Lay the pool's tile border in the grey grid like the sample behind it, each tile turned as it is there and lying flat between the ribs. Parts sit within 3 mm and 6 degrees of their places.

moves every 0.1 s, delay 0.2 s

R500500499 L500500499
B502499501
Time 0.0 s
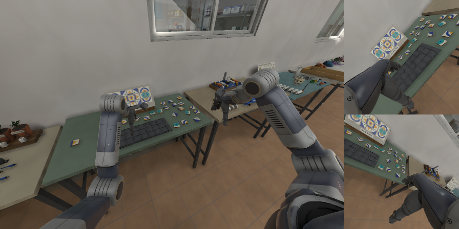C537 R560587358500600500484500599096t515488623i521606624m504606625r487607622l472604602e611584293 L452608363500600500516500401096t515512623i521394624m504394625r487393622l472396602e447615288

B507495505
B514490510
B521486515
B528482520
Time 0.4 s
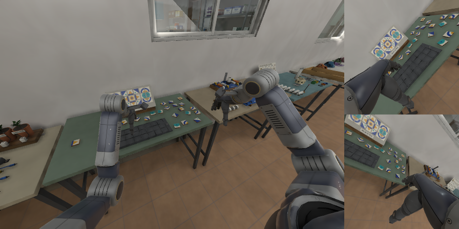C537 R560587358500600500484500599096t515488623i521606624m504606625r487607622l472604602e612584294 L452607364500600500516500401096t515512623i521394624m504394625r487393622l472396602e448615289

B534477524
B539474528
B544471532
B548469535
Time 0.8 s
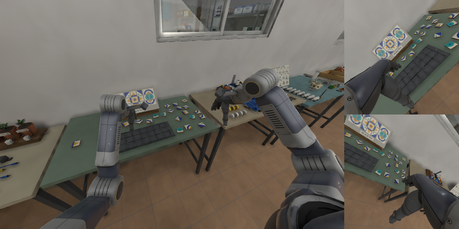C537 R560587358500600500484500599096t515488623i521606624m504606625r487607622l472604602e611584293 L452608363500600500516500401096t515512623i521394624m504394625r487393622l472396602e447615289

B551466537
B554465538
B556464540
B557463541
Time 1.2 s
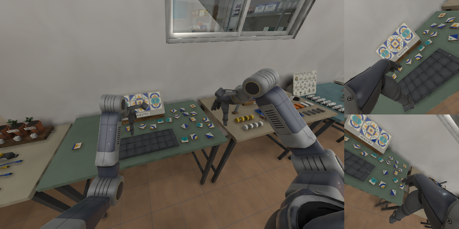C537 R560587358500600500484500599096t515488623i521606624m504606625r487607622l472604602e611584293 L452608363500600500516500401096t515512623i521394624m504394625r487393622l472396602e447615288

B557463541
B556464540
L499500498 B554465538
B551467536
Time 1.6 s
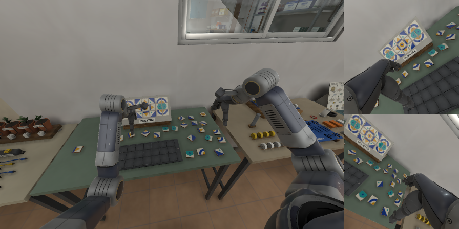C537 R560587358500600500484500599096t515488623i521606624m504606625r487607622l472604602e611584292 L452608363500600500516500401096t515512623i521394624m504394625r487393622l472396602e447615288

B548469534
B544471532
B538474528
B532478524
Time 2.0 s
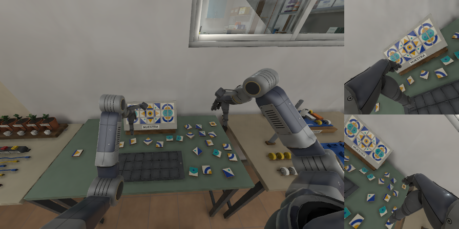C537 R560587358500600500484500599096t515488623i521606624m504606625r487607622l472604602e611584292 L452608363500600500516500401096t515512623i521394624m504394625r487393622l472396602e447615288

B526483519
B520487514
B514491509
B507495505
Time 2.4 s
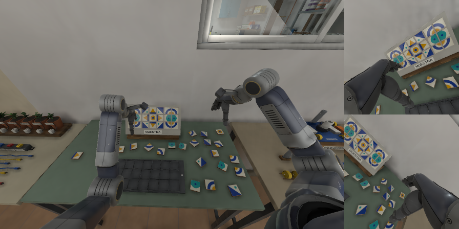C537 R560587358500600500484500599096t515488623i521606624m504606625r487607622l472604602e611584292 L452608363500600500516500401096t515512623i521394624m504394625r487393622l472396602e447615288

hold
hold
hold
hold
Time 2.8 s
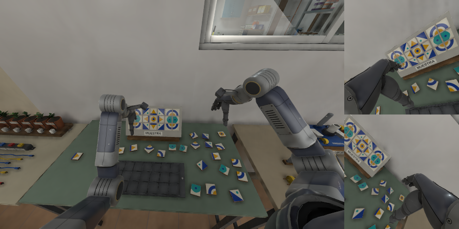C537 R560587358500600500484500599096t515488623i521606624m504606625r487607622l472604602e611584293 L452608363500600500516500401096t515512623i521394624m504394625r487393622l472396602e447615288

hold
hold
hold
hold
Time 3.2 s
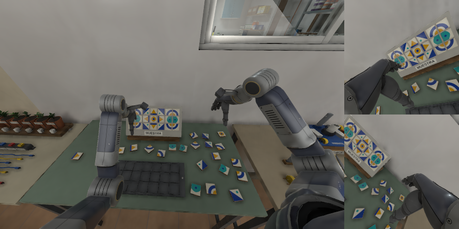C537 R560587358500600500484500599096t515488623i521606624m504606625r487607622l472604602e611584292 L452608363500600500516500401096t515512623i521394624m504394625r487393622l472396602e447615288

hold
Ri501500500r500487501l500497502
Ri502500500m501500500r500460494l502476507
Ri502500500m502500500r502439468l506444494
Rm502500500r503449451l507439465
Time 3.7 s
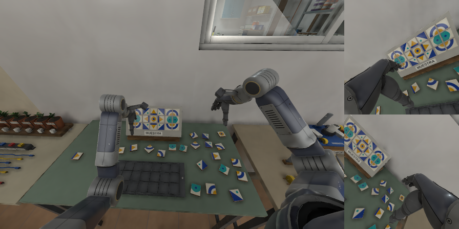C537 R560587358500600500484500599096t515488623i522605624m504606625r487599622l472602603e611584292 L452608363500600500516500401096t515512623i521394624m504394625r487393622l472396602e447615288

Rr502476453l504462454
Rr501495474l501490464
Rl500500488
Rl501500498
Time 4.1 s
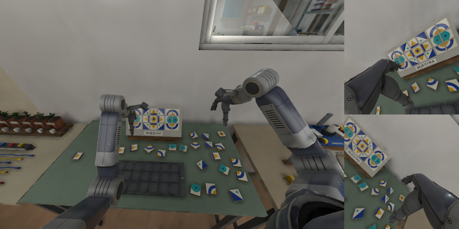C537 R560587358500600500484500599096t515488623i523606624m506606625r490540571l478537569e611584293 L452608363500600500516500401096t515512623i521394624m504394625r487393622l472396602e447615288

Rr500500499l501500498
Rl500501497 Li501500500r500513502l500503502
Li502500500m501500500r501546492l502524507
Rl500501499 Li502500500m502500500r502561468l506556494
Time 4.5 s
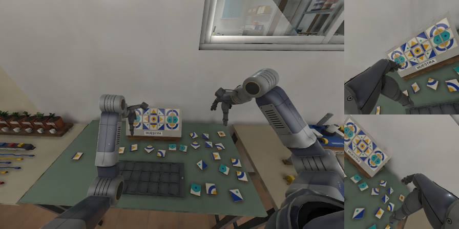C537 R560587358500600500484500599096t515488623i523606624m506606625r490540566l479538561e611584293 L452608363500600500516500401096t515512623i521394624m504394625r487396622l472396603e447615288

Lr502550450l507561465
Lr501520456l504538454
Lr501504475l501510464
Ll500500488
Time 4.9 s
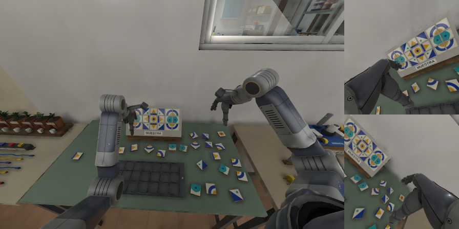C537 R560587358500600500484500599096t515488623i523606624m506606625r490540566l478539560e611584293 L452608363500600500516500401096t515512623i523394624m506394625r490460576l479462575e447615288

Lt500499501i501503501m500502500r501500496l501499495
L493510499t500490501i501513501m500510500
L483523499500501500500t500489501i500515501m500512500r500500499
L475535498500502500500t500485501i500512500m500512500
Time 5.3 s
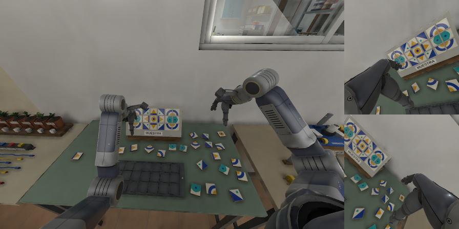C537 R560587358500600500484500599096t515488623i523606624m506606625r490540566l478539560e611584293 L451609363500600500516500401096t515509624i524399626m506397625r490460566l479461561e447616287

L470542498500502500500t500489500i500503500m500511500
L468545498501502500500t500494500i500504500m500505500
L467546498501502500500t500497500m500505500
L467546498500502500500t500495500m500501500r500500499l500500499
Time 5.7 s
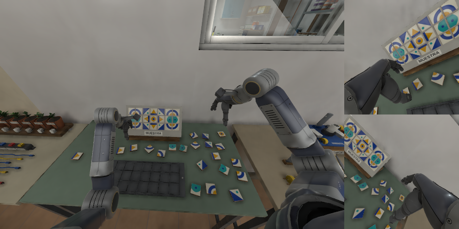C537 R560587358500600500484500599096t515488623i523606624m506606625r490540566l478539560e611584293 L439626363500600500513500401068t515494624i524411626m506411625r490460566l479461560e443624278

L468545499500502500500t500499500i500500499r500500499
L470542499501502500500i500501500m500501500r500500501
L473539498501502500500t500501500r500500501
L479530498
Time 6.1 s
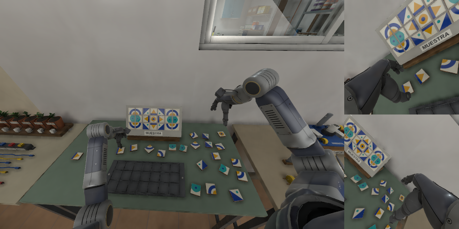C537 R560587358500600500484500599096t515488623i523606624m506606625r490540566l478539560e611584293 L425646363500600500509500400064t515492624i524413625m506413625r490460565l479461559e440629270

L486519499
L493509499501501500500
hold
L500500499500500500500
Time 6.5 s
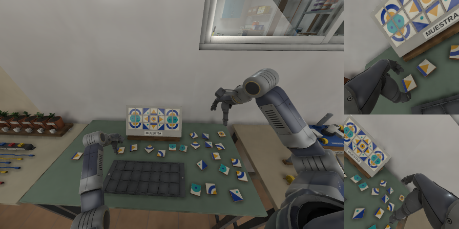C537 R560587358500600500484500599096t515488623i523606624m506606625r490540566l478539560e611584293 L418655363500600500508500400064t515493624i524414625m506413625r490460566l479461559e439631267

hold
hold
L500500499
hold
hold
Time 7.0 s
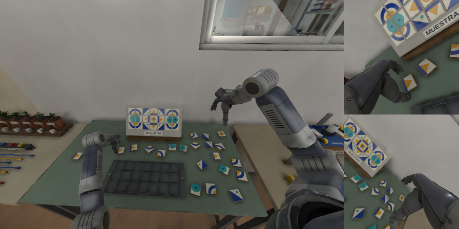C537 R560587358500600500484500599096t515488623i523606624m506606625r490540566l478539560e611584293 L418656363500600500508500400064t515493624i524414625m506413625r490460566l479461559e438631267

L500500498
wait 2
L499507499
L498514498
L499516498
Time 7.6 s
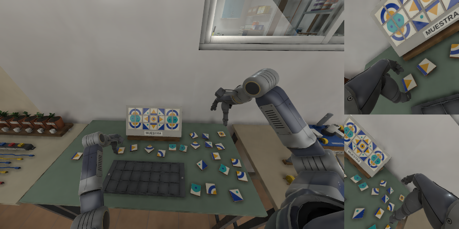C537 R560587358500600500484500599096t515488623i523606624m506606625r490540566l478539560e611584293 L418657362500600500508500400064t515493624i524414625m506413625r490460566l479461559e439631267

L500514499
L500511500
L500509499
L500508499
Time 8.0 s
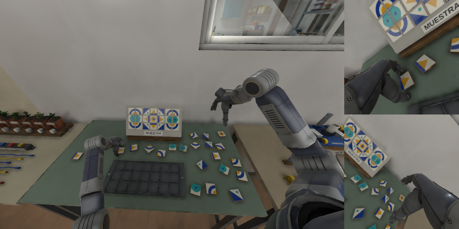C537 R560587358500600500484500599096t515488623i523606624m506606625r490540566l478539560e611584293 L418663362500600500508500400064t515493624i524414625m506413625r490460566l479461559e439632265

L500506499
L500505498
Lm501499500
hold
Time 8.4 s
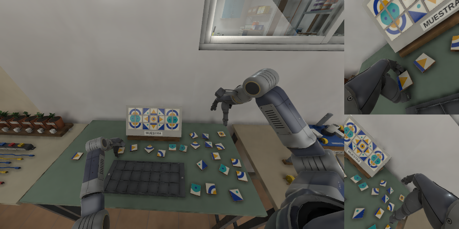C537 R560587358500600500484500599096t515488623i523606624m506606625r490540566l478539560e611584293 L417664363500600501508501400064t515493624i524414625m506414625r490460566l479461559e439632265

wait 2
L500502499t500495500i500505500m500505500
L500500500499499500500
L500499499t500495500
L501499499500500500500t500495500i500505500m500505500
Li500505500m500505500
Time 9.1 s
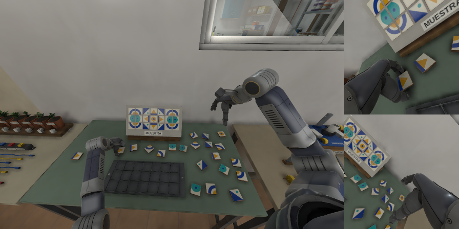C537 R560587358500600500484500599096t515488623i523606624m506606625r490540566l478539560e611584293 L418664363500600500509500400055t516488624i524418625m506418625r490460566l479461559e439632265

L500500499t499496500i500505500
Lt499496500i500505500m500504500
Lt500496500i500505500m500504500
Lt500501500i500501500m500501500
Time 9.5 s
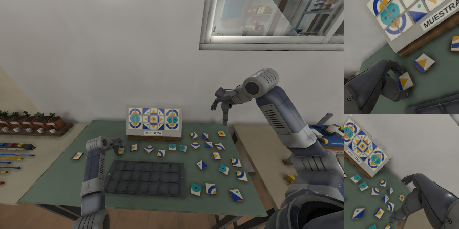C537 R560587358500600500484500599096t515488623i523606624m506606625r490540566l478539560e611584293 L418664363500600500509500400046t515485624i524423626m506423625r490460566l479461559e439632265

L500499499t501496500i500502500r500500499
L500496499t501493499m500501499r500500497l500499498
L500491499i500503499l501500497
L499487499i499504499m500503499r500500497l501500497
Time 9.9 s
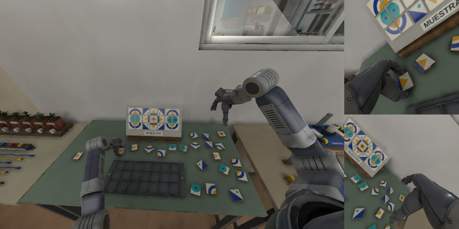C537 R560587358500600500484500599096t515488623i523606624m506606625r490540566l478539560e611584293 L418663362500600500509500400045t515484624i524424626m506424625r490460565l479461559e439632265

L499486499m500504500r500500497l501499498
L500491499r500500497l500499498
Lm500503500
hold
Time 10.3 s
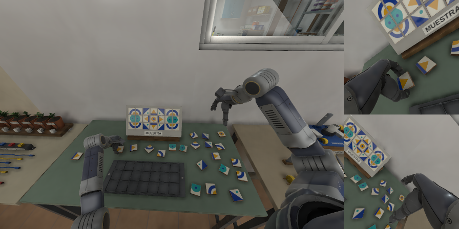C537 R560587358500600500484500599096t515488623i523606624m506606625r490540566l478539560e611584293 L418658362500600500509500400045t515484624i523424625m507424625r490460561l479460555e439631266

Lt500494500i500504500r500499499l500499499
hold
hold
L512496492500501500500
L525493484
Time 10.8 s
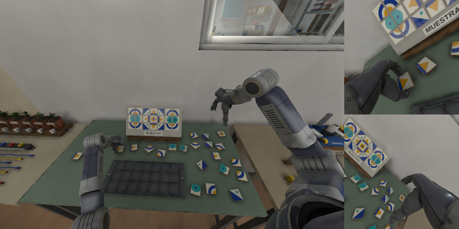C537 R560587358500600500484500599096t515488623i523606624m506606625r490540566l478539560e611584293 L418658362500600500509500400045t515484625i524425626m507425625r490459560l479459554e439631266

L535491478500502500500
L540491475500503500500
L541493474500503500500
L542495474500503500500
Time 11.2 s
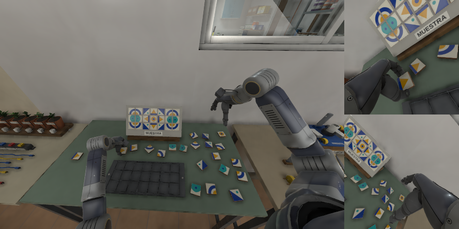C537 R560587358500600500484500599096t515488623i523606624m506606625r490540566l478539560e611584293 L429655356500600500506500400045t515484625i524425626m507425625r490459560l479459554e443635259

L542497474500503500500
L542498473
L542500473499502499500
L542502473499503499500
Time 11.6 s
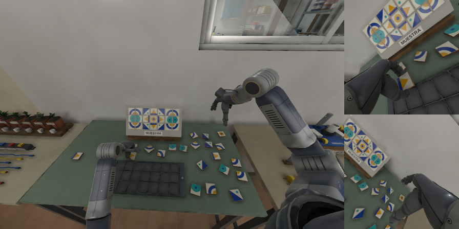C537 R560587358500600500484500599096t515488623i523606624m506606625r490540566l478539560e611584293 L448653344499600501502501400045t515484625i524425626m507425625r490459560l479459554e447639248

L542504474500503500500
L541505474500503500500
L538506476500503500500
L533507479
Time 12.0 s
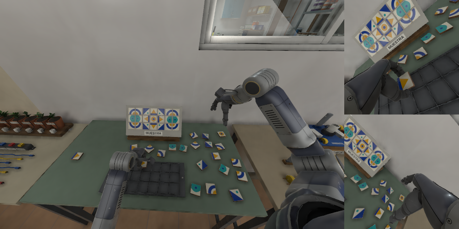C537 R560587358500600500484500599096t515488623i523606624m506606625r490540566l478539560e611584293 L466654333500600500498500400045t515484625i524425626m507425625r490459560l479459554e449640239

L524506485500502500500
L514506490
L506508495
L502511498499500499500
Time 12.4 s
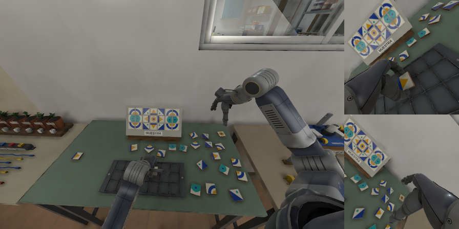C537 R560587358500600500484500599096t515488623i523606624m506606625r490540566l478539560e611584293 L479657325499600500495500400045t515484625i524425626m507425625r490459560l479459554e449640235

L500510499
L499506499
L499503499
hold
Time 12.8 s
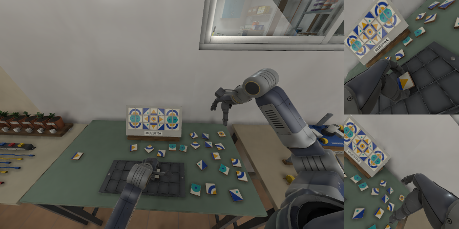C537 R560587358500600500484500599096t515488623i523606624m506606625r490540566l478539560e611584293 L480661325500600499495499400045t515484625i524425626m507425625r490459560l479459554e449640233

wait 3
L499500500t500497500i500502500m500501500
L499501500501499500500t499500500i500501500m500501500
Lt500501500i500498500m500498500
L500500499499500500500t500503500i500497500m500497500
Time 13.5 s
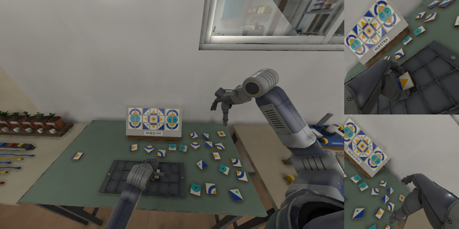C537 R560587358500600500484500599096t515488623i523606624m506606625r490540566l478539560e611584293 L480661325500600500495500400045t515485625i524425626m507424625r490459560l479459554e449641233

L500499499496500500500t500504500i500495500m500495500
L499497498494500501500t500507500i500491500m500492500r500500502l500501501
L499498491495500501500i500492500m500492500
L499499484l500500502
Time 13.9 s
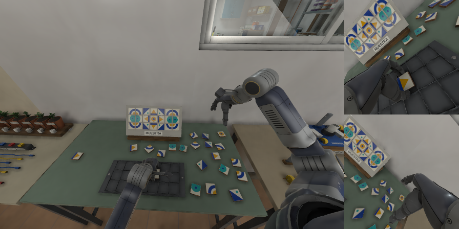C537 R560587358500600500484500599096t515488623i523606624m506606625r490540566l478539560e611584293 L480661325500600496496496400053t515488625i524421626m507420625r490459560l479459554e449640236

L499500483r500500502l500500502
L499499486
L500494492504500499500r500500502l500500502
L503489496507500499500r500500502
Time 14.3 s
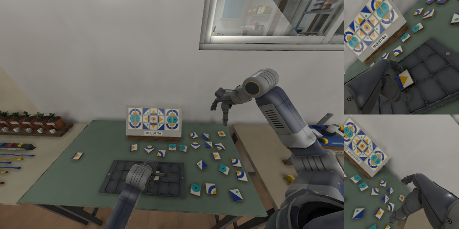C537 R560587358500600500484500599096t515488623i523606624m506606625r490540566l478539560e611584293 L479660319499600493496493400064t515493625i524414626m507414625r490459562l478460556e448641232

L515487496505502500500l500500502
L529488492502504500500r500500502
L541490490500505500500
L549493488500506500500r500501501l501501501
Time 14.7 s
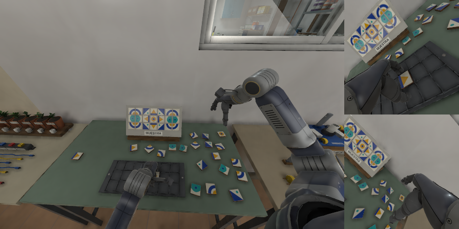C537 R560587358500600500484500599096t515488623i523606624m506606625r490540566l478539560e611584293 L484656317500600500494500400065t515493625i524414626m507413625r490459565l478460558e448641231

L552496487500507500500
L552500486500507500500
L551504487500506500500
L551508487500506499500
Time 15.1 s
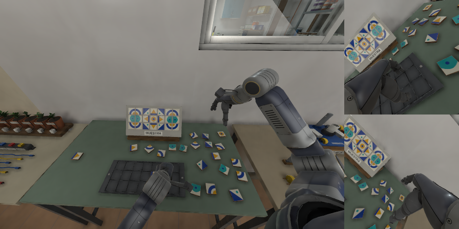C537 R560587358500600500484500599096t515488623i523606624m506606625r490540566l478539560e611584293 L505653312500600500485500401065t515493625i524414626m507413625r490460566l479461559e451640241

L547510488500506499500
L540511489500506500500
L528510492500504500500
L517507495500502499500
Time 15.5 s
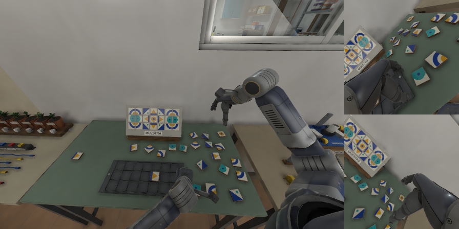C537 R560587358500600500484500599096t515488623i523606624m506606625r490540566l478539560e611584293 L526657307500600500476500403065t515493625i524414626m507413625r490460566l479461559e457638250

L507503497
L502501499
hold
L499500499
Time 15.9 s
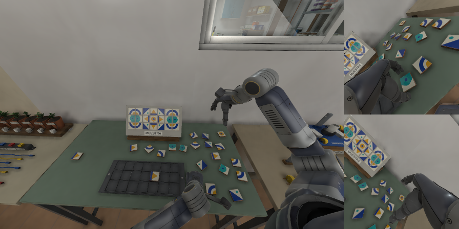C537 R560587358500600500484500599096t515488623i523606624m506606625r490540566l478539560e611584293 L533659306500600500473500404065t515493625i524414626m507413625r490460566l479461559e458637251

hold
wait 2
L499508499t500497500i500503500m500505500
L499514499500501500500
L499512499t500497500i500503500m500505500
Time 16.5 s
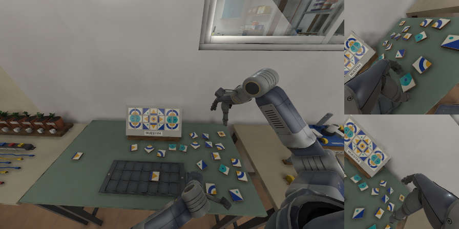C537 R560587358500600500484500599096t515488623i523606624m506606625r490540566l478539560e611584293 L533660306500600500473500404065t515493625i524414626m507413625r490460566l479461559e458638251

L500506499t500497500i500504500m500505500
Lt500497500m500505500
Lt500497500i500504500m500505500
L499500499t500496500i500505500m500505500
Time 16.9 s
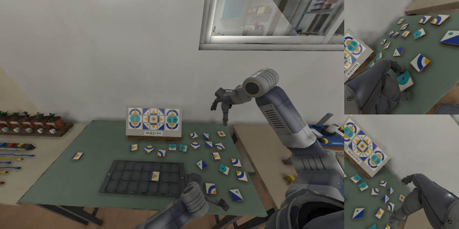C537 R560587358500600500484500599096t515488623i523606624m506606625r490540566l478539560e611584293 L533664306500600500472500404055t515489625i524418626m507420625r490460566l479461559e457638250

Li500506500m500505500
Lt500496500i500506500m500505500
Lt500501500i500506500m500501500
Lt500499499i500502499m500501499
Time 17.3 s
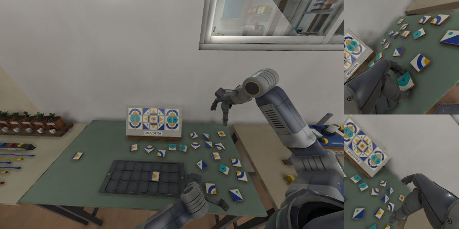C537 R560587358500600500484500599096t515488623i523606624m506606625r490540566l478539560e611584293 L533664306500600500472500404046t515486625i524424626m507425626r490460566l479461559e457638250

Lt500493499i500503499m500503499r500500499l500500499
L500496499t501491499r500500497l500500497
L500491499
L500487499i499503500r500500497
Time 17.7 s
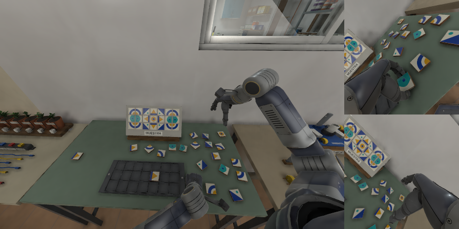C537 R560587358500600500484500599096t515488623i523606624m506606625r490540566l478539560e611584293 L533664306500600500472500404045t515486624i524426625m507427625r490460565l479461559e457638250

L499487499m499504499r500500497l500500498
L499491500l500499498
hold
Lm500503499r499499498l500499498
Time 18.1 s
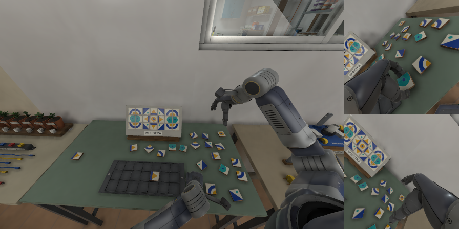C537 R560587358500600500484500599096t515488623i523606624m506606625r490540566l478539560e611584293 L533659306500600500472500404045t515486624i524426626m506427625r491460561l479461556e458637251

hold
hold
L491496502500509500500
L482492506500519500500
L475490509500526500500
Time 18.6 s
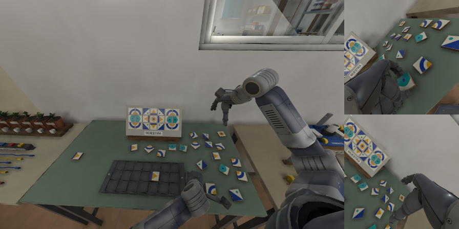C537 R560587358500600500484500599096t515488623i523606624m506606625r490540566l478539560e611584293 L532658306500600500471500404045t515486624i523426626m506427625r490459559l478459553e457638251

L472491510500530500500t500494499r500499500
L471493511501532500500
L472495511501532500500
L471498511500532500500
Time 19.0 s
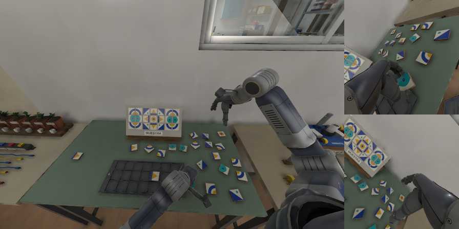C537 R560587358500600500484500599096t515488623i523606624m506606625r490540566l478539560e611584293 L522654310500600500436500423045t515486624i523426626m506427625r490459559l478459553e451639247

L471500511500532500500
L471503511500532500500
L472505511500532500500
L474506510500530500500
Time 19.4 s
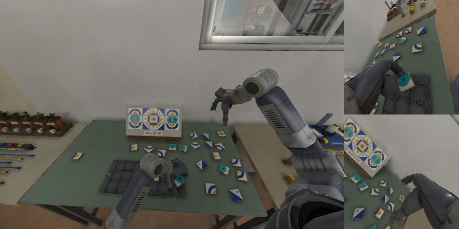C537 R560587358500600500484500599096t515488623i523606624m506606625r490540566l478539560e611584293 L509654316500600500408500462045t515486624i523426626m506427625r490458559l478459553e449638252

L477507509500526500500
L483506506500519500500
L490505503500512500500
L495506500t499493500
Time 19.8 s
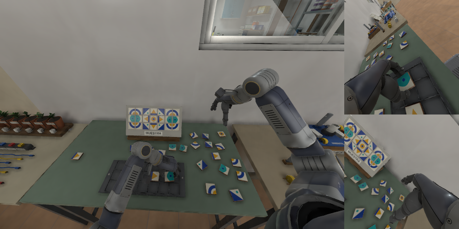C537 R560587358500600500484500599096t515488623i523606624m506606625r490540566l478539560e611584293 L499656320500600500400500502045t515486624i523426626m506427625r490458559l478459553e446635260

L498507499
L500505499
hold
hold
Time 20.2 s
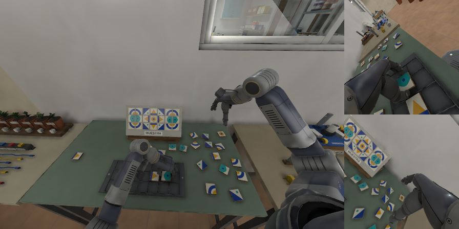C537 R560587358500600500484500599096t515488623i523606624m506606625r490540566l478539560e611584293 L497659321500600500400500509045t514486624i523426626m506427625r490458559l478459553e446635261

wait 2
L500503500
L500506501501499500500
L500506501
L500504500500499500500
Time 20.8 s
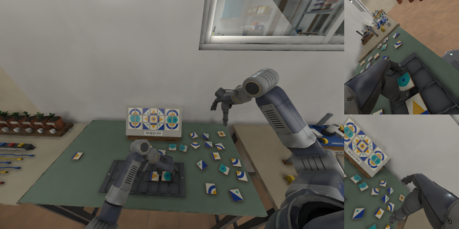C537 R560587358500600500484500599096t515488623i523606624m506606625r490540566l478539560e611584293 L497660321500600500400500509045t514486624i523426626m506427625r490458559l478459553e446635260

hold
hold
Lt501494499
hold
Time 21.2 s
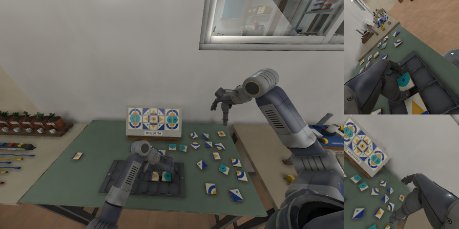C537 R560587358500600500484500599096t515488623i523606624m506606625r490540566l478539560e611584293 L497661322500600500400500508045t514486624i523426626m506427625r490458559l478459553e446635260

hold
L500500498t500497500i500502500m500502500
L501500498t499500500i500501500m500500501
Lt500501500i500498500m500498500
Lt500502500i500497500m500497500
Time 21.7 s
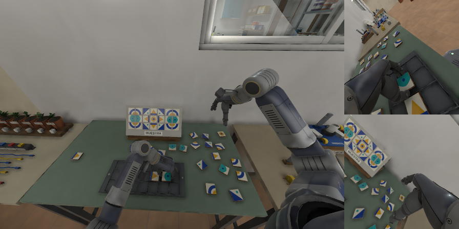C537 R560587358500600500484500599096t515488623i523606624m506606625r490540566l478539560e611584293 L497661321500600500400500508045t514486624i524426626m506427625r490458559l478459553e446635260

L500499499500500504500t500504500i500495500m500496499
L498497499501500507500t500508500i500489500m500490500r500500502l500500502
L491497499501500505500t501505500m500490500l500501504
L484499500t501502500
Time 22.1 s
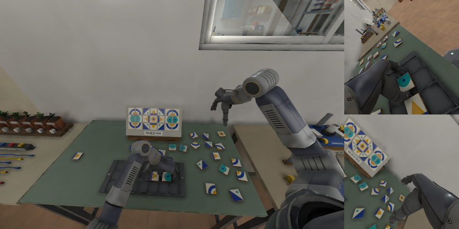C537 R560587358500600500484500599096t515488623i523606624m506606625r490540566l478539560e611584293 L497661321496600500400496508052t514490624i524422626m506423625r490458559l478459553e446634261

L483501500r500500502l501501503
L486499500r500500502l501501503
L492493500500500496500r500500502l500500502
L500488499500500493500r500500502l500500501
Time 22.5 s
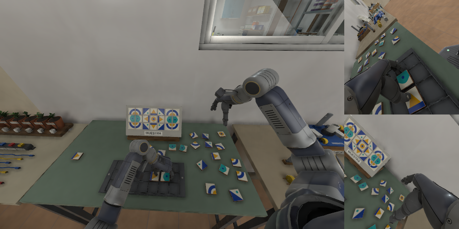C537 R560587358500600500484500599096t515488623i523606624m506606625r490540566l478539560e611584293 L491660322493600501401493508064t515493624i524414626m506414625r490459562l478461558e445635260

L514488495499500495500r500500502
L528490492
L540492490r500501501
L547493488r500501501
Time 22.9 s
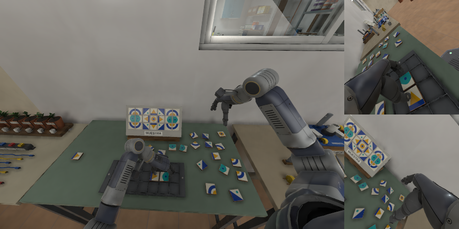C537 R560587358500600500484500599096t515488623i523606624m506606625r490540566l478539560e611584293 L494656321500600500400500508064t515493624i524413626m506414625r490459565l478461559e446635261

L550495487
L550497487
L550500487
L550503487
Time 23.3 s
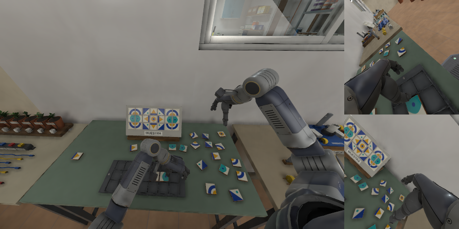C537 R560587358500600500484500599096t515488623i523606624m506606625r490540566l478539560e611584293 L515653316500600500400500508064t515493624i524413626m506414625r490460566l478461559e451633265

L549506487
L548509487501501499500
L544510488
L538510490
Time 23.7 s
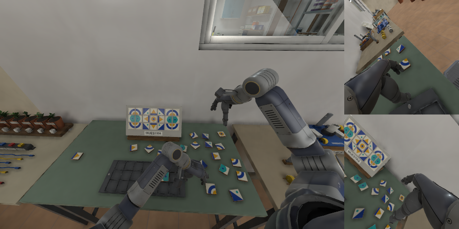C537 R560587358500600500484500599096t515488623i523606624m506606625r490540566l478539560e611584293 L537655311500600500400500508064t515493624i524413626m506414625r490460566l478461559e459630269

L527509493
L516506495
L507503497
hold
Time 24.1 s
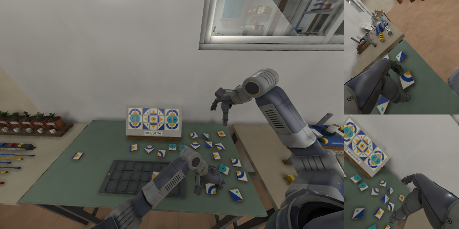C537 R560587358500600500484500599096t515488623i523606624m506606625r490540566l478539560e611584293 L551659307500600500400500509064t515493624i524413626m506414625r490460566l478461559e465628270

hold
hold
L499500499500500500500
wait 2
L500508500t500495500i500502500m500504500
L500514500t500494500i500503500m500505500
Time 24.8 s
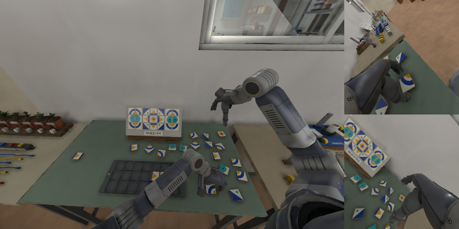C537 R560587358500600500484500599096t515488623i523606624m506606625r490540566l478539560e611584293 L553659307500600500400500509064t515493624i524413626m506414625r490460566l478461559e466628270

L499512499i500503500m500505500
L499507498t500495500i500503500m500505500
Lt500496500i500504500m500505500
Lt500496500m500505500
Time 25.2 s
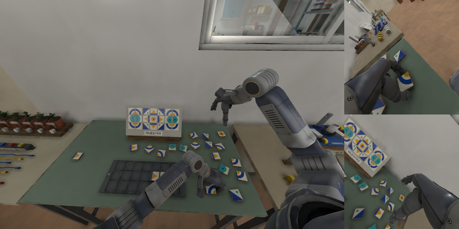C537 R560587358500600500484500599096t515488623i523606624m506606625r490540566l478539560e611584293 L553664307500600500400500509055t515488624i524416626m506419625r490460566l478461559e465629269

Lt500496500i500504500m500505500
Li500505500m500505500
Lt500501500i500505500m500500499
L499499499i500506500
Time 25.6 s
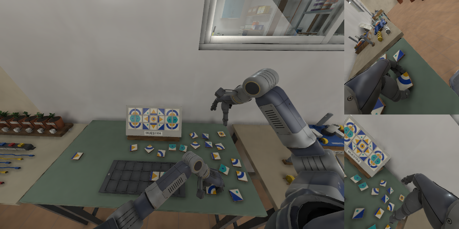C537 R560587358500600500484500599096t515488623i523606624m506606625r490540566l478539560e611584293 L553664307500600500400500509047t515484624i524421626m506424626r490460566l478461559e465629269

L499496499i500506500m500499500
L500491499t500496500i500502499m500502500
L500487499t501491499i500501499m500503500r500500498l501500498
L500487499r500500497
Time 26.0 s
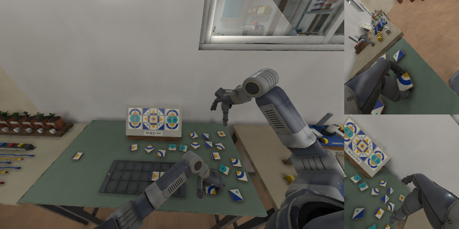C537 R560587358500600500484500599096t515488623i523606624m506606625r490540566l478539560e611584293 L553663307500600500400500509047t515487624i524426626m506423625r490460566l478461559e465628270

L499492500t501493499i500503499m500503499l501500497
Li499504500r500500497
L500499499t500495500r500500497l500500498
Ll500499498
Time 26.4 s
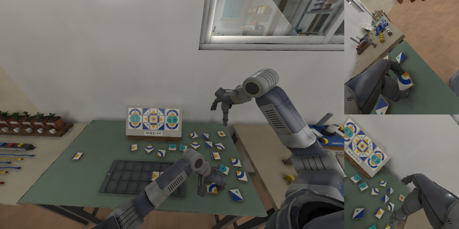C537 R560587358500600500484500599096t515488623i523606624m506606625r490540566l478539560e611584293 L553659307500600500400500509044t515484624i524424625m506424625r490460563l479461557e466628271

hold
Lr500499498l500499499
L499500499
hold
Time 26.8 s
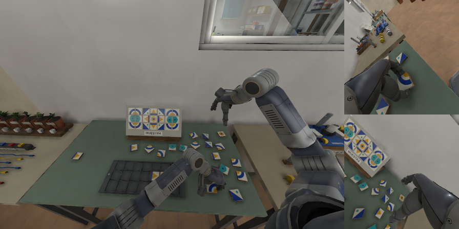C537 R560587358500600500484500599096t515488623i523606624m506606625r490540566l478539560e611584293 L553659307500600500400500509045t515484625i523425626m506425625r490459559l478460554e466628271

L497499500
L487496505
L474492511
L464490516500499500500
L458491519
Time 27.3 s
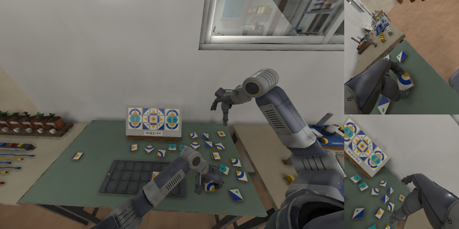C537 R560587358500600500484500599096t515488623i523606624m506606625r490540566l478539560e611584293 L547657310500600500400500509045t515484625i523425626m506425625r490459559l478460554e463628271

L455493520500499500500
L455495521500499500500
L455498521500499501500
L455500521500499501500
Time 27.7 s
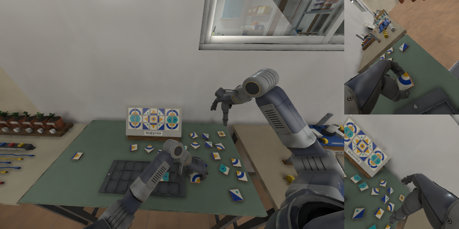C537 R560587358500600500484500599096t515488623i523606624m506606625r490540566l478539560e611584293 L528654319501600500400501507045t515484625i523425626m506425625r490459559l478460554e456630270

L455502520
L456505520500499500500
L460507519
L465507517500499500500
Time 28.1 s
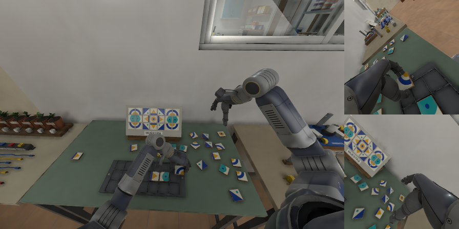C537 R560587358500600500484500599096t515488623i523606624m506606625r490540566l478539560e611584293 L509655328500600500400500506045t515484625i523425626m506425625r490459559l478460554e450630270

L474506511
L484505506500499501500
L493508503
L498511500
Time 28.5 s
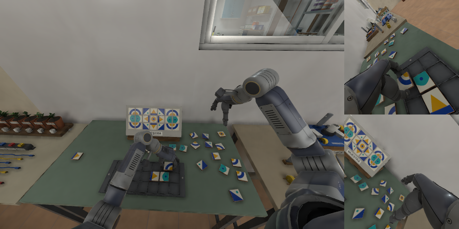C537 R560587358500600500484500599096t515488623i523606624m506606625r490540566l478539560e611584292 L497657334500600500400500504045t515484625i523425626m506425625r490459559l478460554e446630271

L500510499
L500506499
L500503499
hold
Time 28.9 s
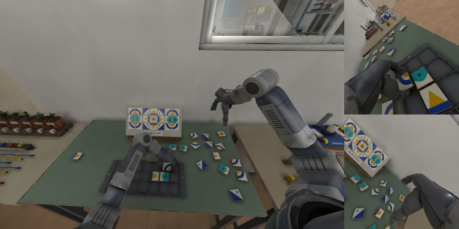C537 R560587358500600500484500599096t515488623i523606624m506606625r490540566l478539560e611584293 L497661334500600500400500504045t515484625i523425626m506425625r490459559l478460554e446630270

hold
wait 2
L500500499t500497500i500502500m500501500
Lt501500500i500501500m500501500
Lt500501500i500498500m500498500
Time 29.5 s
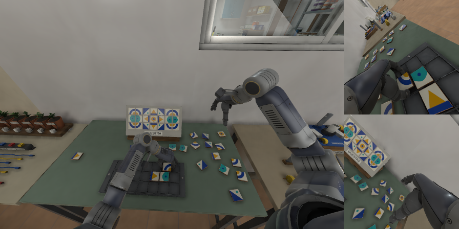C537 R560587358500600500484500599096t515488623i523606624m506606625r490540566l478539560e611584293 L497661334500600500400500504045t515485625i523425626m506425625r490459559l478460554e446630270

L500500499t500503500i500497500m500497500
L500499499500500504500t500504500i500495500m500495500
L499497499500500507500t500507500i500491500m500492500r500500502l500500501
L493497499500500505500i500491500m500492501r500501503l500501503
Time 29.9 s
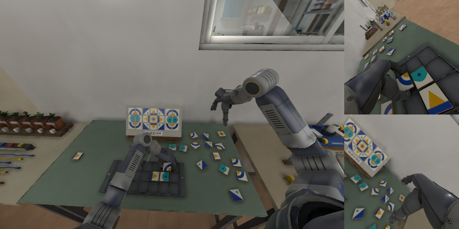C537 R560587358500600500484500599096t515488623i523606624m506606625r490540566l478539560e611584293 L497661334498600500400498504051t515488625i524422626m506422625r490459559l478460554e446630271

L486499500r500502503l500501504
L484500500i500498499r500501503l501501504
L487499499m500499500
L493493499500500496500r500500502
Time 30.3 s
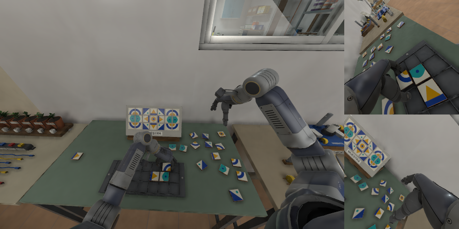C537 R560587358500600500484500599096t515488623i523606624m506606625r490540566l478539560e611584293 L492660334493600500400493504064t515493625i524413626m506414626r490461563l478461558e445629271

L500488499500500493500r500500502l500500501
L512488500500496495500
L525490501500492498500r500499501
L537492501500489500500
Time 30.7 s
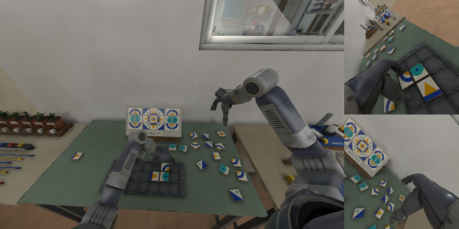C537 R560587358500600500484500599096t515488623i523606624m506606625r490540566l478539560e611584293 L493656335500600500400500501065t515493625i524414625m506413626r490461565l479461559e445630270

L544493502500487500500
L546495502501485500500
L545497502501485500500
L545500502500485500500
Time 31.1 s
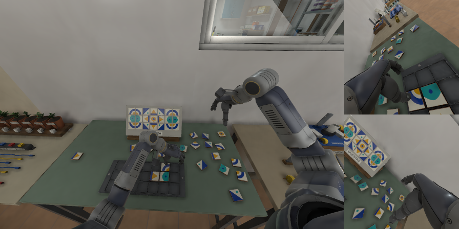C537 R560587358500600500484500599096t515488623i523606624m506606625r490540566l478539560e611584293 L511653336500600500402500482065t515493625i524414625m506413626r490460566l479461560e451629272

L546503502500486500500
L546506501501486499500
L544508502501486499500
L540510502501487500500
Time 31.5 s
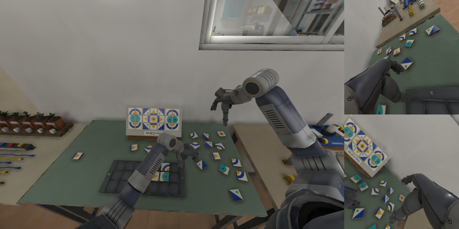C537 R560587358500600500484500599096t515488623i523606624m506606625r490540566l478539560e611584293 L531654337500600500408500462065t515493625i524413625m506413626r490460566l479461560e459627274

L535510501501488500500
L525509500500491500500
L514507500500495499500
L505504500
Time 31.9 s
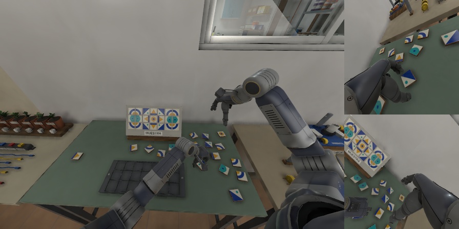C537 R560587358500600500484500599096t515488623i523606624m506606625r490540566l478539560e611584293 L546658338499600499416499446065t515493625i524413625m506413626r490460566l479461560e468624275

L501501499
hold
L499500499
hold
hold
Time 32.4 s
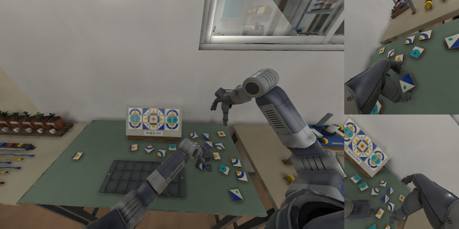C537 R560587358500600500484500599096t515488623i523606624m506606625r490540566l478539560e611584293 L548659338500600500416500445065t515493625i524413625m506413626r490460566l479461560e468624275

hold
hold
L499500499
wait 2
L499507499t500496500i500506501m500505500
L499514499500499501500
L500513499m500505499
L500506499t500496500i500504500m500505500
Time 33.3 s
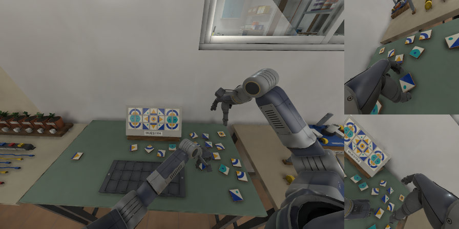C537 R560587358500600500484500599096t515488623i523606624m506606625r490540566l478539560e611584293 L548662338500600500417500445061t515492625i524416626m506416626r490460566l479461560e468624275

L499502499i500505500m500505500
Lt500496500i500506500m500505500
Lt500496500i500506500m500505500
Lt500496500i500507500m500505500
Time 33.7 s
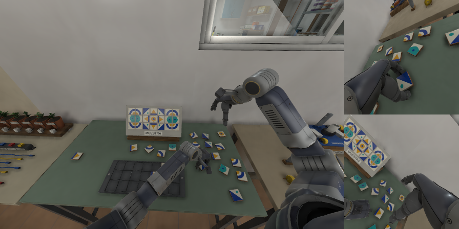C537 R560587358500600500484500599096t515488623i523606624m506606625r490540566l478539560e611584293 L548664338499600500417499444050t515487625i524422626m506422626r490460566l479461560e468624274

Lt500501500i500502500m500505500
Lt500497499i500503499m500501499
L499496499t500492499i500503499m500501499r500500498l500500498
L500491499r500500497
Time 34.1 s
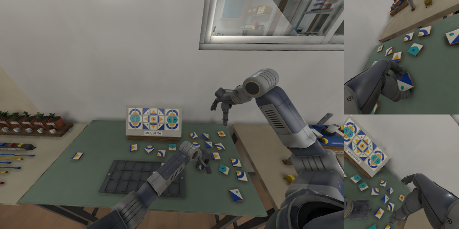C537 R560587358500600500484500599096t515488623i523606624m506606625r490540566l478539560e611584293 L548664338500600500417499444046t515487625i524427626m506427626r490460566l479461560e468624274

L500487499i500504500m500502500l501500497
L499487499i499504499r500500497
L499490500m500503499r500500497l501499498
Ll500500498
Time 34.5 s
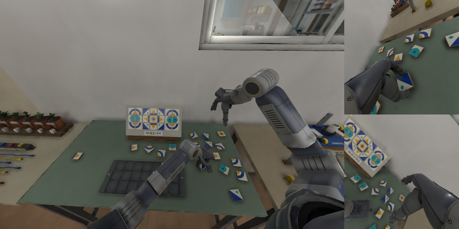C537 R560587358500600500484500599096t515488623i523606624m506606625r490540566l478539560e611584293 L548659338499600500417499444045t515485624i524426626m506425625r490460562l479461557e469624275

hold
Lr499499498l500499498
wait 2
L486496499501495500500
L472493499501489500500
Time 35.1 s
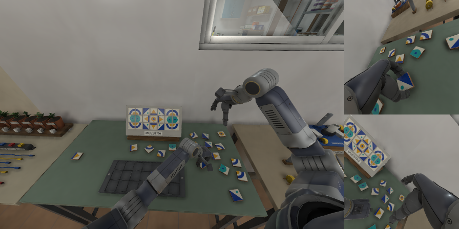C537 R560587358500600500484500599096t515488623i523606624m506606625r490540566l478539560e611584293 L548658338499600500417499444044t515485624i523426625m506426625r490459559l479459554e469624276

L461492498500485499500
L456492499500483500500
L454493499500482500500
L455494499500481500500
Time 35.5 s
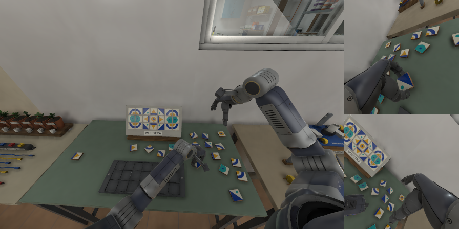C537 R560587358500600500484500599096t515488623i523606624m506606625r490540566l478539560e611584293 L535656338500600500428501431044t515485624i523426625m506426625r490459559l479459554e462630269

L455497499499481501500
L454499500499482501500
L454500500500482500500
L454502499500482500500
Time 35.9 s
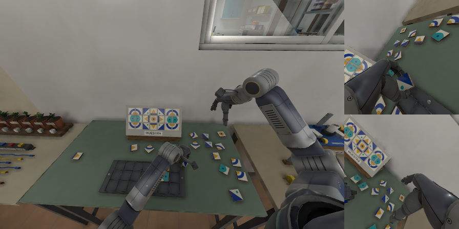C537 R560587358500600500484500599096t515488623i523606624m506606625r490540566l478539560e611584293 L515653338500600500450500413044t515485624i523426625m506426625r490459559l479459554e456635261

L455504499500482501500t502493500r500499500
L456505499500482501500
L459506499500483500500
L463507499500485500500
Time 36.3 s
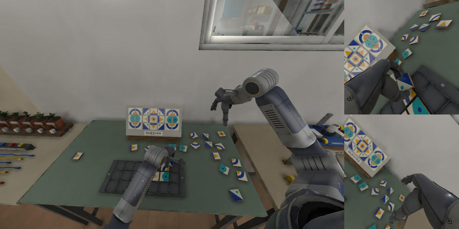C537 R560587358500600500484500599096t515488623i523606624m506606625r490540566l478539560e611584293 L496655339500600500475500403044t516486625i523426625m506426625r490459559l479459554e452638252

L473506499500489501500
L484505499500494501500
L492508499500497500500t500493499i500504500m500502500
L497511499
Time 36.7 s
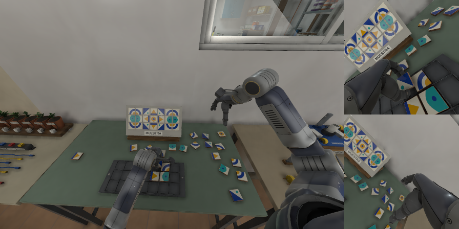C537 R560587358500600500484500599096t515488623i523606624m506606625r490540566l478539560e611584293 L482657339500600500495500400044t516485625i523426625m506426625r490458559l479459554e451639248

L500509499
L501506499
hold
L500501499
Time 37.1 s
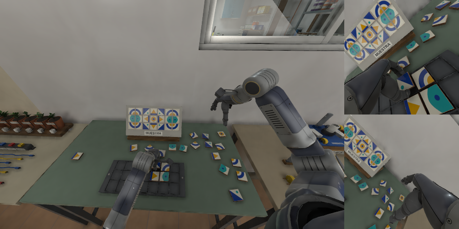C537 R560587358500600500484500599096t515488623i523606624m506606625r490540566l478539560e611584293 L481661339500600500497500400044t516485625i524426626m506425625r490458559l479459554e450639246

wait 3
Lt500497500i500502500m500502500
L500500500500501500500t501500500i500501500m500501500
Lt500502500i500499500m500498500
L499500499t500503500i500497500m500497500
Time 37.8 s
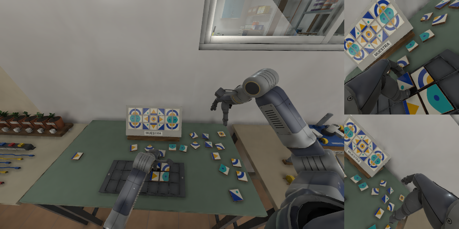C537 R560587358500600500484500599096t515488623i523606624m506606625r490540566l478539560e611584293 L481661339500600500496500400045t516486625i524426626m506425626r490458559l479459554e450639246

L499499499497500500500t500503500i500495500m500495500
L499497498493500500500t500507500i500490500m500491500r500500502l500500501
L499497491t499505500i500490500m500491500r500500503l500500502
L499499483498500500500r500499503l500500503
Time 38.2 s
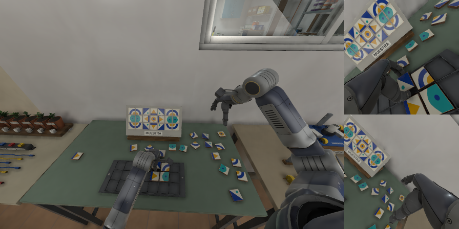C537 R560587358500600500484500599096t515488623i523606624m506606625r490540566l478539560e611584293 L481661339500600495495495400055t516490625i524420626m506420626r490458559l478459554e451639249

L500500481r500500503
L500498486
L500494492504500500500r500500502l500500502
L500489499507501500500t500499500i500501500r500500502
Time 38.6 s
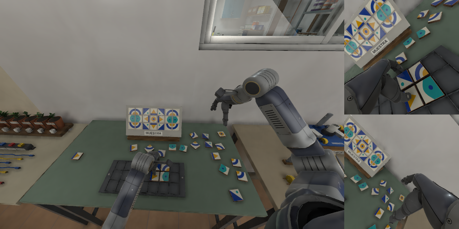C537 R560587358500600500484500599096t515488623i523606624m506606625r490540566l478539560e611584293 L480660332500600493496493400065t515493625i524413626m506414626r490458563l478459557e450639245

L502487511505502500500
L505488524502502500500r500501501l500501501
L507494536500503500500
L509500541500504500500r500501501
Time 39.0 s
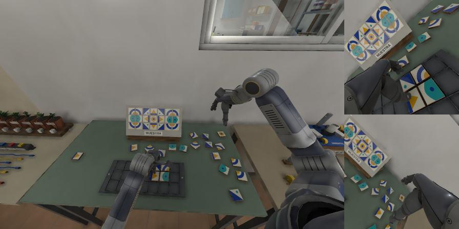C537 R560587358500600500484500599096t515488623i523606624m506606625r490540566l478539560e611584293 L482655338500600500493500400064t515493625i524414626m506414626r490458565l478459558e451639248

L508506539501504500500r500501501l501501500
L508510533501503500500
L505510523501502500500l501501501
L503508513
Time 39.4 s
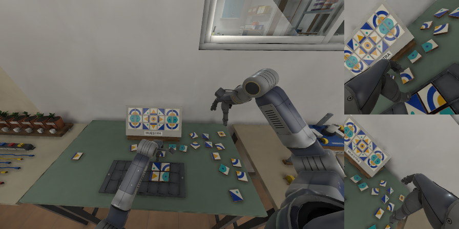C537 R560587358500600500484500599096t515488623i523606624m506606625r490540566l478539560e611584293 L485657354499600500488500401064t515493625i524414626m506414626r490460566l479461559e453634262

L501505505500501499500
hold
L499500499501500500500
hold
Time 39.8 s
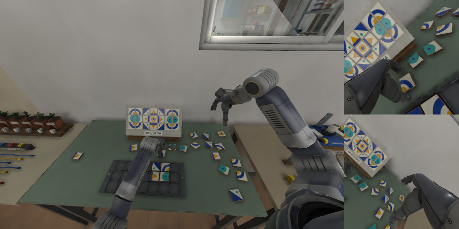C537 R560587358500600500484500599096t515488623i523606624m506606625r490540566l478539560e611584293 L486659358500600500486500401064t515493625i524414626m506414626r490460566l479461560e453633264

hold
hold
hold
L500507499t500496500i500502500m500505500
L500514499
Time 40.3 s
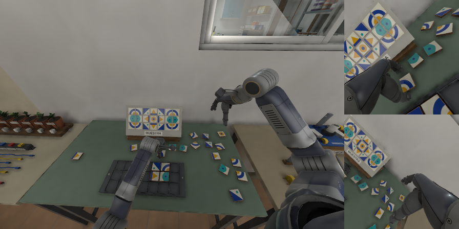C537 R560587358500600500484500599096t515488623i523606624m506606625r490540566l478539560e611584293 L486659358500600500486500401064t515493625i524414626m506414626r490460566l479461560e453633264

L500512499t500496500i500503500m500505500
L499506499t500496500i500503500m500505500
Lt500496500i500503500m500505500
Lt500496500i500504500m500505500
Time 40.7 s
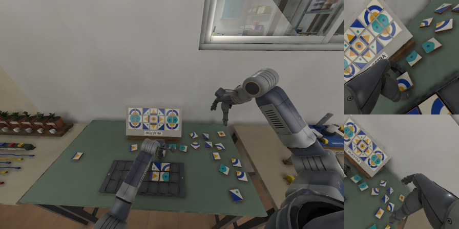C537 R560587358500600500484500599096t515488623i523606624m506606625r490540566l478539560e611584293 L486664358500600500486500401055t515488625i524417626m506419626r490460566l479461560e453634263

L500500500t500496500i500504500m500506500
Lt499496500i500505500m500506500
L500500499t499501500i500506500m500501500
Li500506499
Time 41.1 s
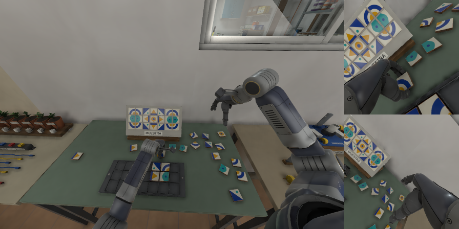C537 R560587358500600500484500599096t515488623i523606624m506606625r490540566l478539560e611584293 L486664358500600500486500401047t515485625i524422626m506425626r490460566l479461560e453634263

Li500507499
L500499499t500496499i500502499m500503499
L500496499t501491499i499502500m500504499r500500497l500499498
L499491499l501500497
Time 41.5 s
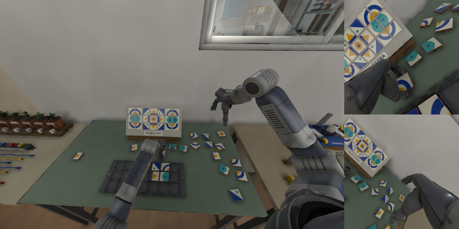C537 R560587358500600500484500599096t515488623i523606624m506606625r490540566l478539560e611584293 L486664358500600500486500401046t514487625i524427625m506425626r490460566l479461560e453634263

L499487499r500500497l501500497
L499486499t501494499i500504499r500500497l500500497
L500491499r500500497
Ll500499498
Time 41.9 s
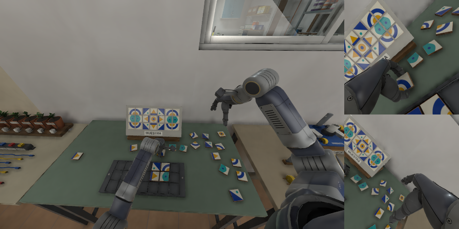C537 R560587358500600500484500599096t515488623i523606624m506606625r490540566l478539560e611584293 L486659358500600501486501401044t515485624i524426626m506426625r490460563l479461556e453633264

hold
Lt500494500r500499499l500499499
hold
hold
L487495495500499500500t500493500i500503500r500499499
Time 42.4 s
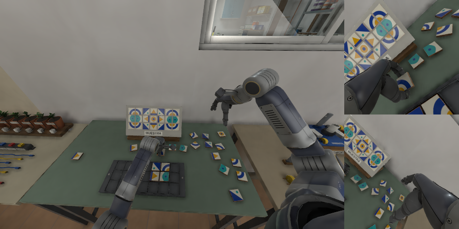C537 R560587358500600500484500599096t515488623i523606624m506606625r490540566l478539560e611584293 L486658358500600500486500401045t515486624i524426625m506426625r490460560l479460554e453633264

L474491489
L463490485499498500500
L458491483499498500500
L456494482500498500500
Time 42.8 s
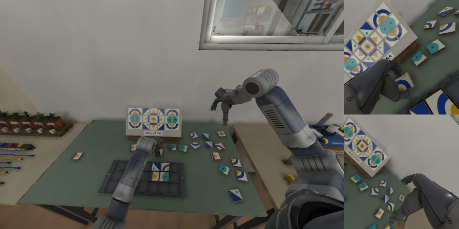C537 R560587358500600500484500599096t515488623i523606624m506606625r490540566l478539560e611584292 L479656355500600500488500401045t515486625i524426626m506426625r490459559l478460554e450635260

L456497482500498500500
L455500482500498500500
L456504482500498500500
L459507484500498500500
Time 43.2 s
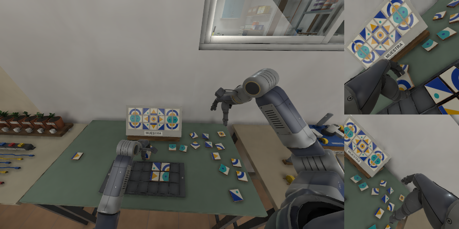C537 R560587358500600500484500599096t515488623i523606624m506606625r490540566l478539560e611584293 L460654348500600500491500400045t515486625i524426626m506426625r490459559l478460554e447638252

L465508486500498500500
L475507490
L485506493499499500500
L493508497
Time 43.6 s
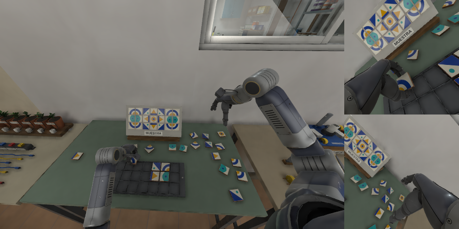C537 R560587358500600500484500599096t515488623i523606624m506606625r490540566l478539560e611584293 L443657341500600500494500400045t515486625i524426626m506426625r490459559l478460554e446639246

L498511498
L500510499
L500507499
hold
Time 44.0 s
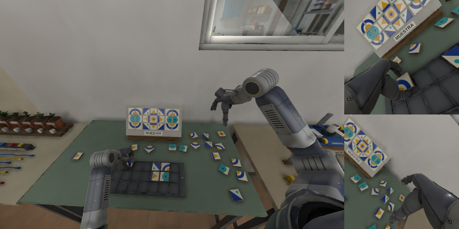C537 R560587358500600500484500599096t515488623i523606624m506606625r490540566l478539560e611584293 L441660340500600499494499400045t515486625i524426626m506426625r490459559l478460554e447639245

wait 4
L500500499
hold
L501500499
hold
hold
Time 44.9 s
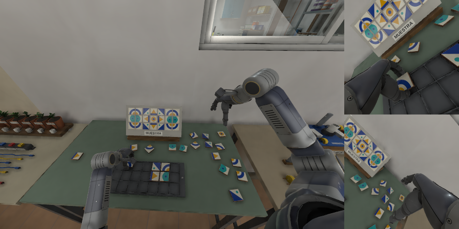C537 R560587358500600500484500599096t515488623i523606624m506606625r490540566l478539560e611584293 L441662341500600499494499400045t515486625i524426626m506426625r490459559l478460554e447639244

hold
Lt501497500i499501500m500502500
L500500500501499500500t499500500i500501500m500501500
Lt500501500i500498500m500498500
L500500499499500500500t500503500i500497500m500497500
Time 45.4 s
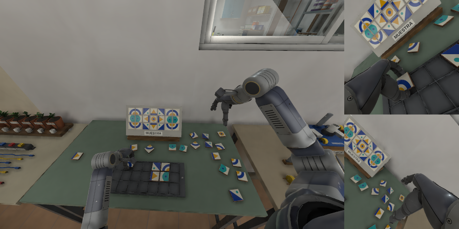C537 R560587358500600500484500599096t515488623i523606624m506606625r490540566l478539560e611584293 L441662341500600500495500400046t515486625i524426626m506426626r490459559l478460554e447639244

L500498499496500500500t500504500i500496500m500496500
L499497498493500500500t500507500i500491500m500491500r500500502l500500501
L499498490t500505500i500490500m500490500r500500503l500501503
L499499483i500493500r500500503l501502503
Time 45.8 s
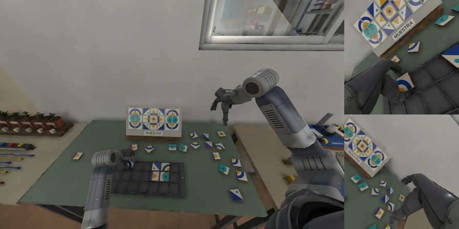C537 R560587358500600500484500599096t515488623i523606624m506606625r490540566l478539560e611584293 L441661340500600494495494400055t515491625i524421626m506421626r490459560l478460554e446639247

L499500482r499500503l501501503
L499499486t500500499
L500494492503500500500r500500502l500500502
L500488499507500500500
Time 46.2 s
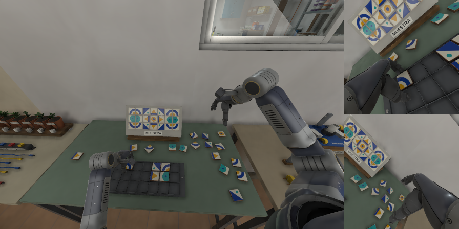C537 R560587358500600500484500599096t515488623i523606624m506606625r490540566l478539560e611584293 L441660334500600493495493400065t515493625i524414626m506413626r490459564l479461558e447640243

L499486511505497500500r500500501
L498488523502494500500m500501500r500501501
L498490535500492500500
L498494541500490500500r500501501
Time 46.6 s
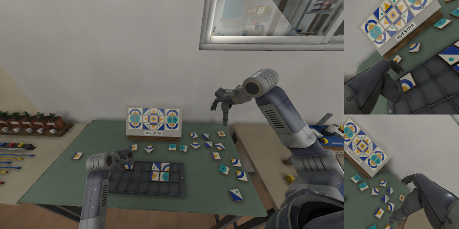C537 R560587358500600500484500599096t515488623i523606624m506606625r490540566l478539560e611584293 L440655339500600500500500400065t515493624i524414626m506413626r490459565l479461559e447639246

L498499543500489500500
L498505542501489500500
L498510538501490501500
L498513533501492501500
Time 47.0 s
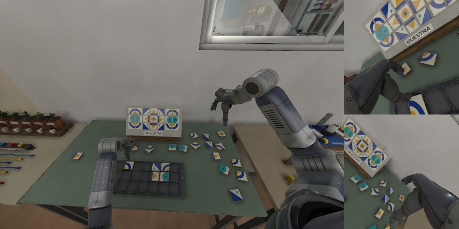C537 R560587358500600500484500599096t515488623i523606624m506606625r490540566l478539560e611584293 L439654358500600499515499401065t515493624i524414626m506414626r490460566l479461559e445634261

L498511523501495500500
L499509512501497500500
L499505504501498500500
hold
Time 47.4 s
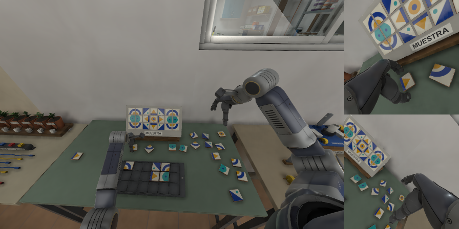C537 R560587358500600500484500599096t515488623i523606624m506606625r490540566l478539560e611584292 L439659368500600500524500403065t515493624i524414626m506414626r490460566l479461559e445631268

hold
hold
hold
L499508500t500493501i500504500m500505500
L499514500
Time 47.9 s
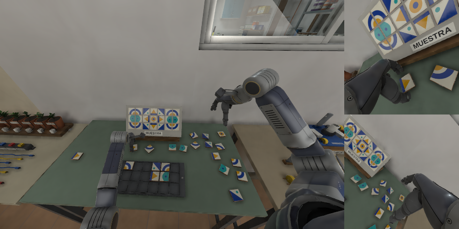C537 R560587358500600500484500599096t515488623i523606624m506606625r490540566l478539560e611584293 L439659369500600500524500403065t515493624i524414626m506414626r490460566l479461559e445631268

L499512500m500505500
L500506499t500496500i500505500m500506500
L500502499m500506500
Lt500497500i500505500m500506500
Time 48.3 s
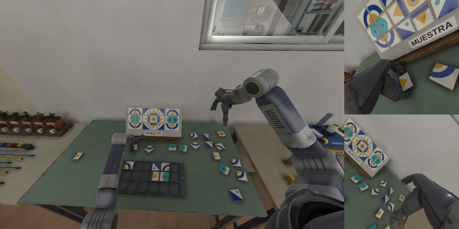C537 R560587358500600500484500599096t515488623i523606624m506606625r490540566l478539560e611584292 L438664369500600500524500403052t515486625i524418626m506420626r490460566l479461559e445631268

Lt500496500i500506500m500506500
Lt500501500i500506500m500501500
Li500506499m500500499
Lt500496499i499502499m500503499
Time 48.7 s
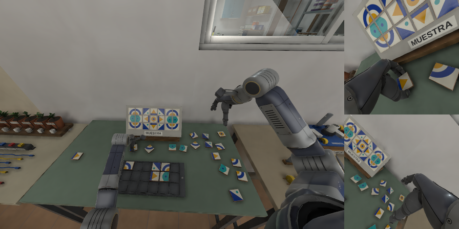C537 R560587358500600500484500599096t515488623i523606624m506606625r490540566l478539560e611584293 L438664369500600500524500403046t515485625i524425626m506425626r490460566l479461559e445631268

L500496499t501491499m500505499r500499498l500499498
L500491499r500500497l501500497
L500487499i500502500m500503499l501500497
L500486499t500494499i500503500r500500497l501500498
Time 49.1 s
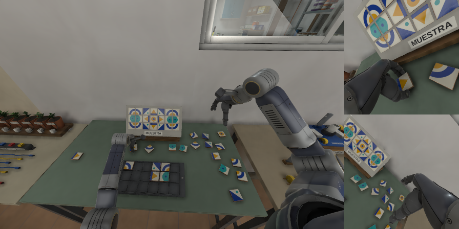C537 R560587358500600500484500599096t515488623i523606624m506606625r490540566l478539560e611584293 L438662369500600500524500403045t515485624i524425625m506426626r490459564l479461558e445631268

L500491499m500504499r500500497l500499498
hold
hold
Lr500499498l500499499
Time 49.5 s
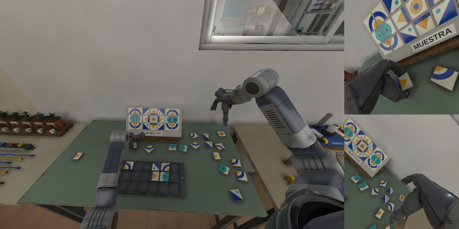C537 R560587358500600500484500599096t515488623i523606624m506606625r490540566l478539560e611584293 L439659369500600500524500403045t515485624i524425625m506426625r490460560l479460554e445631269

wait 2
L505496489500509500500
L511493478500519500500
L514492469500526500500
L517492465500530500500
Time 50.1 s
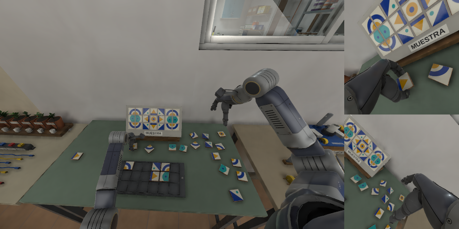C537 R560587358500600500484500599096t515488623i523606624m506606625r490540566l478539560e611584292 L441657365500600500511500401045t515485624i524425625m506426625r490459559l478459554e445632265

L518494464500532500500
L518495464499532500500
L518496463499532499500
L518497463500532499500
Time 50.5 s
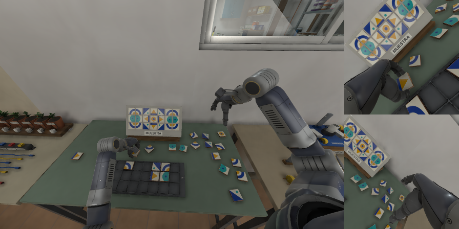C537 R560587358500600500484500599096t515488623i523606624m506606625r490540566l478539560e611584293 L448654350499600500465500406045t515485624i524425625m506426625r490459559l478459554e443636257

L518499463500532500500
L518501463499532500500
L518502464499532500500
L518503464499533500500
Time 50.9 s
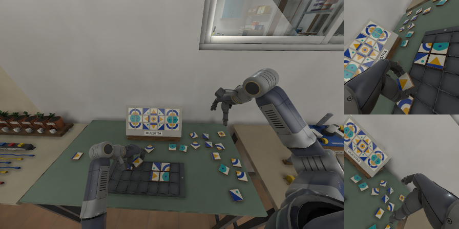C537 R560587358500600500484500599096t515488623i523606624m506606625r490540566l478539560e611584293 L456653334500600501426500433045t515485624i524425625m506426625r490459559l478459554e443638252

L518504463499532500500
L517505463499531499500
L516507466499529499500
L514507471499526500500
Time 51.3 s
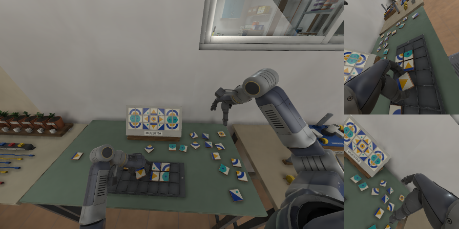C537 R560587358500600500484500599096t515488623i523606624m506606625r490540566l478539560e611584293 L464655319500600501403500475045t515485624i524425625m506426625r490459559l478459554e443638248

L511506478499519500500
L506505486499512500500
L503508493t499494500i500502500r500499500
L501511497
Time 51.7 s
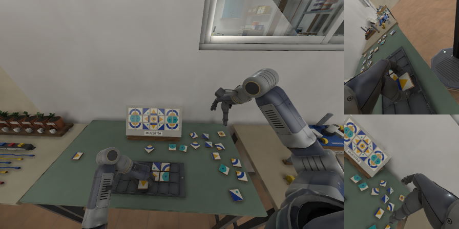C537 R560587358500600500484500599096t515488623i523606624m506606625r490540566l478539560e611584293 L469657309500600500400500504045t515485624i524425625m506426625r490459559l478459554e444639247

L500510499500500500500
L499506500
L499503499
hold
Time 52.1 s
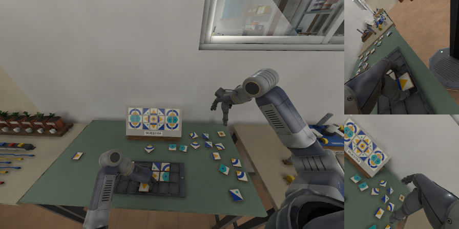C537 R560587358500600500484500599096t515488623i523606624m506606625r490540566l478539560e611584293 L469661309500600500400500506045t514485625i524425626m506426625r490458559l478459554e444639245

hold
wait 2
L500500499500499500500t500497500i500501500m500502500
L501500498t500501500i500501500m500501500
L501500498500499500500t500501500i500498500m500499500
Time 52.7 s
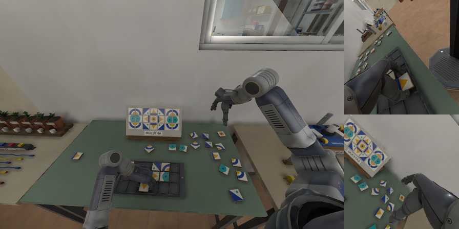C537 R560587358500600500484500599096t515488623i523606624m506606625r490540566l478539560e611584293 L469661309500600500400500505045t514485625i524425626m506426626r490458559l478459554e444639245

L500500499t500503500i500497500m500497500
L500498500501500504500t500503500i500495500m500495500
L498497500501500507500t500507500i500491500m500490500r500501502l500500501
L492497499500500505500t500505500i500491500m500491500r500500502l500500502
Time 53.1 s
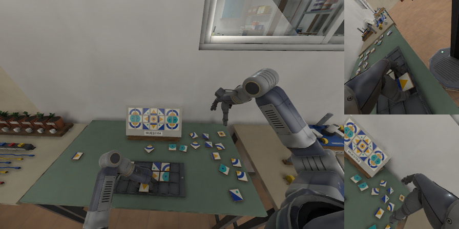C537 R560587358500600500484500599096t515488623i523606624m506606625r490540566l478539560e611584293 L469661309498600500400498504051t514488625i524422626m506423626r490458559l478459554e445639245

L485499499t501503500r500500502
L483500500r500500502l500500502
L487500499
L493494499500500496500r500500502l500500502
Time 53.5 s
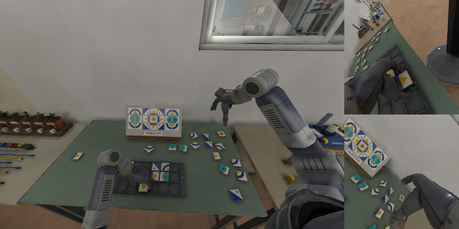C537 R560587358500600500484500599096t515488623i523606624m506606625r490540566l478539560e611584293 L464660309493600500400493504064t515493625i524414626m506414626r490458562l478459556e444639246

L500489499500500493500r500500502
L514489498500499495500
L529492497r500500502l500501501
L542495496500499500500r500501501
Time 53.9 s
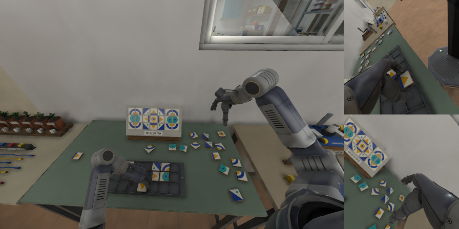C537 R560587358500600500484500599096t515488623i523606624m506606625r490540566l478539560e611584293 L465657309500600500400500504065t515493625i524413626m506413626r490459564l478459558e444639246

L548495495500498500500r500501501
L550495495500498500500r500501501l501501501
L550496495500498500500
L550497496
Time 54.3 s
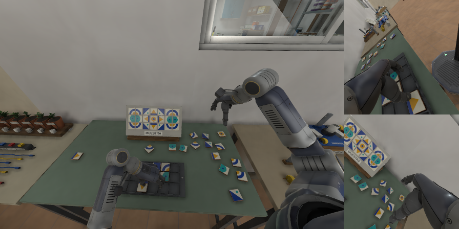C537 R560587358500600500484500599096t515488623i523606624m506606625r490540566l478539560e611584293 L485654307500600500400500501065t515493625i524413626m506413626r490460565l478460559e446639247

L550497496501498499500
L550498495501498499500
L550499495500498499500
L550500495500498499500
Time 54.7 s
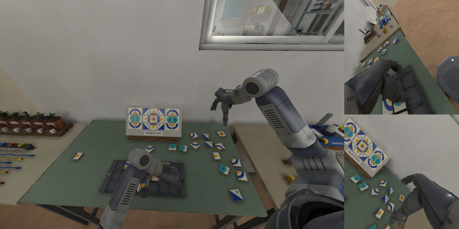C537 R560587358500600500484500599096t515488623i523606624m506606625r490540566l478539560e611584293 L507653306499600500400499499065t515493625i524413626m506413626r490460566l479461559e448638251

L550501495501498500500
L550502495501498500500
L550502496500498499500
L550503496500498499500
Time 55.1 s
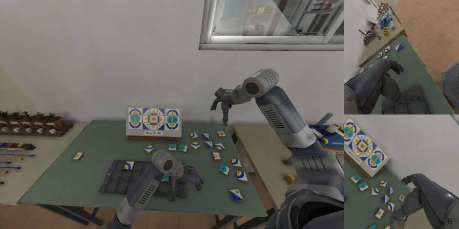C537 R560587358500600500484500599096t515488623i523606624m506606625r490540566l478539560e611584293 L529653304499600500400499496065t515493625i524413626m506413626r490460566l479461559e454635259

L550504496
L550505496501498499500
L549506496501498499500
L549506495501498499500
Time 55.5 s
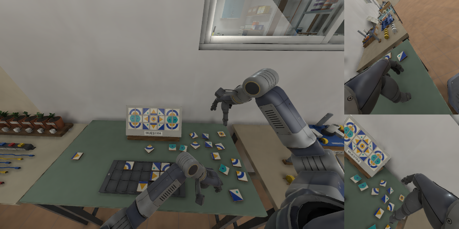C537 R560587358500600500484500599096t515488623i523606624m506606625r490540566l478539560e611584293 L552655302500600500400499493065t515493625i524413626m506413626r490460566l479461559e464630267

L549506496500498499500
L545507497500498500500
L539507497
L528505498501499499500
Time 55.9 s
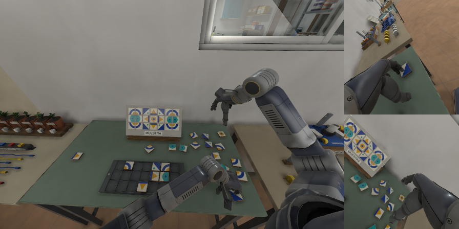C537 R560587358500600500484500599096t515488623i523606624m506606625r490540566l478539560e611584293 L573658301499600499400499491065t515493625i524413626m506413626r490460566l479461559e478623272

L516503499
L506502499
L501501499
hold
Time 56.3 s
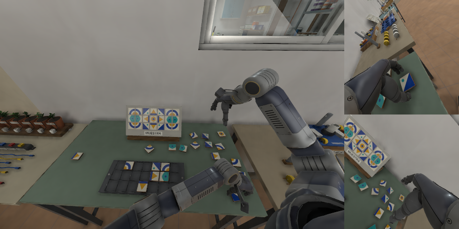C537 R560587358500600500484500599096t515488623i523606624m506606625r490540566l478539560e611584293 L582659300500600500400500490065t515493625i524413626m506413626r490460566l479461559e484619272

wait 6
L499500499
hold
hold
L499507499t500496500i500504500m500505500
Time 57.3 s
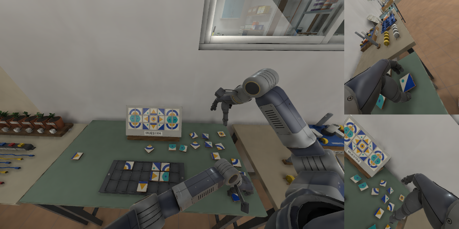C537 R560587358500600500484500599096t515488623i523606624m506606625r490540566l478539560e611584293 L581659300500600500400500490065t515493625i524413626m506413626r490460566l479461559e484619272

L499514499
L499512499t500496500i500504500m500505500
L499506499500499500500t500496500i500504500m500506500
Li500505500m500506500
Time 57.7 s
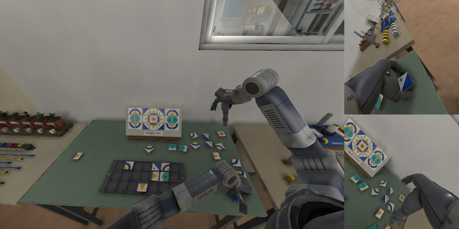C537 R560587358500600500484500599096t515488623i523606624m506606625r490540566l478539560e611584293 L581663300500600500400500490057t515489625i524417626m506418626r490460566l479461559e484619271

Lt500496500i500505500m500506500
Lt500496500i500505500m500506500
Lt500496500i500506500m500506500
Lt500501500i500506500m500501500
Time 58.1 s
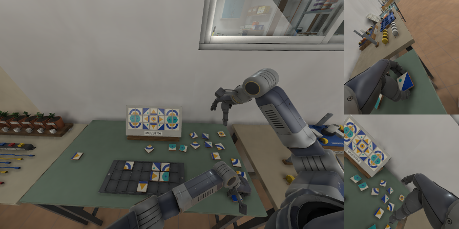C537 R560587358500600500484500599096t515488623i523606624m506606625r490540566l478539560e611584293 L581664300500600500401500489047t515486625i524423626m506425626r490460566l479461559e484620271

Li500506500m500500499
Lt500495499i499502499m500504498
Lt500491499m500505499r500500497l500500498
L500496499
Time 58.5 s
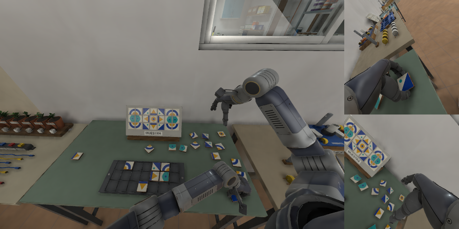C537 R560587358500600500484500599096t515488623i523606624m506606625r490540566l478539560e611584293 L581664300500600500401500489046t515488625i524427626m506427625r490460566l479461559e484620271

L500491499i500502500l501500497
L500487499r500500497
L499486499i500503500l500500498
L499491499
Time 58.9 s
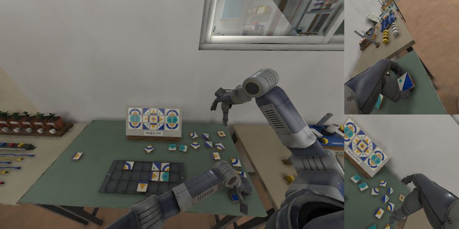C537 R560587358500600500484500599096t515488623i523606624m506606625r490540566l478539560e611584293 L581661300500600500401500489045t515486624i524426626m506427626r491460563l479461556e484619272

Lr499499498l500499498
L499500499
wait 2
L485497500500495500500
L470494500500489500500
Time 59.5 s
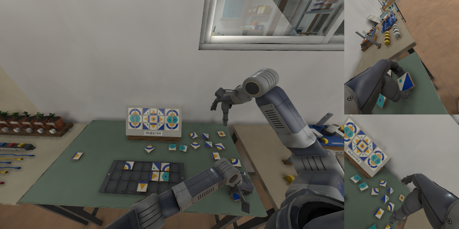C537 R560587358500600500484500599096t515488623i523606624m506606625r490540566l478539560e611584293 L581659300500600500401500489044t515486624i524426626m506427626r490459560l479460554e484619272

L459493500500484500500
L454493501500482500500
L451494501500481500500
L451495501500481501500
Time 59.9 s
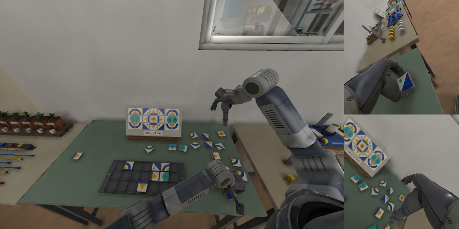C537 R560587358500600500484500599096t515488623i523606624m506606625r490540566l478539560e611584293 L568656301500600500404500472044t515486624i524426626m506427626r490459560l479460554e472628267

L451496501500481501500
L451497501500481501500
L451498501500481501500
L451499501500481501500
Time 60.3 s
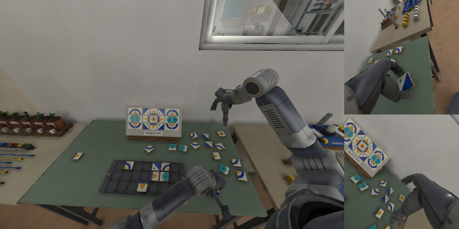C537 R560587358500600500484500599096t515488623i523606624m506606625r490540566l478539560e611584293 L547654302500600500416500446044t515486624i524426626m506427626r490459560l479460554e460636256

L451500501500481500500
L451500501500482500500
L452501501500482501500
L452502501500481501500
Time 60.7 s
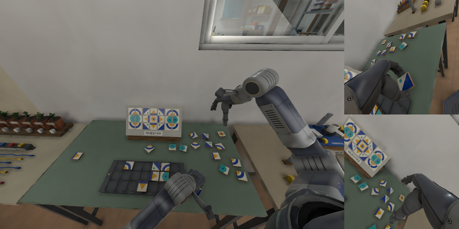C537 R560587358500600500484500599096t515488623i523606624m506606625r490540566l478539560e611584293 L526653303501600500435501424044t515486624i524426626m506427626r490459560l479460554e452640242

L451503501500481501500
L451504502500481501500
L452505502500481501500
L453505501500482500500t501493499m500505498r500499499
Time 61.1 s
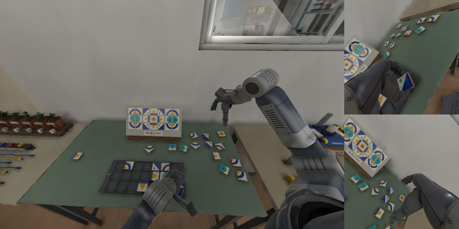C537 R560587358500600500484500599096t515488623i523606624m506606625r490540566l478539560e611584293 L505654304500600500459500409044t515486624i524426626m506427626r490459560l479460554e447640228

L456505501500483500500
L461505501500485501500
L472505500500489501500
L483504500500493500500
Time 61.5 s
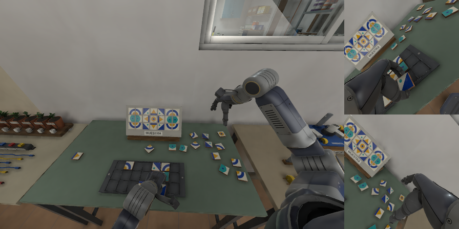C537 R560587358500600500484500599096t515488623i523606624m506606625r490540566l478539560e611584293 L485656305501600500484500401044t516486624i524426626m507427625r490459559l479460554e445639217

L492507500
L497511500
L500510499
L500507499
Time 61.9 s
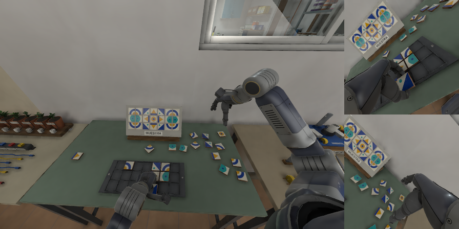C537 R560587358500600500484500599096t515488623i523606624m506606625r490540566l478539560e611584293 L479659305500600500493500400044t516486624i524426626m507427625r490458559l479460554e445638214

hold
hold
hold
hold
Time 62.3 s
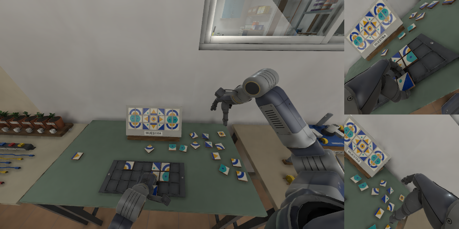C537 R560587358500600500484500599096t515488623i523606624m506606625r490540566l478539560e611584293 L479661305500600500493500400044t516486624i524426626m507427625r490458559l479460554e445638213

Lt499493500
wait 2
L500500499t500496500i500501500m500502500
L501500498t501500500i500499500m500500501
L501500498500501500500t501501500i500498500m500498500
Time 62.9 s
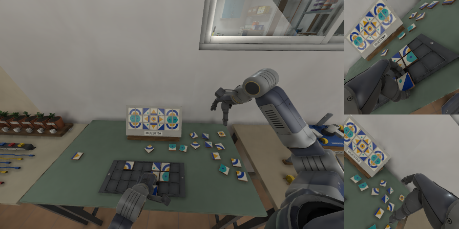C537 R560587358500600500484500599096t515488623i523606624m506606625r490540566l478539560e611584293 L479661305500600500493500400044t515486625i524427626m507427625r490458559l479460554e445638213

Lt500503500i500497500m500497500
L499499500504500500500t500504499i500496500m500496499
L499497501507500500500t500507500i500490500m500490500r500500502l500500501
L500498506505500500500t500505500i500490500m500490500r500501504l500501503
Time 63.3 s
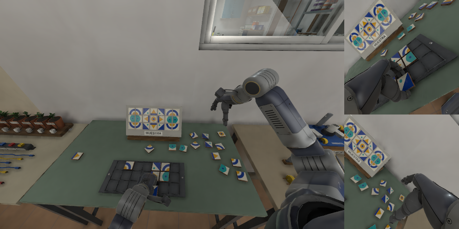C537 R560587358500600500484500599096t515488623i523606624m506606625r490540566l478539560e611584293 L479661305500600501492501400049t516488625i524424626m507425626r490458559l479460554e445638212

L501499513t499502500r500501505l500501504
L501500515r500501504l500501504
L500500512r500500502l500500502
L499495506497500500500r500500502l501500501
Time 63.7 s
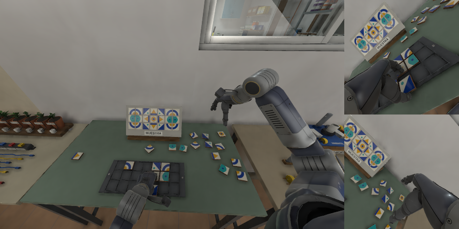C537 R560587358500600500484500599096t515488623i523606624m506606625r490540566l478539560e611584293 L479660309500600507492507401065t515494624i524414626m507414625r490460563l478461557e445638215

L502488501494500500500l501500501
L515488502495502500500
L530492505498505500500
L542494508499507500500
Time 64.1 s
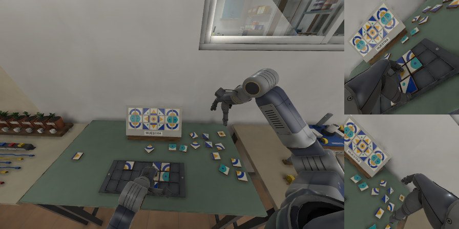C537 R560587358500600500484500599096t515488623i523606624m506606625r490540566l478539560e611584293 L480657312500600501492501400064t515493624i524413626m507414625r490460566l479461559e447640224

L549494509500508500500
L551495510500508500500
L551496510500508500500
L551497510500508500500
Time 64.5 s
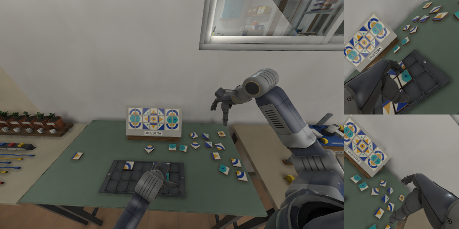C537 R560587358500600500484500599096t515488623i523606624m506606625r490540566l478539560e611584293 L499654315500600500482500402064t515493624i524413626m507414625r490460566l479461560e450640240

L552498509501508499500
L552499509501508499500
L551500510500508499500
L551502510500508499500
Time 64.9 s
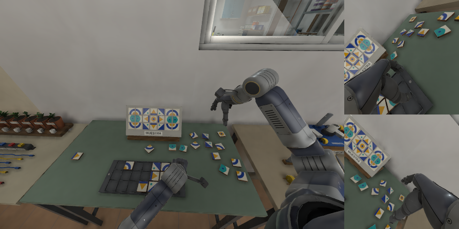C537 R560587358500600500484500599096t515488623i523606624m506606625r490540566l478539560e611584293 L522653320499600500470500405064t515493624i524413626m507414625r490460566l479461560e459636255

L551503509500508499500
L551504509501508499500
L551505510501508499500
L551506510500508499500
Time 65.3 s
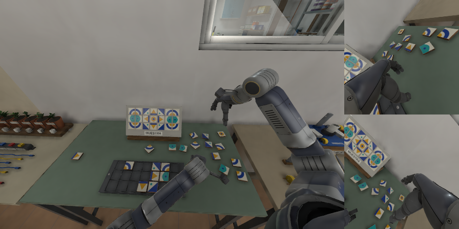C537 R560587358500600500484500599096t515488623i523606624m506606625r490540566l478539560e611584293 L545654325499600499459499409064t515493624i524413626m507414625r490460566l479461560e470628267

L550507510500508499500
L546508509501508499500
L540508508501507499500
L529506505501505499500
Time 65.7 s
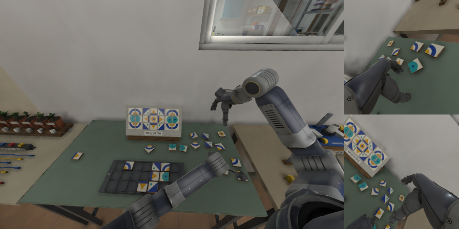C537 R560587358500600500484500599096t515488623i523606624m506606625r490540566l478539560e611584293 L567657329499600499448499415064t515493624i524413626m507414625r490460566l479461560e485617274

L517505503
L507503501500501499500
hold
hold
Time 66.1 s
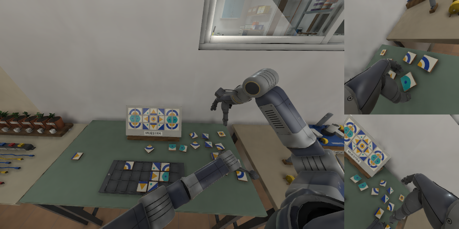C537 R560587358500600500484500599096t515488623i523606624m506606625r490540566l478539560e611584293 L578659331499600500443499418064t515493624i524413626m507414625r490460566l479461560e493609275

hold
hold
L499508499t500495500i500503500m500504500
L499514499t500494500i500504500m500505500
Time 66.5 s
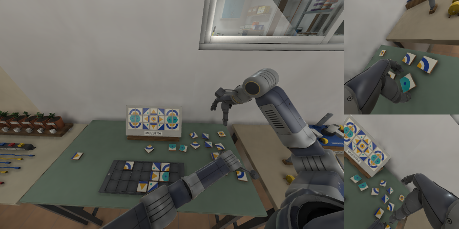C537 R560587358500600500484500599096t515488623i523606624m506606625r490540566l478539560e611584293 L578659332500600500443500418064t515493624i524413626m507414625r490460566l479461560e493609275

L499512498i500504500m500505500
L500506498t500495500i500504500m500505500
Lt500496500i500505500m500505500
Lt500496500m500505500
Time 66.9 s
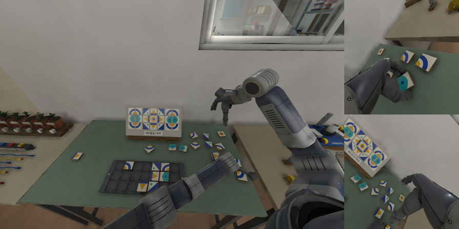C537 R560587358500600500484500599096t515488623i523606624m506606625r490540566l478539560e611584293 L578664331500600500443500418055t515488624i524417626m507419626r490460566l479461560e493610274

Lt500496500i500505500m500505500
Lt500496500i500505500m500505500
Lt500501500i500506500m500500499
L499499499t500499500i500501500m500501500
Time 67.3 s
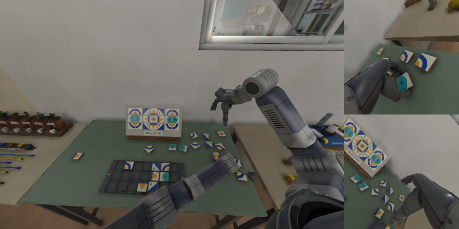C537 R560587358500600500484500599096t515488623i523606624m506606625r490540566l478539560e611584293 L579664331500600500443500418046t515484624i524423626m507424626r490460566l479461560e493610274

L499496499t500494499i500502499m500503499r500500499l500500499
L499491499t500492499r500500497l500500497
L499487499m500504499
L499486499i499503500r500500497l501500497
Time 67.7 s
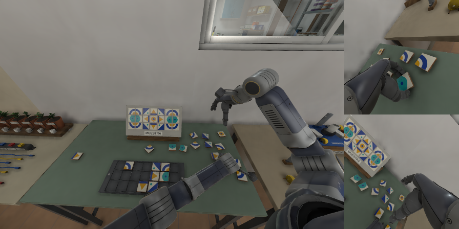C537 R560587358500600500484500599096t515488623i523606624m506606625r490540566l478539560e611584293 L578663331500600500443500418045t515485624i524425625m507425625r490460565l479461559e493610274

L499491499t501494500r500500497l501499498
Ll501499498
Lr500499498l500499498
hold
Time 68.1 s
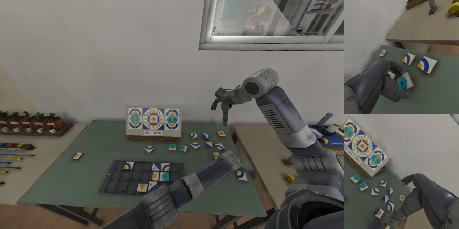C537 R560587358500600500484500599096t515488623i523606624m506606625r490540566l478539560e611584293 L578658331500600500443500418045t515484624i523425626m507425625r490460561l479461555e492610275

L500499499
hold
hold
L499500499
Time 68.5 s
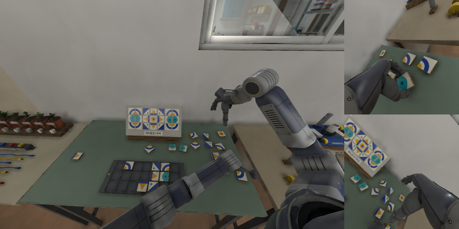C537 R560587358500600500484500599096t515488623i523606624m506606625r490540566l478539560e611584293 L579658331500600500443500418045t515484625i523425626m507425625r490459560l479460554e493609275

L496500499
L483498498501498500500
L468495496501496500500
L455494494500495500500
L448494494499494500500e461529493
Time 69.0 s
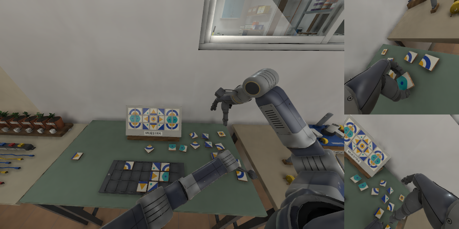C537 R560587358500600500484500599096t515488623i523606624m506606625r490540566l478539560e611584293 L572657331500600501445500416045t515484625i523425626m507425625r490459560l479460554e486615274

L446495494499494500500
L445495495500494500500
L445496495500494501500t499493499r500499499
L445497494500494501500
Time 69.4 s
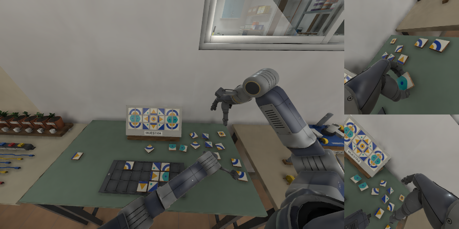C537 R560587358500600500484500599096t515488623i523606624m506606625r490540566l478539560e611584293 L549655329501600500453501412045t515484625i523425626m507425625r490459560l479460554e470627269

L445497494500494501500
L445498494499494500500
L445498495499494500500
L445499495500494501500
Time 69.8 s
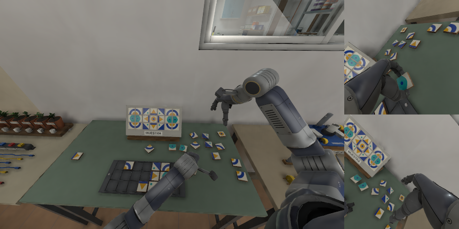C537 R560587358500600500484500599096t515488623i523606624m506606625r490540566l478539560e611584293 L525654327501600500461501408044t515484624i523425626m507425625r490458559l479460554e458635259

L445500495500494501500
L445500495500494501500
L446501494500494501500
L446501494500494500500
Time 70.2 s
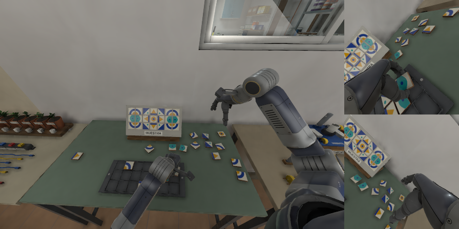C537 R560587358500600500484500599096t515488623i523606624m506606625r490540566l478539560e611584293 L502653325500600500470500405044t514484624i523425626m507425625r490458559l479460554e451639246

L446502495500494500500
L446502495500494501500
L446503495500494501500
L446504495500494500500
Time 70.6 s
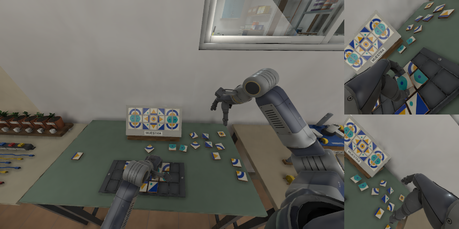C537 R560587358500600500484500599096t515488623i523606624m506606625r490540566l478539560e611584293 L478654323500600500478500402044t514484624i523425626m507425625r490458559l479460554e449640234

L446504495500494500500t501494499m499503499
L447504495500494500500
L451505495500494500500
L457505495500495501500
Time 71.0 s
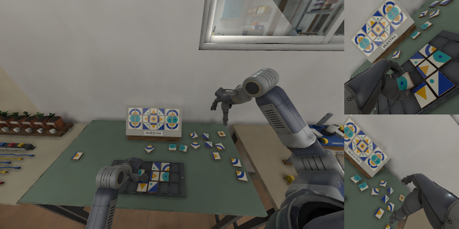C537 R560587358500600500484500599096t515488623i523606624m506606625r490540566l478539560e611584293 L454655321500600501487501401044t515484624i523425626m506425625r490458559l479460554e450640228

L468504496500496501500
L480504498
L491507499500499500500
L498510499
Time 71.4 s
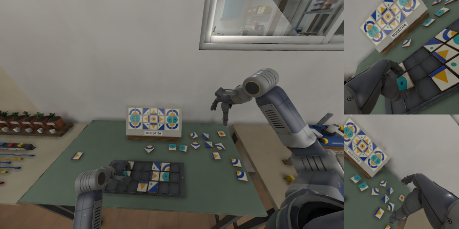C537 R560587358500600500484500599096t515488623i523606624m506606625r490540566l478539560e611584293 L440657320500600500493500400044t515484624i523425626m506425625r490458559l479460554e451640227

L500510499
L500506499
L500503499
hold
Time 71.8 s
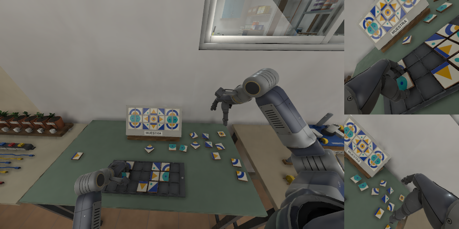C537 R560587358500600500484500599096t515488623i523606624m506606625r490540566l478539560e611584293 L439661320500600500493500400044t515484624i523425626m506425625r490458559l479460554e452640225

hold
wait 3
L501500499t500495500i500502500m500502500
L502500498t500498500i500501500m500501500
Lt500501500i500499500m500499500
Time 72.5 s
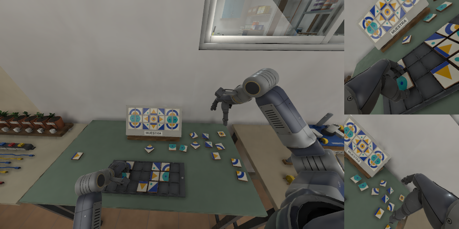C537 R560587358500600500484500599096t515488623i523606624m506606625r490540566l478539560e611584293 L440661320500600500493500400045t515484624i523425626m506425625r490458559l479460554e452640225

Lt500502500i500498500m500498500
L500499499504500500500t500503500i500496500m500497500
L500497500507500500500t500504500i500495500m500496500
L499497507505500500500t500507500i500491500m500491500r500501503l500500502
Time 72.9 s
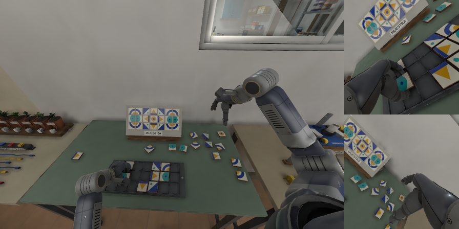C537 R560587358500600500484500599096t515488623i523606624m506606625r490540566l478539560e611584293 L440661320500600503493503400049t515486624i523422626m506423625r490458559l479460554e452640223

L500499514r500501505l500502503
L501500516t500503500
L501499512r500501503l501501503
L500494505497500500500
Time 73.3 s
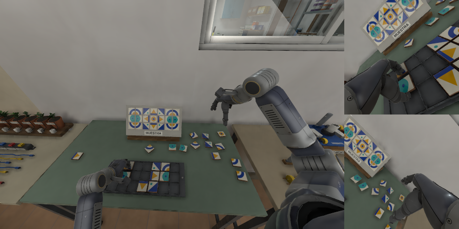C537 R560587358500600500484500599096t515488623i523606624m506606625r490540566l478539560e611584293 L440660325500600507493507400064t515493624i523414626m506414625r491459563l479461557e451640226

L497489501494499500500r500500502
L485488504495492500500l500500501
L470491508498484500500
L458493512500478500500l500499501
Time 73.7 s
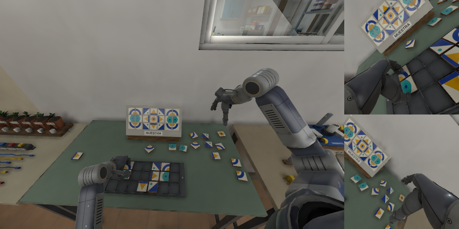C537 R560587358500600500484500599096t515488623i523606624m506606625r490540566l478539560e611584293 L438656327500600501498501400064t515493624i523414626m506414625r491460566l479462559e449640234

L451493514500475500500
L448495515500473500500
L448496515500472500500
L449497515500473500500
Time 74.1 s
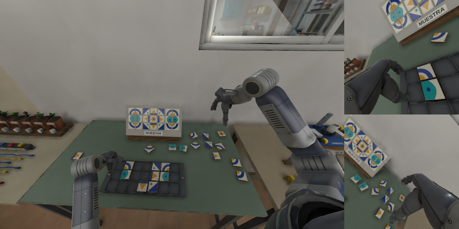C537 R560587358500600500484500599096t515488623i523606624m506606625r490540566l478539560e611584293 L418654333500600500534500406064t515493624i523414626m506414625r491459566l479461560e447639244

L448499515500473501500
L448501514500473501500
L448502514501473501500
L449503515501473501500
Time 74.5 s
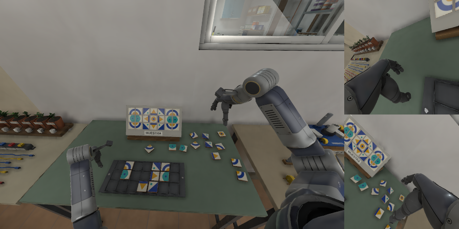C537 R560587358500600500484500599096t515488623i523606624m506606625r490540566l478539560e611584293 L395653340501600499569499428064t515493624i523413626m506414625r491459566l479461560e442636257

L449505515500473501500
L449507515500473501500
L449508515500473501500
L453508514500475501500
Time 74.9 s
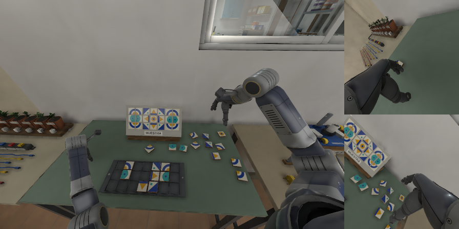C537 R560587358500600500484500599096t515488623i523606624m506606625r490540566l478539560e611584293 L373655347500600500592500461064t515493624i523413626m506414625r491459566l479461560e435627272

L459508512501479501500
L471507508501485501500
L482505504500490501500
L492503501500495500500
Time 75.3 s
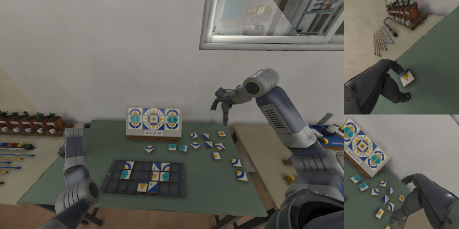C537 R560587358500600500484500599096t515488623i523606624m506606625r490540566l478539560e612584292 L355658352500600500600500492064t515493624i523413626m506414625r491459566l479461560e425613284

hold
hold
hold
hold
hold
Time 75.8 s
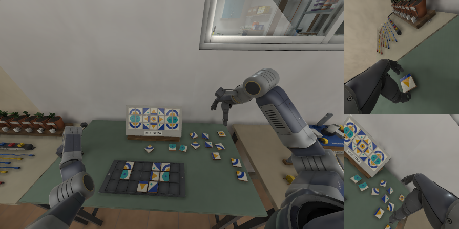C537 R560587358500600500484500599096t515488623i523606624m506606625r490540566l478539560e611584293 L353659353500600500600500496064t515493624i523413626m506414625r491459566l479461560e423611285

hold
L501500500
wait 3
L500508499t500495500i500504500m500505500
L501514500
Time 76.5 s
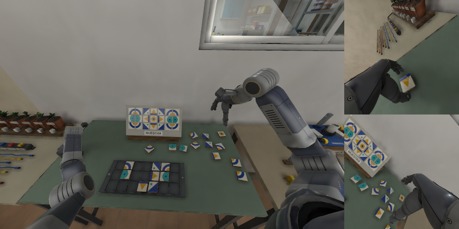C537 R560587358500600500484500599096t515488623i523606624m506606625r490540566l478539560e611584293 L353659353500600500600500496064t515493624i523413626m506414625r491459566l479461560e423611286

L501512499t500495500m500505500
L500506499t500496500i500504500m500505500
Lt500496500i500504500m500505500
Lt500496500i500504500m500505500
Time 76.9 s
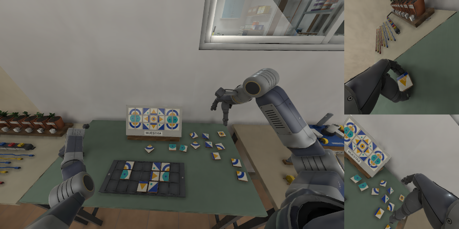C537 R560587358500600500484500599096t515488623i523606624m506606625r490540566l478539560e612584292 L354664353500600500600500496055t515488624i523417626m506419625r491459566l479461560e423611285

Lt500496500i500505500m501505500
Lt500496500i500505500m501505500
Lt500501500i500506500m501500500
Li500503500m500499500
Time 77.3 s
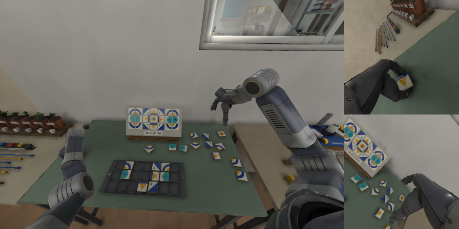C537 R560587358500600500484500599096t515488623i523606624m506606625r490540566l478539560e611584293 L353664353500600500600500496046t515484624i523423626m506424626r491459566l479461560e423611285

L501496499t500495499m499503499r499500499l500500499
L500491499t501491499m499504499r499500497l500500497
L500487500i500502499
L500487500i500503499m500504499r500500497
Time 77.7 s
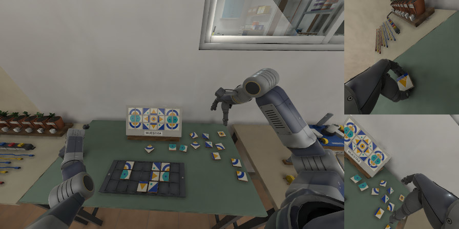C537 R560587358500600500484500599096t515488623i523606624m506606625r490540566l478539560e612584293 L354663353500600500600500496045t515485624i524425626m506425625r490459566l479461559e423611285

L500491499r500500497l500500498
Ll500500498
hold
Lt500494500r500499498l501499498
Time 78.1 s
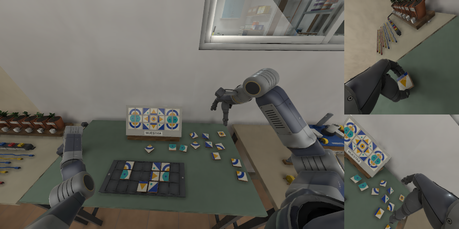C537 R560587358500600500484500599096t515488623i523606624m506606625r490540566l478539560e611584293 L353658353500600500600500496044t515484624i524425625m506425625r490460562l478460556e423610286

hold
hold
L511497496500510500500
L523495493500520500500
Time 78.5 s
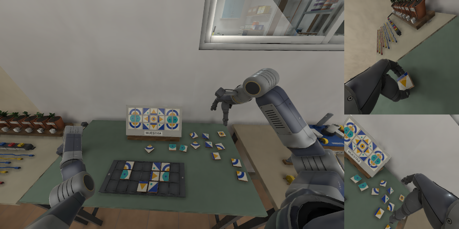C537 R560587358500600500484500599096t515488623i523606624m506606625r490540566l478539560e611584293 L353659353500600500600500496045t515485625i524425625m506425625r490459560l479459554e423610286

L532495489500527500500
L535494488501531500500
L537495488501533500500
L537495489500533500500
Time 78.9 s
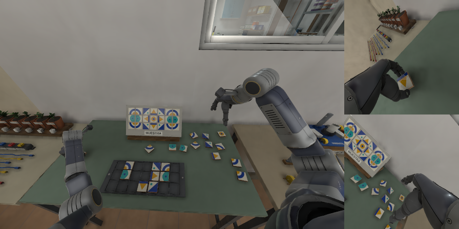C537 R560587358500600500484500599096t515488623i523606624m506606625r490540566l478539560e611584293 L366656350500600500591500460045t515485625i524425625m506425625r490459559l479459554e432624275

L537496489500533500500
L537496488500533500500
L537497488500533499500
L537497489500533499500
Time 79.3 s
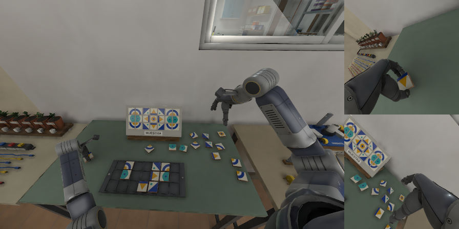C537 R560587358500600500484500599096t515488623i523606624m506606625r490540566l478539560e611584293 L382654345499600500561501421045t515485625i524425625m506425625r490459559l479459554e437632263

L536498489500532499500
L537498488500532499500
L537499488500533499500
L537500488500533499500
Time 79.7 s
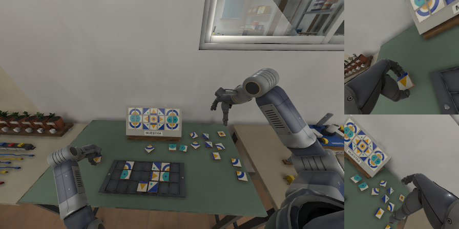C537 R560587358500600500484500599096t515488623i523606624m506606625r490540566l478539560e611584293 L398653340500600501517501401045t515485625i524425625m506425625r490459559l479459554e439636256

L536500489500533499500
L536500489499533500500t499493499
L537501488499533500500
L537501488500533499500
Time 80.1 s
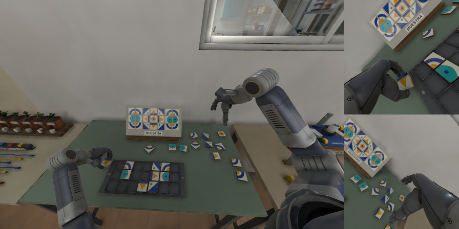C537 R560587358500600500484500599096t515488623i523606624m506606625r490540566l478539560e611584293 L414653335500600500467500405045t515485625i524425625m506425625r490459559l479459554e439636254

L537502488500532499500
L537502489500532499500
L536503489499533500500
L536504489499533500500
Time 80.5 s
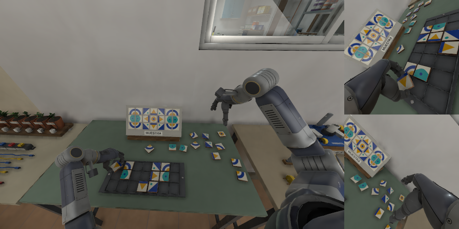C537 R560587358500600500484500599096t515488623i523606624m506606625r490540566l478539560e611584293 L431654331500600501426500432044t514484625i524425625m506425625r490459559l479459554e439636254

L537504488500532499500
L536504488500531499500
L533504489500529500500
L529504490500526500500t501493499i499503500
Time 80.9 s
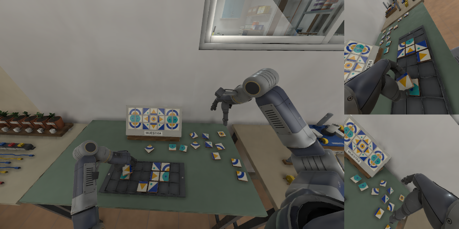C537 R560587358500600500484500599096t515488623i523606624m506606625r490540566l478539560e611584293 L447656326500600500403500475044t514484625i524425625m506425625r490459559l479459554e439635257

L521504493500519500500
L513504495500512499500
L506507497
L502510499500501500500
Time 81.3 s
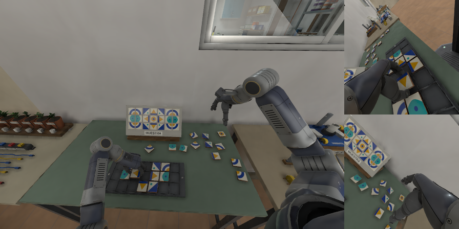C537 R560587358500600500484500599096t515488623i523606624m506606625r490540566l478539560e611584293 L457657323500600500400500505044t515484624i523425626m506425625r490459559l479459554e439635259

L500510499
L499506499500500500500
L499503499
hold
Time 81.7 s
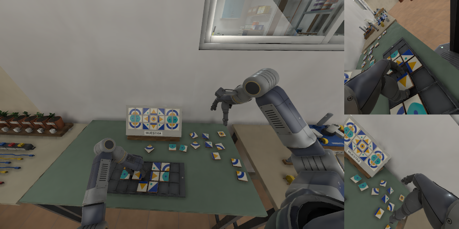C537 R560587358500600500484500599096t515488623i523606624m506606625r490540566l478539560e611584293 L457661323500600500400500507044t515484624i523425626m506425625r490459559l479459554e440635258

hold
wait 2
Rt500508501i500489501m500492500 Lt500497500i500502500m500502500
Rt500512501i500485501m500488500 L501500500t499500500i500501500m500501500
Rt500512501i501487500m500488500 L501500500500499500500t500502500i500498500m500498500
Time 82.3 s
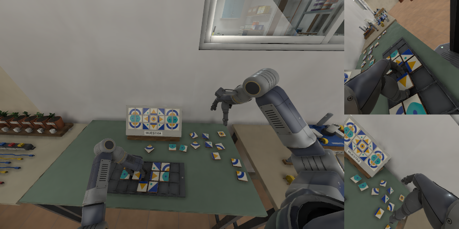C537 R560587358500600500484500599096t515489624i523603625m506605625r490540566l478539560e611584293 L457661323500600500400500506045t515484624i523425626m506425625r490459559l479459554e440635258

Rt500512500i501496500m500488500 Lt500502500i500497500m500497500
Rt500506500i500495500m500495500 L500499499500500504500t500503500i500495500m500496500
Rt500506500i500496500m500495500 L498497499501500507500t500508500i500490500m500491500r500500502l500500502
Ri500498500m500499500 L491497499501500505500t500506500m500492500r500502503
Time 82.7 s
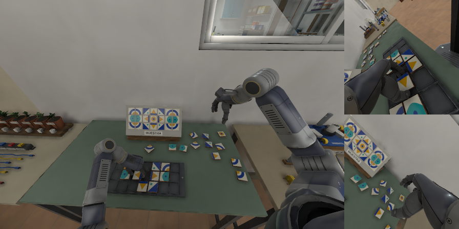C537 R560587358500600500484500599070t515505624i524590625m506590625r490540566l478539560e611584293 L457661323498600500400498506050t515487624i523422626m506422625r490459559l479459554e440635258

Rt500507500i500498500m500497500r500501498l501500498 L484499499m500494500r500502503
Rt500501500m500499500r500501500l501500500 L483501500r500501503l500500502
Rt500505500i500496500m500497500r500500498l500500499 L486500500
Rt500498500i500501500m500499500r500500501l500500501 L492493500500500497500r500500502l500500502
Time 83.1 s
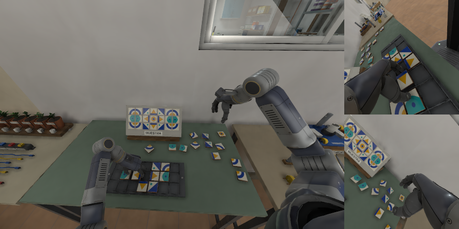C537 R560587358500600500484500599062t515510624i524586625m506587625r490540565l479539559e611584293 L452660323494600500400494506064t514493624i523414626m506414625r490461563l478459556e439635259

Ri500501500 L496487498499500493500r500500502
Rt500497500 L488483495500496495500e489498499
L475480491500491498500r500499501l500501501e476497492
L464477487500487500500e466496486
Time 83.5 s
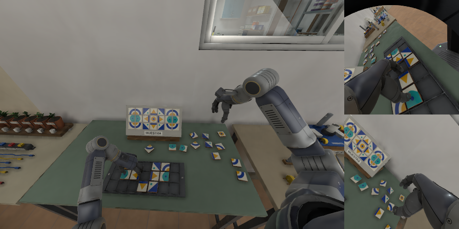C537 R560587358500600500484500599063t515508624i524586625m506586625r490540566l479539559e611584293 L448655323500600500400500503065t514493624i523413626m506414625r490461565l478460558e436634260

L458476483500485500500e463494482
L456476482500484500500l501500501e464493480
L455477483500483500500l501500501e467491480
L454480483499483500500e471491481
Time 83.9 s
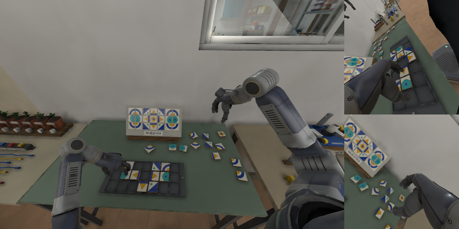C537 R560587358500600500484500599063t515508624i524586625m506586625r490540566l479539560e611584293 L431645316500600500402500482065t515493624i523413626m506414625r490460566l478460559e421632252

R501502500 L452481482499483500500e474490481
R506512506 L451483482500483500500e477490481
R513524513 L452485482500483500500e478489480
R519533519500501500500 L452487482500483500500e476486476
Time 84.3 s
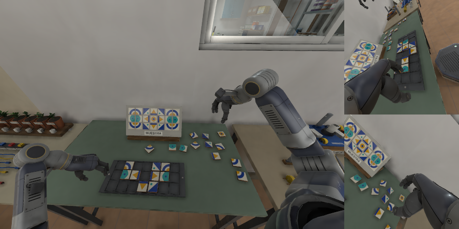C537 R561589359500600500484500599063t515508624i524586625m506586625r490540566l479539560e612586292 L410637309500600500410500457065t515493624i523413626m506414625r490460566l479460559e409627244

R521538522 L451489481500482500500e474483471
R522540523 L450492481500482500500e475481468
R522540523501501500500 L450494481500482500500e478479468
R522540523 L450496481500482501500e483480472
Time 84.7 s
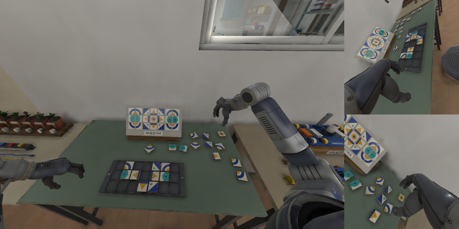C537 R570605369500600499485501599063t515508624i524586625m506586625r490540566l479539560e611594288 L389632301501600500424501435065t515493624i523413626m506414625r490460566l479460559e399620232

R522541523 L450499481500482501500e490486480
R522541524501501500500 L450502481500482500500e494491488
R522540524 L451503482500482500500e494492492
R522540524 L454505483500483501500e495493493
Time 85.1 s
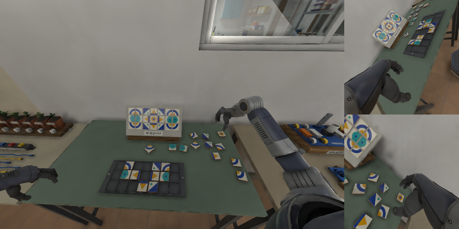C537 R580623380500600500486500599063t515508624i524586625m506586625r490540566l479539560e608601286 L367631294501600500445500416065t515493624i523413626m506414625r490460566l479460559e393614223

R522540524500501500500 L460506485500486501500e496493495
R521540524 L472506489500490501500e497495497
R521539523501501499500 L483505494500494501500
R520536522 L493504497500497501500
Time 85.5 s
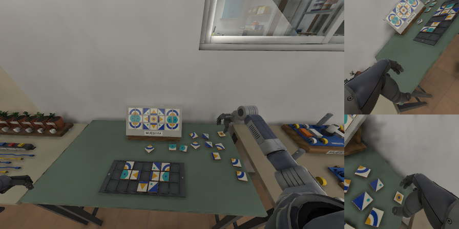C537 R589641390500600499487501599063t515508624i524586625m506586625r490540566l479539560e604603290 L350633288501600500464500407065t515493624i523413626m506414625r490460566l479460559e391611221

R518532519501501500500
R513522514 L501500499500500500500
R508513509
R504505504
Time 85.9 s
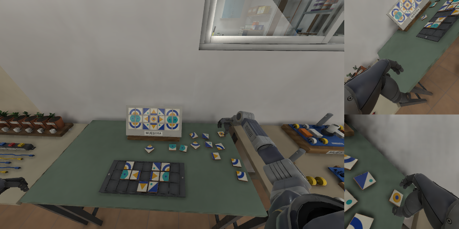C537 R597655398500600499488501599063t515508624i524586625m506586625r490540566l479539560e599603296 L348634287500600500467500406065t515493624i523413626m506414625r490460566l479460559e391611220

R501501501
hold
hold
hold
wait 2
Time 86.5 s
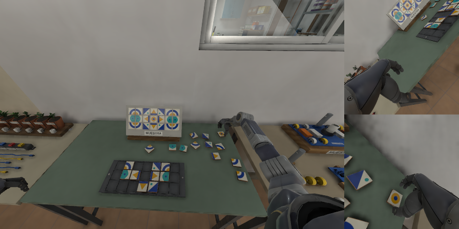C537 R598656400500600500489500599063t515508624i524586625m506586625r490540566l479539560e598602297 L348634287500600500466500406065t515493624i523413626m506414625r490460566l479460559e391611220

R500500498
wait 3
R502506499
R502513499
R501515498
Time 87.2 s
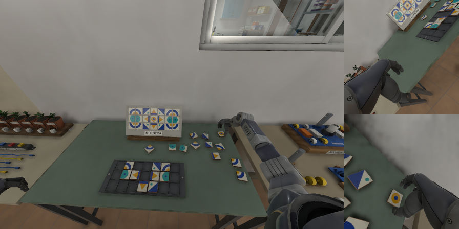C537 R598656400500600500488500599063t515508624i524586625m506586625r490540566l479539560e597603297 L348634287500600500466500406065t515493624i523413626m506414625r490460566l479460559e391611220

R500513499
R500510499
R500508499
R501507499
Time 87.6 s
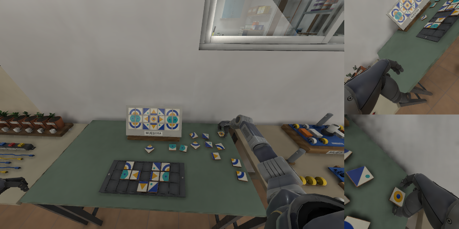C537 R598662399500600500488500599063t515508624i524586625m506586625r490540566l479539560e596604297 L348634287500600500466500406065t515493624i523413626m506414625r490460566l479460559e391611220

R501505499
hold
hold
hold
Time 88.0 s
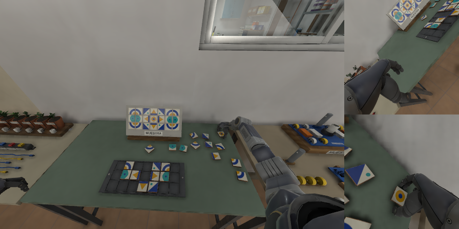C537 R598664400500600500488500599063t515508624i524586625m506586625r490540566l479539560e595605298 L348634287500600500466500406065t515493624i523413626m506414625r490460566l479460559e391611221

Rt500499500
Rm501501501
Rm501502501 L500500499
hold
R500503499
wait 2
R500501499t500504500i500496500m500497500
R500499499t500505500i500495500m500495500
Rt500505500i500495500
Rt500505500i500495500m500495500
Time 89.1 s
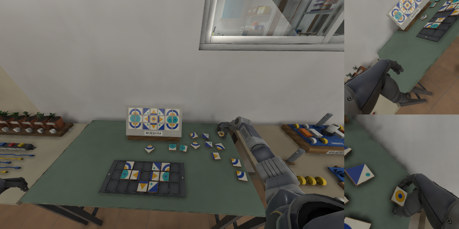C537 R598664400500600500489500599059t515510624i524583625m507583625r490540566l479539560e595605298 L348634287500600500466500406065t515493624i523413626m506414625r490460566l479460559e391611220

Rt500504500i500495500m500495500
Rt500504500i500495500m500495500
Rt500504500i500495500m500495500
Rt500504500i500495500m500495500
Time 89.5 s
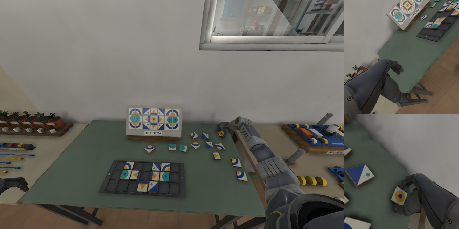C537 R598664400500600500489500599047t515515624i524577625m507577625r490540566l479539560e595604298 L348634287500600500466500406065t515493624i523413626m506414625r490460566l479460559e391611220

Rt500501500i500499500m500499500
R501499499t500505499i500499499m500498499r500500499l500500499
R501496499t500507499r500500497l500500497
R501491499i500497500m500497499
R500487500r500500497
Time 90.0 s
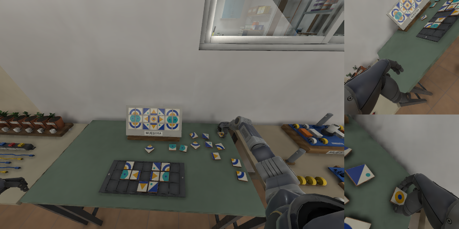C537 R598664400500600500489500599045t515515624i524575625m507575625r490540566l479539559e595604298 L348634287500600500466500406065t515493624i523413626m506414625r490460566l479460559e391611220

R500487499r500500497l501501498
R500491499l501501498e505496499
Re503497500
Rr500501498l500501498
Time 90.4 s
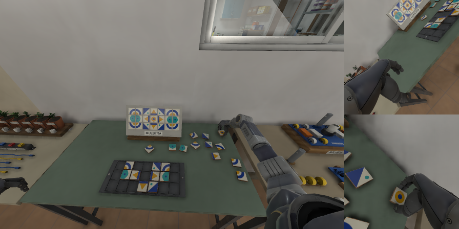C537 R598659400500600500489500599045t515516624i524575626m507575625r490540562l479540556e597603297 L348634287500600500466500406065t515493624i523413626m506414625r490460566l479460559e391611220

hold
hold
R486498491
R472496483500501500500
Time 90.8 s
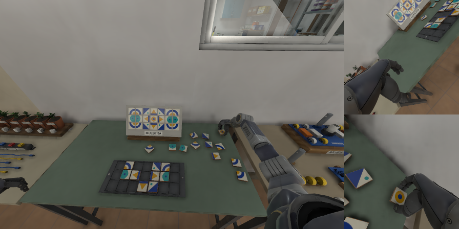C537 R598658400500600500489500599045t515516624i524575626m507575625r490541559l479541554e597603297 L348634287500600500466500406065t515493624i523413626m506414625r490460566l479460559e391611220

R462495476500502500500
R456494474e503517479
R453495473500502501500t502506499e501515482
R453496473500502501500e497515485
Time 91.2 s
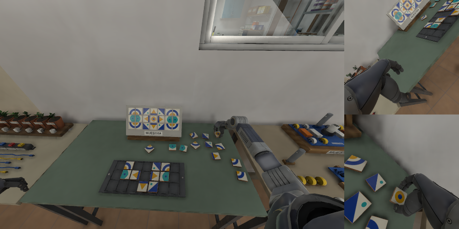C537 R583656391500600500490500600045t515516624i524575626m507575625r490541559l479541554e599610289 L348634287500600500466500406065t515493624i523413626m506414625r490460566l479460559e391611220

R453496473500502500500e493515488
R453496473e491514491
R453497473499501500500e489513494
R453498473499502501500e487513496
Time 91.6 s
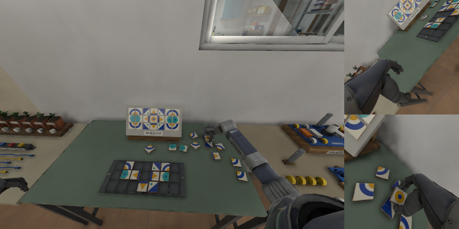C537 R562654380500600500493500600045t516516624i524575626m507575625r490541559l479541554e597617283 L348634287500600500466500406065t515493624i523413626m506414625r490460566l479460559e391611220

R453498473t499506500i499496499e486511498
R453498472500501500500e485510500
R453499472500502500500e484509503
R453500473e482508505
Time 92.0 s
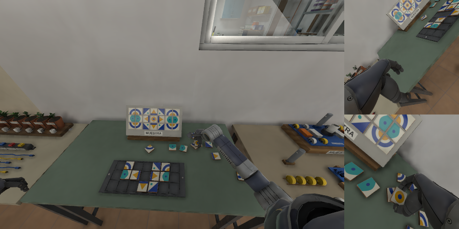C537 R541654368500600500496500600045t515515624i524575625m507575625r490541559l479541554e590622282 L348634287500600500466500406065t515493624i523413626m506414625r490460566l479460559e391611220

R454500473500501500500e480507507
R454501473500502500500e479505509
R453501473e477504511
R454501473499502500500e475503513
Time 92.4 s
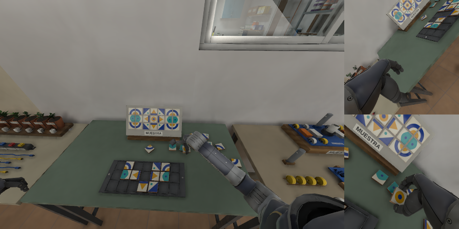C537 R521653356500600500499500600045t515515624i523575625m507575625r490541559l479541554e582625284 L348634287500600500466500406065t515493624i523413626m506414625r490460566l479460559e391611220

R454502472e473501514
R454503473500501500500e471500514
R454503473500502501500e469499514 L501500499
R454503473e466497514
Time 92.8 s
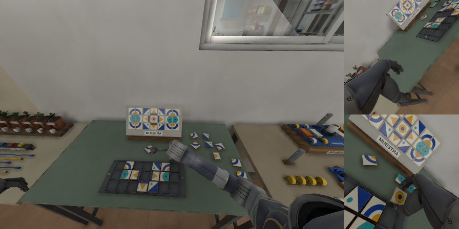C537 R500654345500600500501500600045t515515624i523575625m507575625r490541559l479541554e570626290 L348634287500600500466500406065t515493624i523413626m506414625r490460566l479460559e391611220

R454503473500501500500e463495512
R454504474500502500500e461494510
R457504475e462494508
R463504478500501500500e466494505
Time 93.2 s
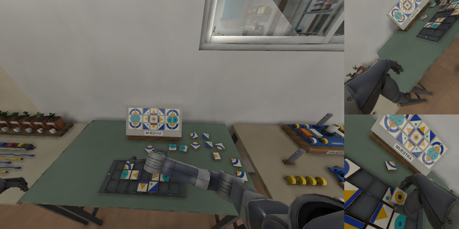C537 R480656333500600500504500600045t515515624i523575625m507575625r490541559l479541554e555624296 L348634287500600500466500406065t515493624i523413626m506414625r490460566l479460559e391611220

R474503484e475495502
R484503489e485497500
R493507495500500501500e494500499
R499510498
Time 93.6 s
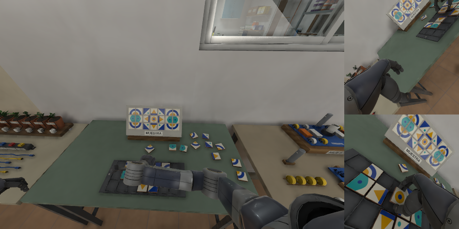C537 R467657326500600500505500600045t515515624i523575625m507575625r490541559l479541554e543622297 L348634287500600500466500406065t515493624i523413626m506414625r490460566l479460559e392611220

R502510499
R502507500
hold
hold
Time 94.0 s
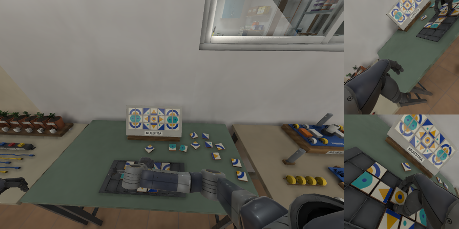C537 R467661326500600500505500600045t515515624i523575625m507575625r490541559l479541554e543623296 L348634287500600500466500406065t515493624i523413626m506414625r490460566l479460559e391611220

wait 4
Rt501505500i500498500
R501500500500499500500t500502500i500499500m500499500
Rt500499500i500501500m500501500
Rt500498500i500502500m500502500
R501498499497500500500t500497500i500504500m500504500
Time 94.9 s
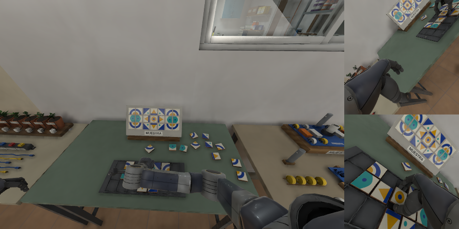C537 R467661326500600500505500600045t515515625i524575625m507575625r490541559l479541553e544623296 L348634287500600500466500406065t515493624i523413626m506414625r490460566l479460559e392611220

R501497498493500500500t500495500i500506500m500507500r500500501l500500501
R500498491t500493500i500509500m500509500r500500502
R500499484t500495500l500500503
R500500483r500500502l500500502
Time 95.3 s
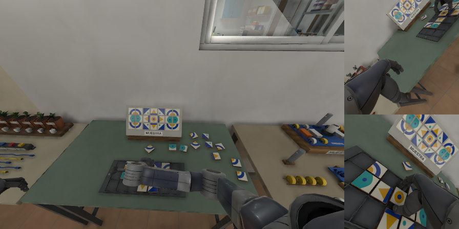C537 R467660326500600494505506600055t515511625i524580625m507581625r490541560l478541554e543623296 L348634287500600500466500406065t515493624i523413626m506414625r490460566l479460559e391611220

R501499487r500500502l501498503
R501494492503500500500r500500502l501498503
R503489498506500500500r500500502
R515489504505500500500r500500502l500500502e512501502
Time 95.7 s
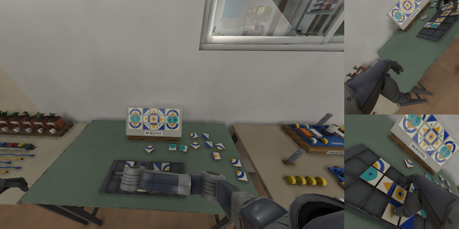C537 R467660319500600494505506600064t515507625i524586625m507586625r490541563l479540557e543624295 L348634287500600500466500406065t515493624i523413626m506414625r490460566l479460559e391611221

R530492509502499500500r500500502e527504499
R542494513e538508493
R549495514r500499501e542510487
R551495515500499500500e543510483
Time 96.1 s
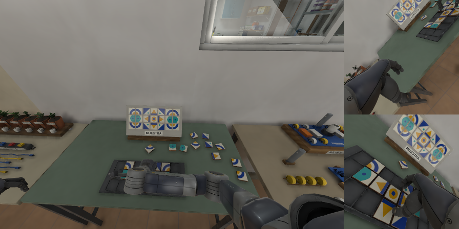C537 R475656322500600500504500600064t515507625i524586625m507586625r490541565l479539559e553626294 L348634287500600500466500406065t515493624i523413626m506414625r490460566l479460559e392611220

R550496515e541508479
R551497515e539506476
R551498515500499499500e537504475
R551499516e535501474
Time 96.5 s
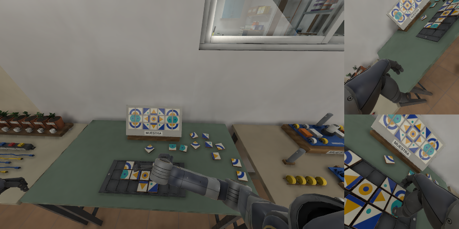C537 R497654329499600500502500600064t515507625i524586625m507586625r490540566l479539560e571629284 L348634287500600500466500406065t515493624i523413626m506414625r490460566l479460559e391611220

R551500516e533499473
R552501516500500500500e532497474
R552502516500499500500e531495475
R552502516e529492477
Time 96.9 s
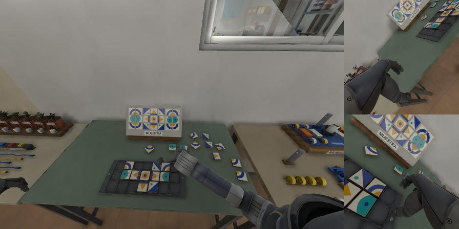C537 R518653336500600500501500600064t515507625i524586625m507586625r490540566l479539560e586629273 L348634287500600500466500406065t515493624i523413626m506414625r490460566l479460559e391611220

R551503515500499500500e526490478
R551505515e524489480
R551506515e522489482
R551506515500499500500e520488484
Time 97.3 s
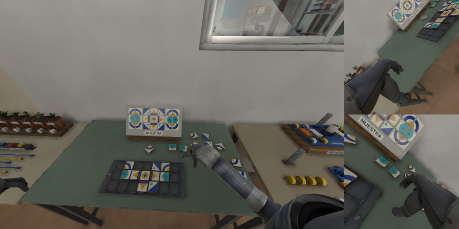C537 R541654343500600500499500600064t515507625i524586625m507586625r490540566l479539560e597625263 L348634287500600500466500406065t515493624i523413626m506414625r490460566l479460559e391611220

R550507515e518488487
R546507514e515488490
R540507512501500500500e512490493
R528506509e508493495
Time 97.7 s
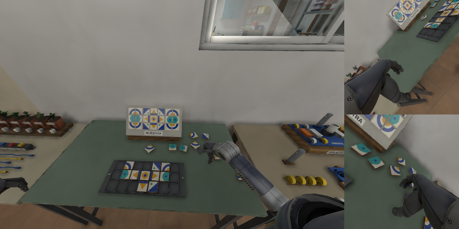C537 R562657349500600499498501600064t515507625i524586625m507586625r490540566l479539560e605620257 L348634287500600500466500406065t515493624i523413626m506414625r490460566l479460559e391611220

R518505505e504496498
R509502502e501498499
hold
hold
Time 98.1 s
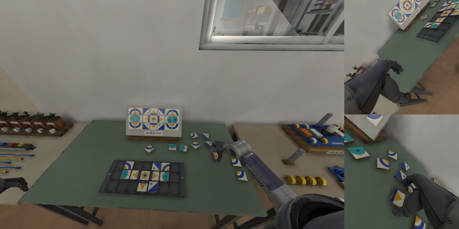C537 R573659353499600500498500600064t515507625i524586625m507586625r490540566l479539560e607617256 L348634287500600500466500406065t515493624i523413626m506414625r490460566l479460559e391611220

hold
hold
R500508499500499499500t500504500i500495500m499495500
R500514500
R500512500t500504500i500495500m500495500
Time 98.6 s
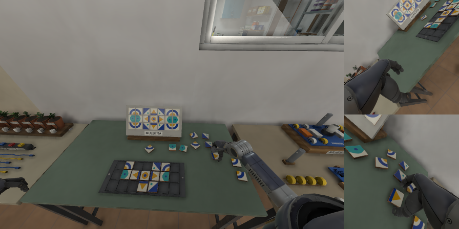C537 R573660353500600500498500600064t515507625i524586625m507586625r490540566l479539560e607618256 L348634287500600500466500406065t515493624i523413626m506414625r490460566l479460559e391611220

R500506499t500504500i500495500m500495500
R501503499t500504500i500495500m500495500
Rt500504500i500495500m500495500
Rt500504500i500495500m500495500
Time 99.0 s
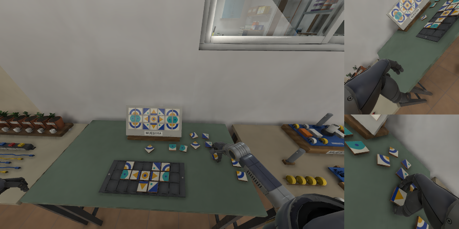C537 R573664353500600500497500600052t515512625i524579625m506579625r490540566l479539560e606619255 L348634287500600500466500406065t515493624i523413626m506414625r490460566l479460559e391611220

Rt500504500i500495500m500495500
Rt500500499i500499500m500499500
R500499499t500505499i500499499m500499499r500500499l500500499
R500496499t500507499m500499499r500500497l500500497
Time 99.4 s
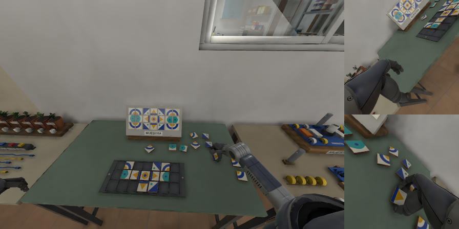C537 R574664353500600500497500600045t515514625i524574626m506574626r490540566l479539560e606619255 L348634287500600500466500406065t515493624i523413626m506414625r490460566l479460559e391611220

R501491500t500508500i500497500m500497500
R501488500t501506500m500497500r500500497
R500487499m500496499r500500497l501501498
R500492499l501501498
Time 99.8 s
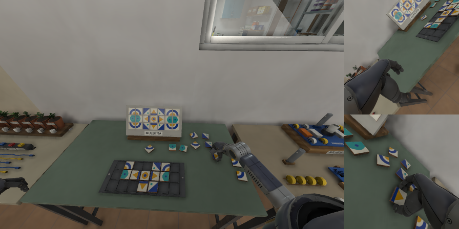C537 R574661353501600500497500600045t515516624i524575625m506575626r490540563l478539557e607618256 L348634287500600500466500406065t515493624i523413626m506414625r490460566l479460559e391611220

R500497500r500501498l500501498
hold
hold
R501500499t500506499r499501499l500500499
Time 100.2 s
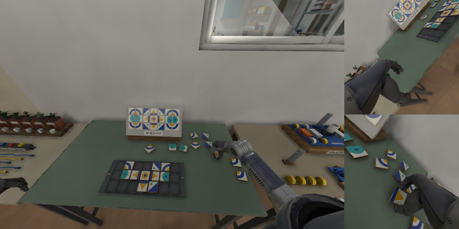C537 R573658353500600500497500600045t516515625i524575626m506574625r491541560l479540555e607617256 L348634287500600500466500406065t515493624i523413626m506414625r490460566l479460559e391611220

hold
hold
R487498497500495500500
R472495495500489500500
R461494493500485500500e502495512
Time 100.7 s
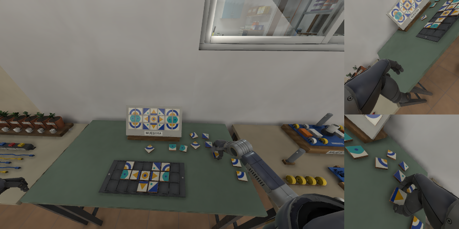C537 R571658353500600500494500600045t515515624i524575626m506574625r490542559l478541554e607617257 L348634287500600500466500406065t515493624i523413626m506414625r490460566l479460559e391611220

R456495492500482500500e502494516
R454495492500481501500e500496518
R454495492500482501500e498497521
R454496492500482500500e496496523
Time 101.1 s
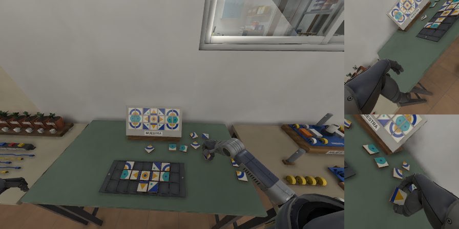C537 R553656350500600500469500595045t515515624i524575626m506574625r490542559l478541554e608616263 L348634287500600500466500406065t515493624i523413626m506414625r490460566l479460559e391611220

R454497492500482500500e494496525
R454497492500482501500e492496526
R454498492500482501500e490496528
R454499492500482500500
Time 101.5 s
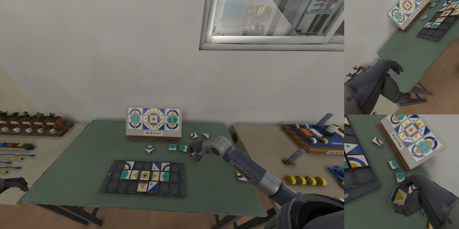C537 R533654347500600500445500583045t515515624i524575626m506574625r490542559l478541554e605614274 L348634287500600500466500406065t515493624i523413626m506414625r490460566l479460559e391611220

R454499492500482500500
R454499492500481501500
R455500492500481501500
R455502492500482501500e477492530
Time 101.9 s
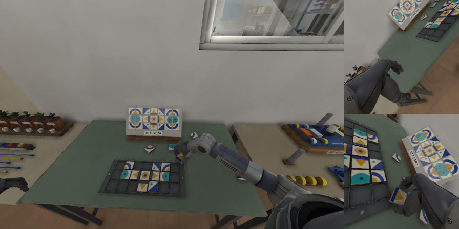C537 R512653343500600500424501565045t515515624i524575626m506574625r490542559l478541554e598612287 L348634287500600500466500406065t515493624i523413626m506414625r490460566l479460559e391611220

R454503492500482501500e475491530
R455502492501482500500
R455503492501482500500
R454504492500482501500
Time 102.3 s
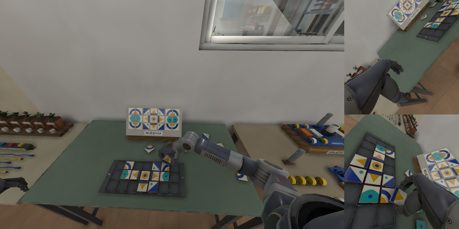C537 R492654340501600500409501541045t515515624i524575626m506574625r490542559l478541554e587608300 L348634287500600500466500406065t515493624i523413626m506414625r490460566l479460559e391611220

R455504492500482501500
R459504492500484501500e464492518
R464504493500486501500
R474504495500490501500
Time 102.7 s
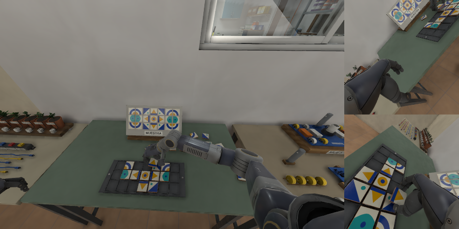C537 R472656337500600500401500515045t515515624i524575626m506574625r490542559l478541554e571605310 L348634287500600500466500406065t515493624i523413626m506414625r490460566l479460559e391611220

R485504497501494500500
R494507498501497500500
R499510499
R501510499500500501500
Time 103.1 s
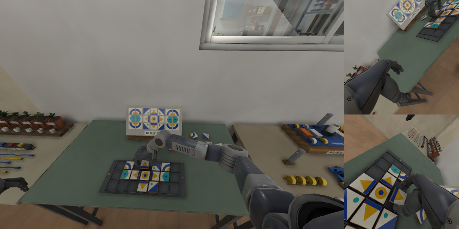C537 R464658336501600500400501504045t515515624i524575626m506574625r490542559l478541554e563605312 L348634287500600500466500406065t515493624i523413626m506414625r490460566l479460559e391611220

R501506499
hold
hold
hold
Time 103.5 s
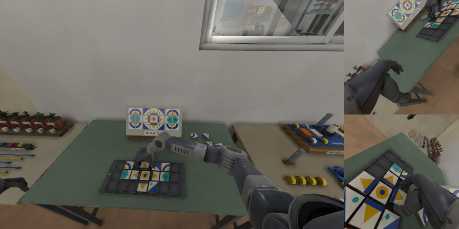C537 R464661336500600500400500504045t515515624i524575626m506574625r490542559l478541554e563606311 L348634287500600500466500406065t515493624i523413626m506414625r490460566l479460559e391611220

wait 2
Rt500503500i500498500m500499500
R500500499t501500500i500499500m500499500
Rt500498500i500502500m500502500
R500500499500500499500t500497500i500503500m500503500
R501498499500500496500t500497500i500505500m500504500
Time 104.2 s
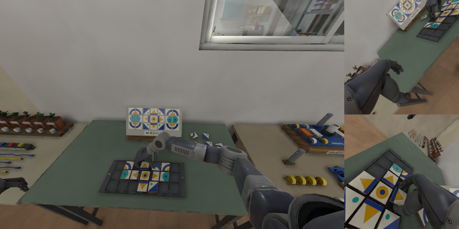C537 R464661336500600500400500504047t516513624i524575626m506575625r490542559l478541554e562606311 L348634287500600500466500406065t515493624i523413626m506414625r490460566l479460559e391611220

R502497499500500493500t500493500i500510500m500509500r500500502l500500501
R509497499500500495500t500495500m500509500r500499504l500500502
R517499499r500499505
R519500498r500499504l500500502e516500498
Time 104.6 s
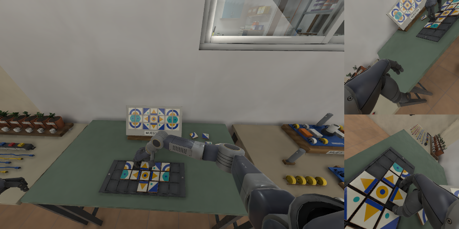C537 R465660336507600500400507504061t515508624i524584626m506584625r490541561l478541555e561604313 L348634287500600500466500406065t515493624i523413626m506414625r490460566l479460559e392611220

R515499498r500500502
R508493499500500504500r500500502l500500502
R504489500500500507500
R512488507500502505500
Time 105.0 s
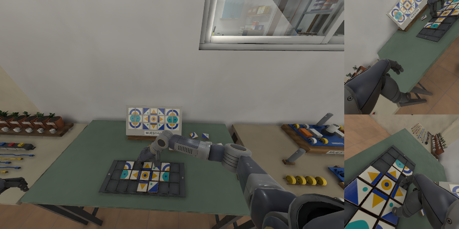C537 R471659336505600500400505504064t515507624i524586626m506586625r490540565l478540557e568605311 L348634287500600500466500406065t515493624i523413626m506414625r490460566l479460559e391611220

R524489514500504502500l501500501
R535491520500504500500
R541493524500505500500l501499501e526496493
R542495525500506500500e525495492
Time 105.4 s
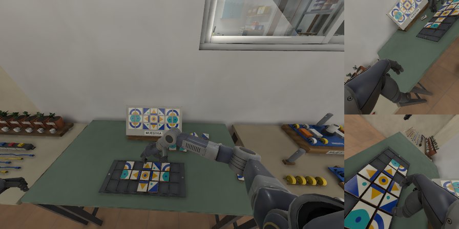C537 R480654341500600500400500509064t515507624i524586626m506586625r490540566l478540558e576605308 L348634287500600500466500406065t515493624i523413626m506414625r490460566l479460559e391611220

R542498525500506500500e522497491
R542501525500505500500l500499501e519500490
R543503525500505500500e517500491
R542506525500506499500e515500491
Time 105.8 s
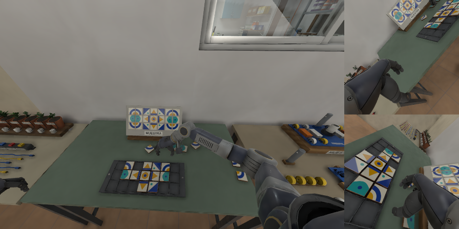C537 R498653353500600500401500517064t515507624i524586626m506586625r490540566l479539559e586604304 L348634287500600500466500406065t515493624i523413626m506414625r490460566l479460559e391611220

R541508524500506499500e512500492
R538510522500505500500e509501493
R533511519500504500500
R524509513500503500500
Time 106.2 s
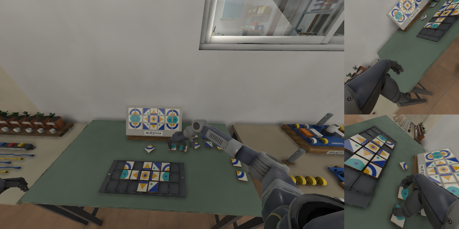C537 R516656363500600500403500525064t515507624i524586626m506586625r490540566l478539560e591604301 L348634287500600500466500406065t515493624i523413626m506414625r490460566l479460559e391611220

R515506508
R507503503501501500500
hold
R500500499
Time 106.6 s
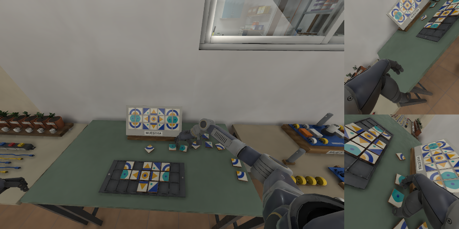C537 R523659368500600500404500528064t515507624i524586626m506586625r490540566l478539560e592605299 L348634287500600500466500406065t515493624i523413626m506414625r490460566l479460559e391611220

hold
hold
R500507499t500506500i500496500m500495500
R500513499
R501512499m500495500
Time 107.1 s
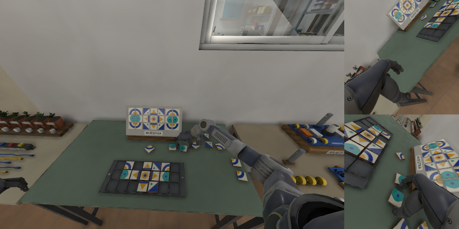C537 R523660368500600500404500528064t515507624i524586626m506586625r490540566l478539560e592606299 L348634287500600500466500406065t515493624i523413626m506414625r490460566l479460559e391611220

R501506499t500504500i500495500m500495500
Rt499504500m500495500
Rt499504500i500495500m500495500
Rt500504500i500494500m500495500
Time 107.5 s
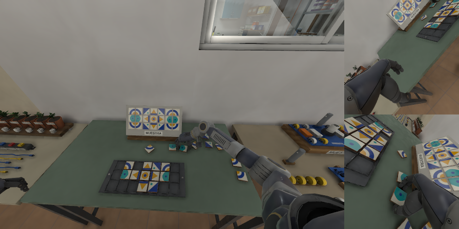C537 R523664368500600500404500528051t516513624i524580626m506579625r490540566l478539560e591607299 L348634287500600500466500406065t515493624i523413626m506414625r490460566l479460559e391611220

Rt500504500i500494500m500495500
Rt500499500i500494500m500500499
Rt500504499i499498499m500499499r500500499l500500499
R501496499t501507499m500498499r500500497l501501498
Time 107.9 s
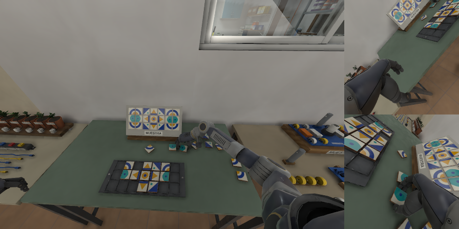C537 R523664368500600500404500528045t515515624i524575626m506575626r490540566l478539560e591607299 L348634287500600500466500406065t515493624i523413626m506414625r490460566l479460559e391611220

R500492499t501508499l501500497
R500488499i500497500m500497500r500500497l501501497
R500487499r500500497
R501491499t500506500r500500497l500500498
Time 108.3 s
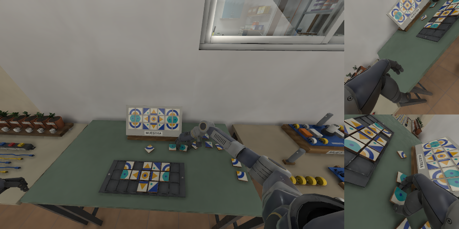C537 R523661368500600500404500529045t515516624i524576625m506576625r490540564l479539557e591606299 L348634287500600500466500406065t515493624i523413626m506414625r490460566l479460559e391611220

Rm500496499l500500498
hold
Rr500501499l500501499
hold
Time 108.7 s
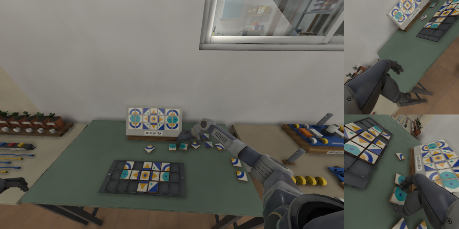C537 R523658368500600500404500529045t515516624i524575626m507575625r490540561l479540554e592606299 L348634287500600500466500406065t515493624i523413626m506414625r490460566l479460559e391611220

hold
R497495486500498499500e507497497
R493490472500496499500e512498492
R491489462500495500500e514502486
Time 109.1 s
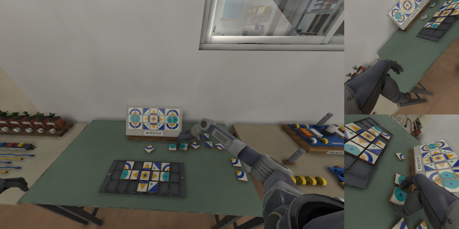C537 R523658365500600500404500527045t515515624i524575626m507575625r490541560l478541554e593605299 L348634287500600500466500406065t515493624i523413626m506414625r490460566l479460559e391611220

R489490456499494501500e513505484
R489493454499493500500e511506484
R489497453500493500500e509507483
R488501453500493500500e508508483
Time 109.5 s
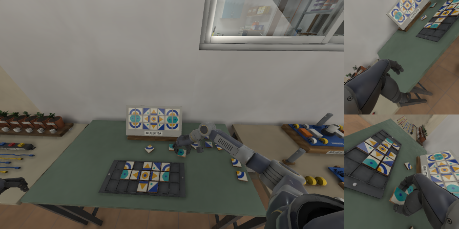C537 R518654348500600500402500519045t515515624i524575626m507575625r490541560l478541554e599607292 L348634287500600500466500406065t515493624i523413626m506414625r490460566l479460559e391611220

R488504454500493500500e506509484
R490506458499494500500e504509485
R491507464499495500500e502508487
R494507474500496500500e501506491
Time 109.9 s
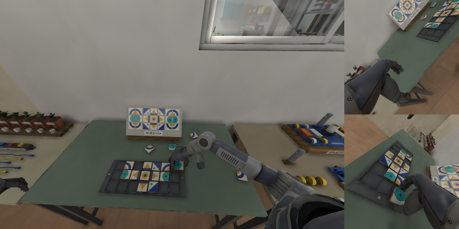C537 R513655328500600500400500509045t515515624i524575626m507575625r490541560l478541554e602611285 L348634287500600500466500406065t515493624i523413626m506414625r490460566l479460559e391611220

R496506483
R499509492499499500500
R500511497
R501510499
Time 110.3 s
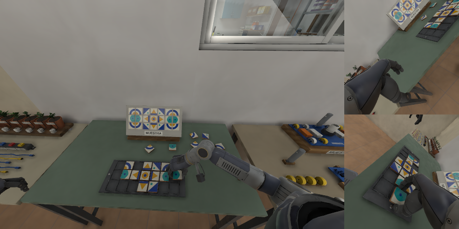C537 R511658320500600500400500505045t515515624i524575626m507575625r490541560l478541554e602613282 L348634287500600500466500406065t515493624i523413626m506414625r490460566l479460559e391611220

R501507500
hold
hold
hold
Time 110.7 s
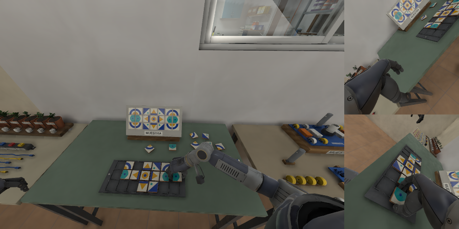C537 R511661320501600499400501505045t515515624i524575626m507575625r490541560l478541554e601614281 L348634287500600500466500406065t515493624i523413626m506414625r490460566l479460559e391611220

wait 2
Rt500503500i500499500m500498500
R501500499t501500500i500499500m500499500
Rt500499500i500502500m500502500
R501500499501500501500t500497500i500503500m500503500
R501499499501500504500t500496500i500505500m500504500
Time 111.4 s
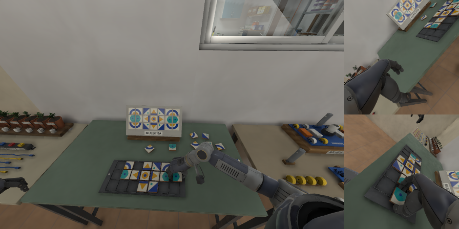C537 R511661320501600499400501505046t515514625i524576626m507575625r490541560l478541554e601614281 L348634287500600500466500406065t515493624i523413626m506414625r490460566l479460559e391611220

R500497499500500507500t500493500i500509500m500508500r500500502l500500501
R493498499i500509500m500508500r500499503l500500502
R486500500500500502500i500506500l500500503
R484500500m500503500r500499503l500500502
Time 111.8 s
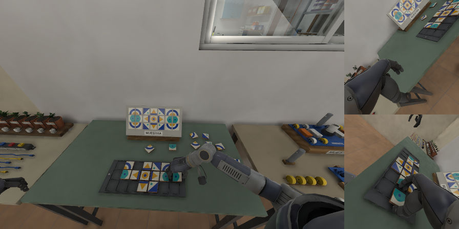C537 R509660320494600500400494505061t515508625i524585626m507583625r490541561l478541555e601616278 L348634287500600500466500406065t515493624i523413626m506414625r490460566l479460559e391611221

R488499500500500499500r500500502l500500502
R494494500500500496500r500500502
R501489500500500494500r500500502l500500501
R515489500500501495500r500500502
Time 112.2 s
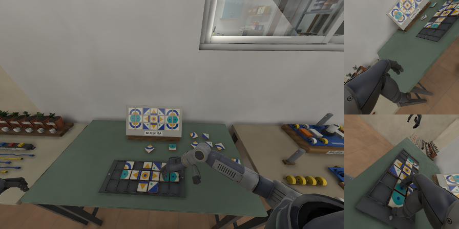C537 R504659321496600500400496505065t515507625i524587626m507586625r490540564l478540557e598615283 L348634287500600500466500406065t515493624i523413626m506414625r490460566l479460559e391611220

R529492499l501499502e519490488
R542494500500502500500
R548494500500502500500
R550495500500502500500
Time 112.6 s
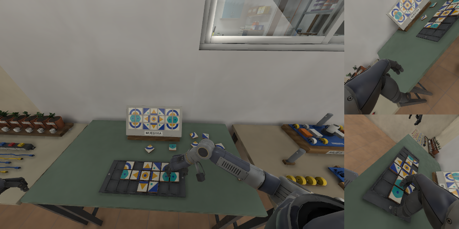C537 R515655321500600500400500507065t515507625i524587626m507586625r490540566l479540559e605612279 L348634287500600500466500406065t515493624i523413626m506414625r490460566l479460559e391611220

R550496500500502500500
R550498501500502500500e518490469
R551499501500502500500e515489472
R551500501500502499500e512491473
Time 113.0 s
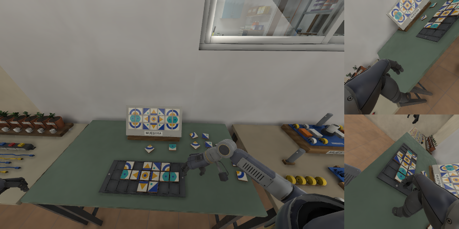C537 R537653321500600500400500510065t515507625i524587626m507586625r490540566l479540560e614608264 L348634287500600500466500406065t515493624i523413626m506414625r490460566l479460559e391611220

R550501501500502499500e509492475
R550502501499502500500e507492478
R550503501499502500500e505493480
R550505501500502500500e504494483
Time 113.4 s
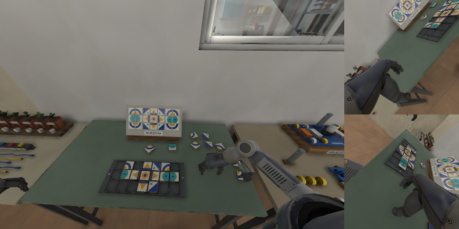C537 R559653322500600500401500513065t515507625i524587626m507586625r490540566l479540560e618605253 L348634287500600500466500406065t515493624i523413626m506414625r490460566l479460559e391611221

R550506500500502499500e504494487
R550507500500502499500e503495490
R548508501500502500500e503495494
R545508501500502500500e503495498
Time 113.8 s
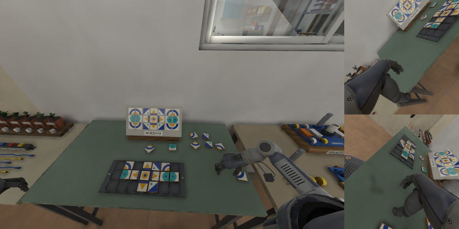C537 R581655322500600500401500516065t515507625i524587626m507586625r490540566l479540560e619602246 L348634287500600500466500406065t515493624i523413626m506414625r490460566l479460559e391611221

R540508501500502499500e502496500
R528507500e501497501
R517505500500501500500
R508503500
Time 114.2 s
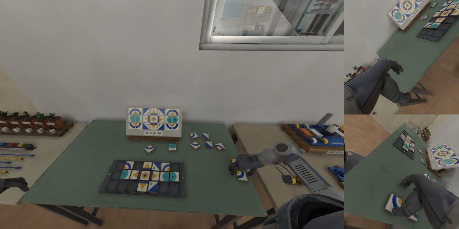C537 R598659322500600500402500519065t515507625i524587626m507586625r490540566l479540560e620601246 L348634287500600500466500406065t515493624i523413626m506414625r490460566l479460559e391611220

hold
hold
hold
hold
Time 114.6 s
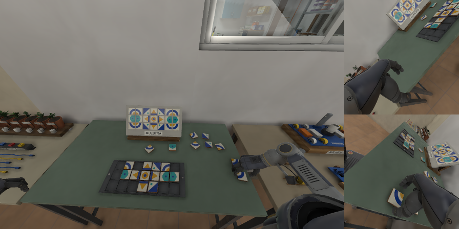C537 R600660322500600500402500519065t515507625i524587626m507586625r490540566l479540560e620601246 L348634287500600500466500406065t515493624i523413626m506414625r490460566l479460559e391611220

R501508499t500504500i500497500m500495500
R501514499
R500512499t500504500i500497500m500495500
R500506499t500504500i500496500m500495500
R501503499t500504500m500495500
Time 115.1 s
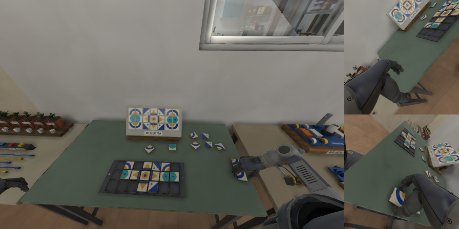C537 R600663322500600500402500519058t515510625i524584626m507582625r490540566l479540560e619603246 L348634287500600500466500406065t515493624i523413626m506414625r490460566l479460559e391611221

Rt500504500i500496500m500495500
R500500500t500504500i500495500m500495500
Rt500504500m500495500
Rt500499500i500494500m500499500
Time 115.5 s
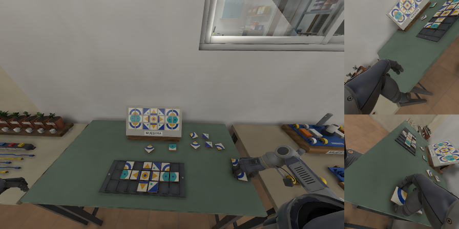C537 R600664322500600500402500519049t515514625i524580626m507576625r490540566l479540560e619603246 L348634287500600500466500406065t515493624i523413626m506414625r490460566l479460559e391611221

Ri500493500
Ri500493500
R500500499t500503499i499498499m500498499
R500496499t500509499i499498499m500496499r500501498l500500499
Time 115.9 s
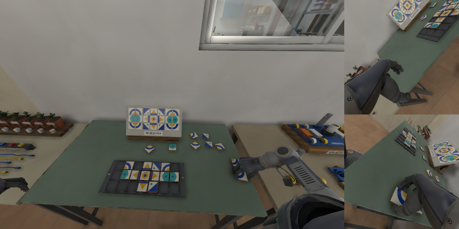C537 R600664322500600500402500519047t515513625i524574626m507575626r490540566l479540560e619603246 L348634287500600500466500406065t515493624i523413626m506414625r490460566l479460559e391611221

R500492499r500500497l500500497
R501488500
R501487500i500496500r500500497
R500492499r500500497l500500498
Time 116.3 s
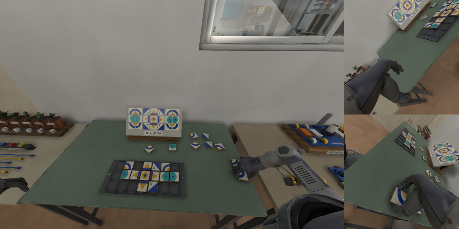C537 R600662322500600500402500519045t515514624i524574626m507574625r490540564l479540558e619602246 L348634287500600500466500406065t515493624i523413626m506414625r490460566l479460559e391611220

Ri500496499l500500498
Rt501506500r500501498l500501498
R500500500
hold
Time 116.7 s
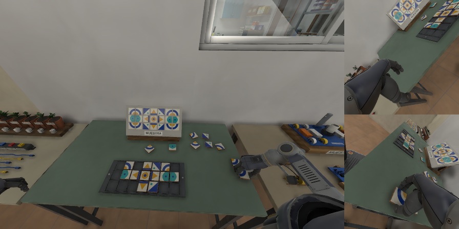C537 R600659322500600500402500519044t515514624i524573626m507574625r490540561l478540555e620601246 L348634287500600500466500406065t515493624i523413626m506414625r490460566l479460559e391611221

Rr499501499l500500499
hold
hold
R485497497500499500500e501498498
R470494495500498500500e500500495
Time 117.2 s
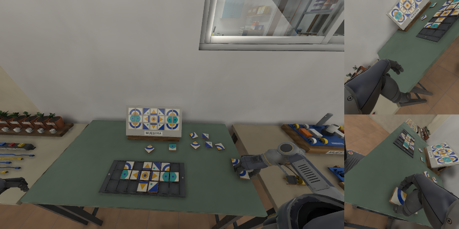C537 R600659322500600500402500519045t515514625i524573625m507574625r490541559l478540554e620601246 L348634287500600500466500406065t515493624i523413626m506414625r490460566l479460559e391611220

R458493493500498499500e498503495
R452493492500498500500e497505496
R450494491500498500500e497506499
R450495491500498500500e497507502
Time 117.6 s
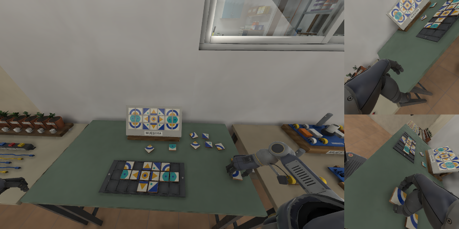C537 R583656320501600500401501516045t515514625i524573625m507573625r490541559l478540554e619602244 L348634287500600500466500406065t515493624i523413626m506414625r490460566l479460559e391611221

R450496492500498501500e496507506
R450497492500498501500e496507510
R450498491500498500500
R450499491500498500500
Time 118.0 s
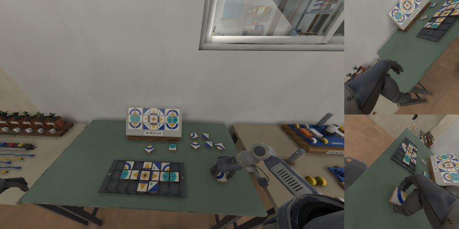C537 R561654316501600500401501513045t515514625i524573625m507573625r490541559l478540554e618605247 L348634287500600500466500406065t515493624i523413626m506414625r490460566l479460559e391611221

R449500492500498501500
R449501492500498501500
R450502491500498500500
R450503491500498500500
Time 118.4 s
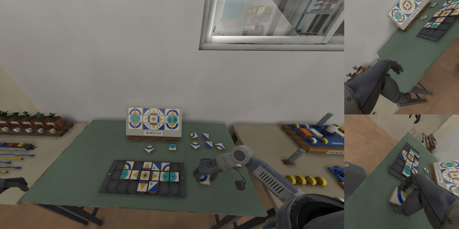C537 R539654313501600500401501510045t515514625i524573625m507573625r490541559l478540554e614610256 L348634287500600500466500406065t515493624i523413626m506414625r490460566l479460559e391611221

R450504492501498501500e482512531
R451505492501498501500e479512531
R455506492500498500500e476513528
R461506493500498500500
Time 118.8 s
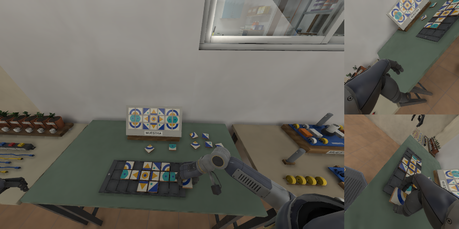C537 R517655310501600500400501507045t515514625i524573625m507573625r490541559l478540554e606615269 L348634287500600500466500406065t515493624i523413626m506414625r490460566l479460559e391611220

R472505495
R483504497
R492507498
R498511499
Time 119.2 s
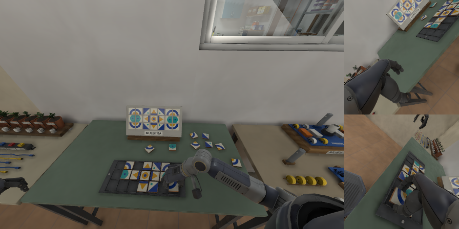C537 R504657308501600500400501505045t515514625i524573625m507573625r490541559l478540554e598619277 L348634287500600500466500406065t515493624i523413626m506414625r490460566l479460559e391611220

R501510499
R501506499
R501503500
hold
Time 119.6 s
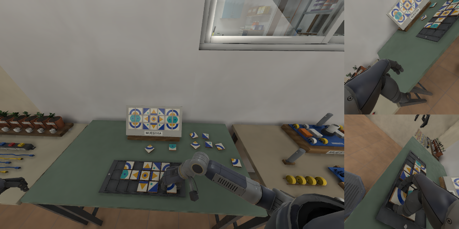C537 R503661307501600500400501505045t515514625i524573625m507573625r490541559l478540554e597620276 L348634287500600500466500406065t515493624i523413626m506414625r490460566l479460559e391611220

hold
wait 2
R501500499500499500500
Rt501505499i500498500
R500501500t500502500i500499500m500499500
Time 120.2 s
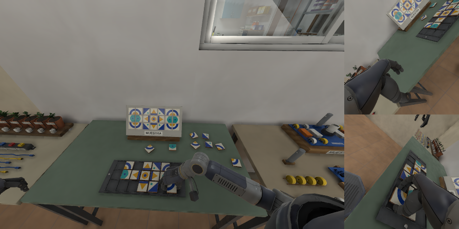C537 R503661307501600500400501505045t515514625i524573625m507573625r490541559l478540554e598620276 L348634287500600500466500406065t515493624i523413626m506414625r490460566l479460559e391611220

R500501499500499500500t500499500i500501500m500501500
Rt500498500i500502500m500502500
R500500499t500497500i500504500m500504500
R500498499500500496500t500496500i500505500m500505500
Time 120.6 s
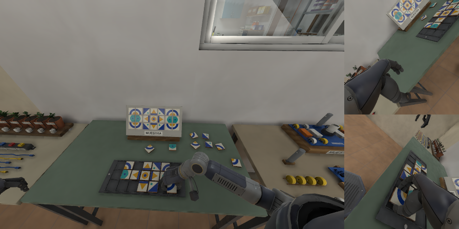C537 R503662307501600500400501504047t515512625i524574625m507574625r490541559l478540554e597620276 L348634287500600500466500406065t515493624i523413626m506414625r490460566l479460559e391611220

R502496500500500493500t500493500i500510500m500511500r500500502l500499502
R509497500500500495500t500496500l501498503
R516499499t500499500
R517500498r500500502l501499503
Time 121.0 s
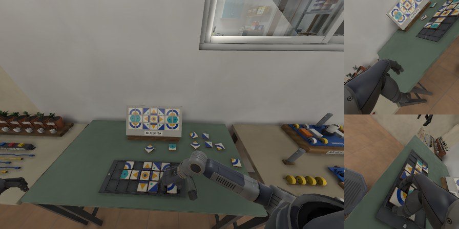C537 R504660307507600500400507503060t515507625i524582626m507583625r490541560l478540555e597619279 L348634287500600500466500406065t515493624i523413626m506414625r490460566l479460559e391611220

R513499498500500501500r500500502
R507494499500500504500r500500502
R505489500500500507500r500500502l500500501
R515490505
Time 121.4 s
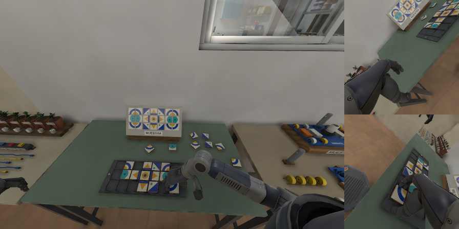C537 R510660307506600500400506504064t515507625i524586625m507586625r490541563l479538558e601618275 L348634287500600500466500406065t515493624i523413626m506414625r490460566l479460559e391611221

R528492510500501502500l500501501
R539494514r500499501
R545495517500502500500
R548495518r500499501
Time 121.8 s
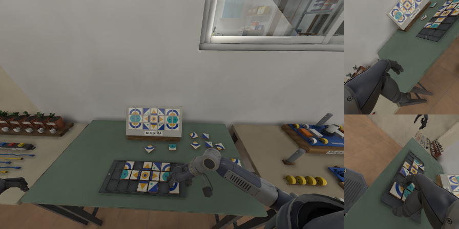C537 R518655310500600500400500504064t515507625i524586625m507586625r490541565l478539559e608614268 L348634287500600500466500406065t515493624i523413626m506414625r490460566l479460559e391611220

R548496518500502500500
R548498518
R548499518500501499500e511487490
R548500518500502499500e510487493
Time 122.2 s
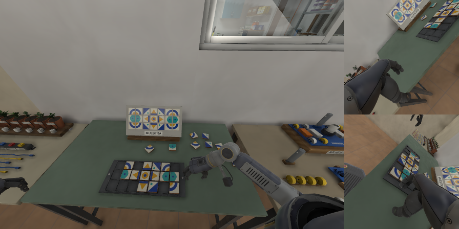C537 R538653318500600500400500507064t515507625i524586625m507586625r490540566l478539559e614609260 L348634287500600500466500406065t515493624i523413626m506414625r490460566l479460559e391611221

R548501518
R547502517500502500500
R547503517
R548505518500502500500e505491504
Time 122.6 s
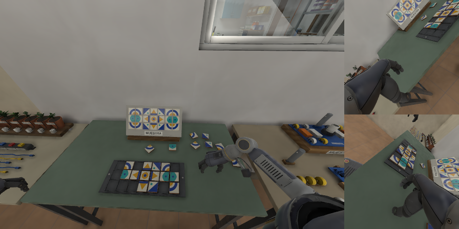C537 R559653326500600500400500509064t515507625i524586625m507586625r490540566l478539559e617605257 L348634287500600500466500406065t515493624i523413626m506414625r490460566l479460559e391611220

R548506518e505490508
R547507518500502499500e503492510
R546508517e502492513
R543508516500501499500
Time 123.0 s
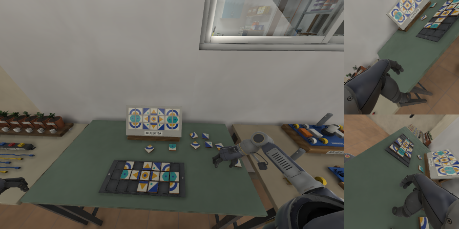C537 R580655334499600500401499512064t515507625i524586625m507586625r490540566l478539559e619602260 L348634287500600500466500406065t515493624i523413626m506414625r490460566l479460559e391611220

R538508513500501500500
R527507510
R516505506500501499500
R507502502500501499500
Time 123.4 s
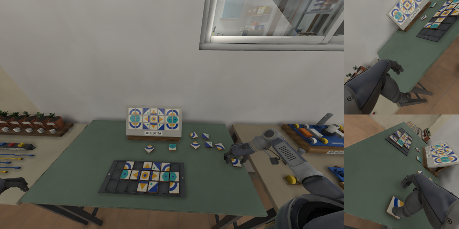C537 R598658341499600500401499514064t515507625i524586625m507586625r490540566l478539559e618599267 L348634287500600500466500406065t515493624i523413626m506414625r490460566l479460559e391611220

hold
hold
hold
hold
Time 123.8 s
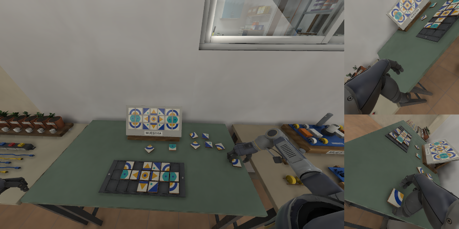C537 R601659342500600500401500515064t515507625i524586625m507586625r490540566l478539559e618599267 L348634287500600500466500406065t515493624i523413626m506414625r490460566l479460559e391611220

R501508499t500505500i499495500m499495500
R501515499
R500513499i500495500m500495500
R500506499t500504500i500495500m500495500
R501502499t500504500i500495500m500495500
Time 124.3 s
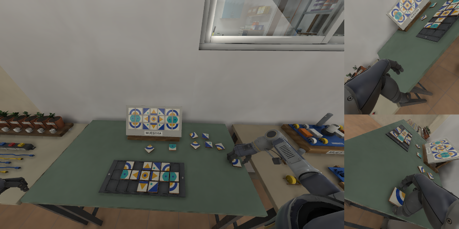C537 R601663342500600500401500515055t515511625i523581625m506582625r490540566l478539559e617601268 L348634287500600500466500406065t515493624i523413626m506414625r490460566l479460559e391611220

Ri500495500m500495500
Rt500504500i500495500m500495500
Rt500504500i500495500m500495500
Rt499500500i500499500m500499500
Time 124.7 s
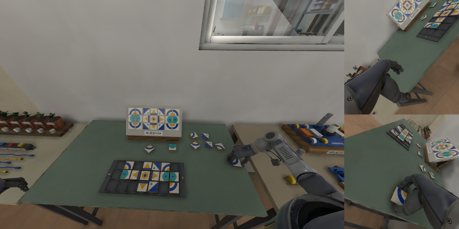C537 R601664342500600500401500515047t515515625i524576626m506577625r490540566l478539559e617601268 L348634287500600500466500406065t515493624i523413626m506414625r490460566l479460559e391611220

R500500500t500505499i500498499m500499499r500500499
R500496500t500507499m500499499r500500497l501500497e502496499
R500492499t501508499i500497499m500497499e504494498
R500488499r500500497e504493497
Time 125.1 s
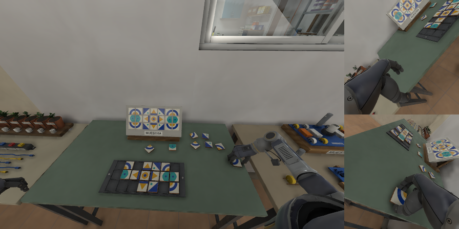C537 R601664342500600500401500515045t515515624i524575625m506575625r490540565l478539559e617601268 L348634287500600500466500406065t515493624i523413626m506414625r490460566l479460559e391611220

R500487499t501506500r500500497l500500498
R501491499i499496500l500500498
hold
Rt500506499r500501498l500501498
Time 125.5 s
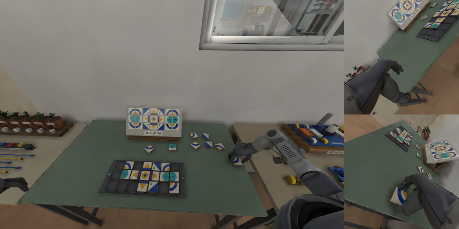C537 R601659342500600500401500515045t515515624i524575625m506575625r490540561l479539556e619598267 L348634287500600500466500406065t515493624i523413626m506414625r490460566l479460559e391611220

hold
hold
R484498497
R466496493
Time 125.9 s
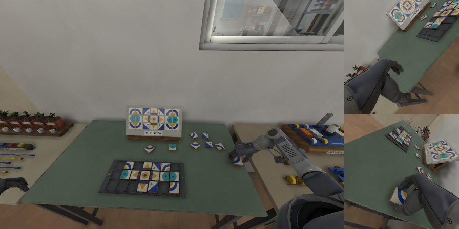C537 R601658342500600500401500515045t515515624i523575625m506575625r490541559l478540554e619598267 L348634287500600500466500406065t515493624i523413626m506414625r490460566l479460559e391611220

R454495491e499507489
R449494489501499500500e498507491
R446495489e497508495
R446496489500499501500e496508499
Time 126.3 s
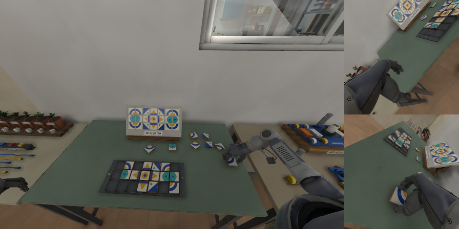C537 R586657339501600500401501515045t515515624i523575625m506575625r490541559l478540553e618601263 L348634287500600500466500406065t515493624i523413626m506414625r490460566l479460559e391611220

R446496489e495507503
R446496489500499500500e494507507
R446497489500499500500e493507511
R446498489e492506514
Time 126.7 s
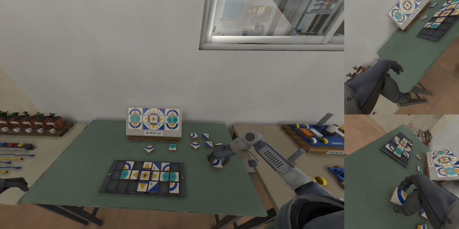C537 R562655335500600500401500513045t515515624i523575625m506575625r490541559l478540553e616605264 L348634287500600500466500406065t515493624i523413626m506414625r490460566l479460559e391611220

R446498489500499501500e490506518
R446498489e488507521
R446499489500499500500e485506524
R446499488500499500500e482506527
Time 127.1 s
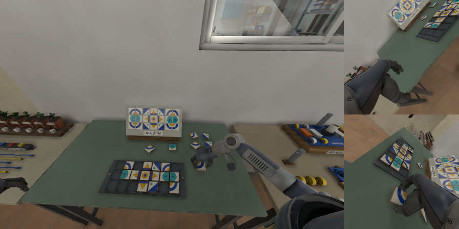C537 R538654330500600500401500512045t515515624i523575625m506575625r490541559l478540553e612607272 L348634287500600500466500406065t515493624i523413626m506414625r490460566l479460559e391611220

R446500488e479506528
R446500489501499501500
R447500489
R447501489500499500500
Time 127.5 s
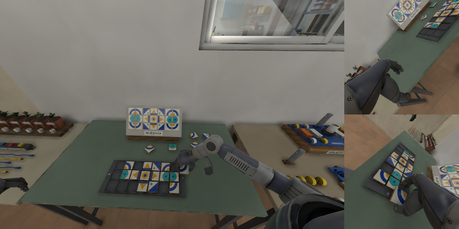C537 R514654325501600500401501510045t515515624i523575625m506575625r490541559l478540553e602610285 L348634287500600500466500406065t515493624i523413626m506414625r490460566l479460559e391611220

R446501489e464503531
R446501489500499501500e462502529
R447502489e459502525
R447502489e456501522
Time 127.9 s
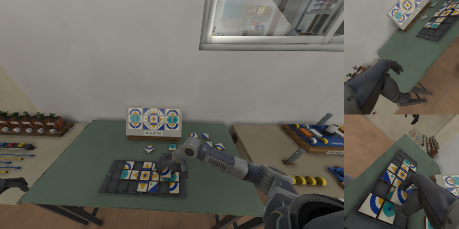C537 R490654321501600500400501509045t515515624i523575625m506575625r490541559l478540553e586611298 L348634287500600500466500406065t515493624i523413626m506414625r490460566l479460559e391611220

R447503489501499500500e453499519
R447504489e452497516
R446504489501499501500e451495513
R447504490e451494510
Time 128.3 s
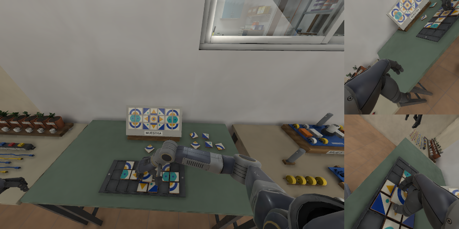C537 R467655316501600500400501507045t515515624i523575625m506575625r490541559l478540553e566611307 L348634287500600500466500406065t515493624i523413626m506414625r490460566l479460559e391611220

R452503491500499501500e454493505
R458503492e459493502
R470503494
R482504497
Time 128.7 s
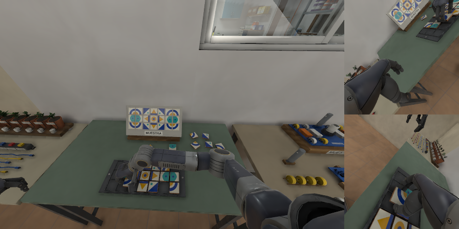C537 R444657312501600499400501506045t515515624i523575625m506575625r490541559l478540553e545608310 L348634287500600500466500406065t515493624i523413626m506414625r490460566l479460559e392611220

R493506500
R499510500
R502509500
R502506500
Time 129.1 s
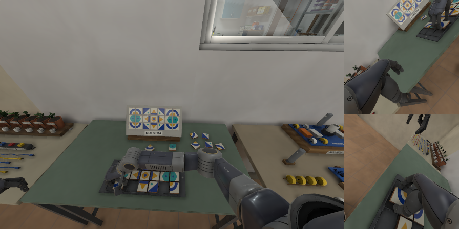C537 R437659311500600500400500506045t515515624i523575625m506575625r490541559l478540553e540608309 L348634287500600500466500406065t515493624i523413626m506414625r490460566l479460559e392611220

R501503500
hold
R501500499
hold
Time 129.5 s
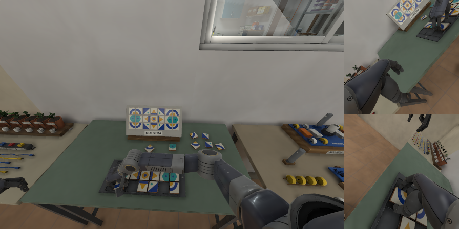C537 R437661311500600500400500506045t515515624i523575625m506575625r490541559l478540553e540609309 L348634287500600500466500406065t515493624i523413626m506414625r490460566l479460559e391611220

hold
hold
hold
R502500499
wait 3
Rt501503500i500498500m500499500
Rt500501500i500499500m500499500
R500500499t500498500i500502500m500502500
R500500499500499499500t500497500i500503500m500503500
R501499499500499496500t500496500i500504500m500505500
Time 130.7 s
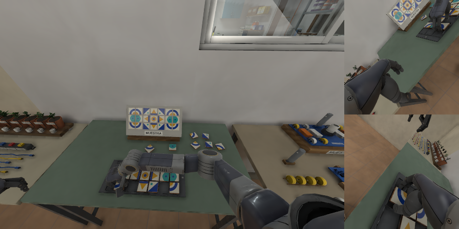C537 R437661311500600500400500506046t515514624i524575626m506575625r490541559l478540553e541609309 L348634287500600500466500406065t515493624i523413626m506414625r490460566l479460559e391611220

R502496499500500494500t500493500i500509500m500509500r500500502l500500501
R508496498500500495500t500495500i500509500m500508500r500500503l501499503
R515498499r500500504l501498503
R517500499r500501503l501498503
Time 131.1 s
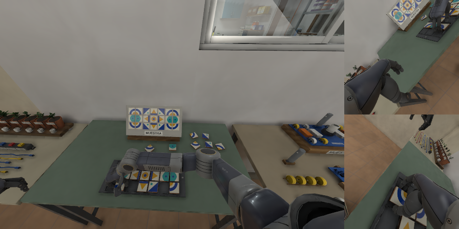C537 R438660310506600500400506505059t515509624i524582626m506583625r490541560l478540554e539606310 L348634287500600500466500406065t515493624i523413626m506414625r490460566l479460559e392611220

R514499499500500501500r500500502l500500502
R507494499500500504500r500500502l500500502e513501501
R505489500501501506500
R513489507501503505500r500500502l500500502
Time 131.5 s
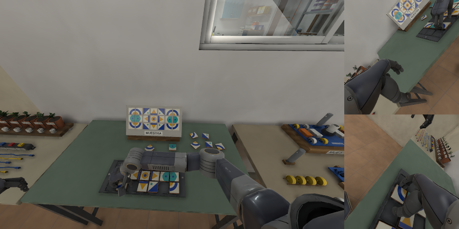C537 R443660310506600500400506505064t515507624i524587626m506586625r490541564l479539558e545608310 L348634287500600500466500406065t515493624i523413626m506414625r490460566l479460559e391611220

R525493515500506502500
R536495522500509500500
R542495525500510500500e538504496
R544495526500510500500e539502494
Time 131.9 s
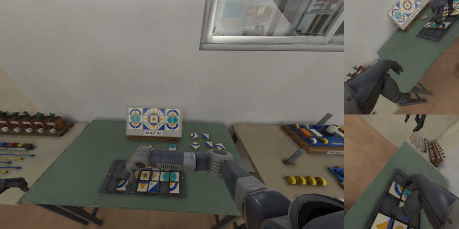C537 R450656315500600500401500512064t515507624i524587626m506586625r490541566l478539560e556610309 L348634287500600500466500406065t515493624i523413626m506414625r490460566l479460559e392611220

R544495526500510500500e536502491
R543497526500511500500e534503489
R543498526499511500500
R544498527499510499500
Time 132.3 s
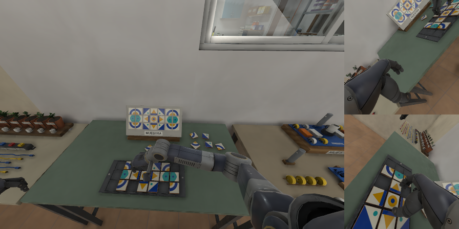C537 R469654327500600501404500527064t515507624i524587626m506586625r490541566l478539560e572612305 L348634287500600500466500406065t515493624i523413626m506414625r490460566l479460559e391611220

R544499527500510499500
R543500527501511500500e526499486
R543501526500511500500
R544501526500510499500
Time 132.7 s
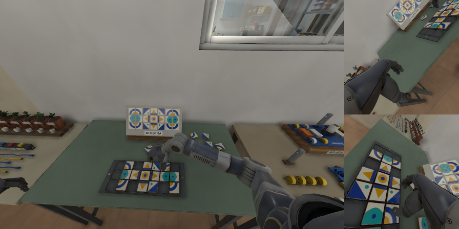C537 R488653339500600500409500542064t515507624i524587626m506586625r490541566l478539560e585612298 L348634287500600500466500406065t515493624i523413626m506414625r490460566l479460559e391611220

R544502527500510500500
R543503527500511500500
R543504527500511500500e515497489
R543505526500510499500e514496491
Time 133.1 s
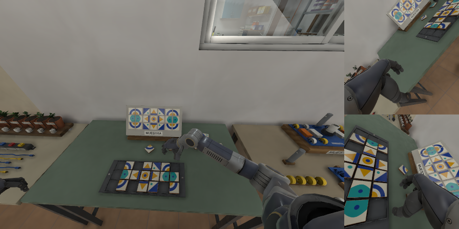C537 R507654351500600500417500556064t515507624i524587626m506586625r490541566l478539560e593613292 L348634287500600500466500406065t515493624i523413626m506414625r490460566l479460559e391611220

R544505526500510499500e511497492
R543506526500511500500e509498493
R542507526501511500500e508497495
R539507524501510500500
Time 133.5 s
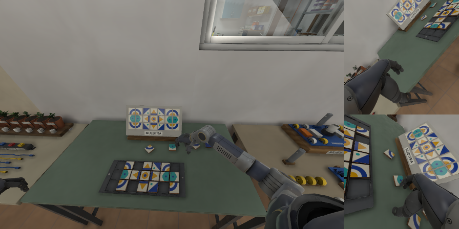C537 R526656362500600499427500569064t515507624i524587626m506586625r490541566l478539560e598611288 L348634287500600500466500406065t515493624i523413626m506414625r490460566l479460559e391611220

R535506521500508500500
R525505515500506500500
R515504509500504500500
R507502504
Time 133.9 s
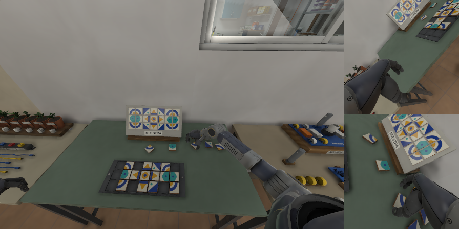C537 R542659373500600500438500578064t515507624i524587626m506586625r490541566l478539560e600610287 L348634287500600500466500406065t515493624i523413626m506414625r490460566l479460559e391611220

hold
hold
hold
hold
hold
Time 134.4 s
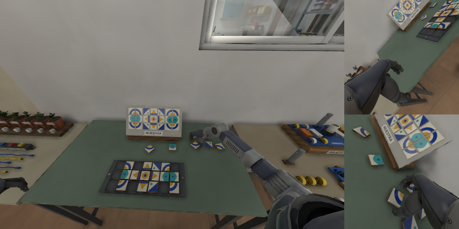C537 R544659374500600500439500580064t515507624i524587626m506586625r490541566l478539560e600610288 L348634287500600500466500406065t515493624i523413626m506414625r490460566l479460559e391611220

hold
hold
R500500499
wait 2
R500508498t500505500i500496500m500495500
R500514498501500500500
R500512499t500505500i500496500m500495500
R501506500t500504500i500495500m500495500
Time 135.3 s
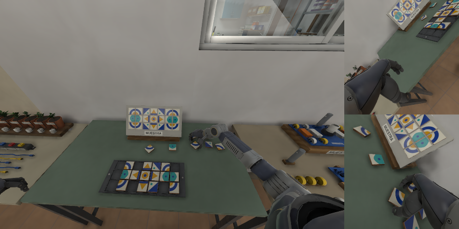C537 R544663374500600500439500580058t515510624i524584626m506583625r490541566l478539560e599612287 L348634287500600500466500406065t515493624i523413626m506414625r490460566l479460559e391611220

Rt500504500i500495500m500495500
Rt500504500i500495500m500495500
Rt500504500i500495500m500495500
Rt500504500i500495500m500495500
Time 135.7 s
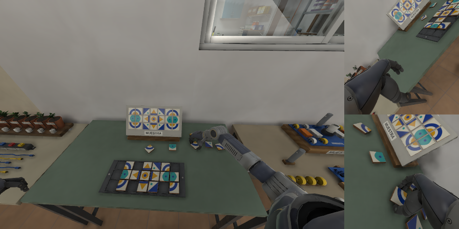C537 R544664374500600500439500580048t515514624i524578626m506577625r490541566l478539560e599612286 L348634287500600500466500406065t515493624i523413626m506414625r490460566l479460559e391611220

Rt500499500i500495500m500501500
R500500499t500501500i500499500m500499500
R500496499t500506499i500498499m500497499r500500499l500500499
R500491499t500508499r500500497l501500497
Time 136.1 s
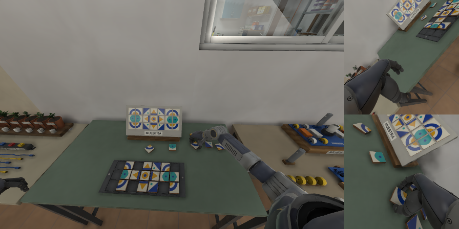C537 R544664374500600500439500580047t515514625i524575626m506576625r490541566l478539560e599612286 L348634287500600500466500406065t515493624i523413626m506414625r490460566l479460559e391611220

R501487499i500497499
R501487499r500500497l501501497
R501491499m500496499r500500497l501500497
Rl500501498
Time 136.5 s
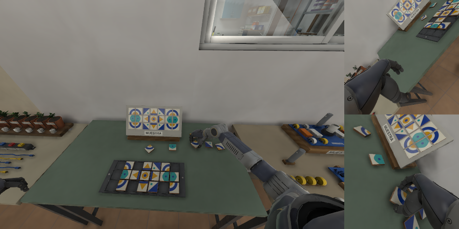C537 R544659374500600500440500580045t515515624i524575625m506575625r490541563l479539557e599611287 L348634287500600500466500406065t515493624i523413626m506414625r490460566l479460559e391611220

Rr500500497l500501498
hold
hold
R491497488500504500500e503500496
R482494475500507500500
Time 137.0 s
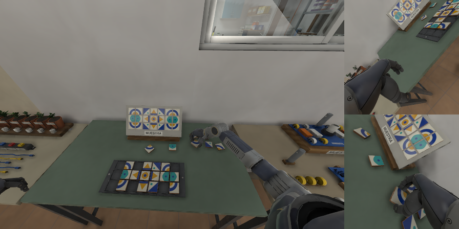C537 R544658374500600500439500580045t515515624i524575625m506575625r490541559l479540554e600611287 L348634287500600500466500406065t515493624i523413626m506414625r490460566l479460559e391611220

R475492465500509500500
R472492460500511500500
R470494458500512500500
R470495458499512500500
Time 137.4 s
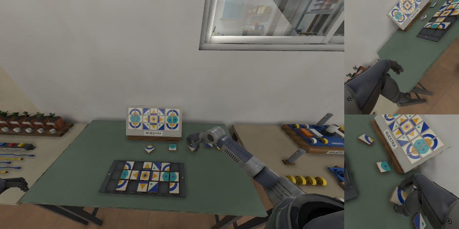C537 R534656361500600501451500587045t515515624i524575625m506575625r490541559l479540554e599616281 L348634287500600500466500406065t515493624i523413626m506414625r490460566l479460559e391611220

R470496458499512500500
R471497459500512500500e481517491
R471498459500512500500e479516493
R471500458500512500500t501506499i499497500r500501499e475517494
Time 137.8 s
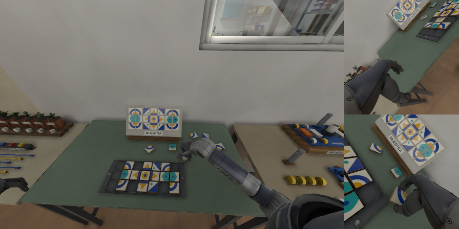C537 R521654342500600500467500594045t515515624i524575625m506575625r490541559l479540554e592625275 L348634287500600500466500406065t515493624i523413626m506414625r490460566l479460559e391611220

R470502458500511500500
R470503459499511499500
R470504459499512499500
R471506459500512500500
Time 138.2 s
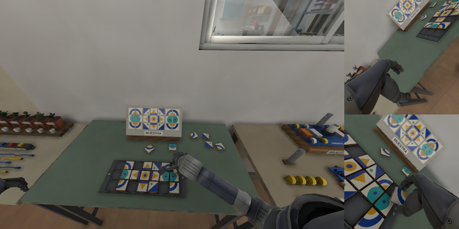C537 R508654325500600500484500599045t516515624i523575625m506575625r490542559l479540554e580632272 L348634287500600500466500406065t515493624i523413626m506414625r490460566l479460559e391611221

R473507462500511500500
R477507467500509500500
R484506475500506500500
R491505485500504500500
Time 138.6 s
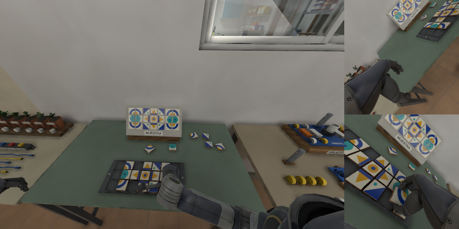C537 R496656308500600500501500600045t516515624i523575625m506575625r490542559l479540554e566637268 L348634287500600500466500406065t515493624i523413626m506414625r490460566l479460559e391611221

R496508493499502500500
R499511498
R500510499
R501506500
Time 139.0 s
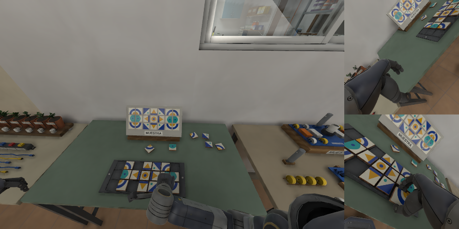C537 R493660304500600500505500600045t516515624i523575625m506575625r490542559l479540554e564638266 L348634287500600500466500406065t515493624i523413626m506414625r490460566l479460559e391611220

R501503500
hold
hold
hold
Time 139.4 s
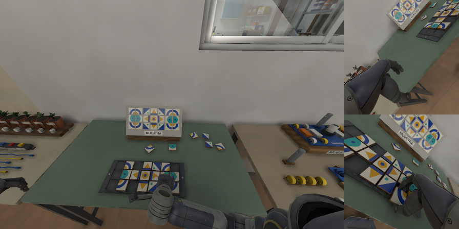C537 R493661304500600499504501600045t516515624i523575625m506575625r490542559l479540554e564638265 L348634287500600500466500406065t515493624i523413626m506414625r490460566l479460559e391611221

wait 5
R501501499500499500500t500503500i500499500m500498500e503498503
R502501499500498500500t499500500i500499500m500499500e504498502
Rt500498500i500502500m500502500
R501500499501500500500t500497500i500503500m500503500
R500498499504500500500t500496500i500504500m500504500
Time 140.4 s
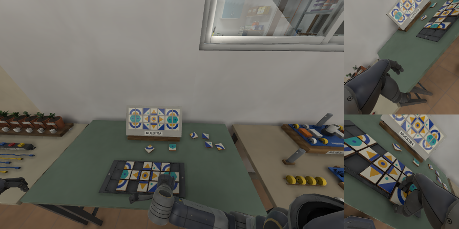C537 R493662304500600499503501600047t515514624i523575625m506575625r490542559l479540554e565638265 L348634287500600500466500406065t515493624i523413626m506414625r490460566l479460559e391611220

R500497500507500500500t500493500i500509500m500509500r500500502l500500501
R501497508506500500500t500495500i500508500m500509500r500499504l500500503
R502499515i500506500r500499505
R502500516r500499505l500500503
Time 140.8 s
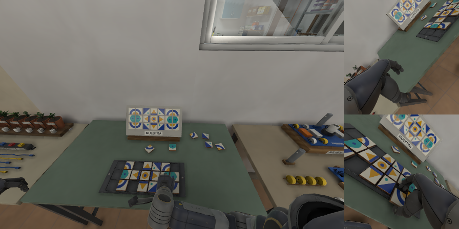C537 R493661306501600507503493600061t515508624i523584625m506584625r491541561l479540555e566637266 L348634287500600500466500406065t515493624i523413626m506414625r490460566l479460559e391611221

R501500512499500500500r500500502
R501494506496500500500r500500502l500500502
R503489503493500501500
R513489508495499501500l500499501
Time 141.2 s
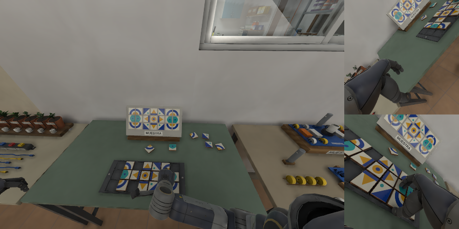C537 R493660311501600504503496600064t515507624i524586625m507586625r491540565l478540558e565637269 L348634287500600500466500406065t515493624i523413626m506414625r490460566l479460559e391611220

R525492515498498500500
R535494521500497500500e523499487
R541494525500497500500l501500501e530495491
R543495527500497500500e534491496
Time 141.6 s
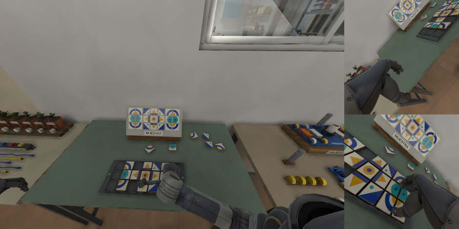C537 R503656317500600500500500600064t515507624i524586625m507586625r491540566l478539559e570637266 L348634287500600500466500406065t515493624i523413626m506414625r490460566l479460559e391611221

R544496528501497500500
R545497528501497500500
R544498528500497500500
R544499528500497500500
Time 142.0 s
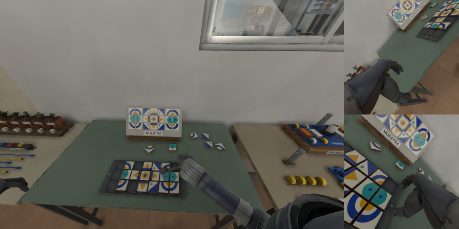C537 R522654329500600500495500600064t515507624i524586625m507586625r491540566l479539560e585632264 L348634287500600500466500406065t515493624i523413626m506414625r490460566l479460559e391611220

R544500528500497500500
R545501528500497500500
R544501528500497500500e524484499
R544502528501497500500e522483501
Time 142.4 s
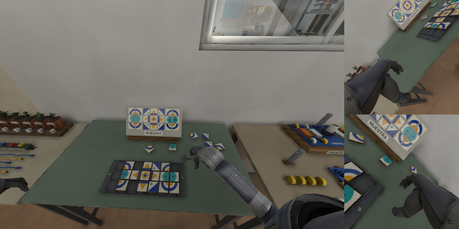C537 R541654342500600499490501600064t515507624i524586625m507586625r491540566l479539560e596626262 L348634287500600500466500406065t515493624i523413626m506414625r490460566l479460559e391611220

R544503528501497500500
R544505528500497500500
R543506527500497500500
R543506527501496500500
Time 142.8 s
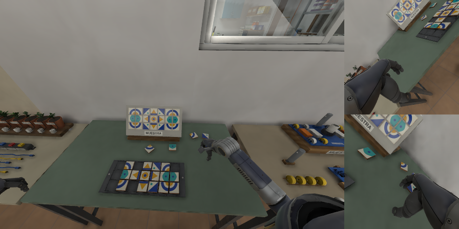C537 R560655354500600499485501599064t515507624i524586625m507586625r491540566l479539560e604619263 L348634287500600500466500406065t515493624i523413626m506414625r490460566l479460559e391611220

R543507527501497500500e512484510
R540507525500497500500
R535507522500497500500
R526506516501498500500
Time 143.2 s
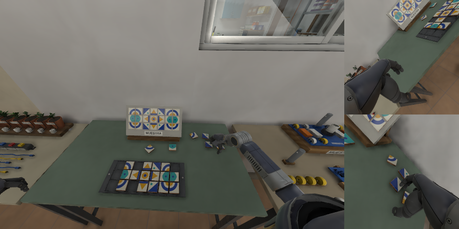C537 R578658366500600499480501598064t515507624i524586625m506586625r491540566l479539560e609613268 L348634287500600500466500406065t515493624i523413626m506414625r490460566l479460559e391611220

R516505510
R508502504
hold
hold
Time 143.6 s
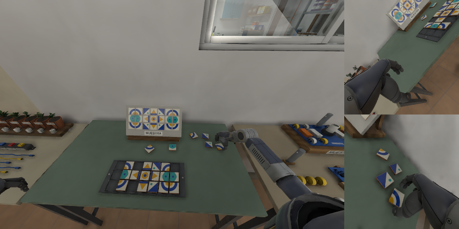C537 R586659371500600500478500598064t515507624i524586625m506586625r491540566l479539560e610611270 L348634287500600500466500406065t515493624i523413626m506414625r490460566l479460559e391611220

R500501499
hold
hold
hold
hold
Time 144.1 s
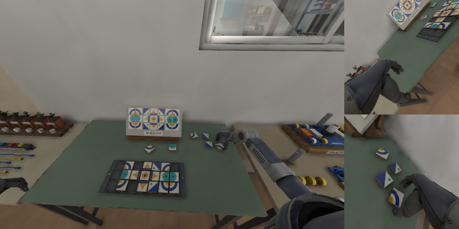C537 R586660371500600500478500598064t515507624i524586625m506586625r491540566l479539560e610611270 L348634287500600500466500406065t515493624i523413626m506414625r490460566l479460559e391611220

hold
R499500499
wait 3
R500507499t500506500i500495500m500495500
R500514499
R501512499t500506500m500495500
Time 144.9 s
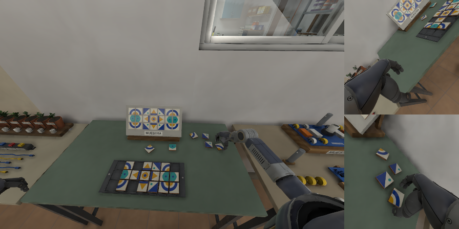C537 R586660371500600500478500598064t515507624i524586625m506586625r491540566l479539560e609611270 L348634287500600500466500406065t515493624i523413626m506414625r490460566l479460559e391611220

R501506499500499500500t500505500i500495500m500495500
R500502499i500495500m500495500
Rt500504500i500495500m500495500
Rt499504500i500495500m500495500
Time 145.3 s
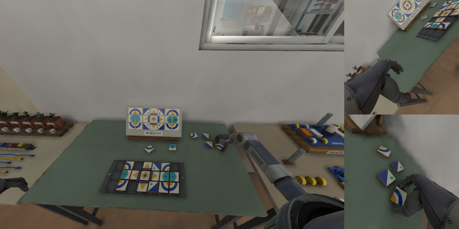C537 R586664371500600500478500597050t516514624i523579626m506579625r491540566l479539560e608612270 L348634287500600500466500406065t515493624i523413626m506414625r490460566l479460559e391611220

Rt500499500i500495500m500495500
Rt500502500i500499500m500499500l500500499
Rt501507499i500499499m500499499r499500497l500500497
R501496499
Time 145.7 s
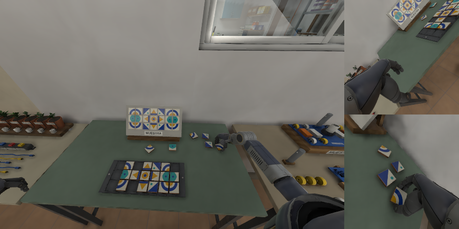C537 R586664371500600500478500597046t515514624i524575626m506575626r491540566l479539560e608612270 L348634287500600500466500406065t515493624i523413626m506414625r490460566l479460559e391611220

R501491499t500508499i500497499m500497499r500500497e505494500
R500488499t500506500r500500497l500500498
R500487499m500496499l500500498
R501491500r500501497l500500498
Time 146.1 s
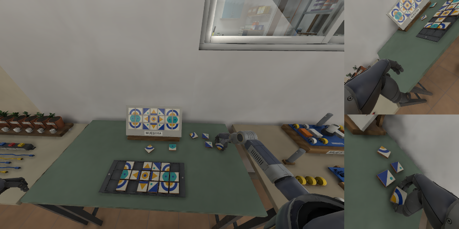C537 R586661371500600500478500597045t515517624i524576625m507576625r490540563l479540557e610611270 L348634287500600500466500406065t515493624i523413626m506414625r490460566l479460559e391611220

hold
R500500499l500501498
hold
hold
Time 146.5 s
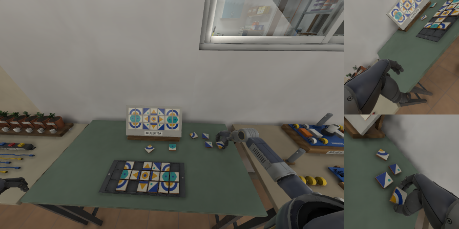C537 R586658371500600500478500597045t515516624i524576625m507576625r490541559l478540554e610610270 L348634287500600500466500406065t515493624i523413626m506414625r490460566l479460559e391611220

R484498496500497500500
R467496492500493500500
R455495490500490500500e497502504
R450495489500488500500e496501507
R447495488500487500500e494502510
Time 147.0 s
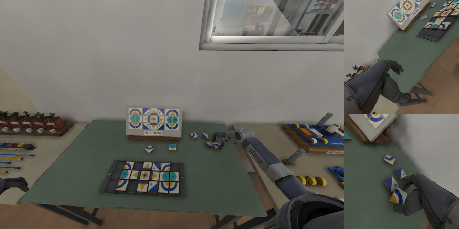C537 R574657369500600500469500595045t515516624i524575625m507576625r490541559l478541553e609611271 L348634287500600500466500406065t515493624i523413626m506414625r490460566l479460559e391611220

R446496488500488501500e493502512
R446496488500488501500
R447496488500488500500
R447497488500488500500
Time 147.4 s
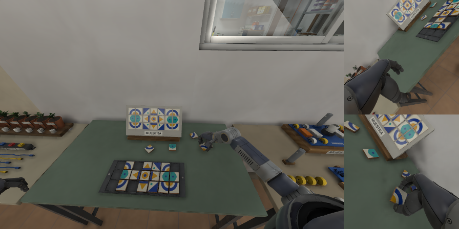C537 R550655364500600500452500588045t515516624i524575625m507576625r490541559l478541553e606612277 L348634287500600500466500406065t515493624i523413626m506414625r490460566l479460559e391611220

R447498488500487500500e487498522
R447498488500487501500t501507499i499497500r500501499e486496524
R447498488500488501500
R447498488500488500500
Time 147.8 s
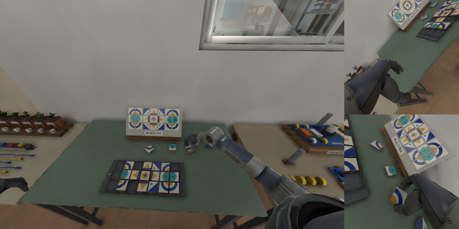C537 R527654359500600500436500577045t515516624i524575625m507576625r490541559l478541553e600611286 L348634287500600500466500406065t515493624i523413626m506414625r490460566l479460559e391611220

R447499488500488500500
R447499488500488501500e474496525
R447499488500488501500e473494525
R447500488501488501500e469493525
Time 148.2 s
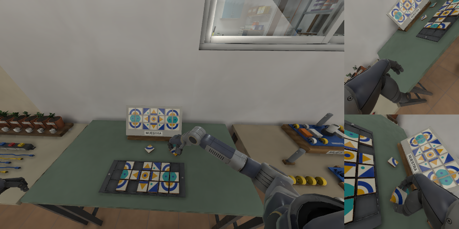C537 R503654354500600499423501564044t516516624i523576625m507576625r490542559l478541553e589610297 L348634287500600500466500406065t515493624i523413626m506414625r490460566l479460559e391611220

R447501488501488500500
R448501488500488500500
R448501488500488501500
R448502488500487501500
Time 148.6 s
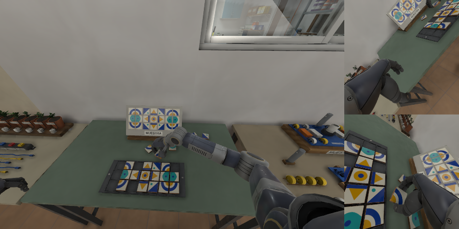C537 R480654349501600500413501549044t516516624i523576625m507576625r490542559l478541553e574607307 L348634287500600500466500406065t515493624i523413626m506414625r490460566l479460559e391611220

R447502488501487501500e456490514
R447502488501488501500e454488511
R448502488500488500500e452488507
R448504488500488500500e449490502
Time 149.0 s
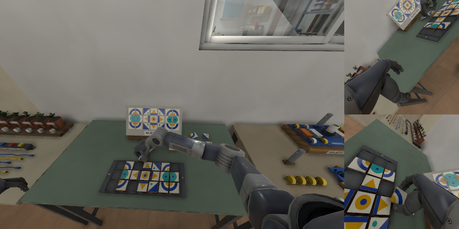C537 R456655344500600500405500531044t516516624i523576625m507576625r490542559l478541553e555604313 L348634287500600500466500406065t515493624i523413626m506414625r490460566l479460559e391611220

R448504488501488501500e447491496
R452503489501489501500e449490491
R459503490500491501500e453490489
R471503493500493501500
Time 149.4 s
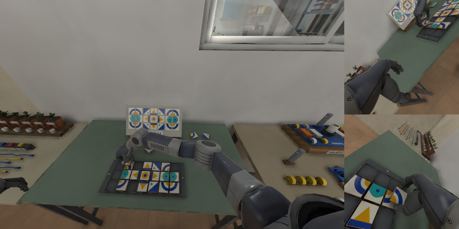C537 R434657339501600500401501513044t516516624i523576625m507576625r490542559l478541553e532599312 L348634287500600500466500406065t515493624i523413626m506414625r490460566l479460559e392611220

R482503496501496501500
R493507498501498501500
R499510499
R502509500
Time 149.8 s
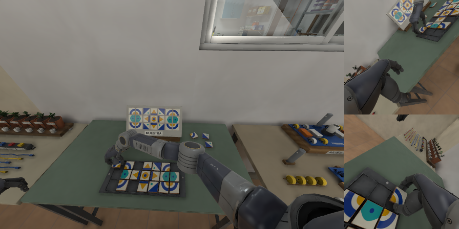C537 R424658338500600500400500506044t516516624i523576625m507576625r490542559l478541553e521597308 L348634287500600500466500406065t515493624i523413626m506414625r490460566l479460559e392611220

R501506499
R501503499
hold
hold
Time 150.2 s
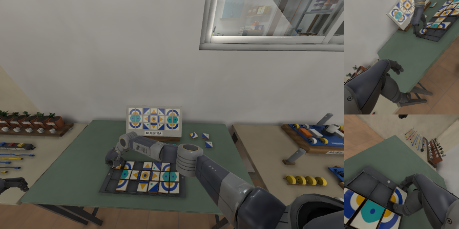C537 R424661338499600500400499506044t516516624i523576625m507576625r490542559l478541553e520598307 L348634287500600500466500406065t515493624i523413626m506414625r490460566l479460559e392611220

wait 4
R502500499
hold
R502500499500500499500
hold
R501499500500500500500
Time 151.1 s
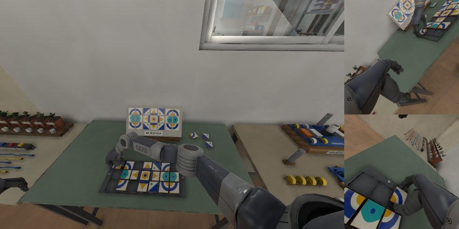C537 R424661338500600500400500506044t516516624i523576625m507576625r490542559l478541553e520598307 L348634287500600500466500406065t515493624i523413626m506414625r490460566l479460559e392611220

R501500500t499505500i500498500m500498500
R501500500500499500500t500502500i500499500m500499500
R501500500500498500500t500499500i500501500m500501500
Rt500498500i500502500m500502500
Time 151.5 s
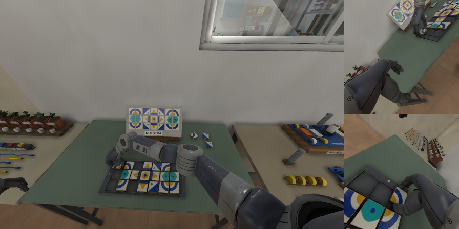C537 R424661338500600500400500506045t516516624i523576625m507576625r490542559l478541553e519598307 L348634287500600500466500406065t515493624i523413626m506414625r490460566l479460559e392611220

R501500499500499500500t500497500i500504500m500504500
R501498499500499496500t500496500i500505500m500505500
R502495500500500493500t500493500i500508500m500508500r500500502l500499502
R509496499r500500503l501498503
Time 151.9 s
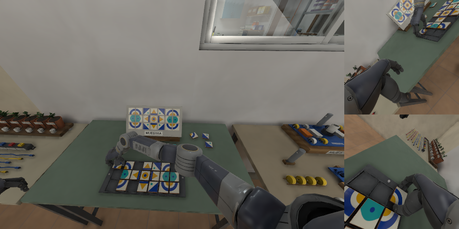C537 R424661338501600499400501504050t516514625i523579625m507579625r490542559l478541553e518596306 L348634287500600500466500406065t515493624i523413626m506414625r490460566l479460559e392611220

R517498498r499500504l501498503
R519500499500500500500l501499503
R514498499r500500502
R508494498500500503500r500500502l500500502
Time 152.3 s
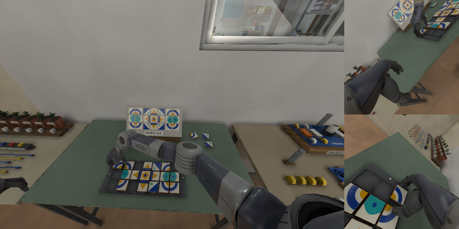C537 R429660338507600500400507504063t515508625i523586625m507586625r490542562l479539556e523597309 L348634287500600500466500406065t515493624i523413626m506414625r490460566l479460559e392611220

R505489499500500507500
R517489504
R532492508500500502500r500499501l500501501e535505509
R545494511500501501500e543505509
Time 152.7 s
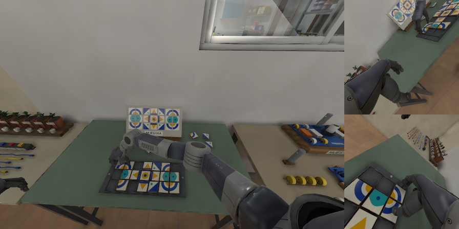C537 R432657338501600500400501504064t516507625i523586625m507586625r490542564l479538559e532600312 L348634287500600500466500406065t515493624i523413626m506414625r490460566l479460559e392611220

R551495513r500499501e547507505
R554496514500501500500r500499501e546508501
R554497514e544508497
R554497514500501500500e541508494
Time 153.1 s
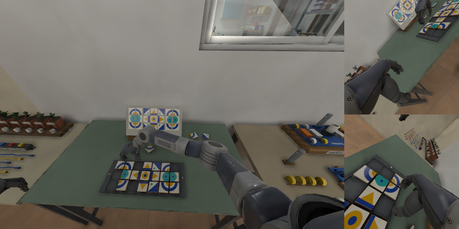C537 R452655343499600500400499505064t516507625i523586625m507586625r490541565l478539559e551603314 L348634287500600500466500406065t515493624i523413626m506414625r490460566l479460559e391611220

R554497514e539505493
R554498514499501499500e537504491
R554499514499501499500e534504489
R553499514500501500500e532503488
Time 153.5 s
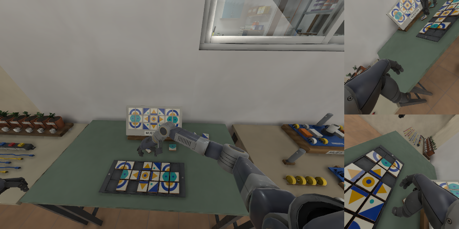C537 R475653350499600501400499506064t516507625i523586625m507586625r490540566l478539560e569606310 L348634287500600500466500406065t515493624i523413626m506414625r490460566l479460559e391611220

R553500514500501500500e529502487
R553501513e526501487
R554501514500501499500e524500487
R554502515500502499500e522499488
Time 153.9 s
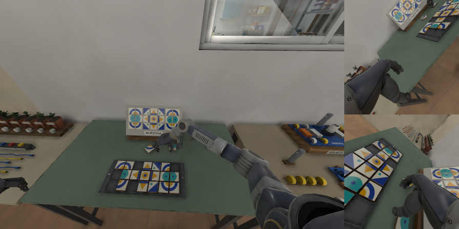C537 R498653356499600500400499508064t516507625i523586625m507586625r490540566l478539560e582607304 L348634287500600500466500406065t515493624i523413626m506414625r490460566l479460559e391611220

R553503514e519499489
R553503514500501500500e517498490
R554504514500501500500e515496492
R554505514500501500500e513495494
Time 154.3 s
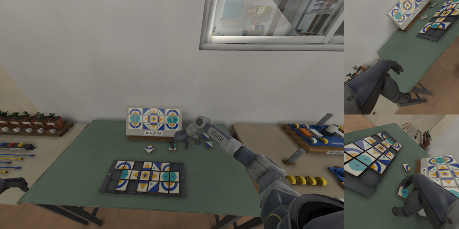C537 R522654363500600500400500510064t516507625i523586625m507586625r490540566l478539560e591607299 L348634287500600500466500406065t515493624i523413626m506414625r490460566l479460559e391611220

R553505514500501500500e510494497
R553505514e508492500
R552506514500501499500e505491503
R548507513500502499500e503490505
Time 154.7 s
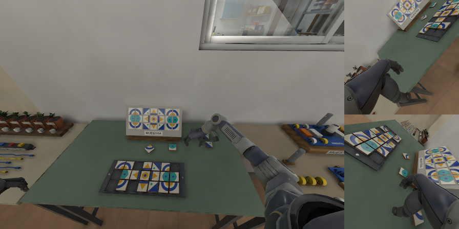C537 R545656369499600500401499511064t516507625i523586625m507586625r490540566l478539560e596604297 L348634287500600500466500406065t515493624i523413626m506414625r490460566l479460559e391611220

R543506511
R531505508
R518504504500500500500
R508502502
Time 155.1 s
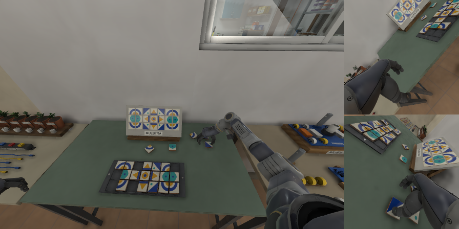C537 R565659375500600500401500513064t516507625i523586625m507586625r490540566l478539560e596600300 L348634287500600500466500406065t515493624i523413626m506414625r490460566l479460559e391611220

R503500500
hold
hold
hold
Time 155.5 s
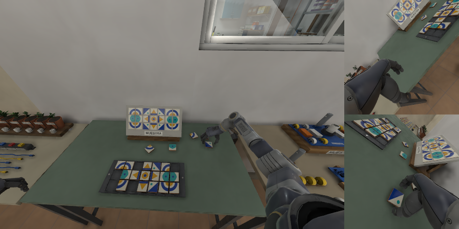C537 R568659376499600500401499513064t516507625i523586625m507586625r490540566l478539560e596600301 L348634287500600500466500406065t515493624i523413626m506414625r490460566l479460559e391611220

hold
hold
hold
R499500499
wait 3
R500507499t499505500i500495500m500495500
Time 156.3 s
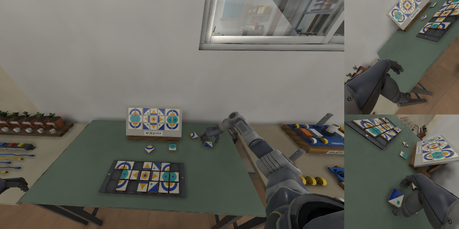C537 R568659376500600500401500513064t516507625i523586625m507586625r490540566l478539560e596600301 L348634287500600500466500406065t515493624i523413626m506414625r490460566l479460559e391611220

R500514499
R500512498i500495500m500495500
R500506499t500504500i500495500m500495500
R501502499t500504500i500495500m500495500
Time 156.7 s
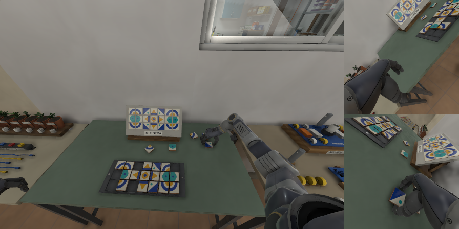C537 R567663375500600500401500513055t515511625i523581625m507581625r490540566l478539560e594601301 L348634287500600500466500406065t515493624i523413626m506414625r490460566l479460559e391611220

Rt500504500i500495500m500495500
Rt500504500i500495500m500495500
Rt500504500i500495500m500495500
Rt500502500i500499500m500499500
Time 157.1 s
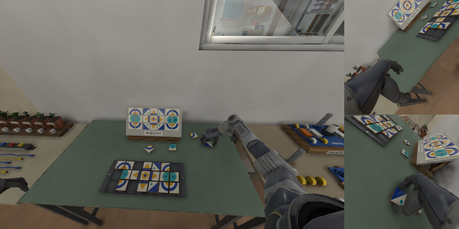C537 R568664375500600500401500513046t515515625i523576625m507576625r490540566l478539560e594601301 L348634287500600500466500406065t515493624i523413626m506414625r490460566l479460559e391611220

Rt501507499i500499499m500499499r500500498l501500498
R500496499r500500497
R500491499t501507499i500497500m499497499l501500497
R501487499i500496500m499496499r500500497
R501487499t500505500i500495500r500500497l500500498
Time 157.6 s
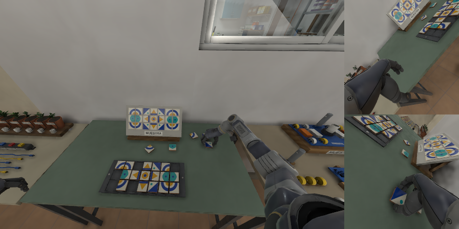C537 R567663375500600500401500513045t515516624i524576625m507576625r490540564l479539558e595601300 L348634287500600500466500406065t515493624i523413626m506414625r490460566l479460559e391611220

R500491499l500500498
hold
Rt500507499i500497500m500497500r500501498l500501498
hold
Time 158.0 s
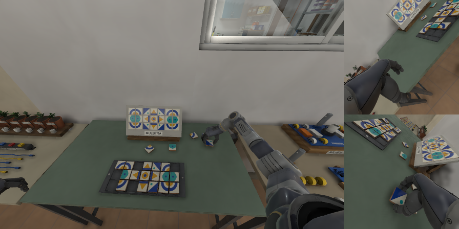C537 R567658375500600500401500513045t515515625i524574625m506575625r490540561l479539555e596600300 L348634287500600500466500406065t515493624i523413626m506414625r490460566l479460559e391611220

hold
R487498495500506500500
R472495490500511500500e511513481
R460494486500515500500e510515478
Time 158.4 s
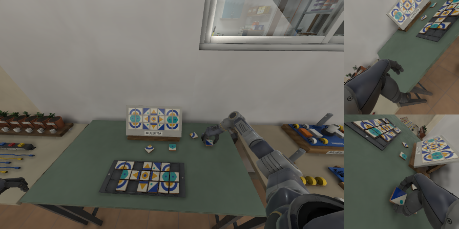C537 R567658375500600500401500514045t515515624i524575626m506575626r490541559l478540554e597601298 L348634287500600500466500406065t515493624i523413626m506414625r490460566l479460559e391611220

R454493484500517500500e506516480
R452494484500518500500e502516483
R452495484500518500500e499513488
R452495484500518501500e496511493
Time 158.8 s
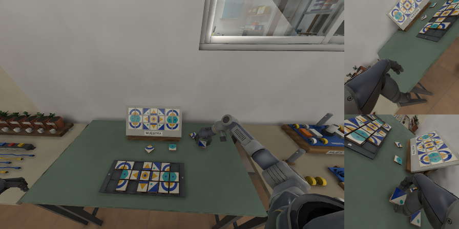C537 R549656370500600500407500537044t515515624i524575626m506575626r490541559l478540554e600608290 L348634287500600500466500406065t515493624i523413626m506414625r490460566l479460559e391611220

R452496484500518501500e492510497
R452497484500518501500e488510501
R451497484500518501500
R452499484500519500500
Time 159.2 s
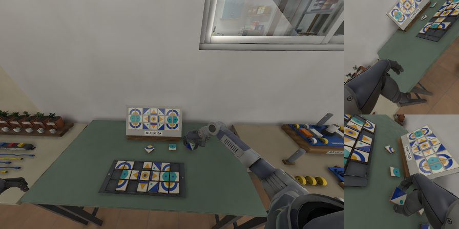C537 R528654363500600500420500560044t515515624i524575626m506575626r490541559l478540554e596612289 L348634287500600500466500406065t515493624i523413626m506414625r490460566l479460559e391611220

R453499484500519500500
R453500484500518500500
R453500485500518500500e465507515
R453501485500519500500e461504517
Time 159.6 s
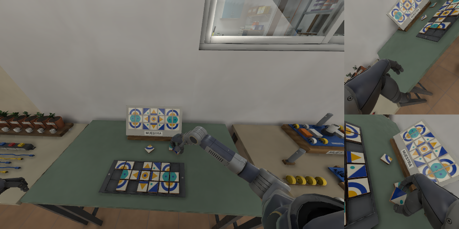C537 R507653356500600500439500580044t515515624i524575626m506575626r490541559l478540554e585617293 L348634287500600500466500406065t515493624i523413626m506414625r490460566l479460559e391611220

R454502484501519500500e457502517
R453503484501518500500e454500515
R453503485500518500500e450497514
R453504485500518501500e446494512
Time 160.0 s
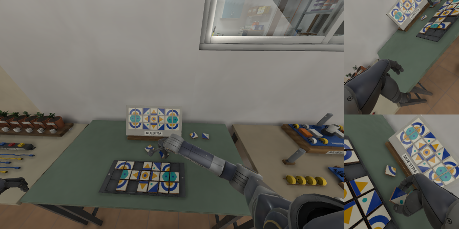C537 R486654350500600500463500593044t515515624i524575626m506575626r490541559l478540553e566618300 L348634287500600500466500406065t515493624i523413626m506414625r490460566l479460559e391611220

R453505484500518501500e445491508
R457505485500517500500e446489504
R462504486500515500500
R473503490501510501500
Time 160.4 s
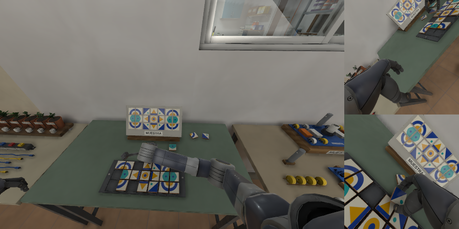C537 R466656344500600500490500599044t515515624i524575626m506575626r490541559l478540553e543615304 L348634287500600500466500406065t515493624i523413626m506414625r490460566l479460559e391611220

R484503493501506501500
R493507496500503500500
R499511498
R501510499
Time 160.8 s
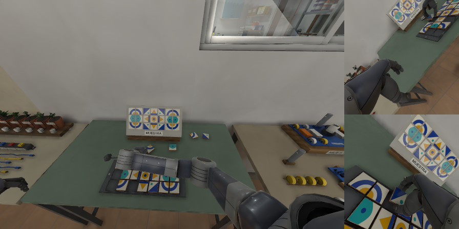C537 R455658340500600500504500600044t515515624i524575626m506575626r490541559l478540553e532613303 L348634287500600500466500406065t515493624i523413626m506414625r490460566l479460559e392611220

R501506499
R501503499
hold
hold
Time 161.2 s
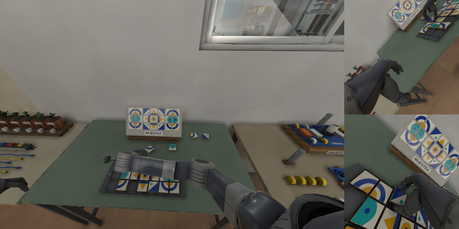C537 R455661340500600500504500600044t515515624i524575626m506575626r490541559l478540553e532613302 L348634287500600500466500406065t515493624i523413626m506414625r490460566l479460559e392611220

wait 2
R501500500t500503500i499498500m500498500
Rt500501500i500500501m500499500
Rt500499500i500502500m500502500
Rt500497500i500503500m500503500
R501498500496501500500t500496500i500504499m500505500
R501496498493500500500t500493500i500509500m500509500r500500502l500500501
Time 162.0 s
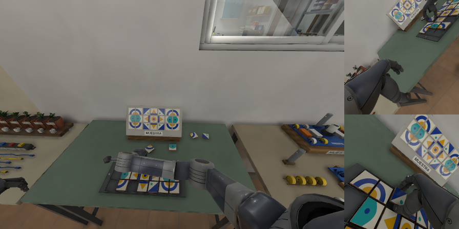C537 R455661340500600500504500600047t515514624i524576626m506576626r490541559l478540553e532613302 L348634287500600500466500406065t515493624i523413626m506414625r490460566l479460559e392611220

R500497491495500501500i500509500m500509500r500499504l501498503
R500499484i500506500r500499504
R500499483r500500504l501499503
R501499486r500500502l500500502
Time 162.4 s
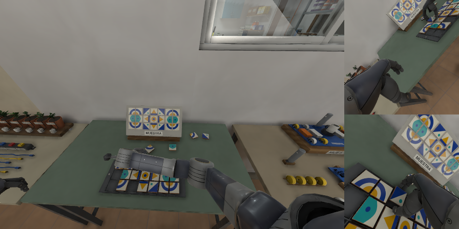C537 R454661338500600493504507600063t515508624i524585626m506586626r490540562l479539556e532614302 L348634287500600500466500406065t515493624i523413626m506414625r490460566l479460559e392611220

R501494492504500500500r500500502e500498502
R503489498507500499500r500500502l500500502e502497504
R516489505m500499500
R531492510502501500500t500501500
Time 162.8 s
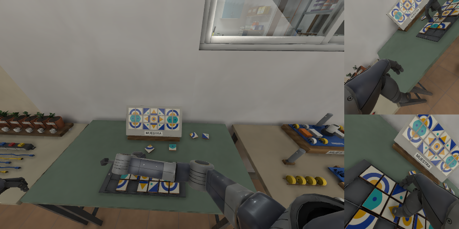C537 R454659333500600497504503600065t515507624i524587626m506587626r490540565l479539558e532614302 L348634287500600500466500406065t515493624i523413626m506414625r490460566l479460559e392611220

R544494514500502500500
R550495516500502500500e542510499
R552496517500502500500e543509496
R552496518500503500500e542508493
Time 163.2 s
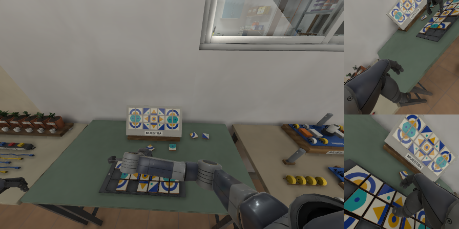C537 R469655338500600500506500600064t515507624i524587626m506586626r490540566l479539559e547618302 L348634287500600500466500406065t515493624i523413626m506414625r490460566l479460559e391611220

R552497519e539508490
R552498520500502500500e537506488
R551498521500503500500e534504488
R550499522e531503487
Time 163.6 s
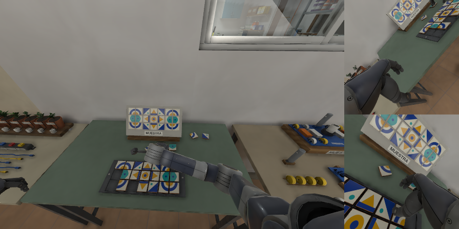C537 R491653347500600500510500600064t515507624i524586626m506586626r490540566l479539559e564621298 L348634287500600500466500406065t515493624i523413626m506414625r490460566l479460559e391611220

R550500524500502499500e528502487
R549500525500503500500e526500489
R548502526500503500500e523498490
R548502528e520497492
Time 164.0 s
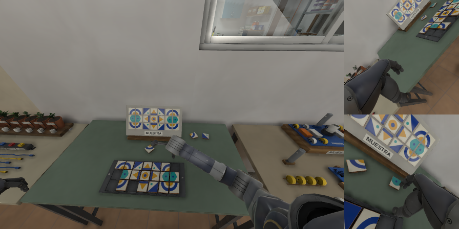C537 R513653357500600500513500599064t515507624i524587626m506586626r490540566l479539559e577622292 L348634287500600500466500406065t515493624i523413626m506414625r490460566l479460559e391611220

R547503529500502500500e518495495
R546504529500503500500e516494497
R545504530501503500500e513492500
R545505532501502500500e512491503
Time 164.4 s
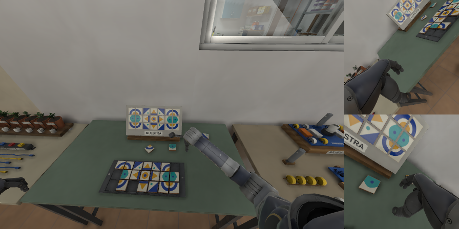C537 R533654370500600499517501599064t515507624i524587626m506586626r490540566l479539559e585620290 L348634287500600500466500406065t515493624i523413626m506414625r490460566l479460559e391611220

R544506532500502500500e509490506
R543506532500503500500e507488508
R539506530e505488509
R534507526501502500500e503489509
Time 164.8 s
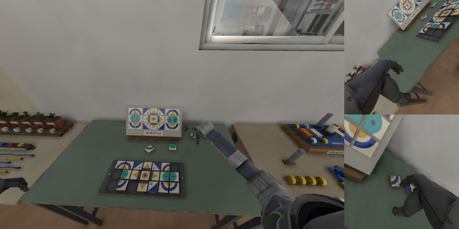C537 R553656384500600499520501598064t515507624i524586626m506586626r490540566l479539559e589615292 L348634287500600500466500406065t515493624i523413626m506414625r490460566l479460559e391611220

R524505519
R515503511
R507502504
hold
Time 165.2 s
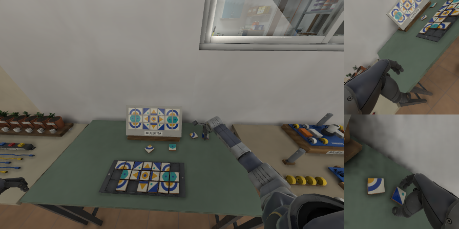C537 R565659394500600499522501597064t515507624i524586626m506586626r490540566l479539559e590611296 L348634287500600500466500406065t515493624i523413626m506414625r490460566l479460559e391611220

R501500499
hold
hold
R500500499
hold
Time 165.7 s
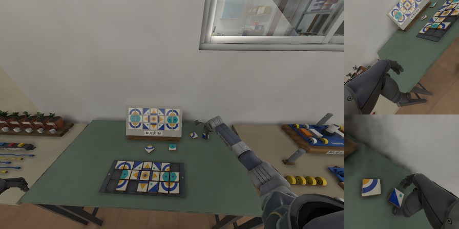C537 R567659395500600500522500597064t515507624i524586626m506586626r490540566l479539559e590611296 L348634287500600500466500406065t515493624i523413626m506414625r490460566l479460559e391611220

hold
R501507499t500505500i500497500m500495500
R501514499500501500500
R501512499i500497500m500495500
R500506500t500504500i500496500m500494500
Rt500504500m500494500
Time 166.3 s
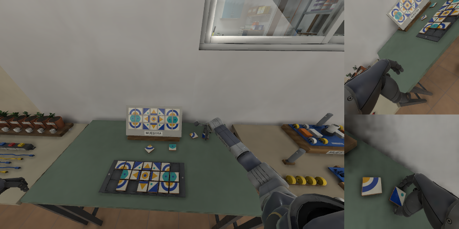C537 R567663395500600500523500597056t515512624i524584626m506582626r490540566l479539559e589613295 L348634287500600500466500406065t515493624i523413626m506414625r490460566l479460559e391611220

Rt500504500i500496500m500494500
Rt500504500i500495500m500494500
Rt500499500i500494500m500499500
Ri500494500
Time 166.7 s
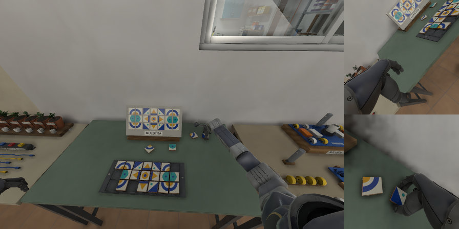C537 R567664395500600500523500597047t515515625i524579626m506576626r490540566l479539559e589613295 L348634287500600500466500406065t515493624i523413626m506414625r490460566l479460559e391611220

R501500498i500494500
R501496498t500501500i500498500m500498500
R501491499t501507499i500497499m500496499r500500499l500501499
R500487500t501509499r500500497l501500498
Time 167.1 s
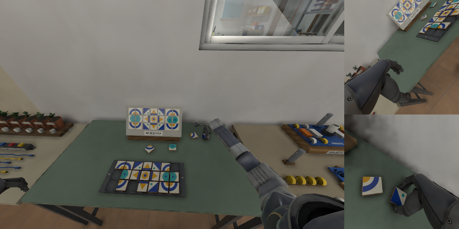C537 R567663395500600500523500597047t515513625i524574626m506575626r490540566l479539559e589613295 L348634287500600500466500406065t515493624i523413626m506414625r490460566l479460559e391611220

R500486500i499497499m500496499l501500497
R500491499i499496499r500500497l501500497
Rr500500497
Rr500500497l500501498
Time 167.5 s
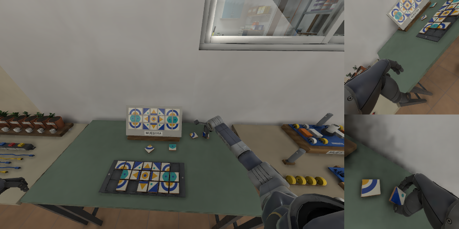C537 R567658395500600500523500597044t515515624i524574625m506574626r490540563l479539557e590612296 L348634287500600500466500406065t515493624i523413626m506414625r490460566l479460559e391611220

hold
hold
R489497490500499500500t500507500r500501499l500501499
R476495480
R467494472500498500500e500510490
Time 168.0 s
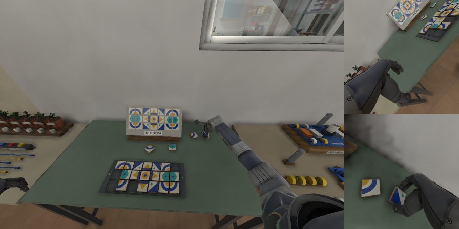C537 R566658394500600500523500597044t515515624i524574625m506574626r490540560l479540555e590612295 L348634287500600500466500406065t515493624i523413626m506414625r490460566l479460559e391611220

R462495469500498500500t500507499r499501499e498510490
R460495468500498500500e494511492
R459496467500498500500e492511493
R460496467500498500500e490510495
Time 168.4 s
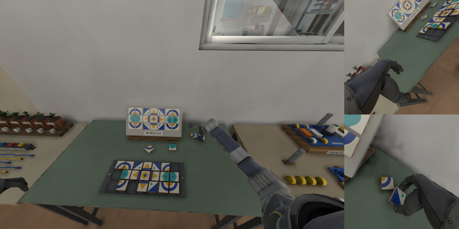C537 R551656383500600500520500598044t515514625i524574625m506573625r490541559l479541554e588617291 L348634287500600500466500406065t515493624i523413626m506414625r490460566l479460559e391611220

R460497468500498500500e489509497
R460497468499498500500e487508499
R460498467499498500500e486507501
R460498467500498500500e485506502
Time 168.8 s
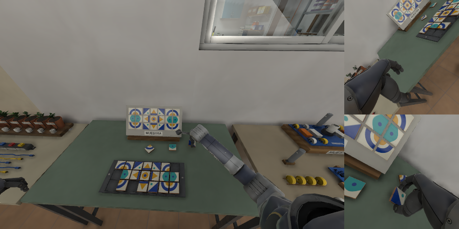C537 R533654369500600501518499598044t515514624i524574625m506573625r490541559l479541554e583621289 L348634287500600500466500406065t515493624i523413626m506414625r490460566l479460559e391611220

R460498468500498500500e483505504
R460499468499498500500e481504505
R460500467499498500500e479503506
R460500467500498500500e478502507
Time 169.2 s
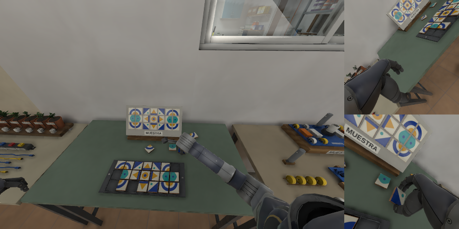C537 R515653355500600500515500599044t515514624i524574625m506573626r490541559l479541554e576624290 L348634287500600500466500406065t515493624i523413626m506414625r490460566l479460559e391611220

R460500468500498500500e476502508
R460501468500498500500e473501508
R460502468500498500500e471500507
R460502468500498501500e470498507
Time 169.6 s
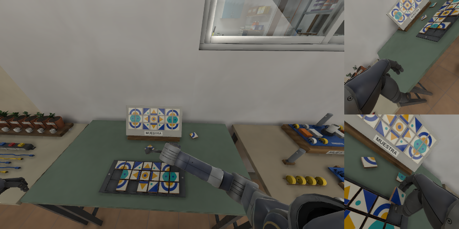C537 R497653341501600500512500599044t515514624i524574625m506573626r490541559l479541554e565624294 L348634287500600500466500406065t515493624i523413626m506414625r490460566l479460559e391611220

R460502468500498501500
R460503468500498500500
R461503467499498500500
R461503467500498500500
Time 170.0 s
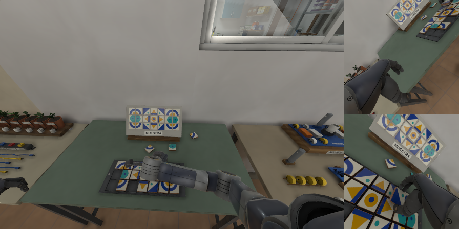C537 R480654327500600500509500600044t515514624i524574625m506573625r490541559l479541554e551624296 L348634287500600500466500406065t515493624i523413626m506414625r490460566l479460559e391611220

R461504468500498501500e463492500
R464504471500498501500
R469504474500498500500
R478504481500498500500
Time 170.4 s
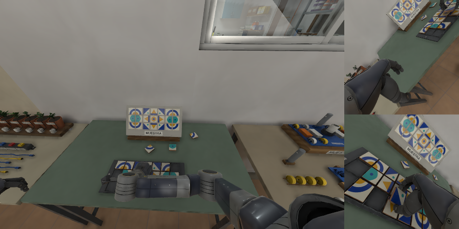C537 R462656313500600500506500600044t515514624i524574625m506573625r490541559l479541554e535621296 L348634287500600500466500406065t515493624i523413626m506414625r490460566l479460559e392611220

R486503488
R494507494
R500510498
R502510499
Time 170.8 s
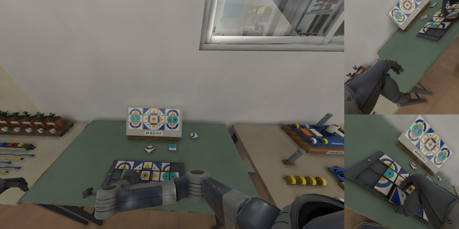C537 R453658306500600500504500600044t515514624i524574625m506573625r490541559l479541554e528620293 L348634287500600500466500406065t515493624i523413626m506414625r490460566l479460559e392611221

R501507500
R501503500
hold
hold
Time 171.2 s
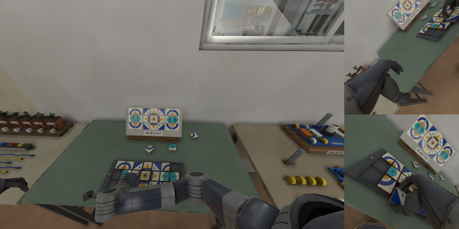C537 R453661306500600500504500600044t515514624i524573625m506573625r490541559l479541554e528621293 L348634287500600500466500406065t515493624i523413626m506414625r490460566l479460559e392611220

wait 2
Rt500504500i500499500m500498500
R501500499500501500500t500499500i500499500m500499500
Rt500498500i500502500m500502500
R501500499501500500500t500497500i500503500m500503500
R501499499504500500500t500497500i500504500m500504500
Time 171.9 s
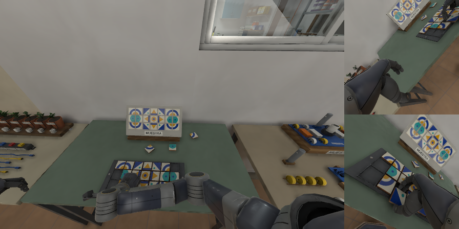C537 R453661306500600500505500600046t515513624i524574625m506574626r490541559l479541554e528621293 L348634287500600500466500406065t515493624i523413626m506414625r490460566l479460559e392611220

R501497500507500500500t500493500i500509500m500510500r500500502l500499501
R502498507505500500500t500495500i500509500m500510500r500499504
R502499515t500497500i500507500r500499505l500500503
R502500516r500499504l500500503e503496507
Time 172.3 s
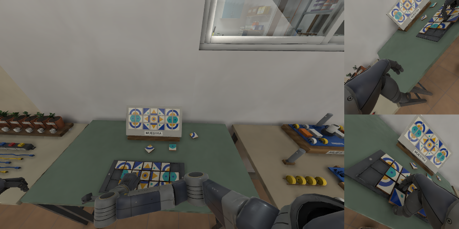C537 R453660308501600507505493600061t515507624i524583625m506583626r490541561l478540555e528621293 L348634287500600500466500406065t515493624i523413626m506414625r490460566l479460559e392611221

R502499512t500501500r500500502e503496507
R501494506496500501500i500501500r500500502l500500502
R503488502493500501500
R514484505495498500500
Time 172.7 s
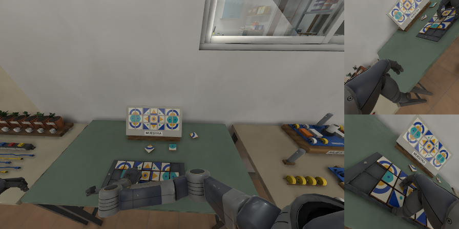C537 R453659313500600505505495600064t515507624i524586625m506586626r490540565l478540558e529619295 L348634287500600500466500406065t515493624i523413626m506414625r490460566l479460559e392611220

R526484510498497500500l501499501
R537484514500496500500
R544484517500495500500e542506505
R546485518500495500500e545505503
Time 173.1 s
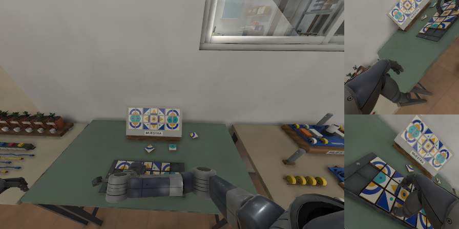C537 R463652317500600500501500600064t515507624i524586625m506586626r490540566l479539559e539621297 L348634287500600500466500406065t515493624i523413626m506414625r490460566l479460559e392611220

R546487519500495500500e545505499
R546489521500495499500e544504495
R546490523500495499500e543503492
R545492525500495500500e542502489
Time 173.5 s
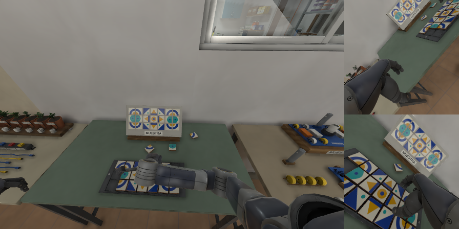C537 R483646326500600500493500600064t515507624i524586625m506586626r490540566l479539559e559623297 L348634287500600500466500406065t515493624i523413626m506414625r490460566l479460559e391611220

R544494527500495500500e540500488
R543496530500495500500e537498487
R542497531500494500500e533496488
R540500533500494500500e529495489
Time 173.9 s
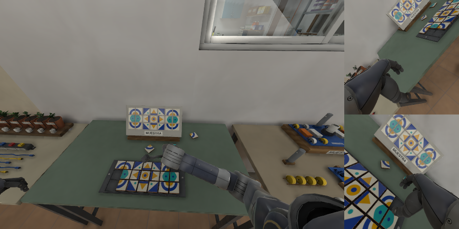C537 R502643338500600500485500599064t515507624i524586625m506586626r490540566l479539559e576623292 L348634287500600500466500406065t515493624i523413626m506414625r490460566l479460559e391611220

R537502535501495500500e525494491
R535504537501495500500
R534506539500494500500
R532509540500494500500
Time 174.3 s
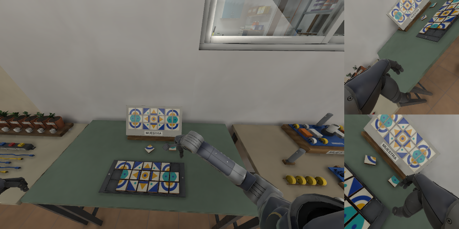C537 R518644353500600500476500597064t515507624i524586625m506586626r490540566l479539559e587620288 L348634287500600500466500406065t515493624i523413626m506414625r490460566l479460559e391611220

R530510541500495500500
R528512541501495500500
R526514541501495500500e505486512
R525515542501495500500
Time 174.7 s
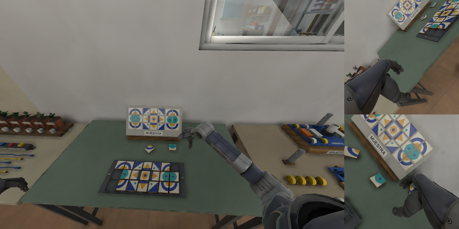C537 R531648371500600500468500595064t515507624i524586625m506586626r490540566l479539559e591616290 L348634287500600500466500406065t515493624i523413626m506414625r490460566l479460559e391611220

R523516541501495500500
R520517538500496500500
R517516533500496500500
R512513523501497500500
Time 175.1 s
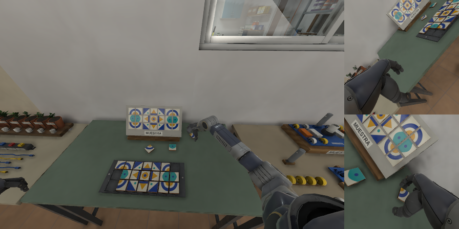C537 R541655389500600499462501592064t515507624i524586625m506586626r490540566l479539559e590609298 L348634287500600500466500406065t515493624i523413626m506414625r490460566l479460559e391611220

R507510513
hold
R501501500
hold
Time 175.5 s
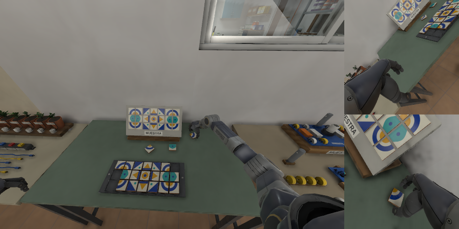C537 R545659396500600500459500591064t515507624i524586625m506586626r490540566l479539559e587607301 L348634287500600500466500406065t515493624i523413626m506414625r490460566l479460559e391611220

R500501499
hold
hold
hold
R500507499500499500500t500505500i500495500m500495500
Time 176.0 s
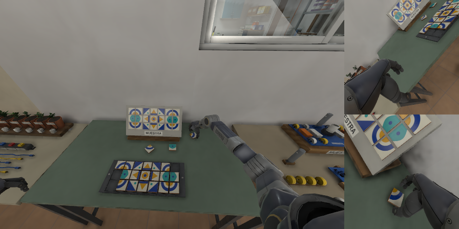C537 R545659396500600500459500591064t515507624i524586625m506586626r490540566l479539559e587607301 L348634287500600500466500406065t515493624i523413626m506414625r490460566l479460559e391611220

R500513499
R500512499t500505500i500495500m500495500
R500506499t500504500i500495500m500494500
Rt500504500i500495500m500494500
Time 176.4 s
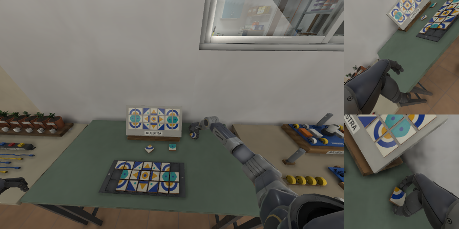C537 R545663396500600500458500591055t515512624i524582625m506582626r490540566l479539559e585609301 L348634287500600500466500406065t515493624i523413626m506414625r490460566l479460559e391611220

Rt500504500i500495500m500494500
Rt500504500i500495500m500494500
Rt500499500i500495500m500499500
Rt500501500i500499500m500499499
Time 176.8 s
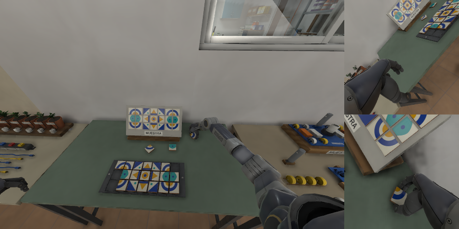C537 R545664396500600500458500591046t515515625i524576625m506576626r490540566l479539559e585609301 L348634287500600500466500406065t515493624i523413626m506414625r490460566l479460559e391611220

R501500499t500507500i500499500m500497499r500500498l500500499
R501496499t501508499r500500497l500500497
R501491499i500498499m500496499
R501487500i500497499m500495499r500500497
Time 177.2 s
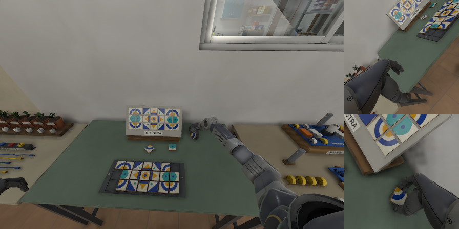C537 R545663396500600500458500591045t515516625i524576626m506575625r490540565l478539558e585609301 L348634287500600500466500406065t515493624i523413626m506414625r490460566l479460559e391611220

R500486500r500500497l501501498e505493502
R500491499l501501498
hold
Rm500496499r500501498l500500499
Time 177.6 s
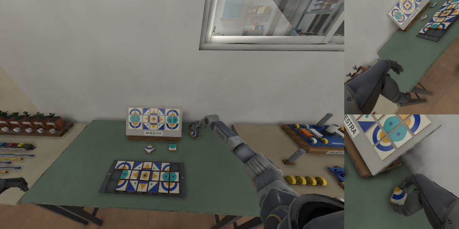C537 R545659396500600500458500591045t515515624i524575625m506575625r490540561l479540555e587607302 L348634287500600500466500406065t515493624i523413626m506414625r490460566l479460559e391611220

R500499499
hold
hold
hold
R499497486500494500500
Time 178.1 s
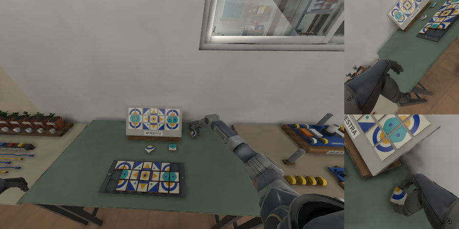C537 R545658396500600500458500591045t515515624i524575625m507575625r490541560l478540554e587607302 L348634287500600500466500406065t515493624i523413626m506414625r490460566l479460559e391611220

R496493473500488500500
R494492463500485501500
R492492458500483500500
R490494457500481500500e514508479
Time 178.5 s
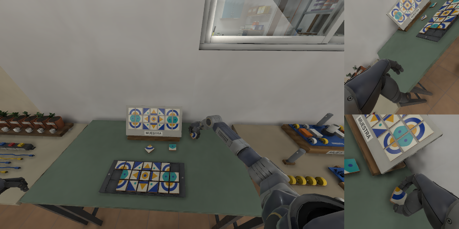C537 R543656387500600500446500584045t516515624i524575625m507575625r490541560l478540554e592610296 L348634287500600500466500406065t515493624i523413626m506414625r490460566l479460559e391611220

R489495458499481500500e512506481
R487496459499481500500e509507483
R484498459499481500500e506507485
R482499461499481500500e504506488
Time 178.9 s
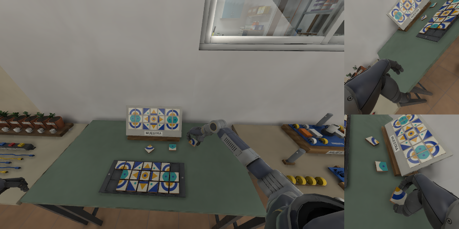C537 R538654369500600501425500566045t516515624i524575625m507575625r490541560l478540554e597614287 L348634287500600500466500406065t515493624i523413626m506414625r490460566l479460559e391611220

R480500463499481501500e502505491
R478502464499481501500e500505494
R475503465500481500500e497504496
R473504466500481500500e495504500
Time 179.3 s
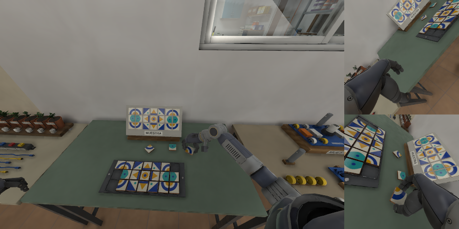C537 R529653353500600500409500542045t516515624i524575625m507575625r490541560l478540554e598616283 L348634287500600500466500406065t515493624i523413626m506414625r490460566l479460559e391611220

R472505468500482500500e494503503
R473506470499483500500
R476506474499485500500
R483506482500489500500t499507499r500501499
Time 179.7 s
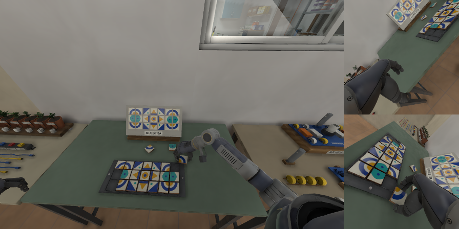C537 R517655339500600500401500515045t516515624i524575625m507575625r490541560l478540554e595618283 L348634287500600500466500406065t515493624i523413626m506414625r490460566l479460559e391611220

R489505489500494500500
R495507494500497501500
R499511498
R501510499
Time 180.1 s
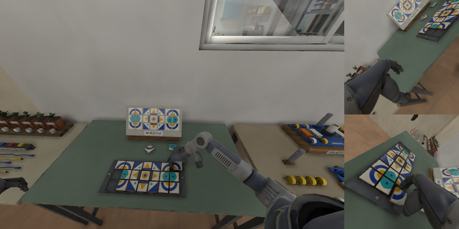C537 R511658333500600500400500504044t515515624i524575625m507575625r490542559l478540554e593619284 L348634287500600500466500406065t515493624i523413626m506414625r490460566l479460559e391611220

R501506500
R501503500
hold
hold
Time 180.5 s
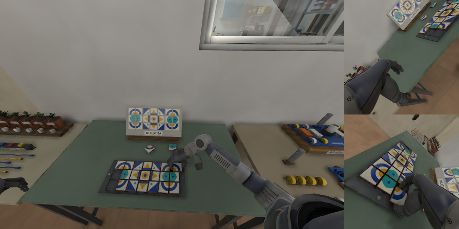C537 R511661334500600500400500504044t515515624i524575625m507575625r490542559l478540554e592620283 L348634287500600500466500406065t515493624i523413626m506414625r490460566l479460559e391611220

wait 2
R501500499500501500500t500503500i500499500m500498500
R501500499500502500500t501500500i500499500m500499500
R501500499500502500500t500498500i500502500m500501500
Rt500497500i500503500m500503500
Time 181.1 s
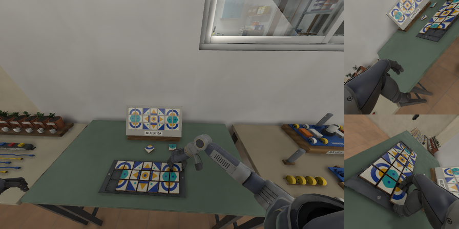C537 R512661334500600500400500505045t515515624i524575625m507575626r490542559l478540554e592620282 L348634287500600500466500406065t515493624i523413626m506414625r490460566l479460559e391611220

R501499499500500504500t500497500i500505500m500504500
R499497499500500507500t500493500i500508500m500510500r500500502l500500501
R493497499t500495500i500508500l500500503
R486499500500500502500
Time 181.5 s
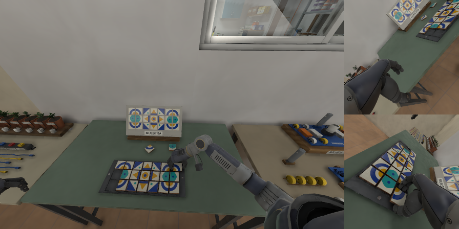C537 R512661333496600500400496506052t515512624i524579625m507578626r490542559l478540554e592622280 L348634287500600500466500406065t515493624i523413626m506414625r490460566l479460559e391611220

R485501500r500500502l500500503e495498509
R488500500
R494494500501500496500r500500502
R499488502500500493500r500500502l501500501
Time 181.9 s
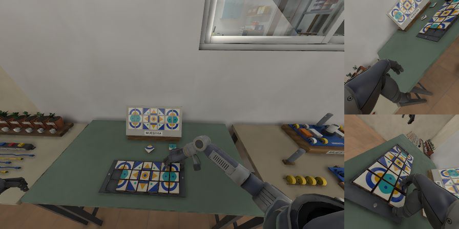C537 R506660334493600500400493506064t515507624i524586625m507586626r490542562l478540557e590621283 L348634287500600500466500406065t515493624i523413626m506414625r490460566l479460559e391611220

R500486512500500495500
R500487524500499498500r500500502
R501490535l500499501
R501494542500499500500r500499501
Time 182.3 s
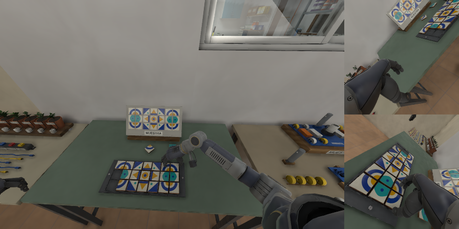C537 R505656338500600500400500506064t515507624i524586625m507586626r490542564l479540558e589616292 L348634287500600500466500406065t515493624i523413626m506414625r490460566l479460559e391611221

R500500544500498500500r500499501e484481527
R500505544e481482525
R500510540501499500500e479487521
R500513533501499500500e479491516
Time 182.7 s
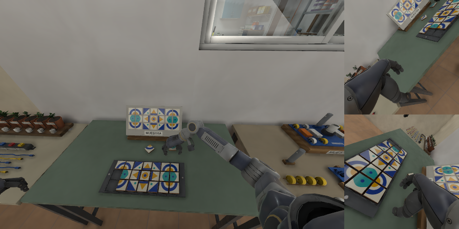C537 R505654356500600499400500503064t515507624i524586625m507586626r490541565l478539559e581608304 L348634287500600500466500406065t515493624i523413626m506414625r490460566l479460559e391611220

R501511523e484494511
R501508513e490496506
R501505505
hold
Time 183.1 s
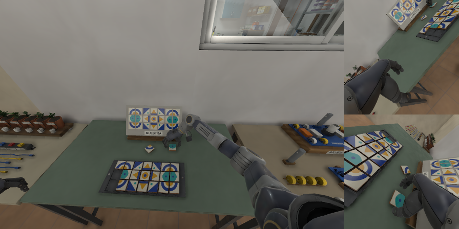C537 R505658369500600499400500502064t515507624i524586625m507586626r490541566l478539559e574605309 L348634287500600500466500406065t515493624i523413626m506414625r490460566l479460559e391611220

hold
hold
hold
R501508499t500506500i500494500m500495499
R501514500
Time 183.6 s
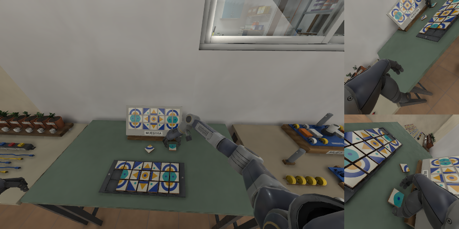C537 R505659370500600500400500502064t515507624i524586625m507586626r490541566l478539559e574605309 L348634287500600500466500406065t515493624i523413626m506414625r490460566l479460559e391611220

R501512500i500494500m500495500
R501506499t500504500i500495500m500495500
Rt500504500i500495500
Rt500504500i500495500m500495500
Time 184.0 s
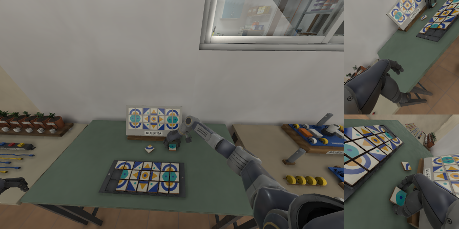C537 R505664370500600500400500502053t515513624i524580625m507581625r490541566l478539559e572606309 L348634287500600500466500406065t515493624i523413626m506414625r490460566l479460559e391611220

Rt500504500i500495500m500495500
Rt500499500i499500500
Rt500502500i499500500m499500500
Rt501507500i499498500m500499500r500500499l501500499
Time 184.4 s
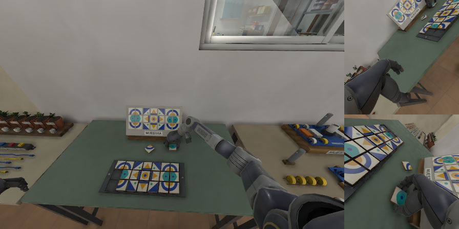C537 R505664370500600500400500502046t515515624i524575625m507576625r490540566l478539559e572606309 L348634287500600500466500406065t515493624i523413626m506414625r490460566l479460559e391611220

R501496499r500500497l501500497
R500491499i500496500m500498500
R500487500t500506499m500496499r500500497
R501486499r500500497l500500498
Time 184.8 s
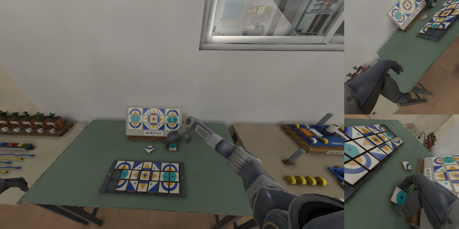C537 R505663370500600500400500502045t515516625i523576626m507576625r490540564l479539558e573606309 L348634287500600500466500406065t515493624i523413626m506414625r490460566l479460559e391611220

R501491499
hold
Rr499501498l500501499
hold
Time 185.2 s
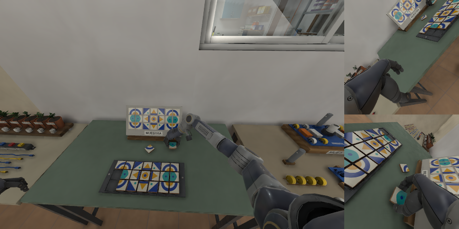C537 R505658370500600500400500502045t515516624i524575626m507576625r490540561l479539555e574605309 L348634287500600500466500406065t515493624i523413626m506414625r490460566l479460559e391611220

hold
R488497491500508500500
R473494482500516500500
R463492474500522500500e506508492
R458492471500525500500
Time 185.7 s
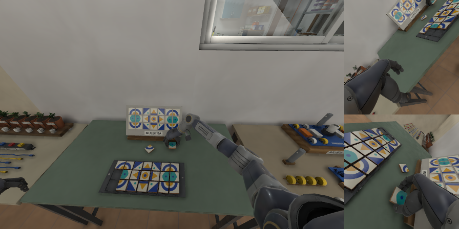C537 R501658367501600500401501511045t515516624i524575626m507575625r490541559l478540554e575607307 L348634287500600500466500406065t515493624i523413626m506414625r490460566l479460559e391611220

R455493470500527501500
R453494470500528501500
R454495469500528500500
R455496470501528500500
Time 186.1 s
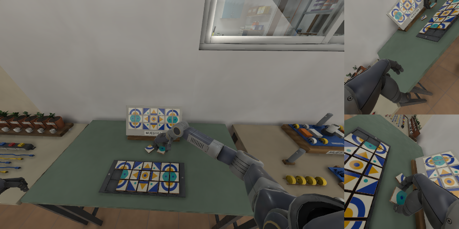C537 R482655356500600500411500546045t515516624i524575626m507575625r490541559l478540554e571610306 L348634287500600500466500406065t515493624i523413626m506414625r490460566l479460559e391611220

R455498471501528501500
R455500471500528501500e449501502
R455502471500528500500e442496500
R455502471501528500500e437494495
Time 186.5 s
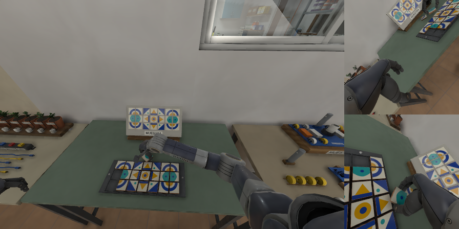C537 R462653343500600500437500578045t515516624i524575626m507575625r490541559l478540554e553613307 L348634287500600500466500406065t515493624i523413626m506414625r490460566l479460559e391611220

R455504470500528500500e433491489
R455505471500527501500e432486483
R458505472501525501500
R464505475501522500500
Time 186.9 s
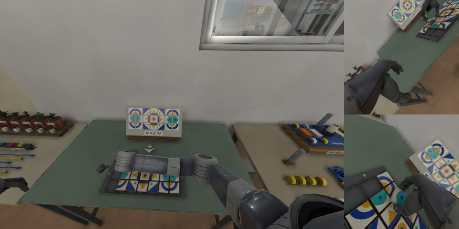C537 R442655331501600500474501597045t515516624i524575626m507575625r490541559l478540554e524608303 L348634287500600500466500406065t515493624i523413626m506414625r490460566l479460559e391611220

R475505481500516500500
R485504487500510501500
R494507494
R499510498
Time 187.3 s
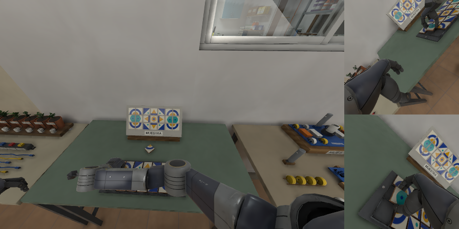C537 R429657322501600500503500600045t515516624i524575626m507575625r490541559l478540554e506603292 L348634287500600500466500406065t515493624i523413626m506414625r490460566l479460559e392611221

R501510500500500500500
R501507500
hold
R501501499
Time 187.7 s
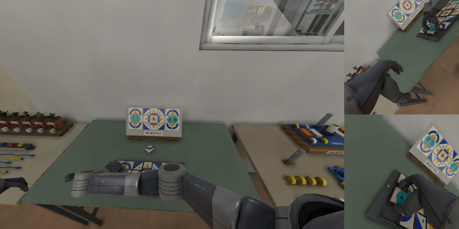C537 R427661321500600500506500600045t515516624i524575626m507575625r490541559l478540554e504603290 L348634287500600500466500406065t515493624i523413626m506414625r490460566l479460559e392611220

hold
hold
hold
R500500499t500503500i500498500m500499500
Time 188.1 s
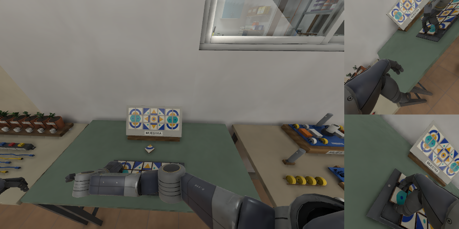C537 R427661321500600500506500600044t515516624i524575626m507576625r490541559l478540554e504603290 L348634287500600500466500406065t515493624i523413626m506414625r490460566l479460559e392611220

Rt501500500i500499500m500499500
Rt500498500i500502500m500502500
Rt500497500i500503500m500503500
R501498499504500500500t500496500i500504500m500504500
R501496500507500500500t500493500i500509500m500508500r500500502l500500501
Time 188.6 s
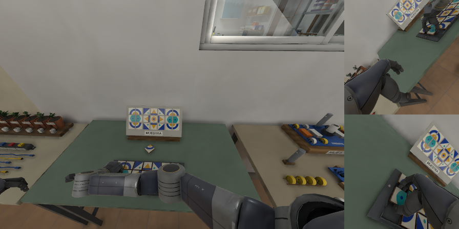C537 R427661321500600500505500600048t515514624i524577626m507577625r490541559l478540554e504603290 L348634287500600500466500406065t515493624i523413626m506414625r490460566l479460559e392611220

R501497506505500500500i500508500m500508500l500499502
R502499514l501498503
R502499516r500500502l501499503
R502498512r500500502
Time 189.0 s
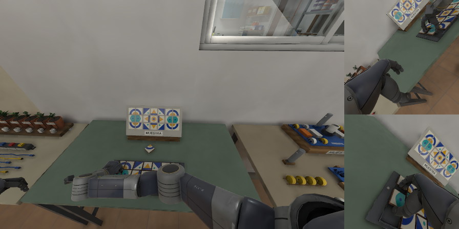C537 R427660324501600507505493600063t515507624i524586626m507586625r490541561l478539556e504603290 L348634287500600500466500406065t515493624i523413626m506414625r490460566l479460559e392611221

R501493506497500500500r500500502
R502488503494499500500r500500502l500500502
R512487511495493500500r500500502
R523489522498487500500r500500502e536508528
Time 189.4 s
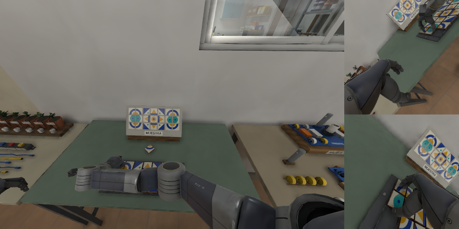C537 R427658328501600502505498600064t515507624i524586626m507586625r490541564l479539558e505601292 L348634287500600500466500406065t515493624i523413626m506414625r490460566l479460559e392611221

R533492531499481500500e549511531
R537493535499478500500r500499501e556512528
R539496536500476501500e557512522
R539500537500476501500
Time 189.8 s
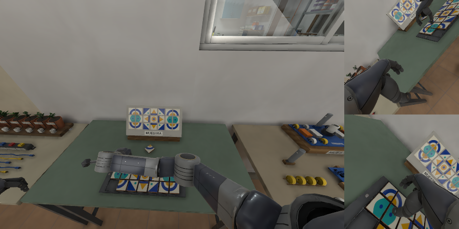C537 R439653340500600500479500598064t515507624i524586626m507586625r490541566l478539560e524605304 L348634287500600500466500406065t515493624i523413626m506414625r490460566l479460559e392611220

R539504538500476500500
R539508537500477500500
R535510534500478500500
R531511530500481500500
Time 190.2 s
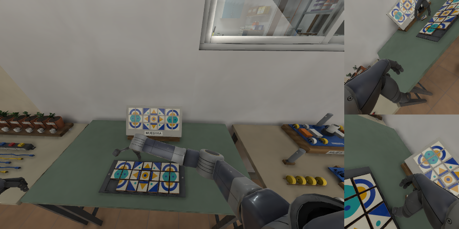C537 R456655356500600500446500584064t515507624i524586626m507586625r490540566l478539560e545609309 L348634287500600500466500406065t515493624i523413626m506414625r490460566l479460559e391611220

R522510521501487500500e517497503
R514507512501492500500
R507503505
R502500501500499500500
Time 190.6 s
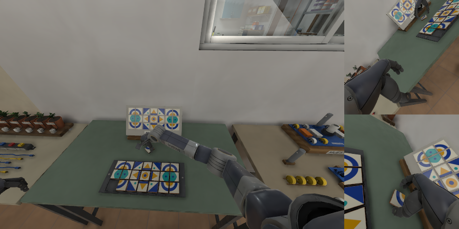C537 R466659366500600500429500571064t515507624i524586626m507586625r490540566l478539560e553608310 L348634287500600500466500406065t515493624i523413626m506414625r490460566l479460559e391611220

hold
hold
R501500499
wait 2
R501507499t500505500i500496500m500495500
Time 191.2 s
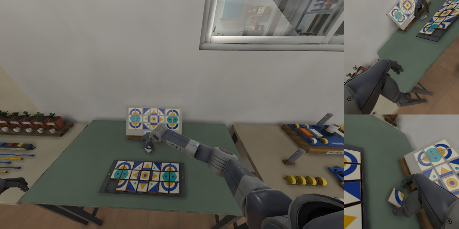C537 R466659367500600500429500570064t515507624i524586626m507586625r490540566l478539560e553608310 L348634287500600500466500406065t515493624i523413626m506414625r490460566l479460559e391611220

R501514499
R501512499t500505500m500495500
R500506499t500504500i500496500m500495500
Rt500504500i500496500m500495500
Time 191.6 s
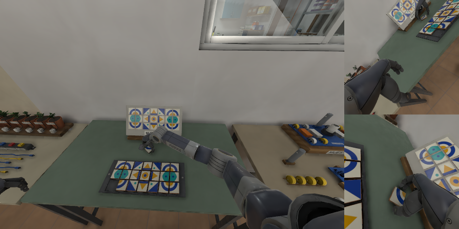C537 R466663367500600500429500570056t515511624i524582626m507582625r490540566l478539560e553610309 L348634287500600500466500406065t515493624i523413626m506414625r490460566l479460559e391611220

Rt500504500i500495500m500495500
Rt500504500i500494500m500495500
Rt500504500i500494500m500495500
Rt500499500i500494500m500499500
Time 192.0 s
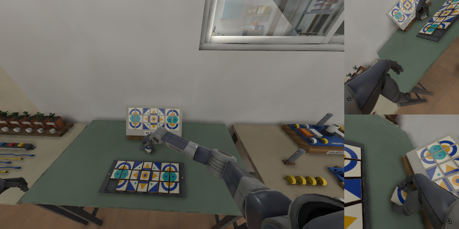C537 R466664367500600500429500570047t515515624i524577626m507576626r490540566l478539560e553610309 L348634287500600500466500406065t515493624i523413626m506414625r490460566l479460559e391611220

Rt500503499i500498499m500499499
R501496499t500507499i499498499m500498499r500501498l501501498
R501491499t501508499m500497499r500500497
R501487500r500500497l501500497
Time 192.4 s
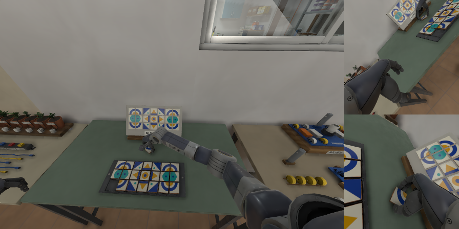C537 R466663367500600500429500570045t515515624i524575625m507575625r490540565l479539559e553610309 L348634287500600500466500406065t515493624i523413626m506414625r490460566l479460559e391611220

R501487499i500497500r500500497l500500497
R501491499r500500497
R501496499t500506500l500501498
Rr500501498l500501498
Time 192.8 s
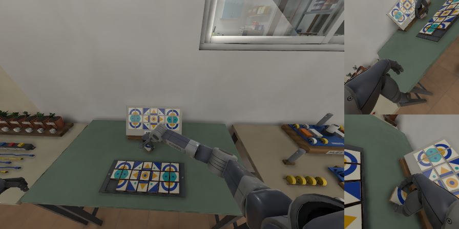C537 R466659367500600500429500570045t515516624i524575626m507575625r490540561l479539556e553608310 L348634287500600500466500406065t515493624i523413626m506414625r490460566l479460559e391611220

hold
hold
R493496488500504500500
R485493475500509500500
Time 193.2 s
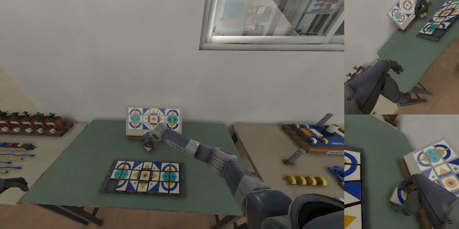C537 R466658367500600500429500570045t515516625i524575626m507575625r490541560l478540554e553608310 L348634287500600500466500406065t515493624i523413626m506414625r490460566l479460559e391611220

R478492465500513500500
R475492461500516500500
R474493459500516500500e475501496
R474495459500516500500e472499496
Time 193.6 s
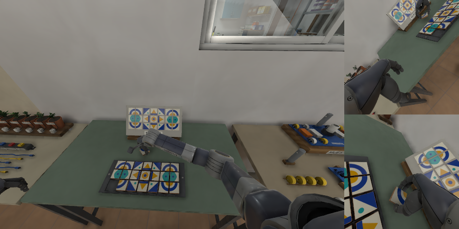C537 R457655354500600500443500582045t515516625i524575626m507575625r490541560l478540554e548611308 L348634287500600500466500406065t515493624i523413626m506414625r490460566l479460559e391611220

R474496459500516500500
R474498458500517500500
R474500458500517500500
R474502459500516500500
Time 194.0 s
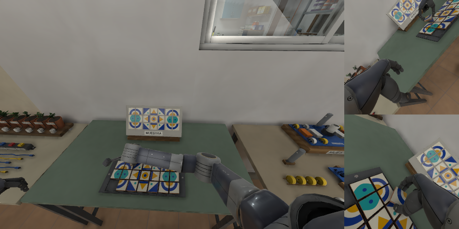C537 R446653336500600500464500593045t515516625i524575626m507575625r490541560l478540554e534610305 L348634287500600500466500406065t515493624i523413626m506414625r490460566l479460559e391611220

R474503459500516500500
R474504460500516500500
R476506462500515500500e460490477
R480507467500513500500e466489478
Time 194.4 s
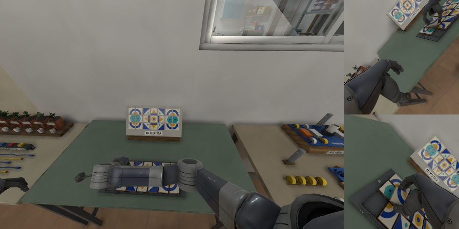C537 R434655319500600500488500599045t515516625i524575626m507575625r490541560l478540554e516609297 L348634287500600500466500406065t515493624i523413626m506414625r490460566l479460559e392611220

R486505476500509500500
R492504485500505500500
R498508493
R500511498
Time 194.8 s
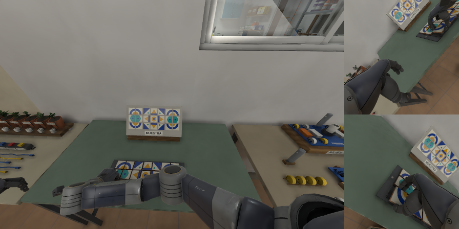C537 R427657308501600500503500600045t515516625i524575626m507575625r490541560l478540554e505605289 L348634287500600500466500406065t515493624i523413626m506414625r490460566l479460559e392611221

R501510500500500501500
R501506500
R501503500
hold
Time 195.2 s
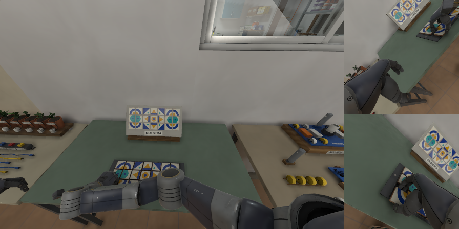C537 R426661308500600500503500600045t515516625i524575626m507575625r490541560l478540554e504606288 L348634287500600500466500406065t515493624i523413626m506414625r490460566l479460559e392611220

hold
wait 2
R501500499500501500500t500503500i500498500m500498500
R500500498t501500500i500500501m500499500
Rt500498500i500502500m500502500
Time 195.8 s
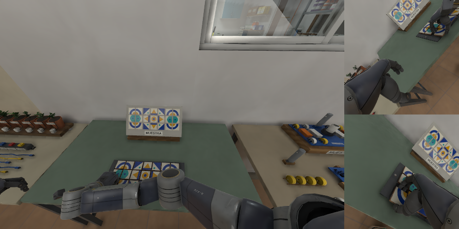C537 R426661308500600500504500600045t515515625i524575626m507575625r490541560l478540554e504606287 L348634287500600500466500406065t515493624i523413626m506414625r490460566l479460559e392611220

Rt500497500i500503500m500503500
R501498500504500500500t500496500i500504499m500504500
R501496501507500500500t500493500i500509500m500508500r500500502l500500501
R502497507505500500500m500508500r500499503l500499503
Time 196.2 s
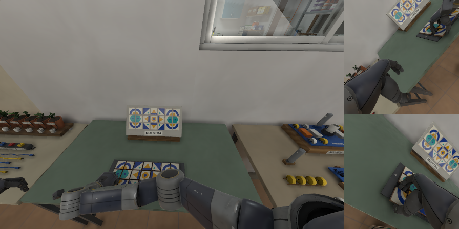C537 R426661307500600502504498600051t515512625i524578626m507578625r490541560l478540554e504606287 L348634287500600500466500406065t515493624i523413626m506414625r490460566l479460559e392611220

R502499514502500500500i500506500r500498503l500499504
R502500516t500499500r500499503l501499504
R502499512
R501494506496500500500r500500502
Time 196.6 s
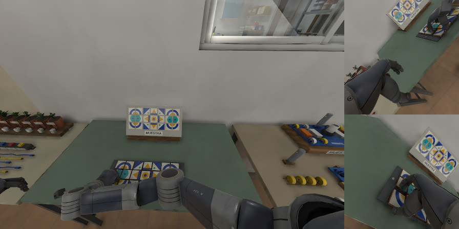C537 R426660313500600507504493600064t515507625i524586626m507586625r490540563l478539558e504605288 L348634287500600500466500406065t515493624i523413626m506414625r490460566l479460559e392611220

R502487502493499500500r500500502l500500501
R509480506495495500500
R517475514498490500500
R524472521500484500500e536503530
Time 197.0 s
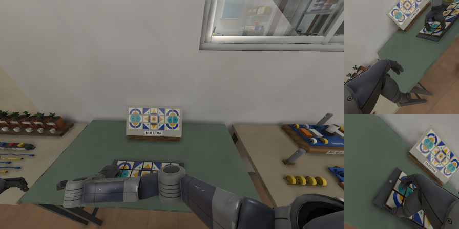C537 R428655315500600500501500600064t515507625i524587626m507586625r490540565l479539559e507605292 L348634287500600500466500406065t515493624i523413626m506414625r490460566l479460559e392611221

R529469525500481500500e542502531
R532470527500479500500e545502528
R533472528500478500500e547501524
R534475529500477500500e548500520
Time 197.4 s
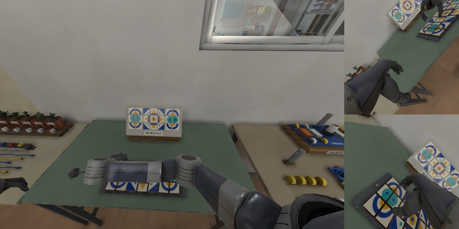C537 R439642326500600500474500597064t515507625i524587626m507586625r490540566l479539559e524606304 L348634287500600500466500406065t515493624i523413626m506414625r490460566l479460559e391611220

R535479531500476500500
R537484532500475500500
R538488533500475500500
R535492531500476500500
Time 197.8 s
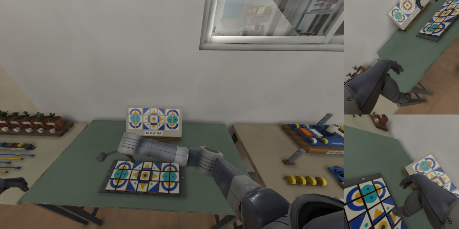C537 R454633339500600500441500581064t515507625i524587626m507586625r490540566l479539559e545606311 L348634287500600500466500406065t515493624i523413626m506414625r490460566l479460559e391611220

R531496527500479500500
R523501519500485500500
R515503512500491500500e513497501
R507502505500495500500
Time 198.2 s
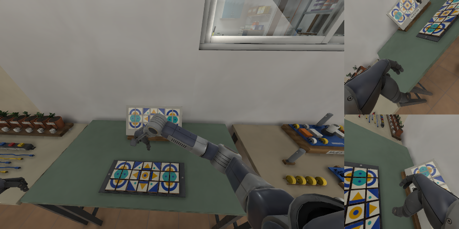C537 R467631351500600500420500560064t515507625i524587626m507586625r490540566l479539559e558606312 L348634287500600500466500406065t515493624i523413626m506414625r490460566l479460559e391611220

hold
R501500499
hold
hold
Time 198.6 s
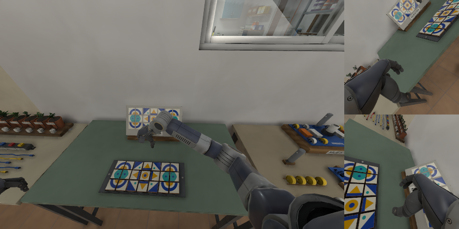C537 R469631353500600500417500556064t515507625i524587626m507586625r490540566l479539559e560605312 L348634287500600500466500406065t515493624i523413626m506414625r490460566l479460559e391611220

hold
hold
hold
hold
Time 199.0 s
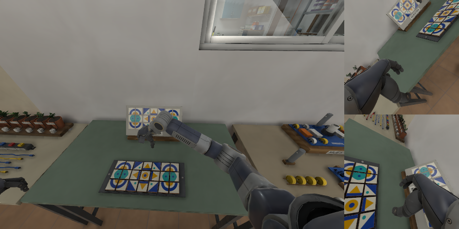C537 R469632353500600500417500556064t515507625i524587626m507586625r490540566l479539559e560605312 L348634287500600500466500406065t515493624i523413626m506414625r490460566l479460559e391611220

hold
hold
hold
hold
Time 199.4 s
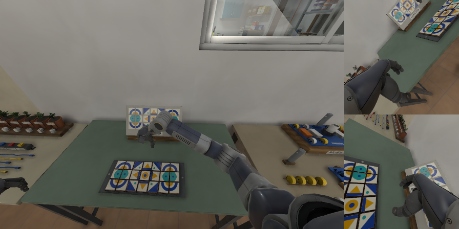C537 R469632353500600500417500556064t515507625i524587626m507586625r490540566l479539559e560605312 L348634287500600500466500406065t515493624i523413626m506414625r490460566l479460559e391611220

done
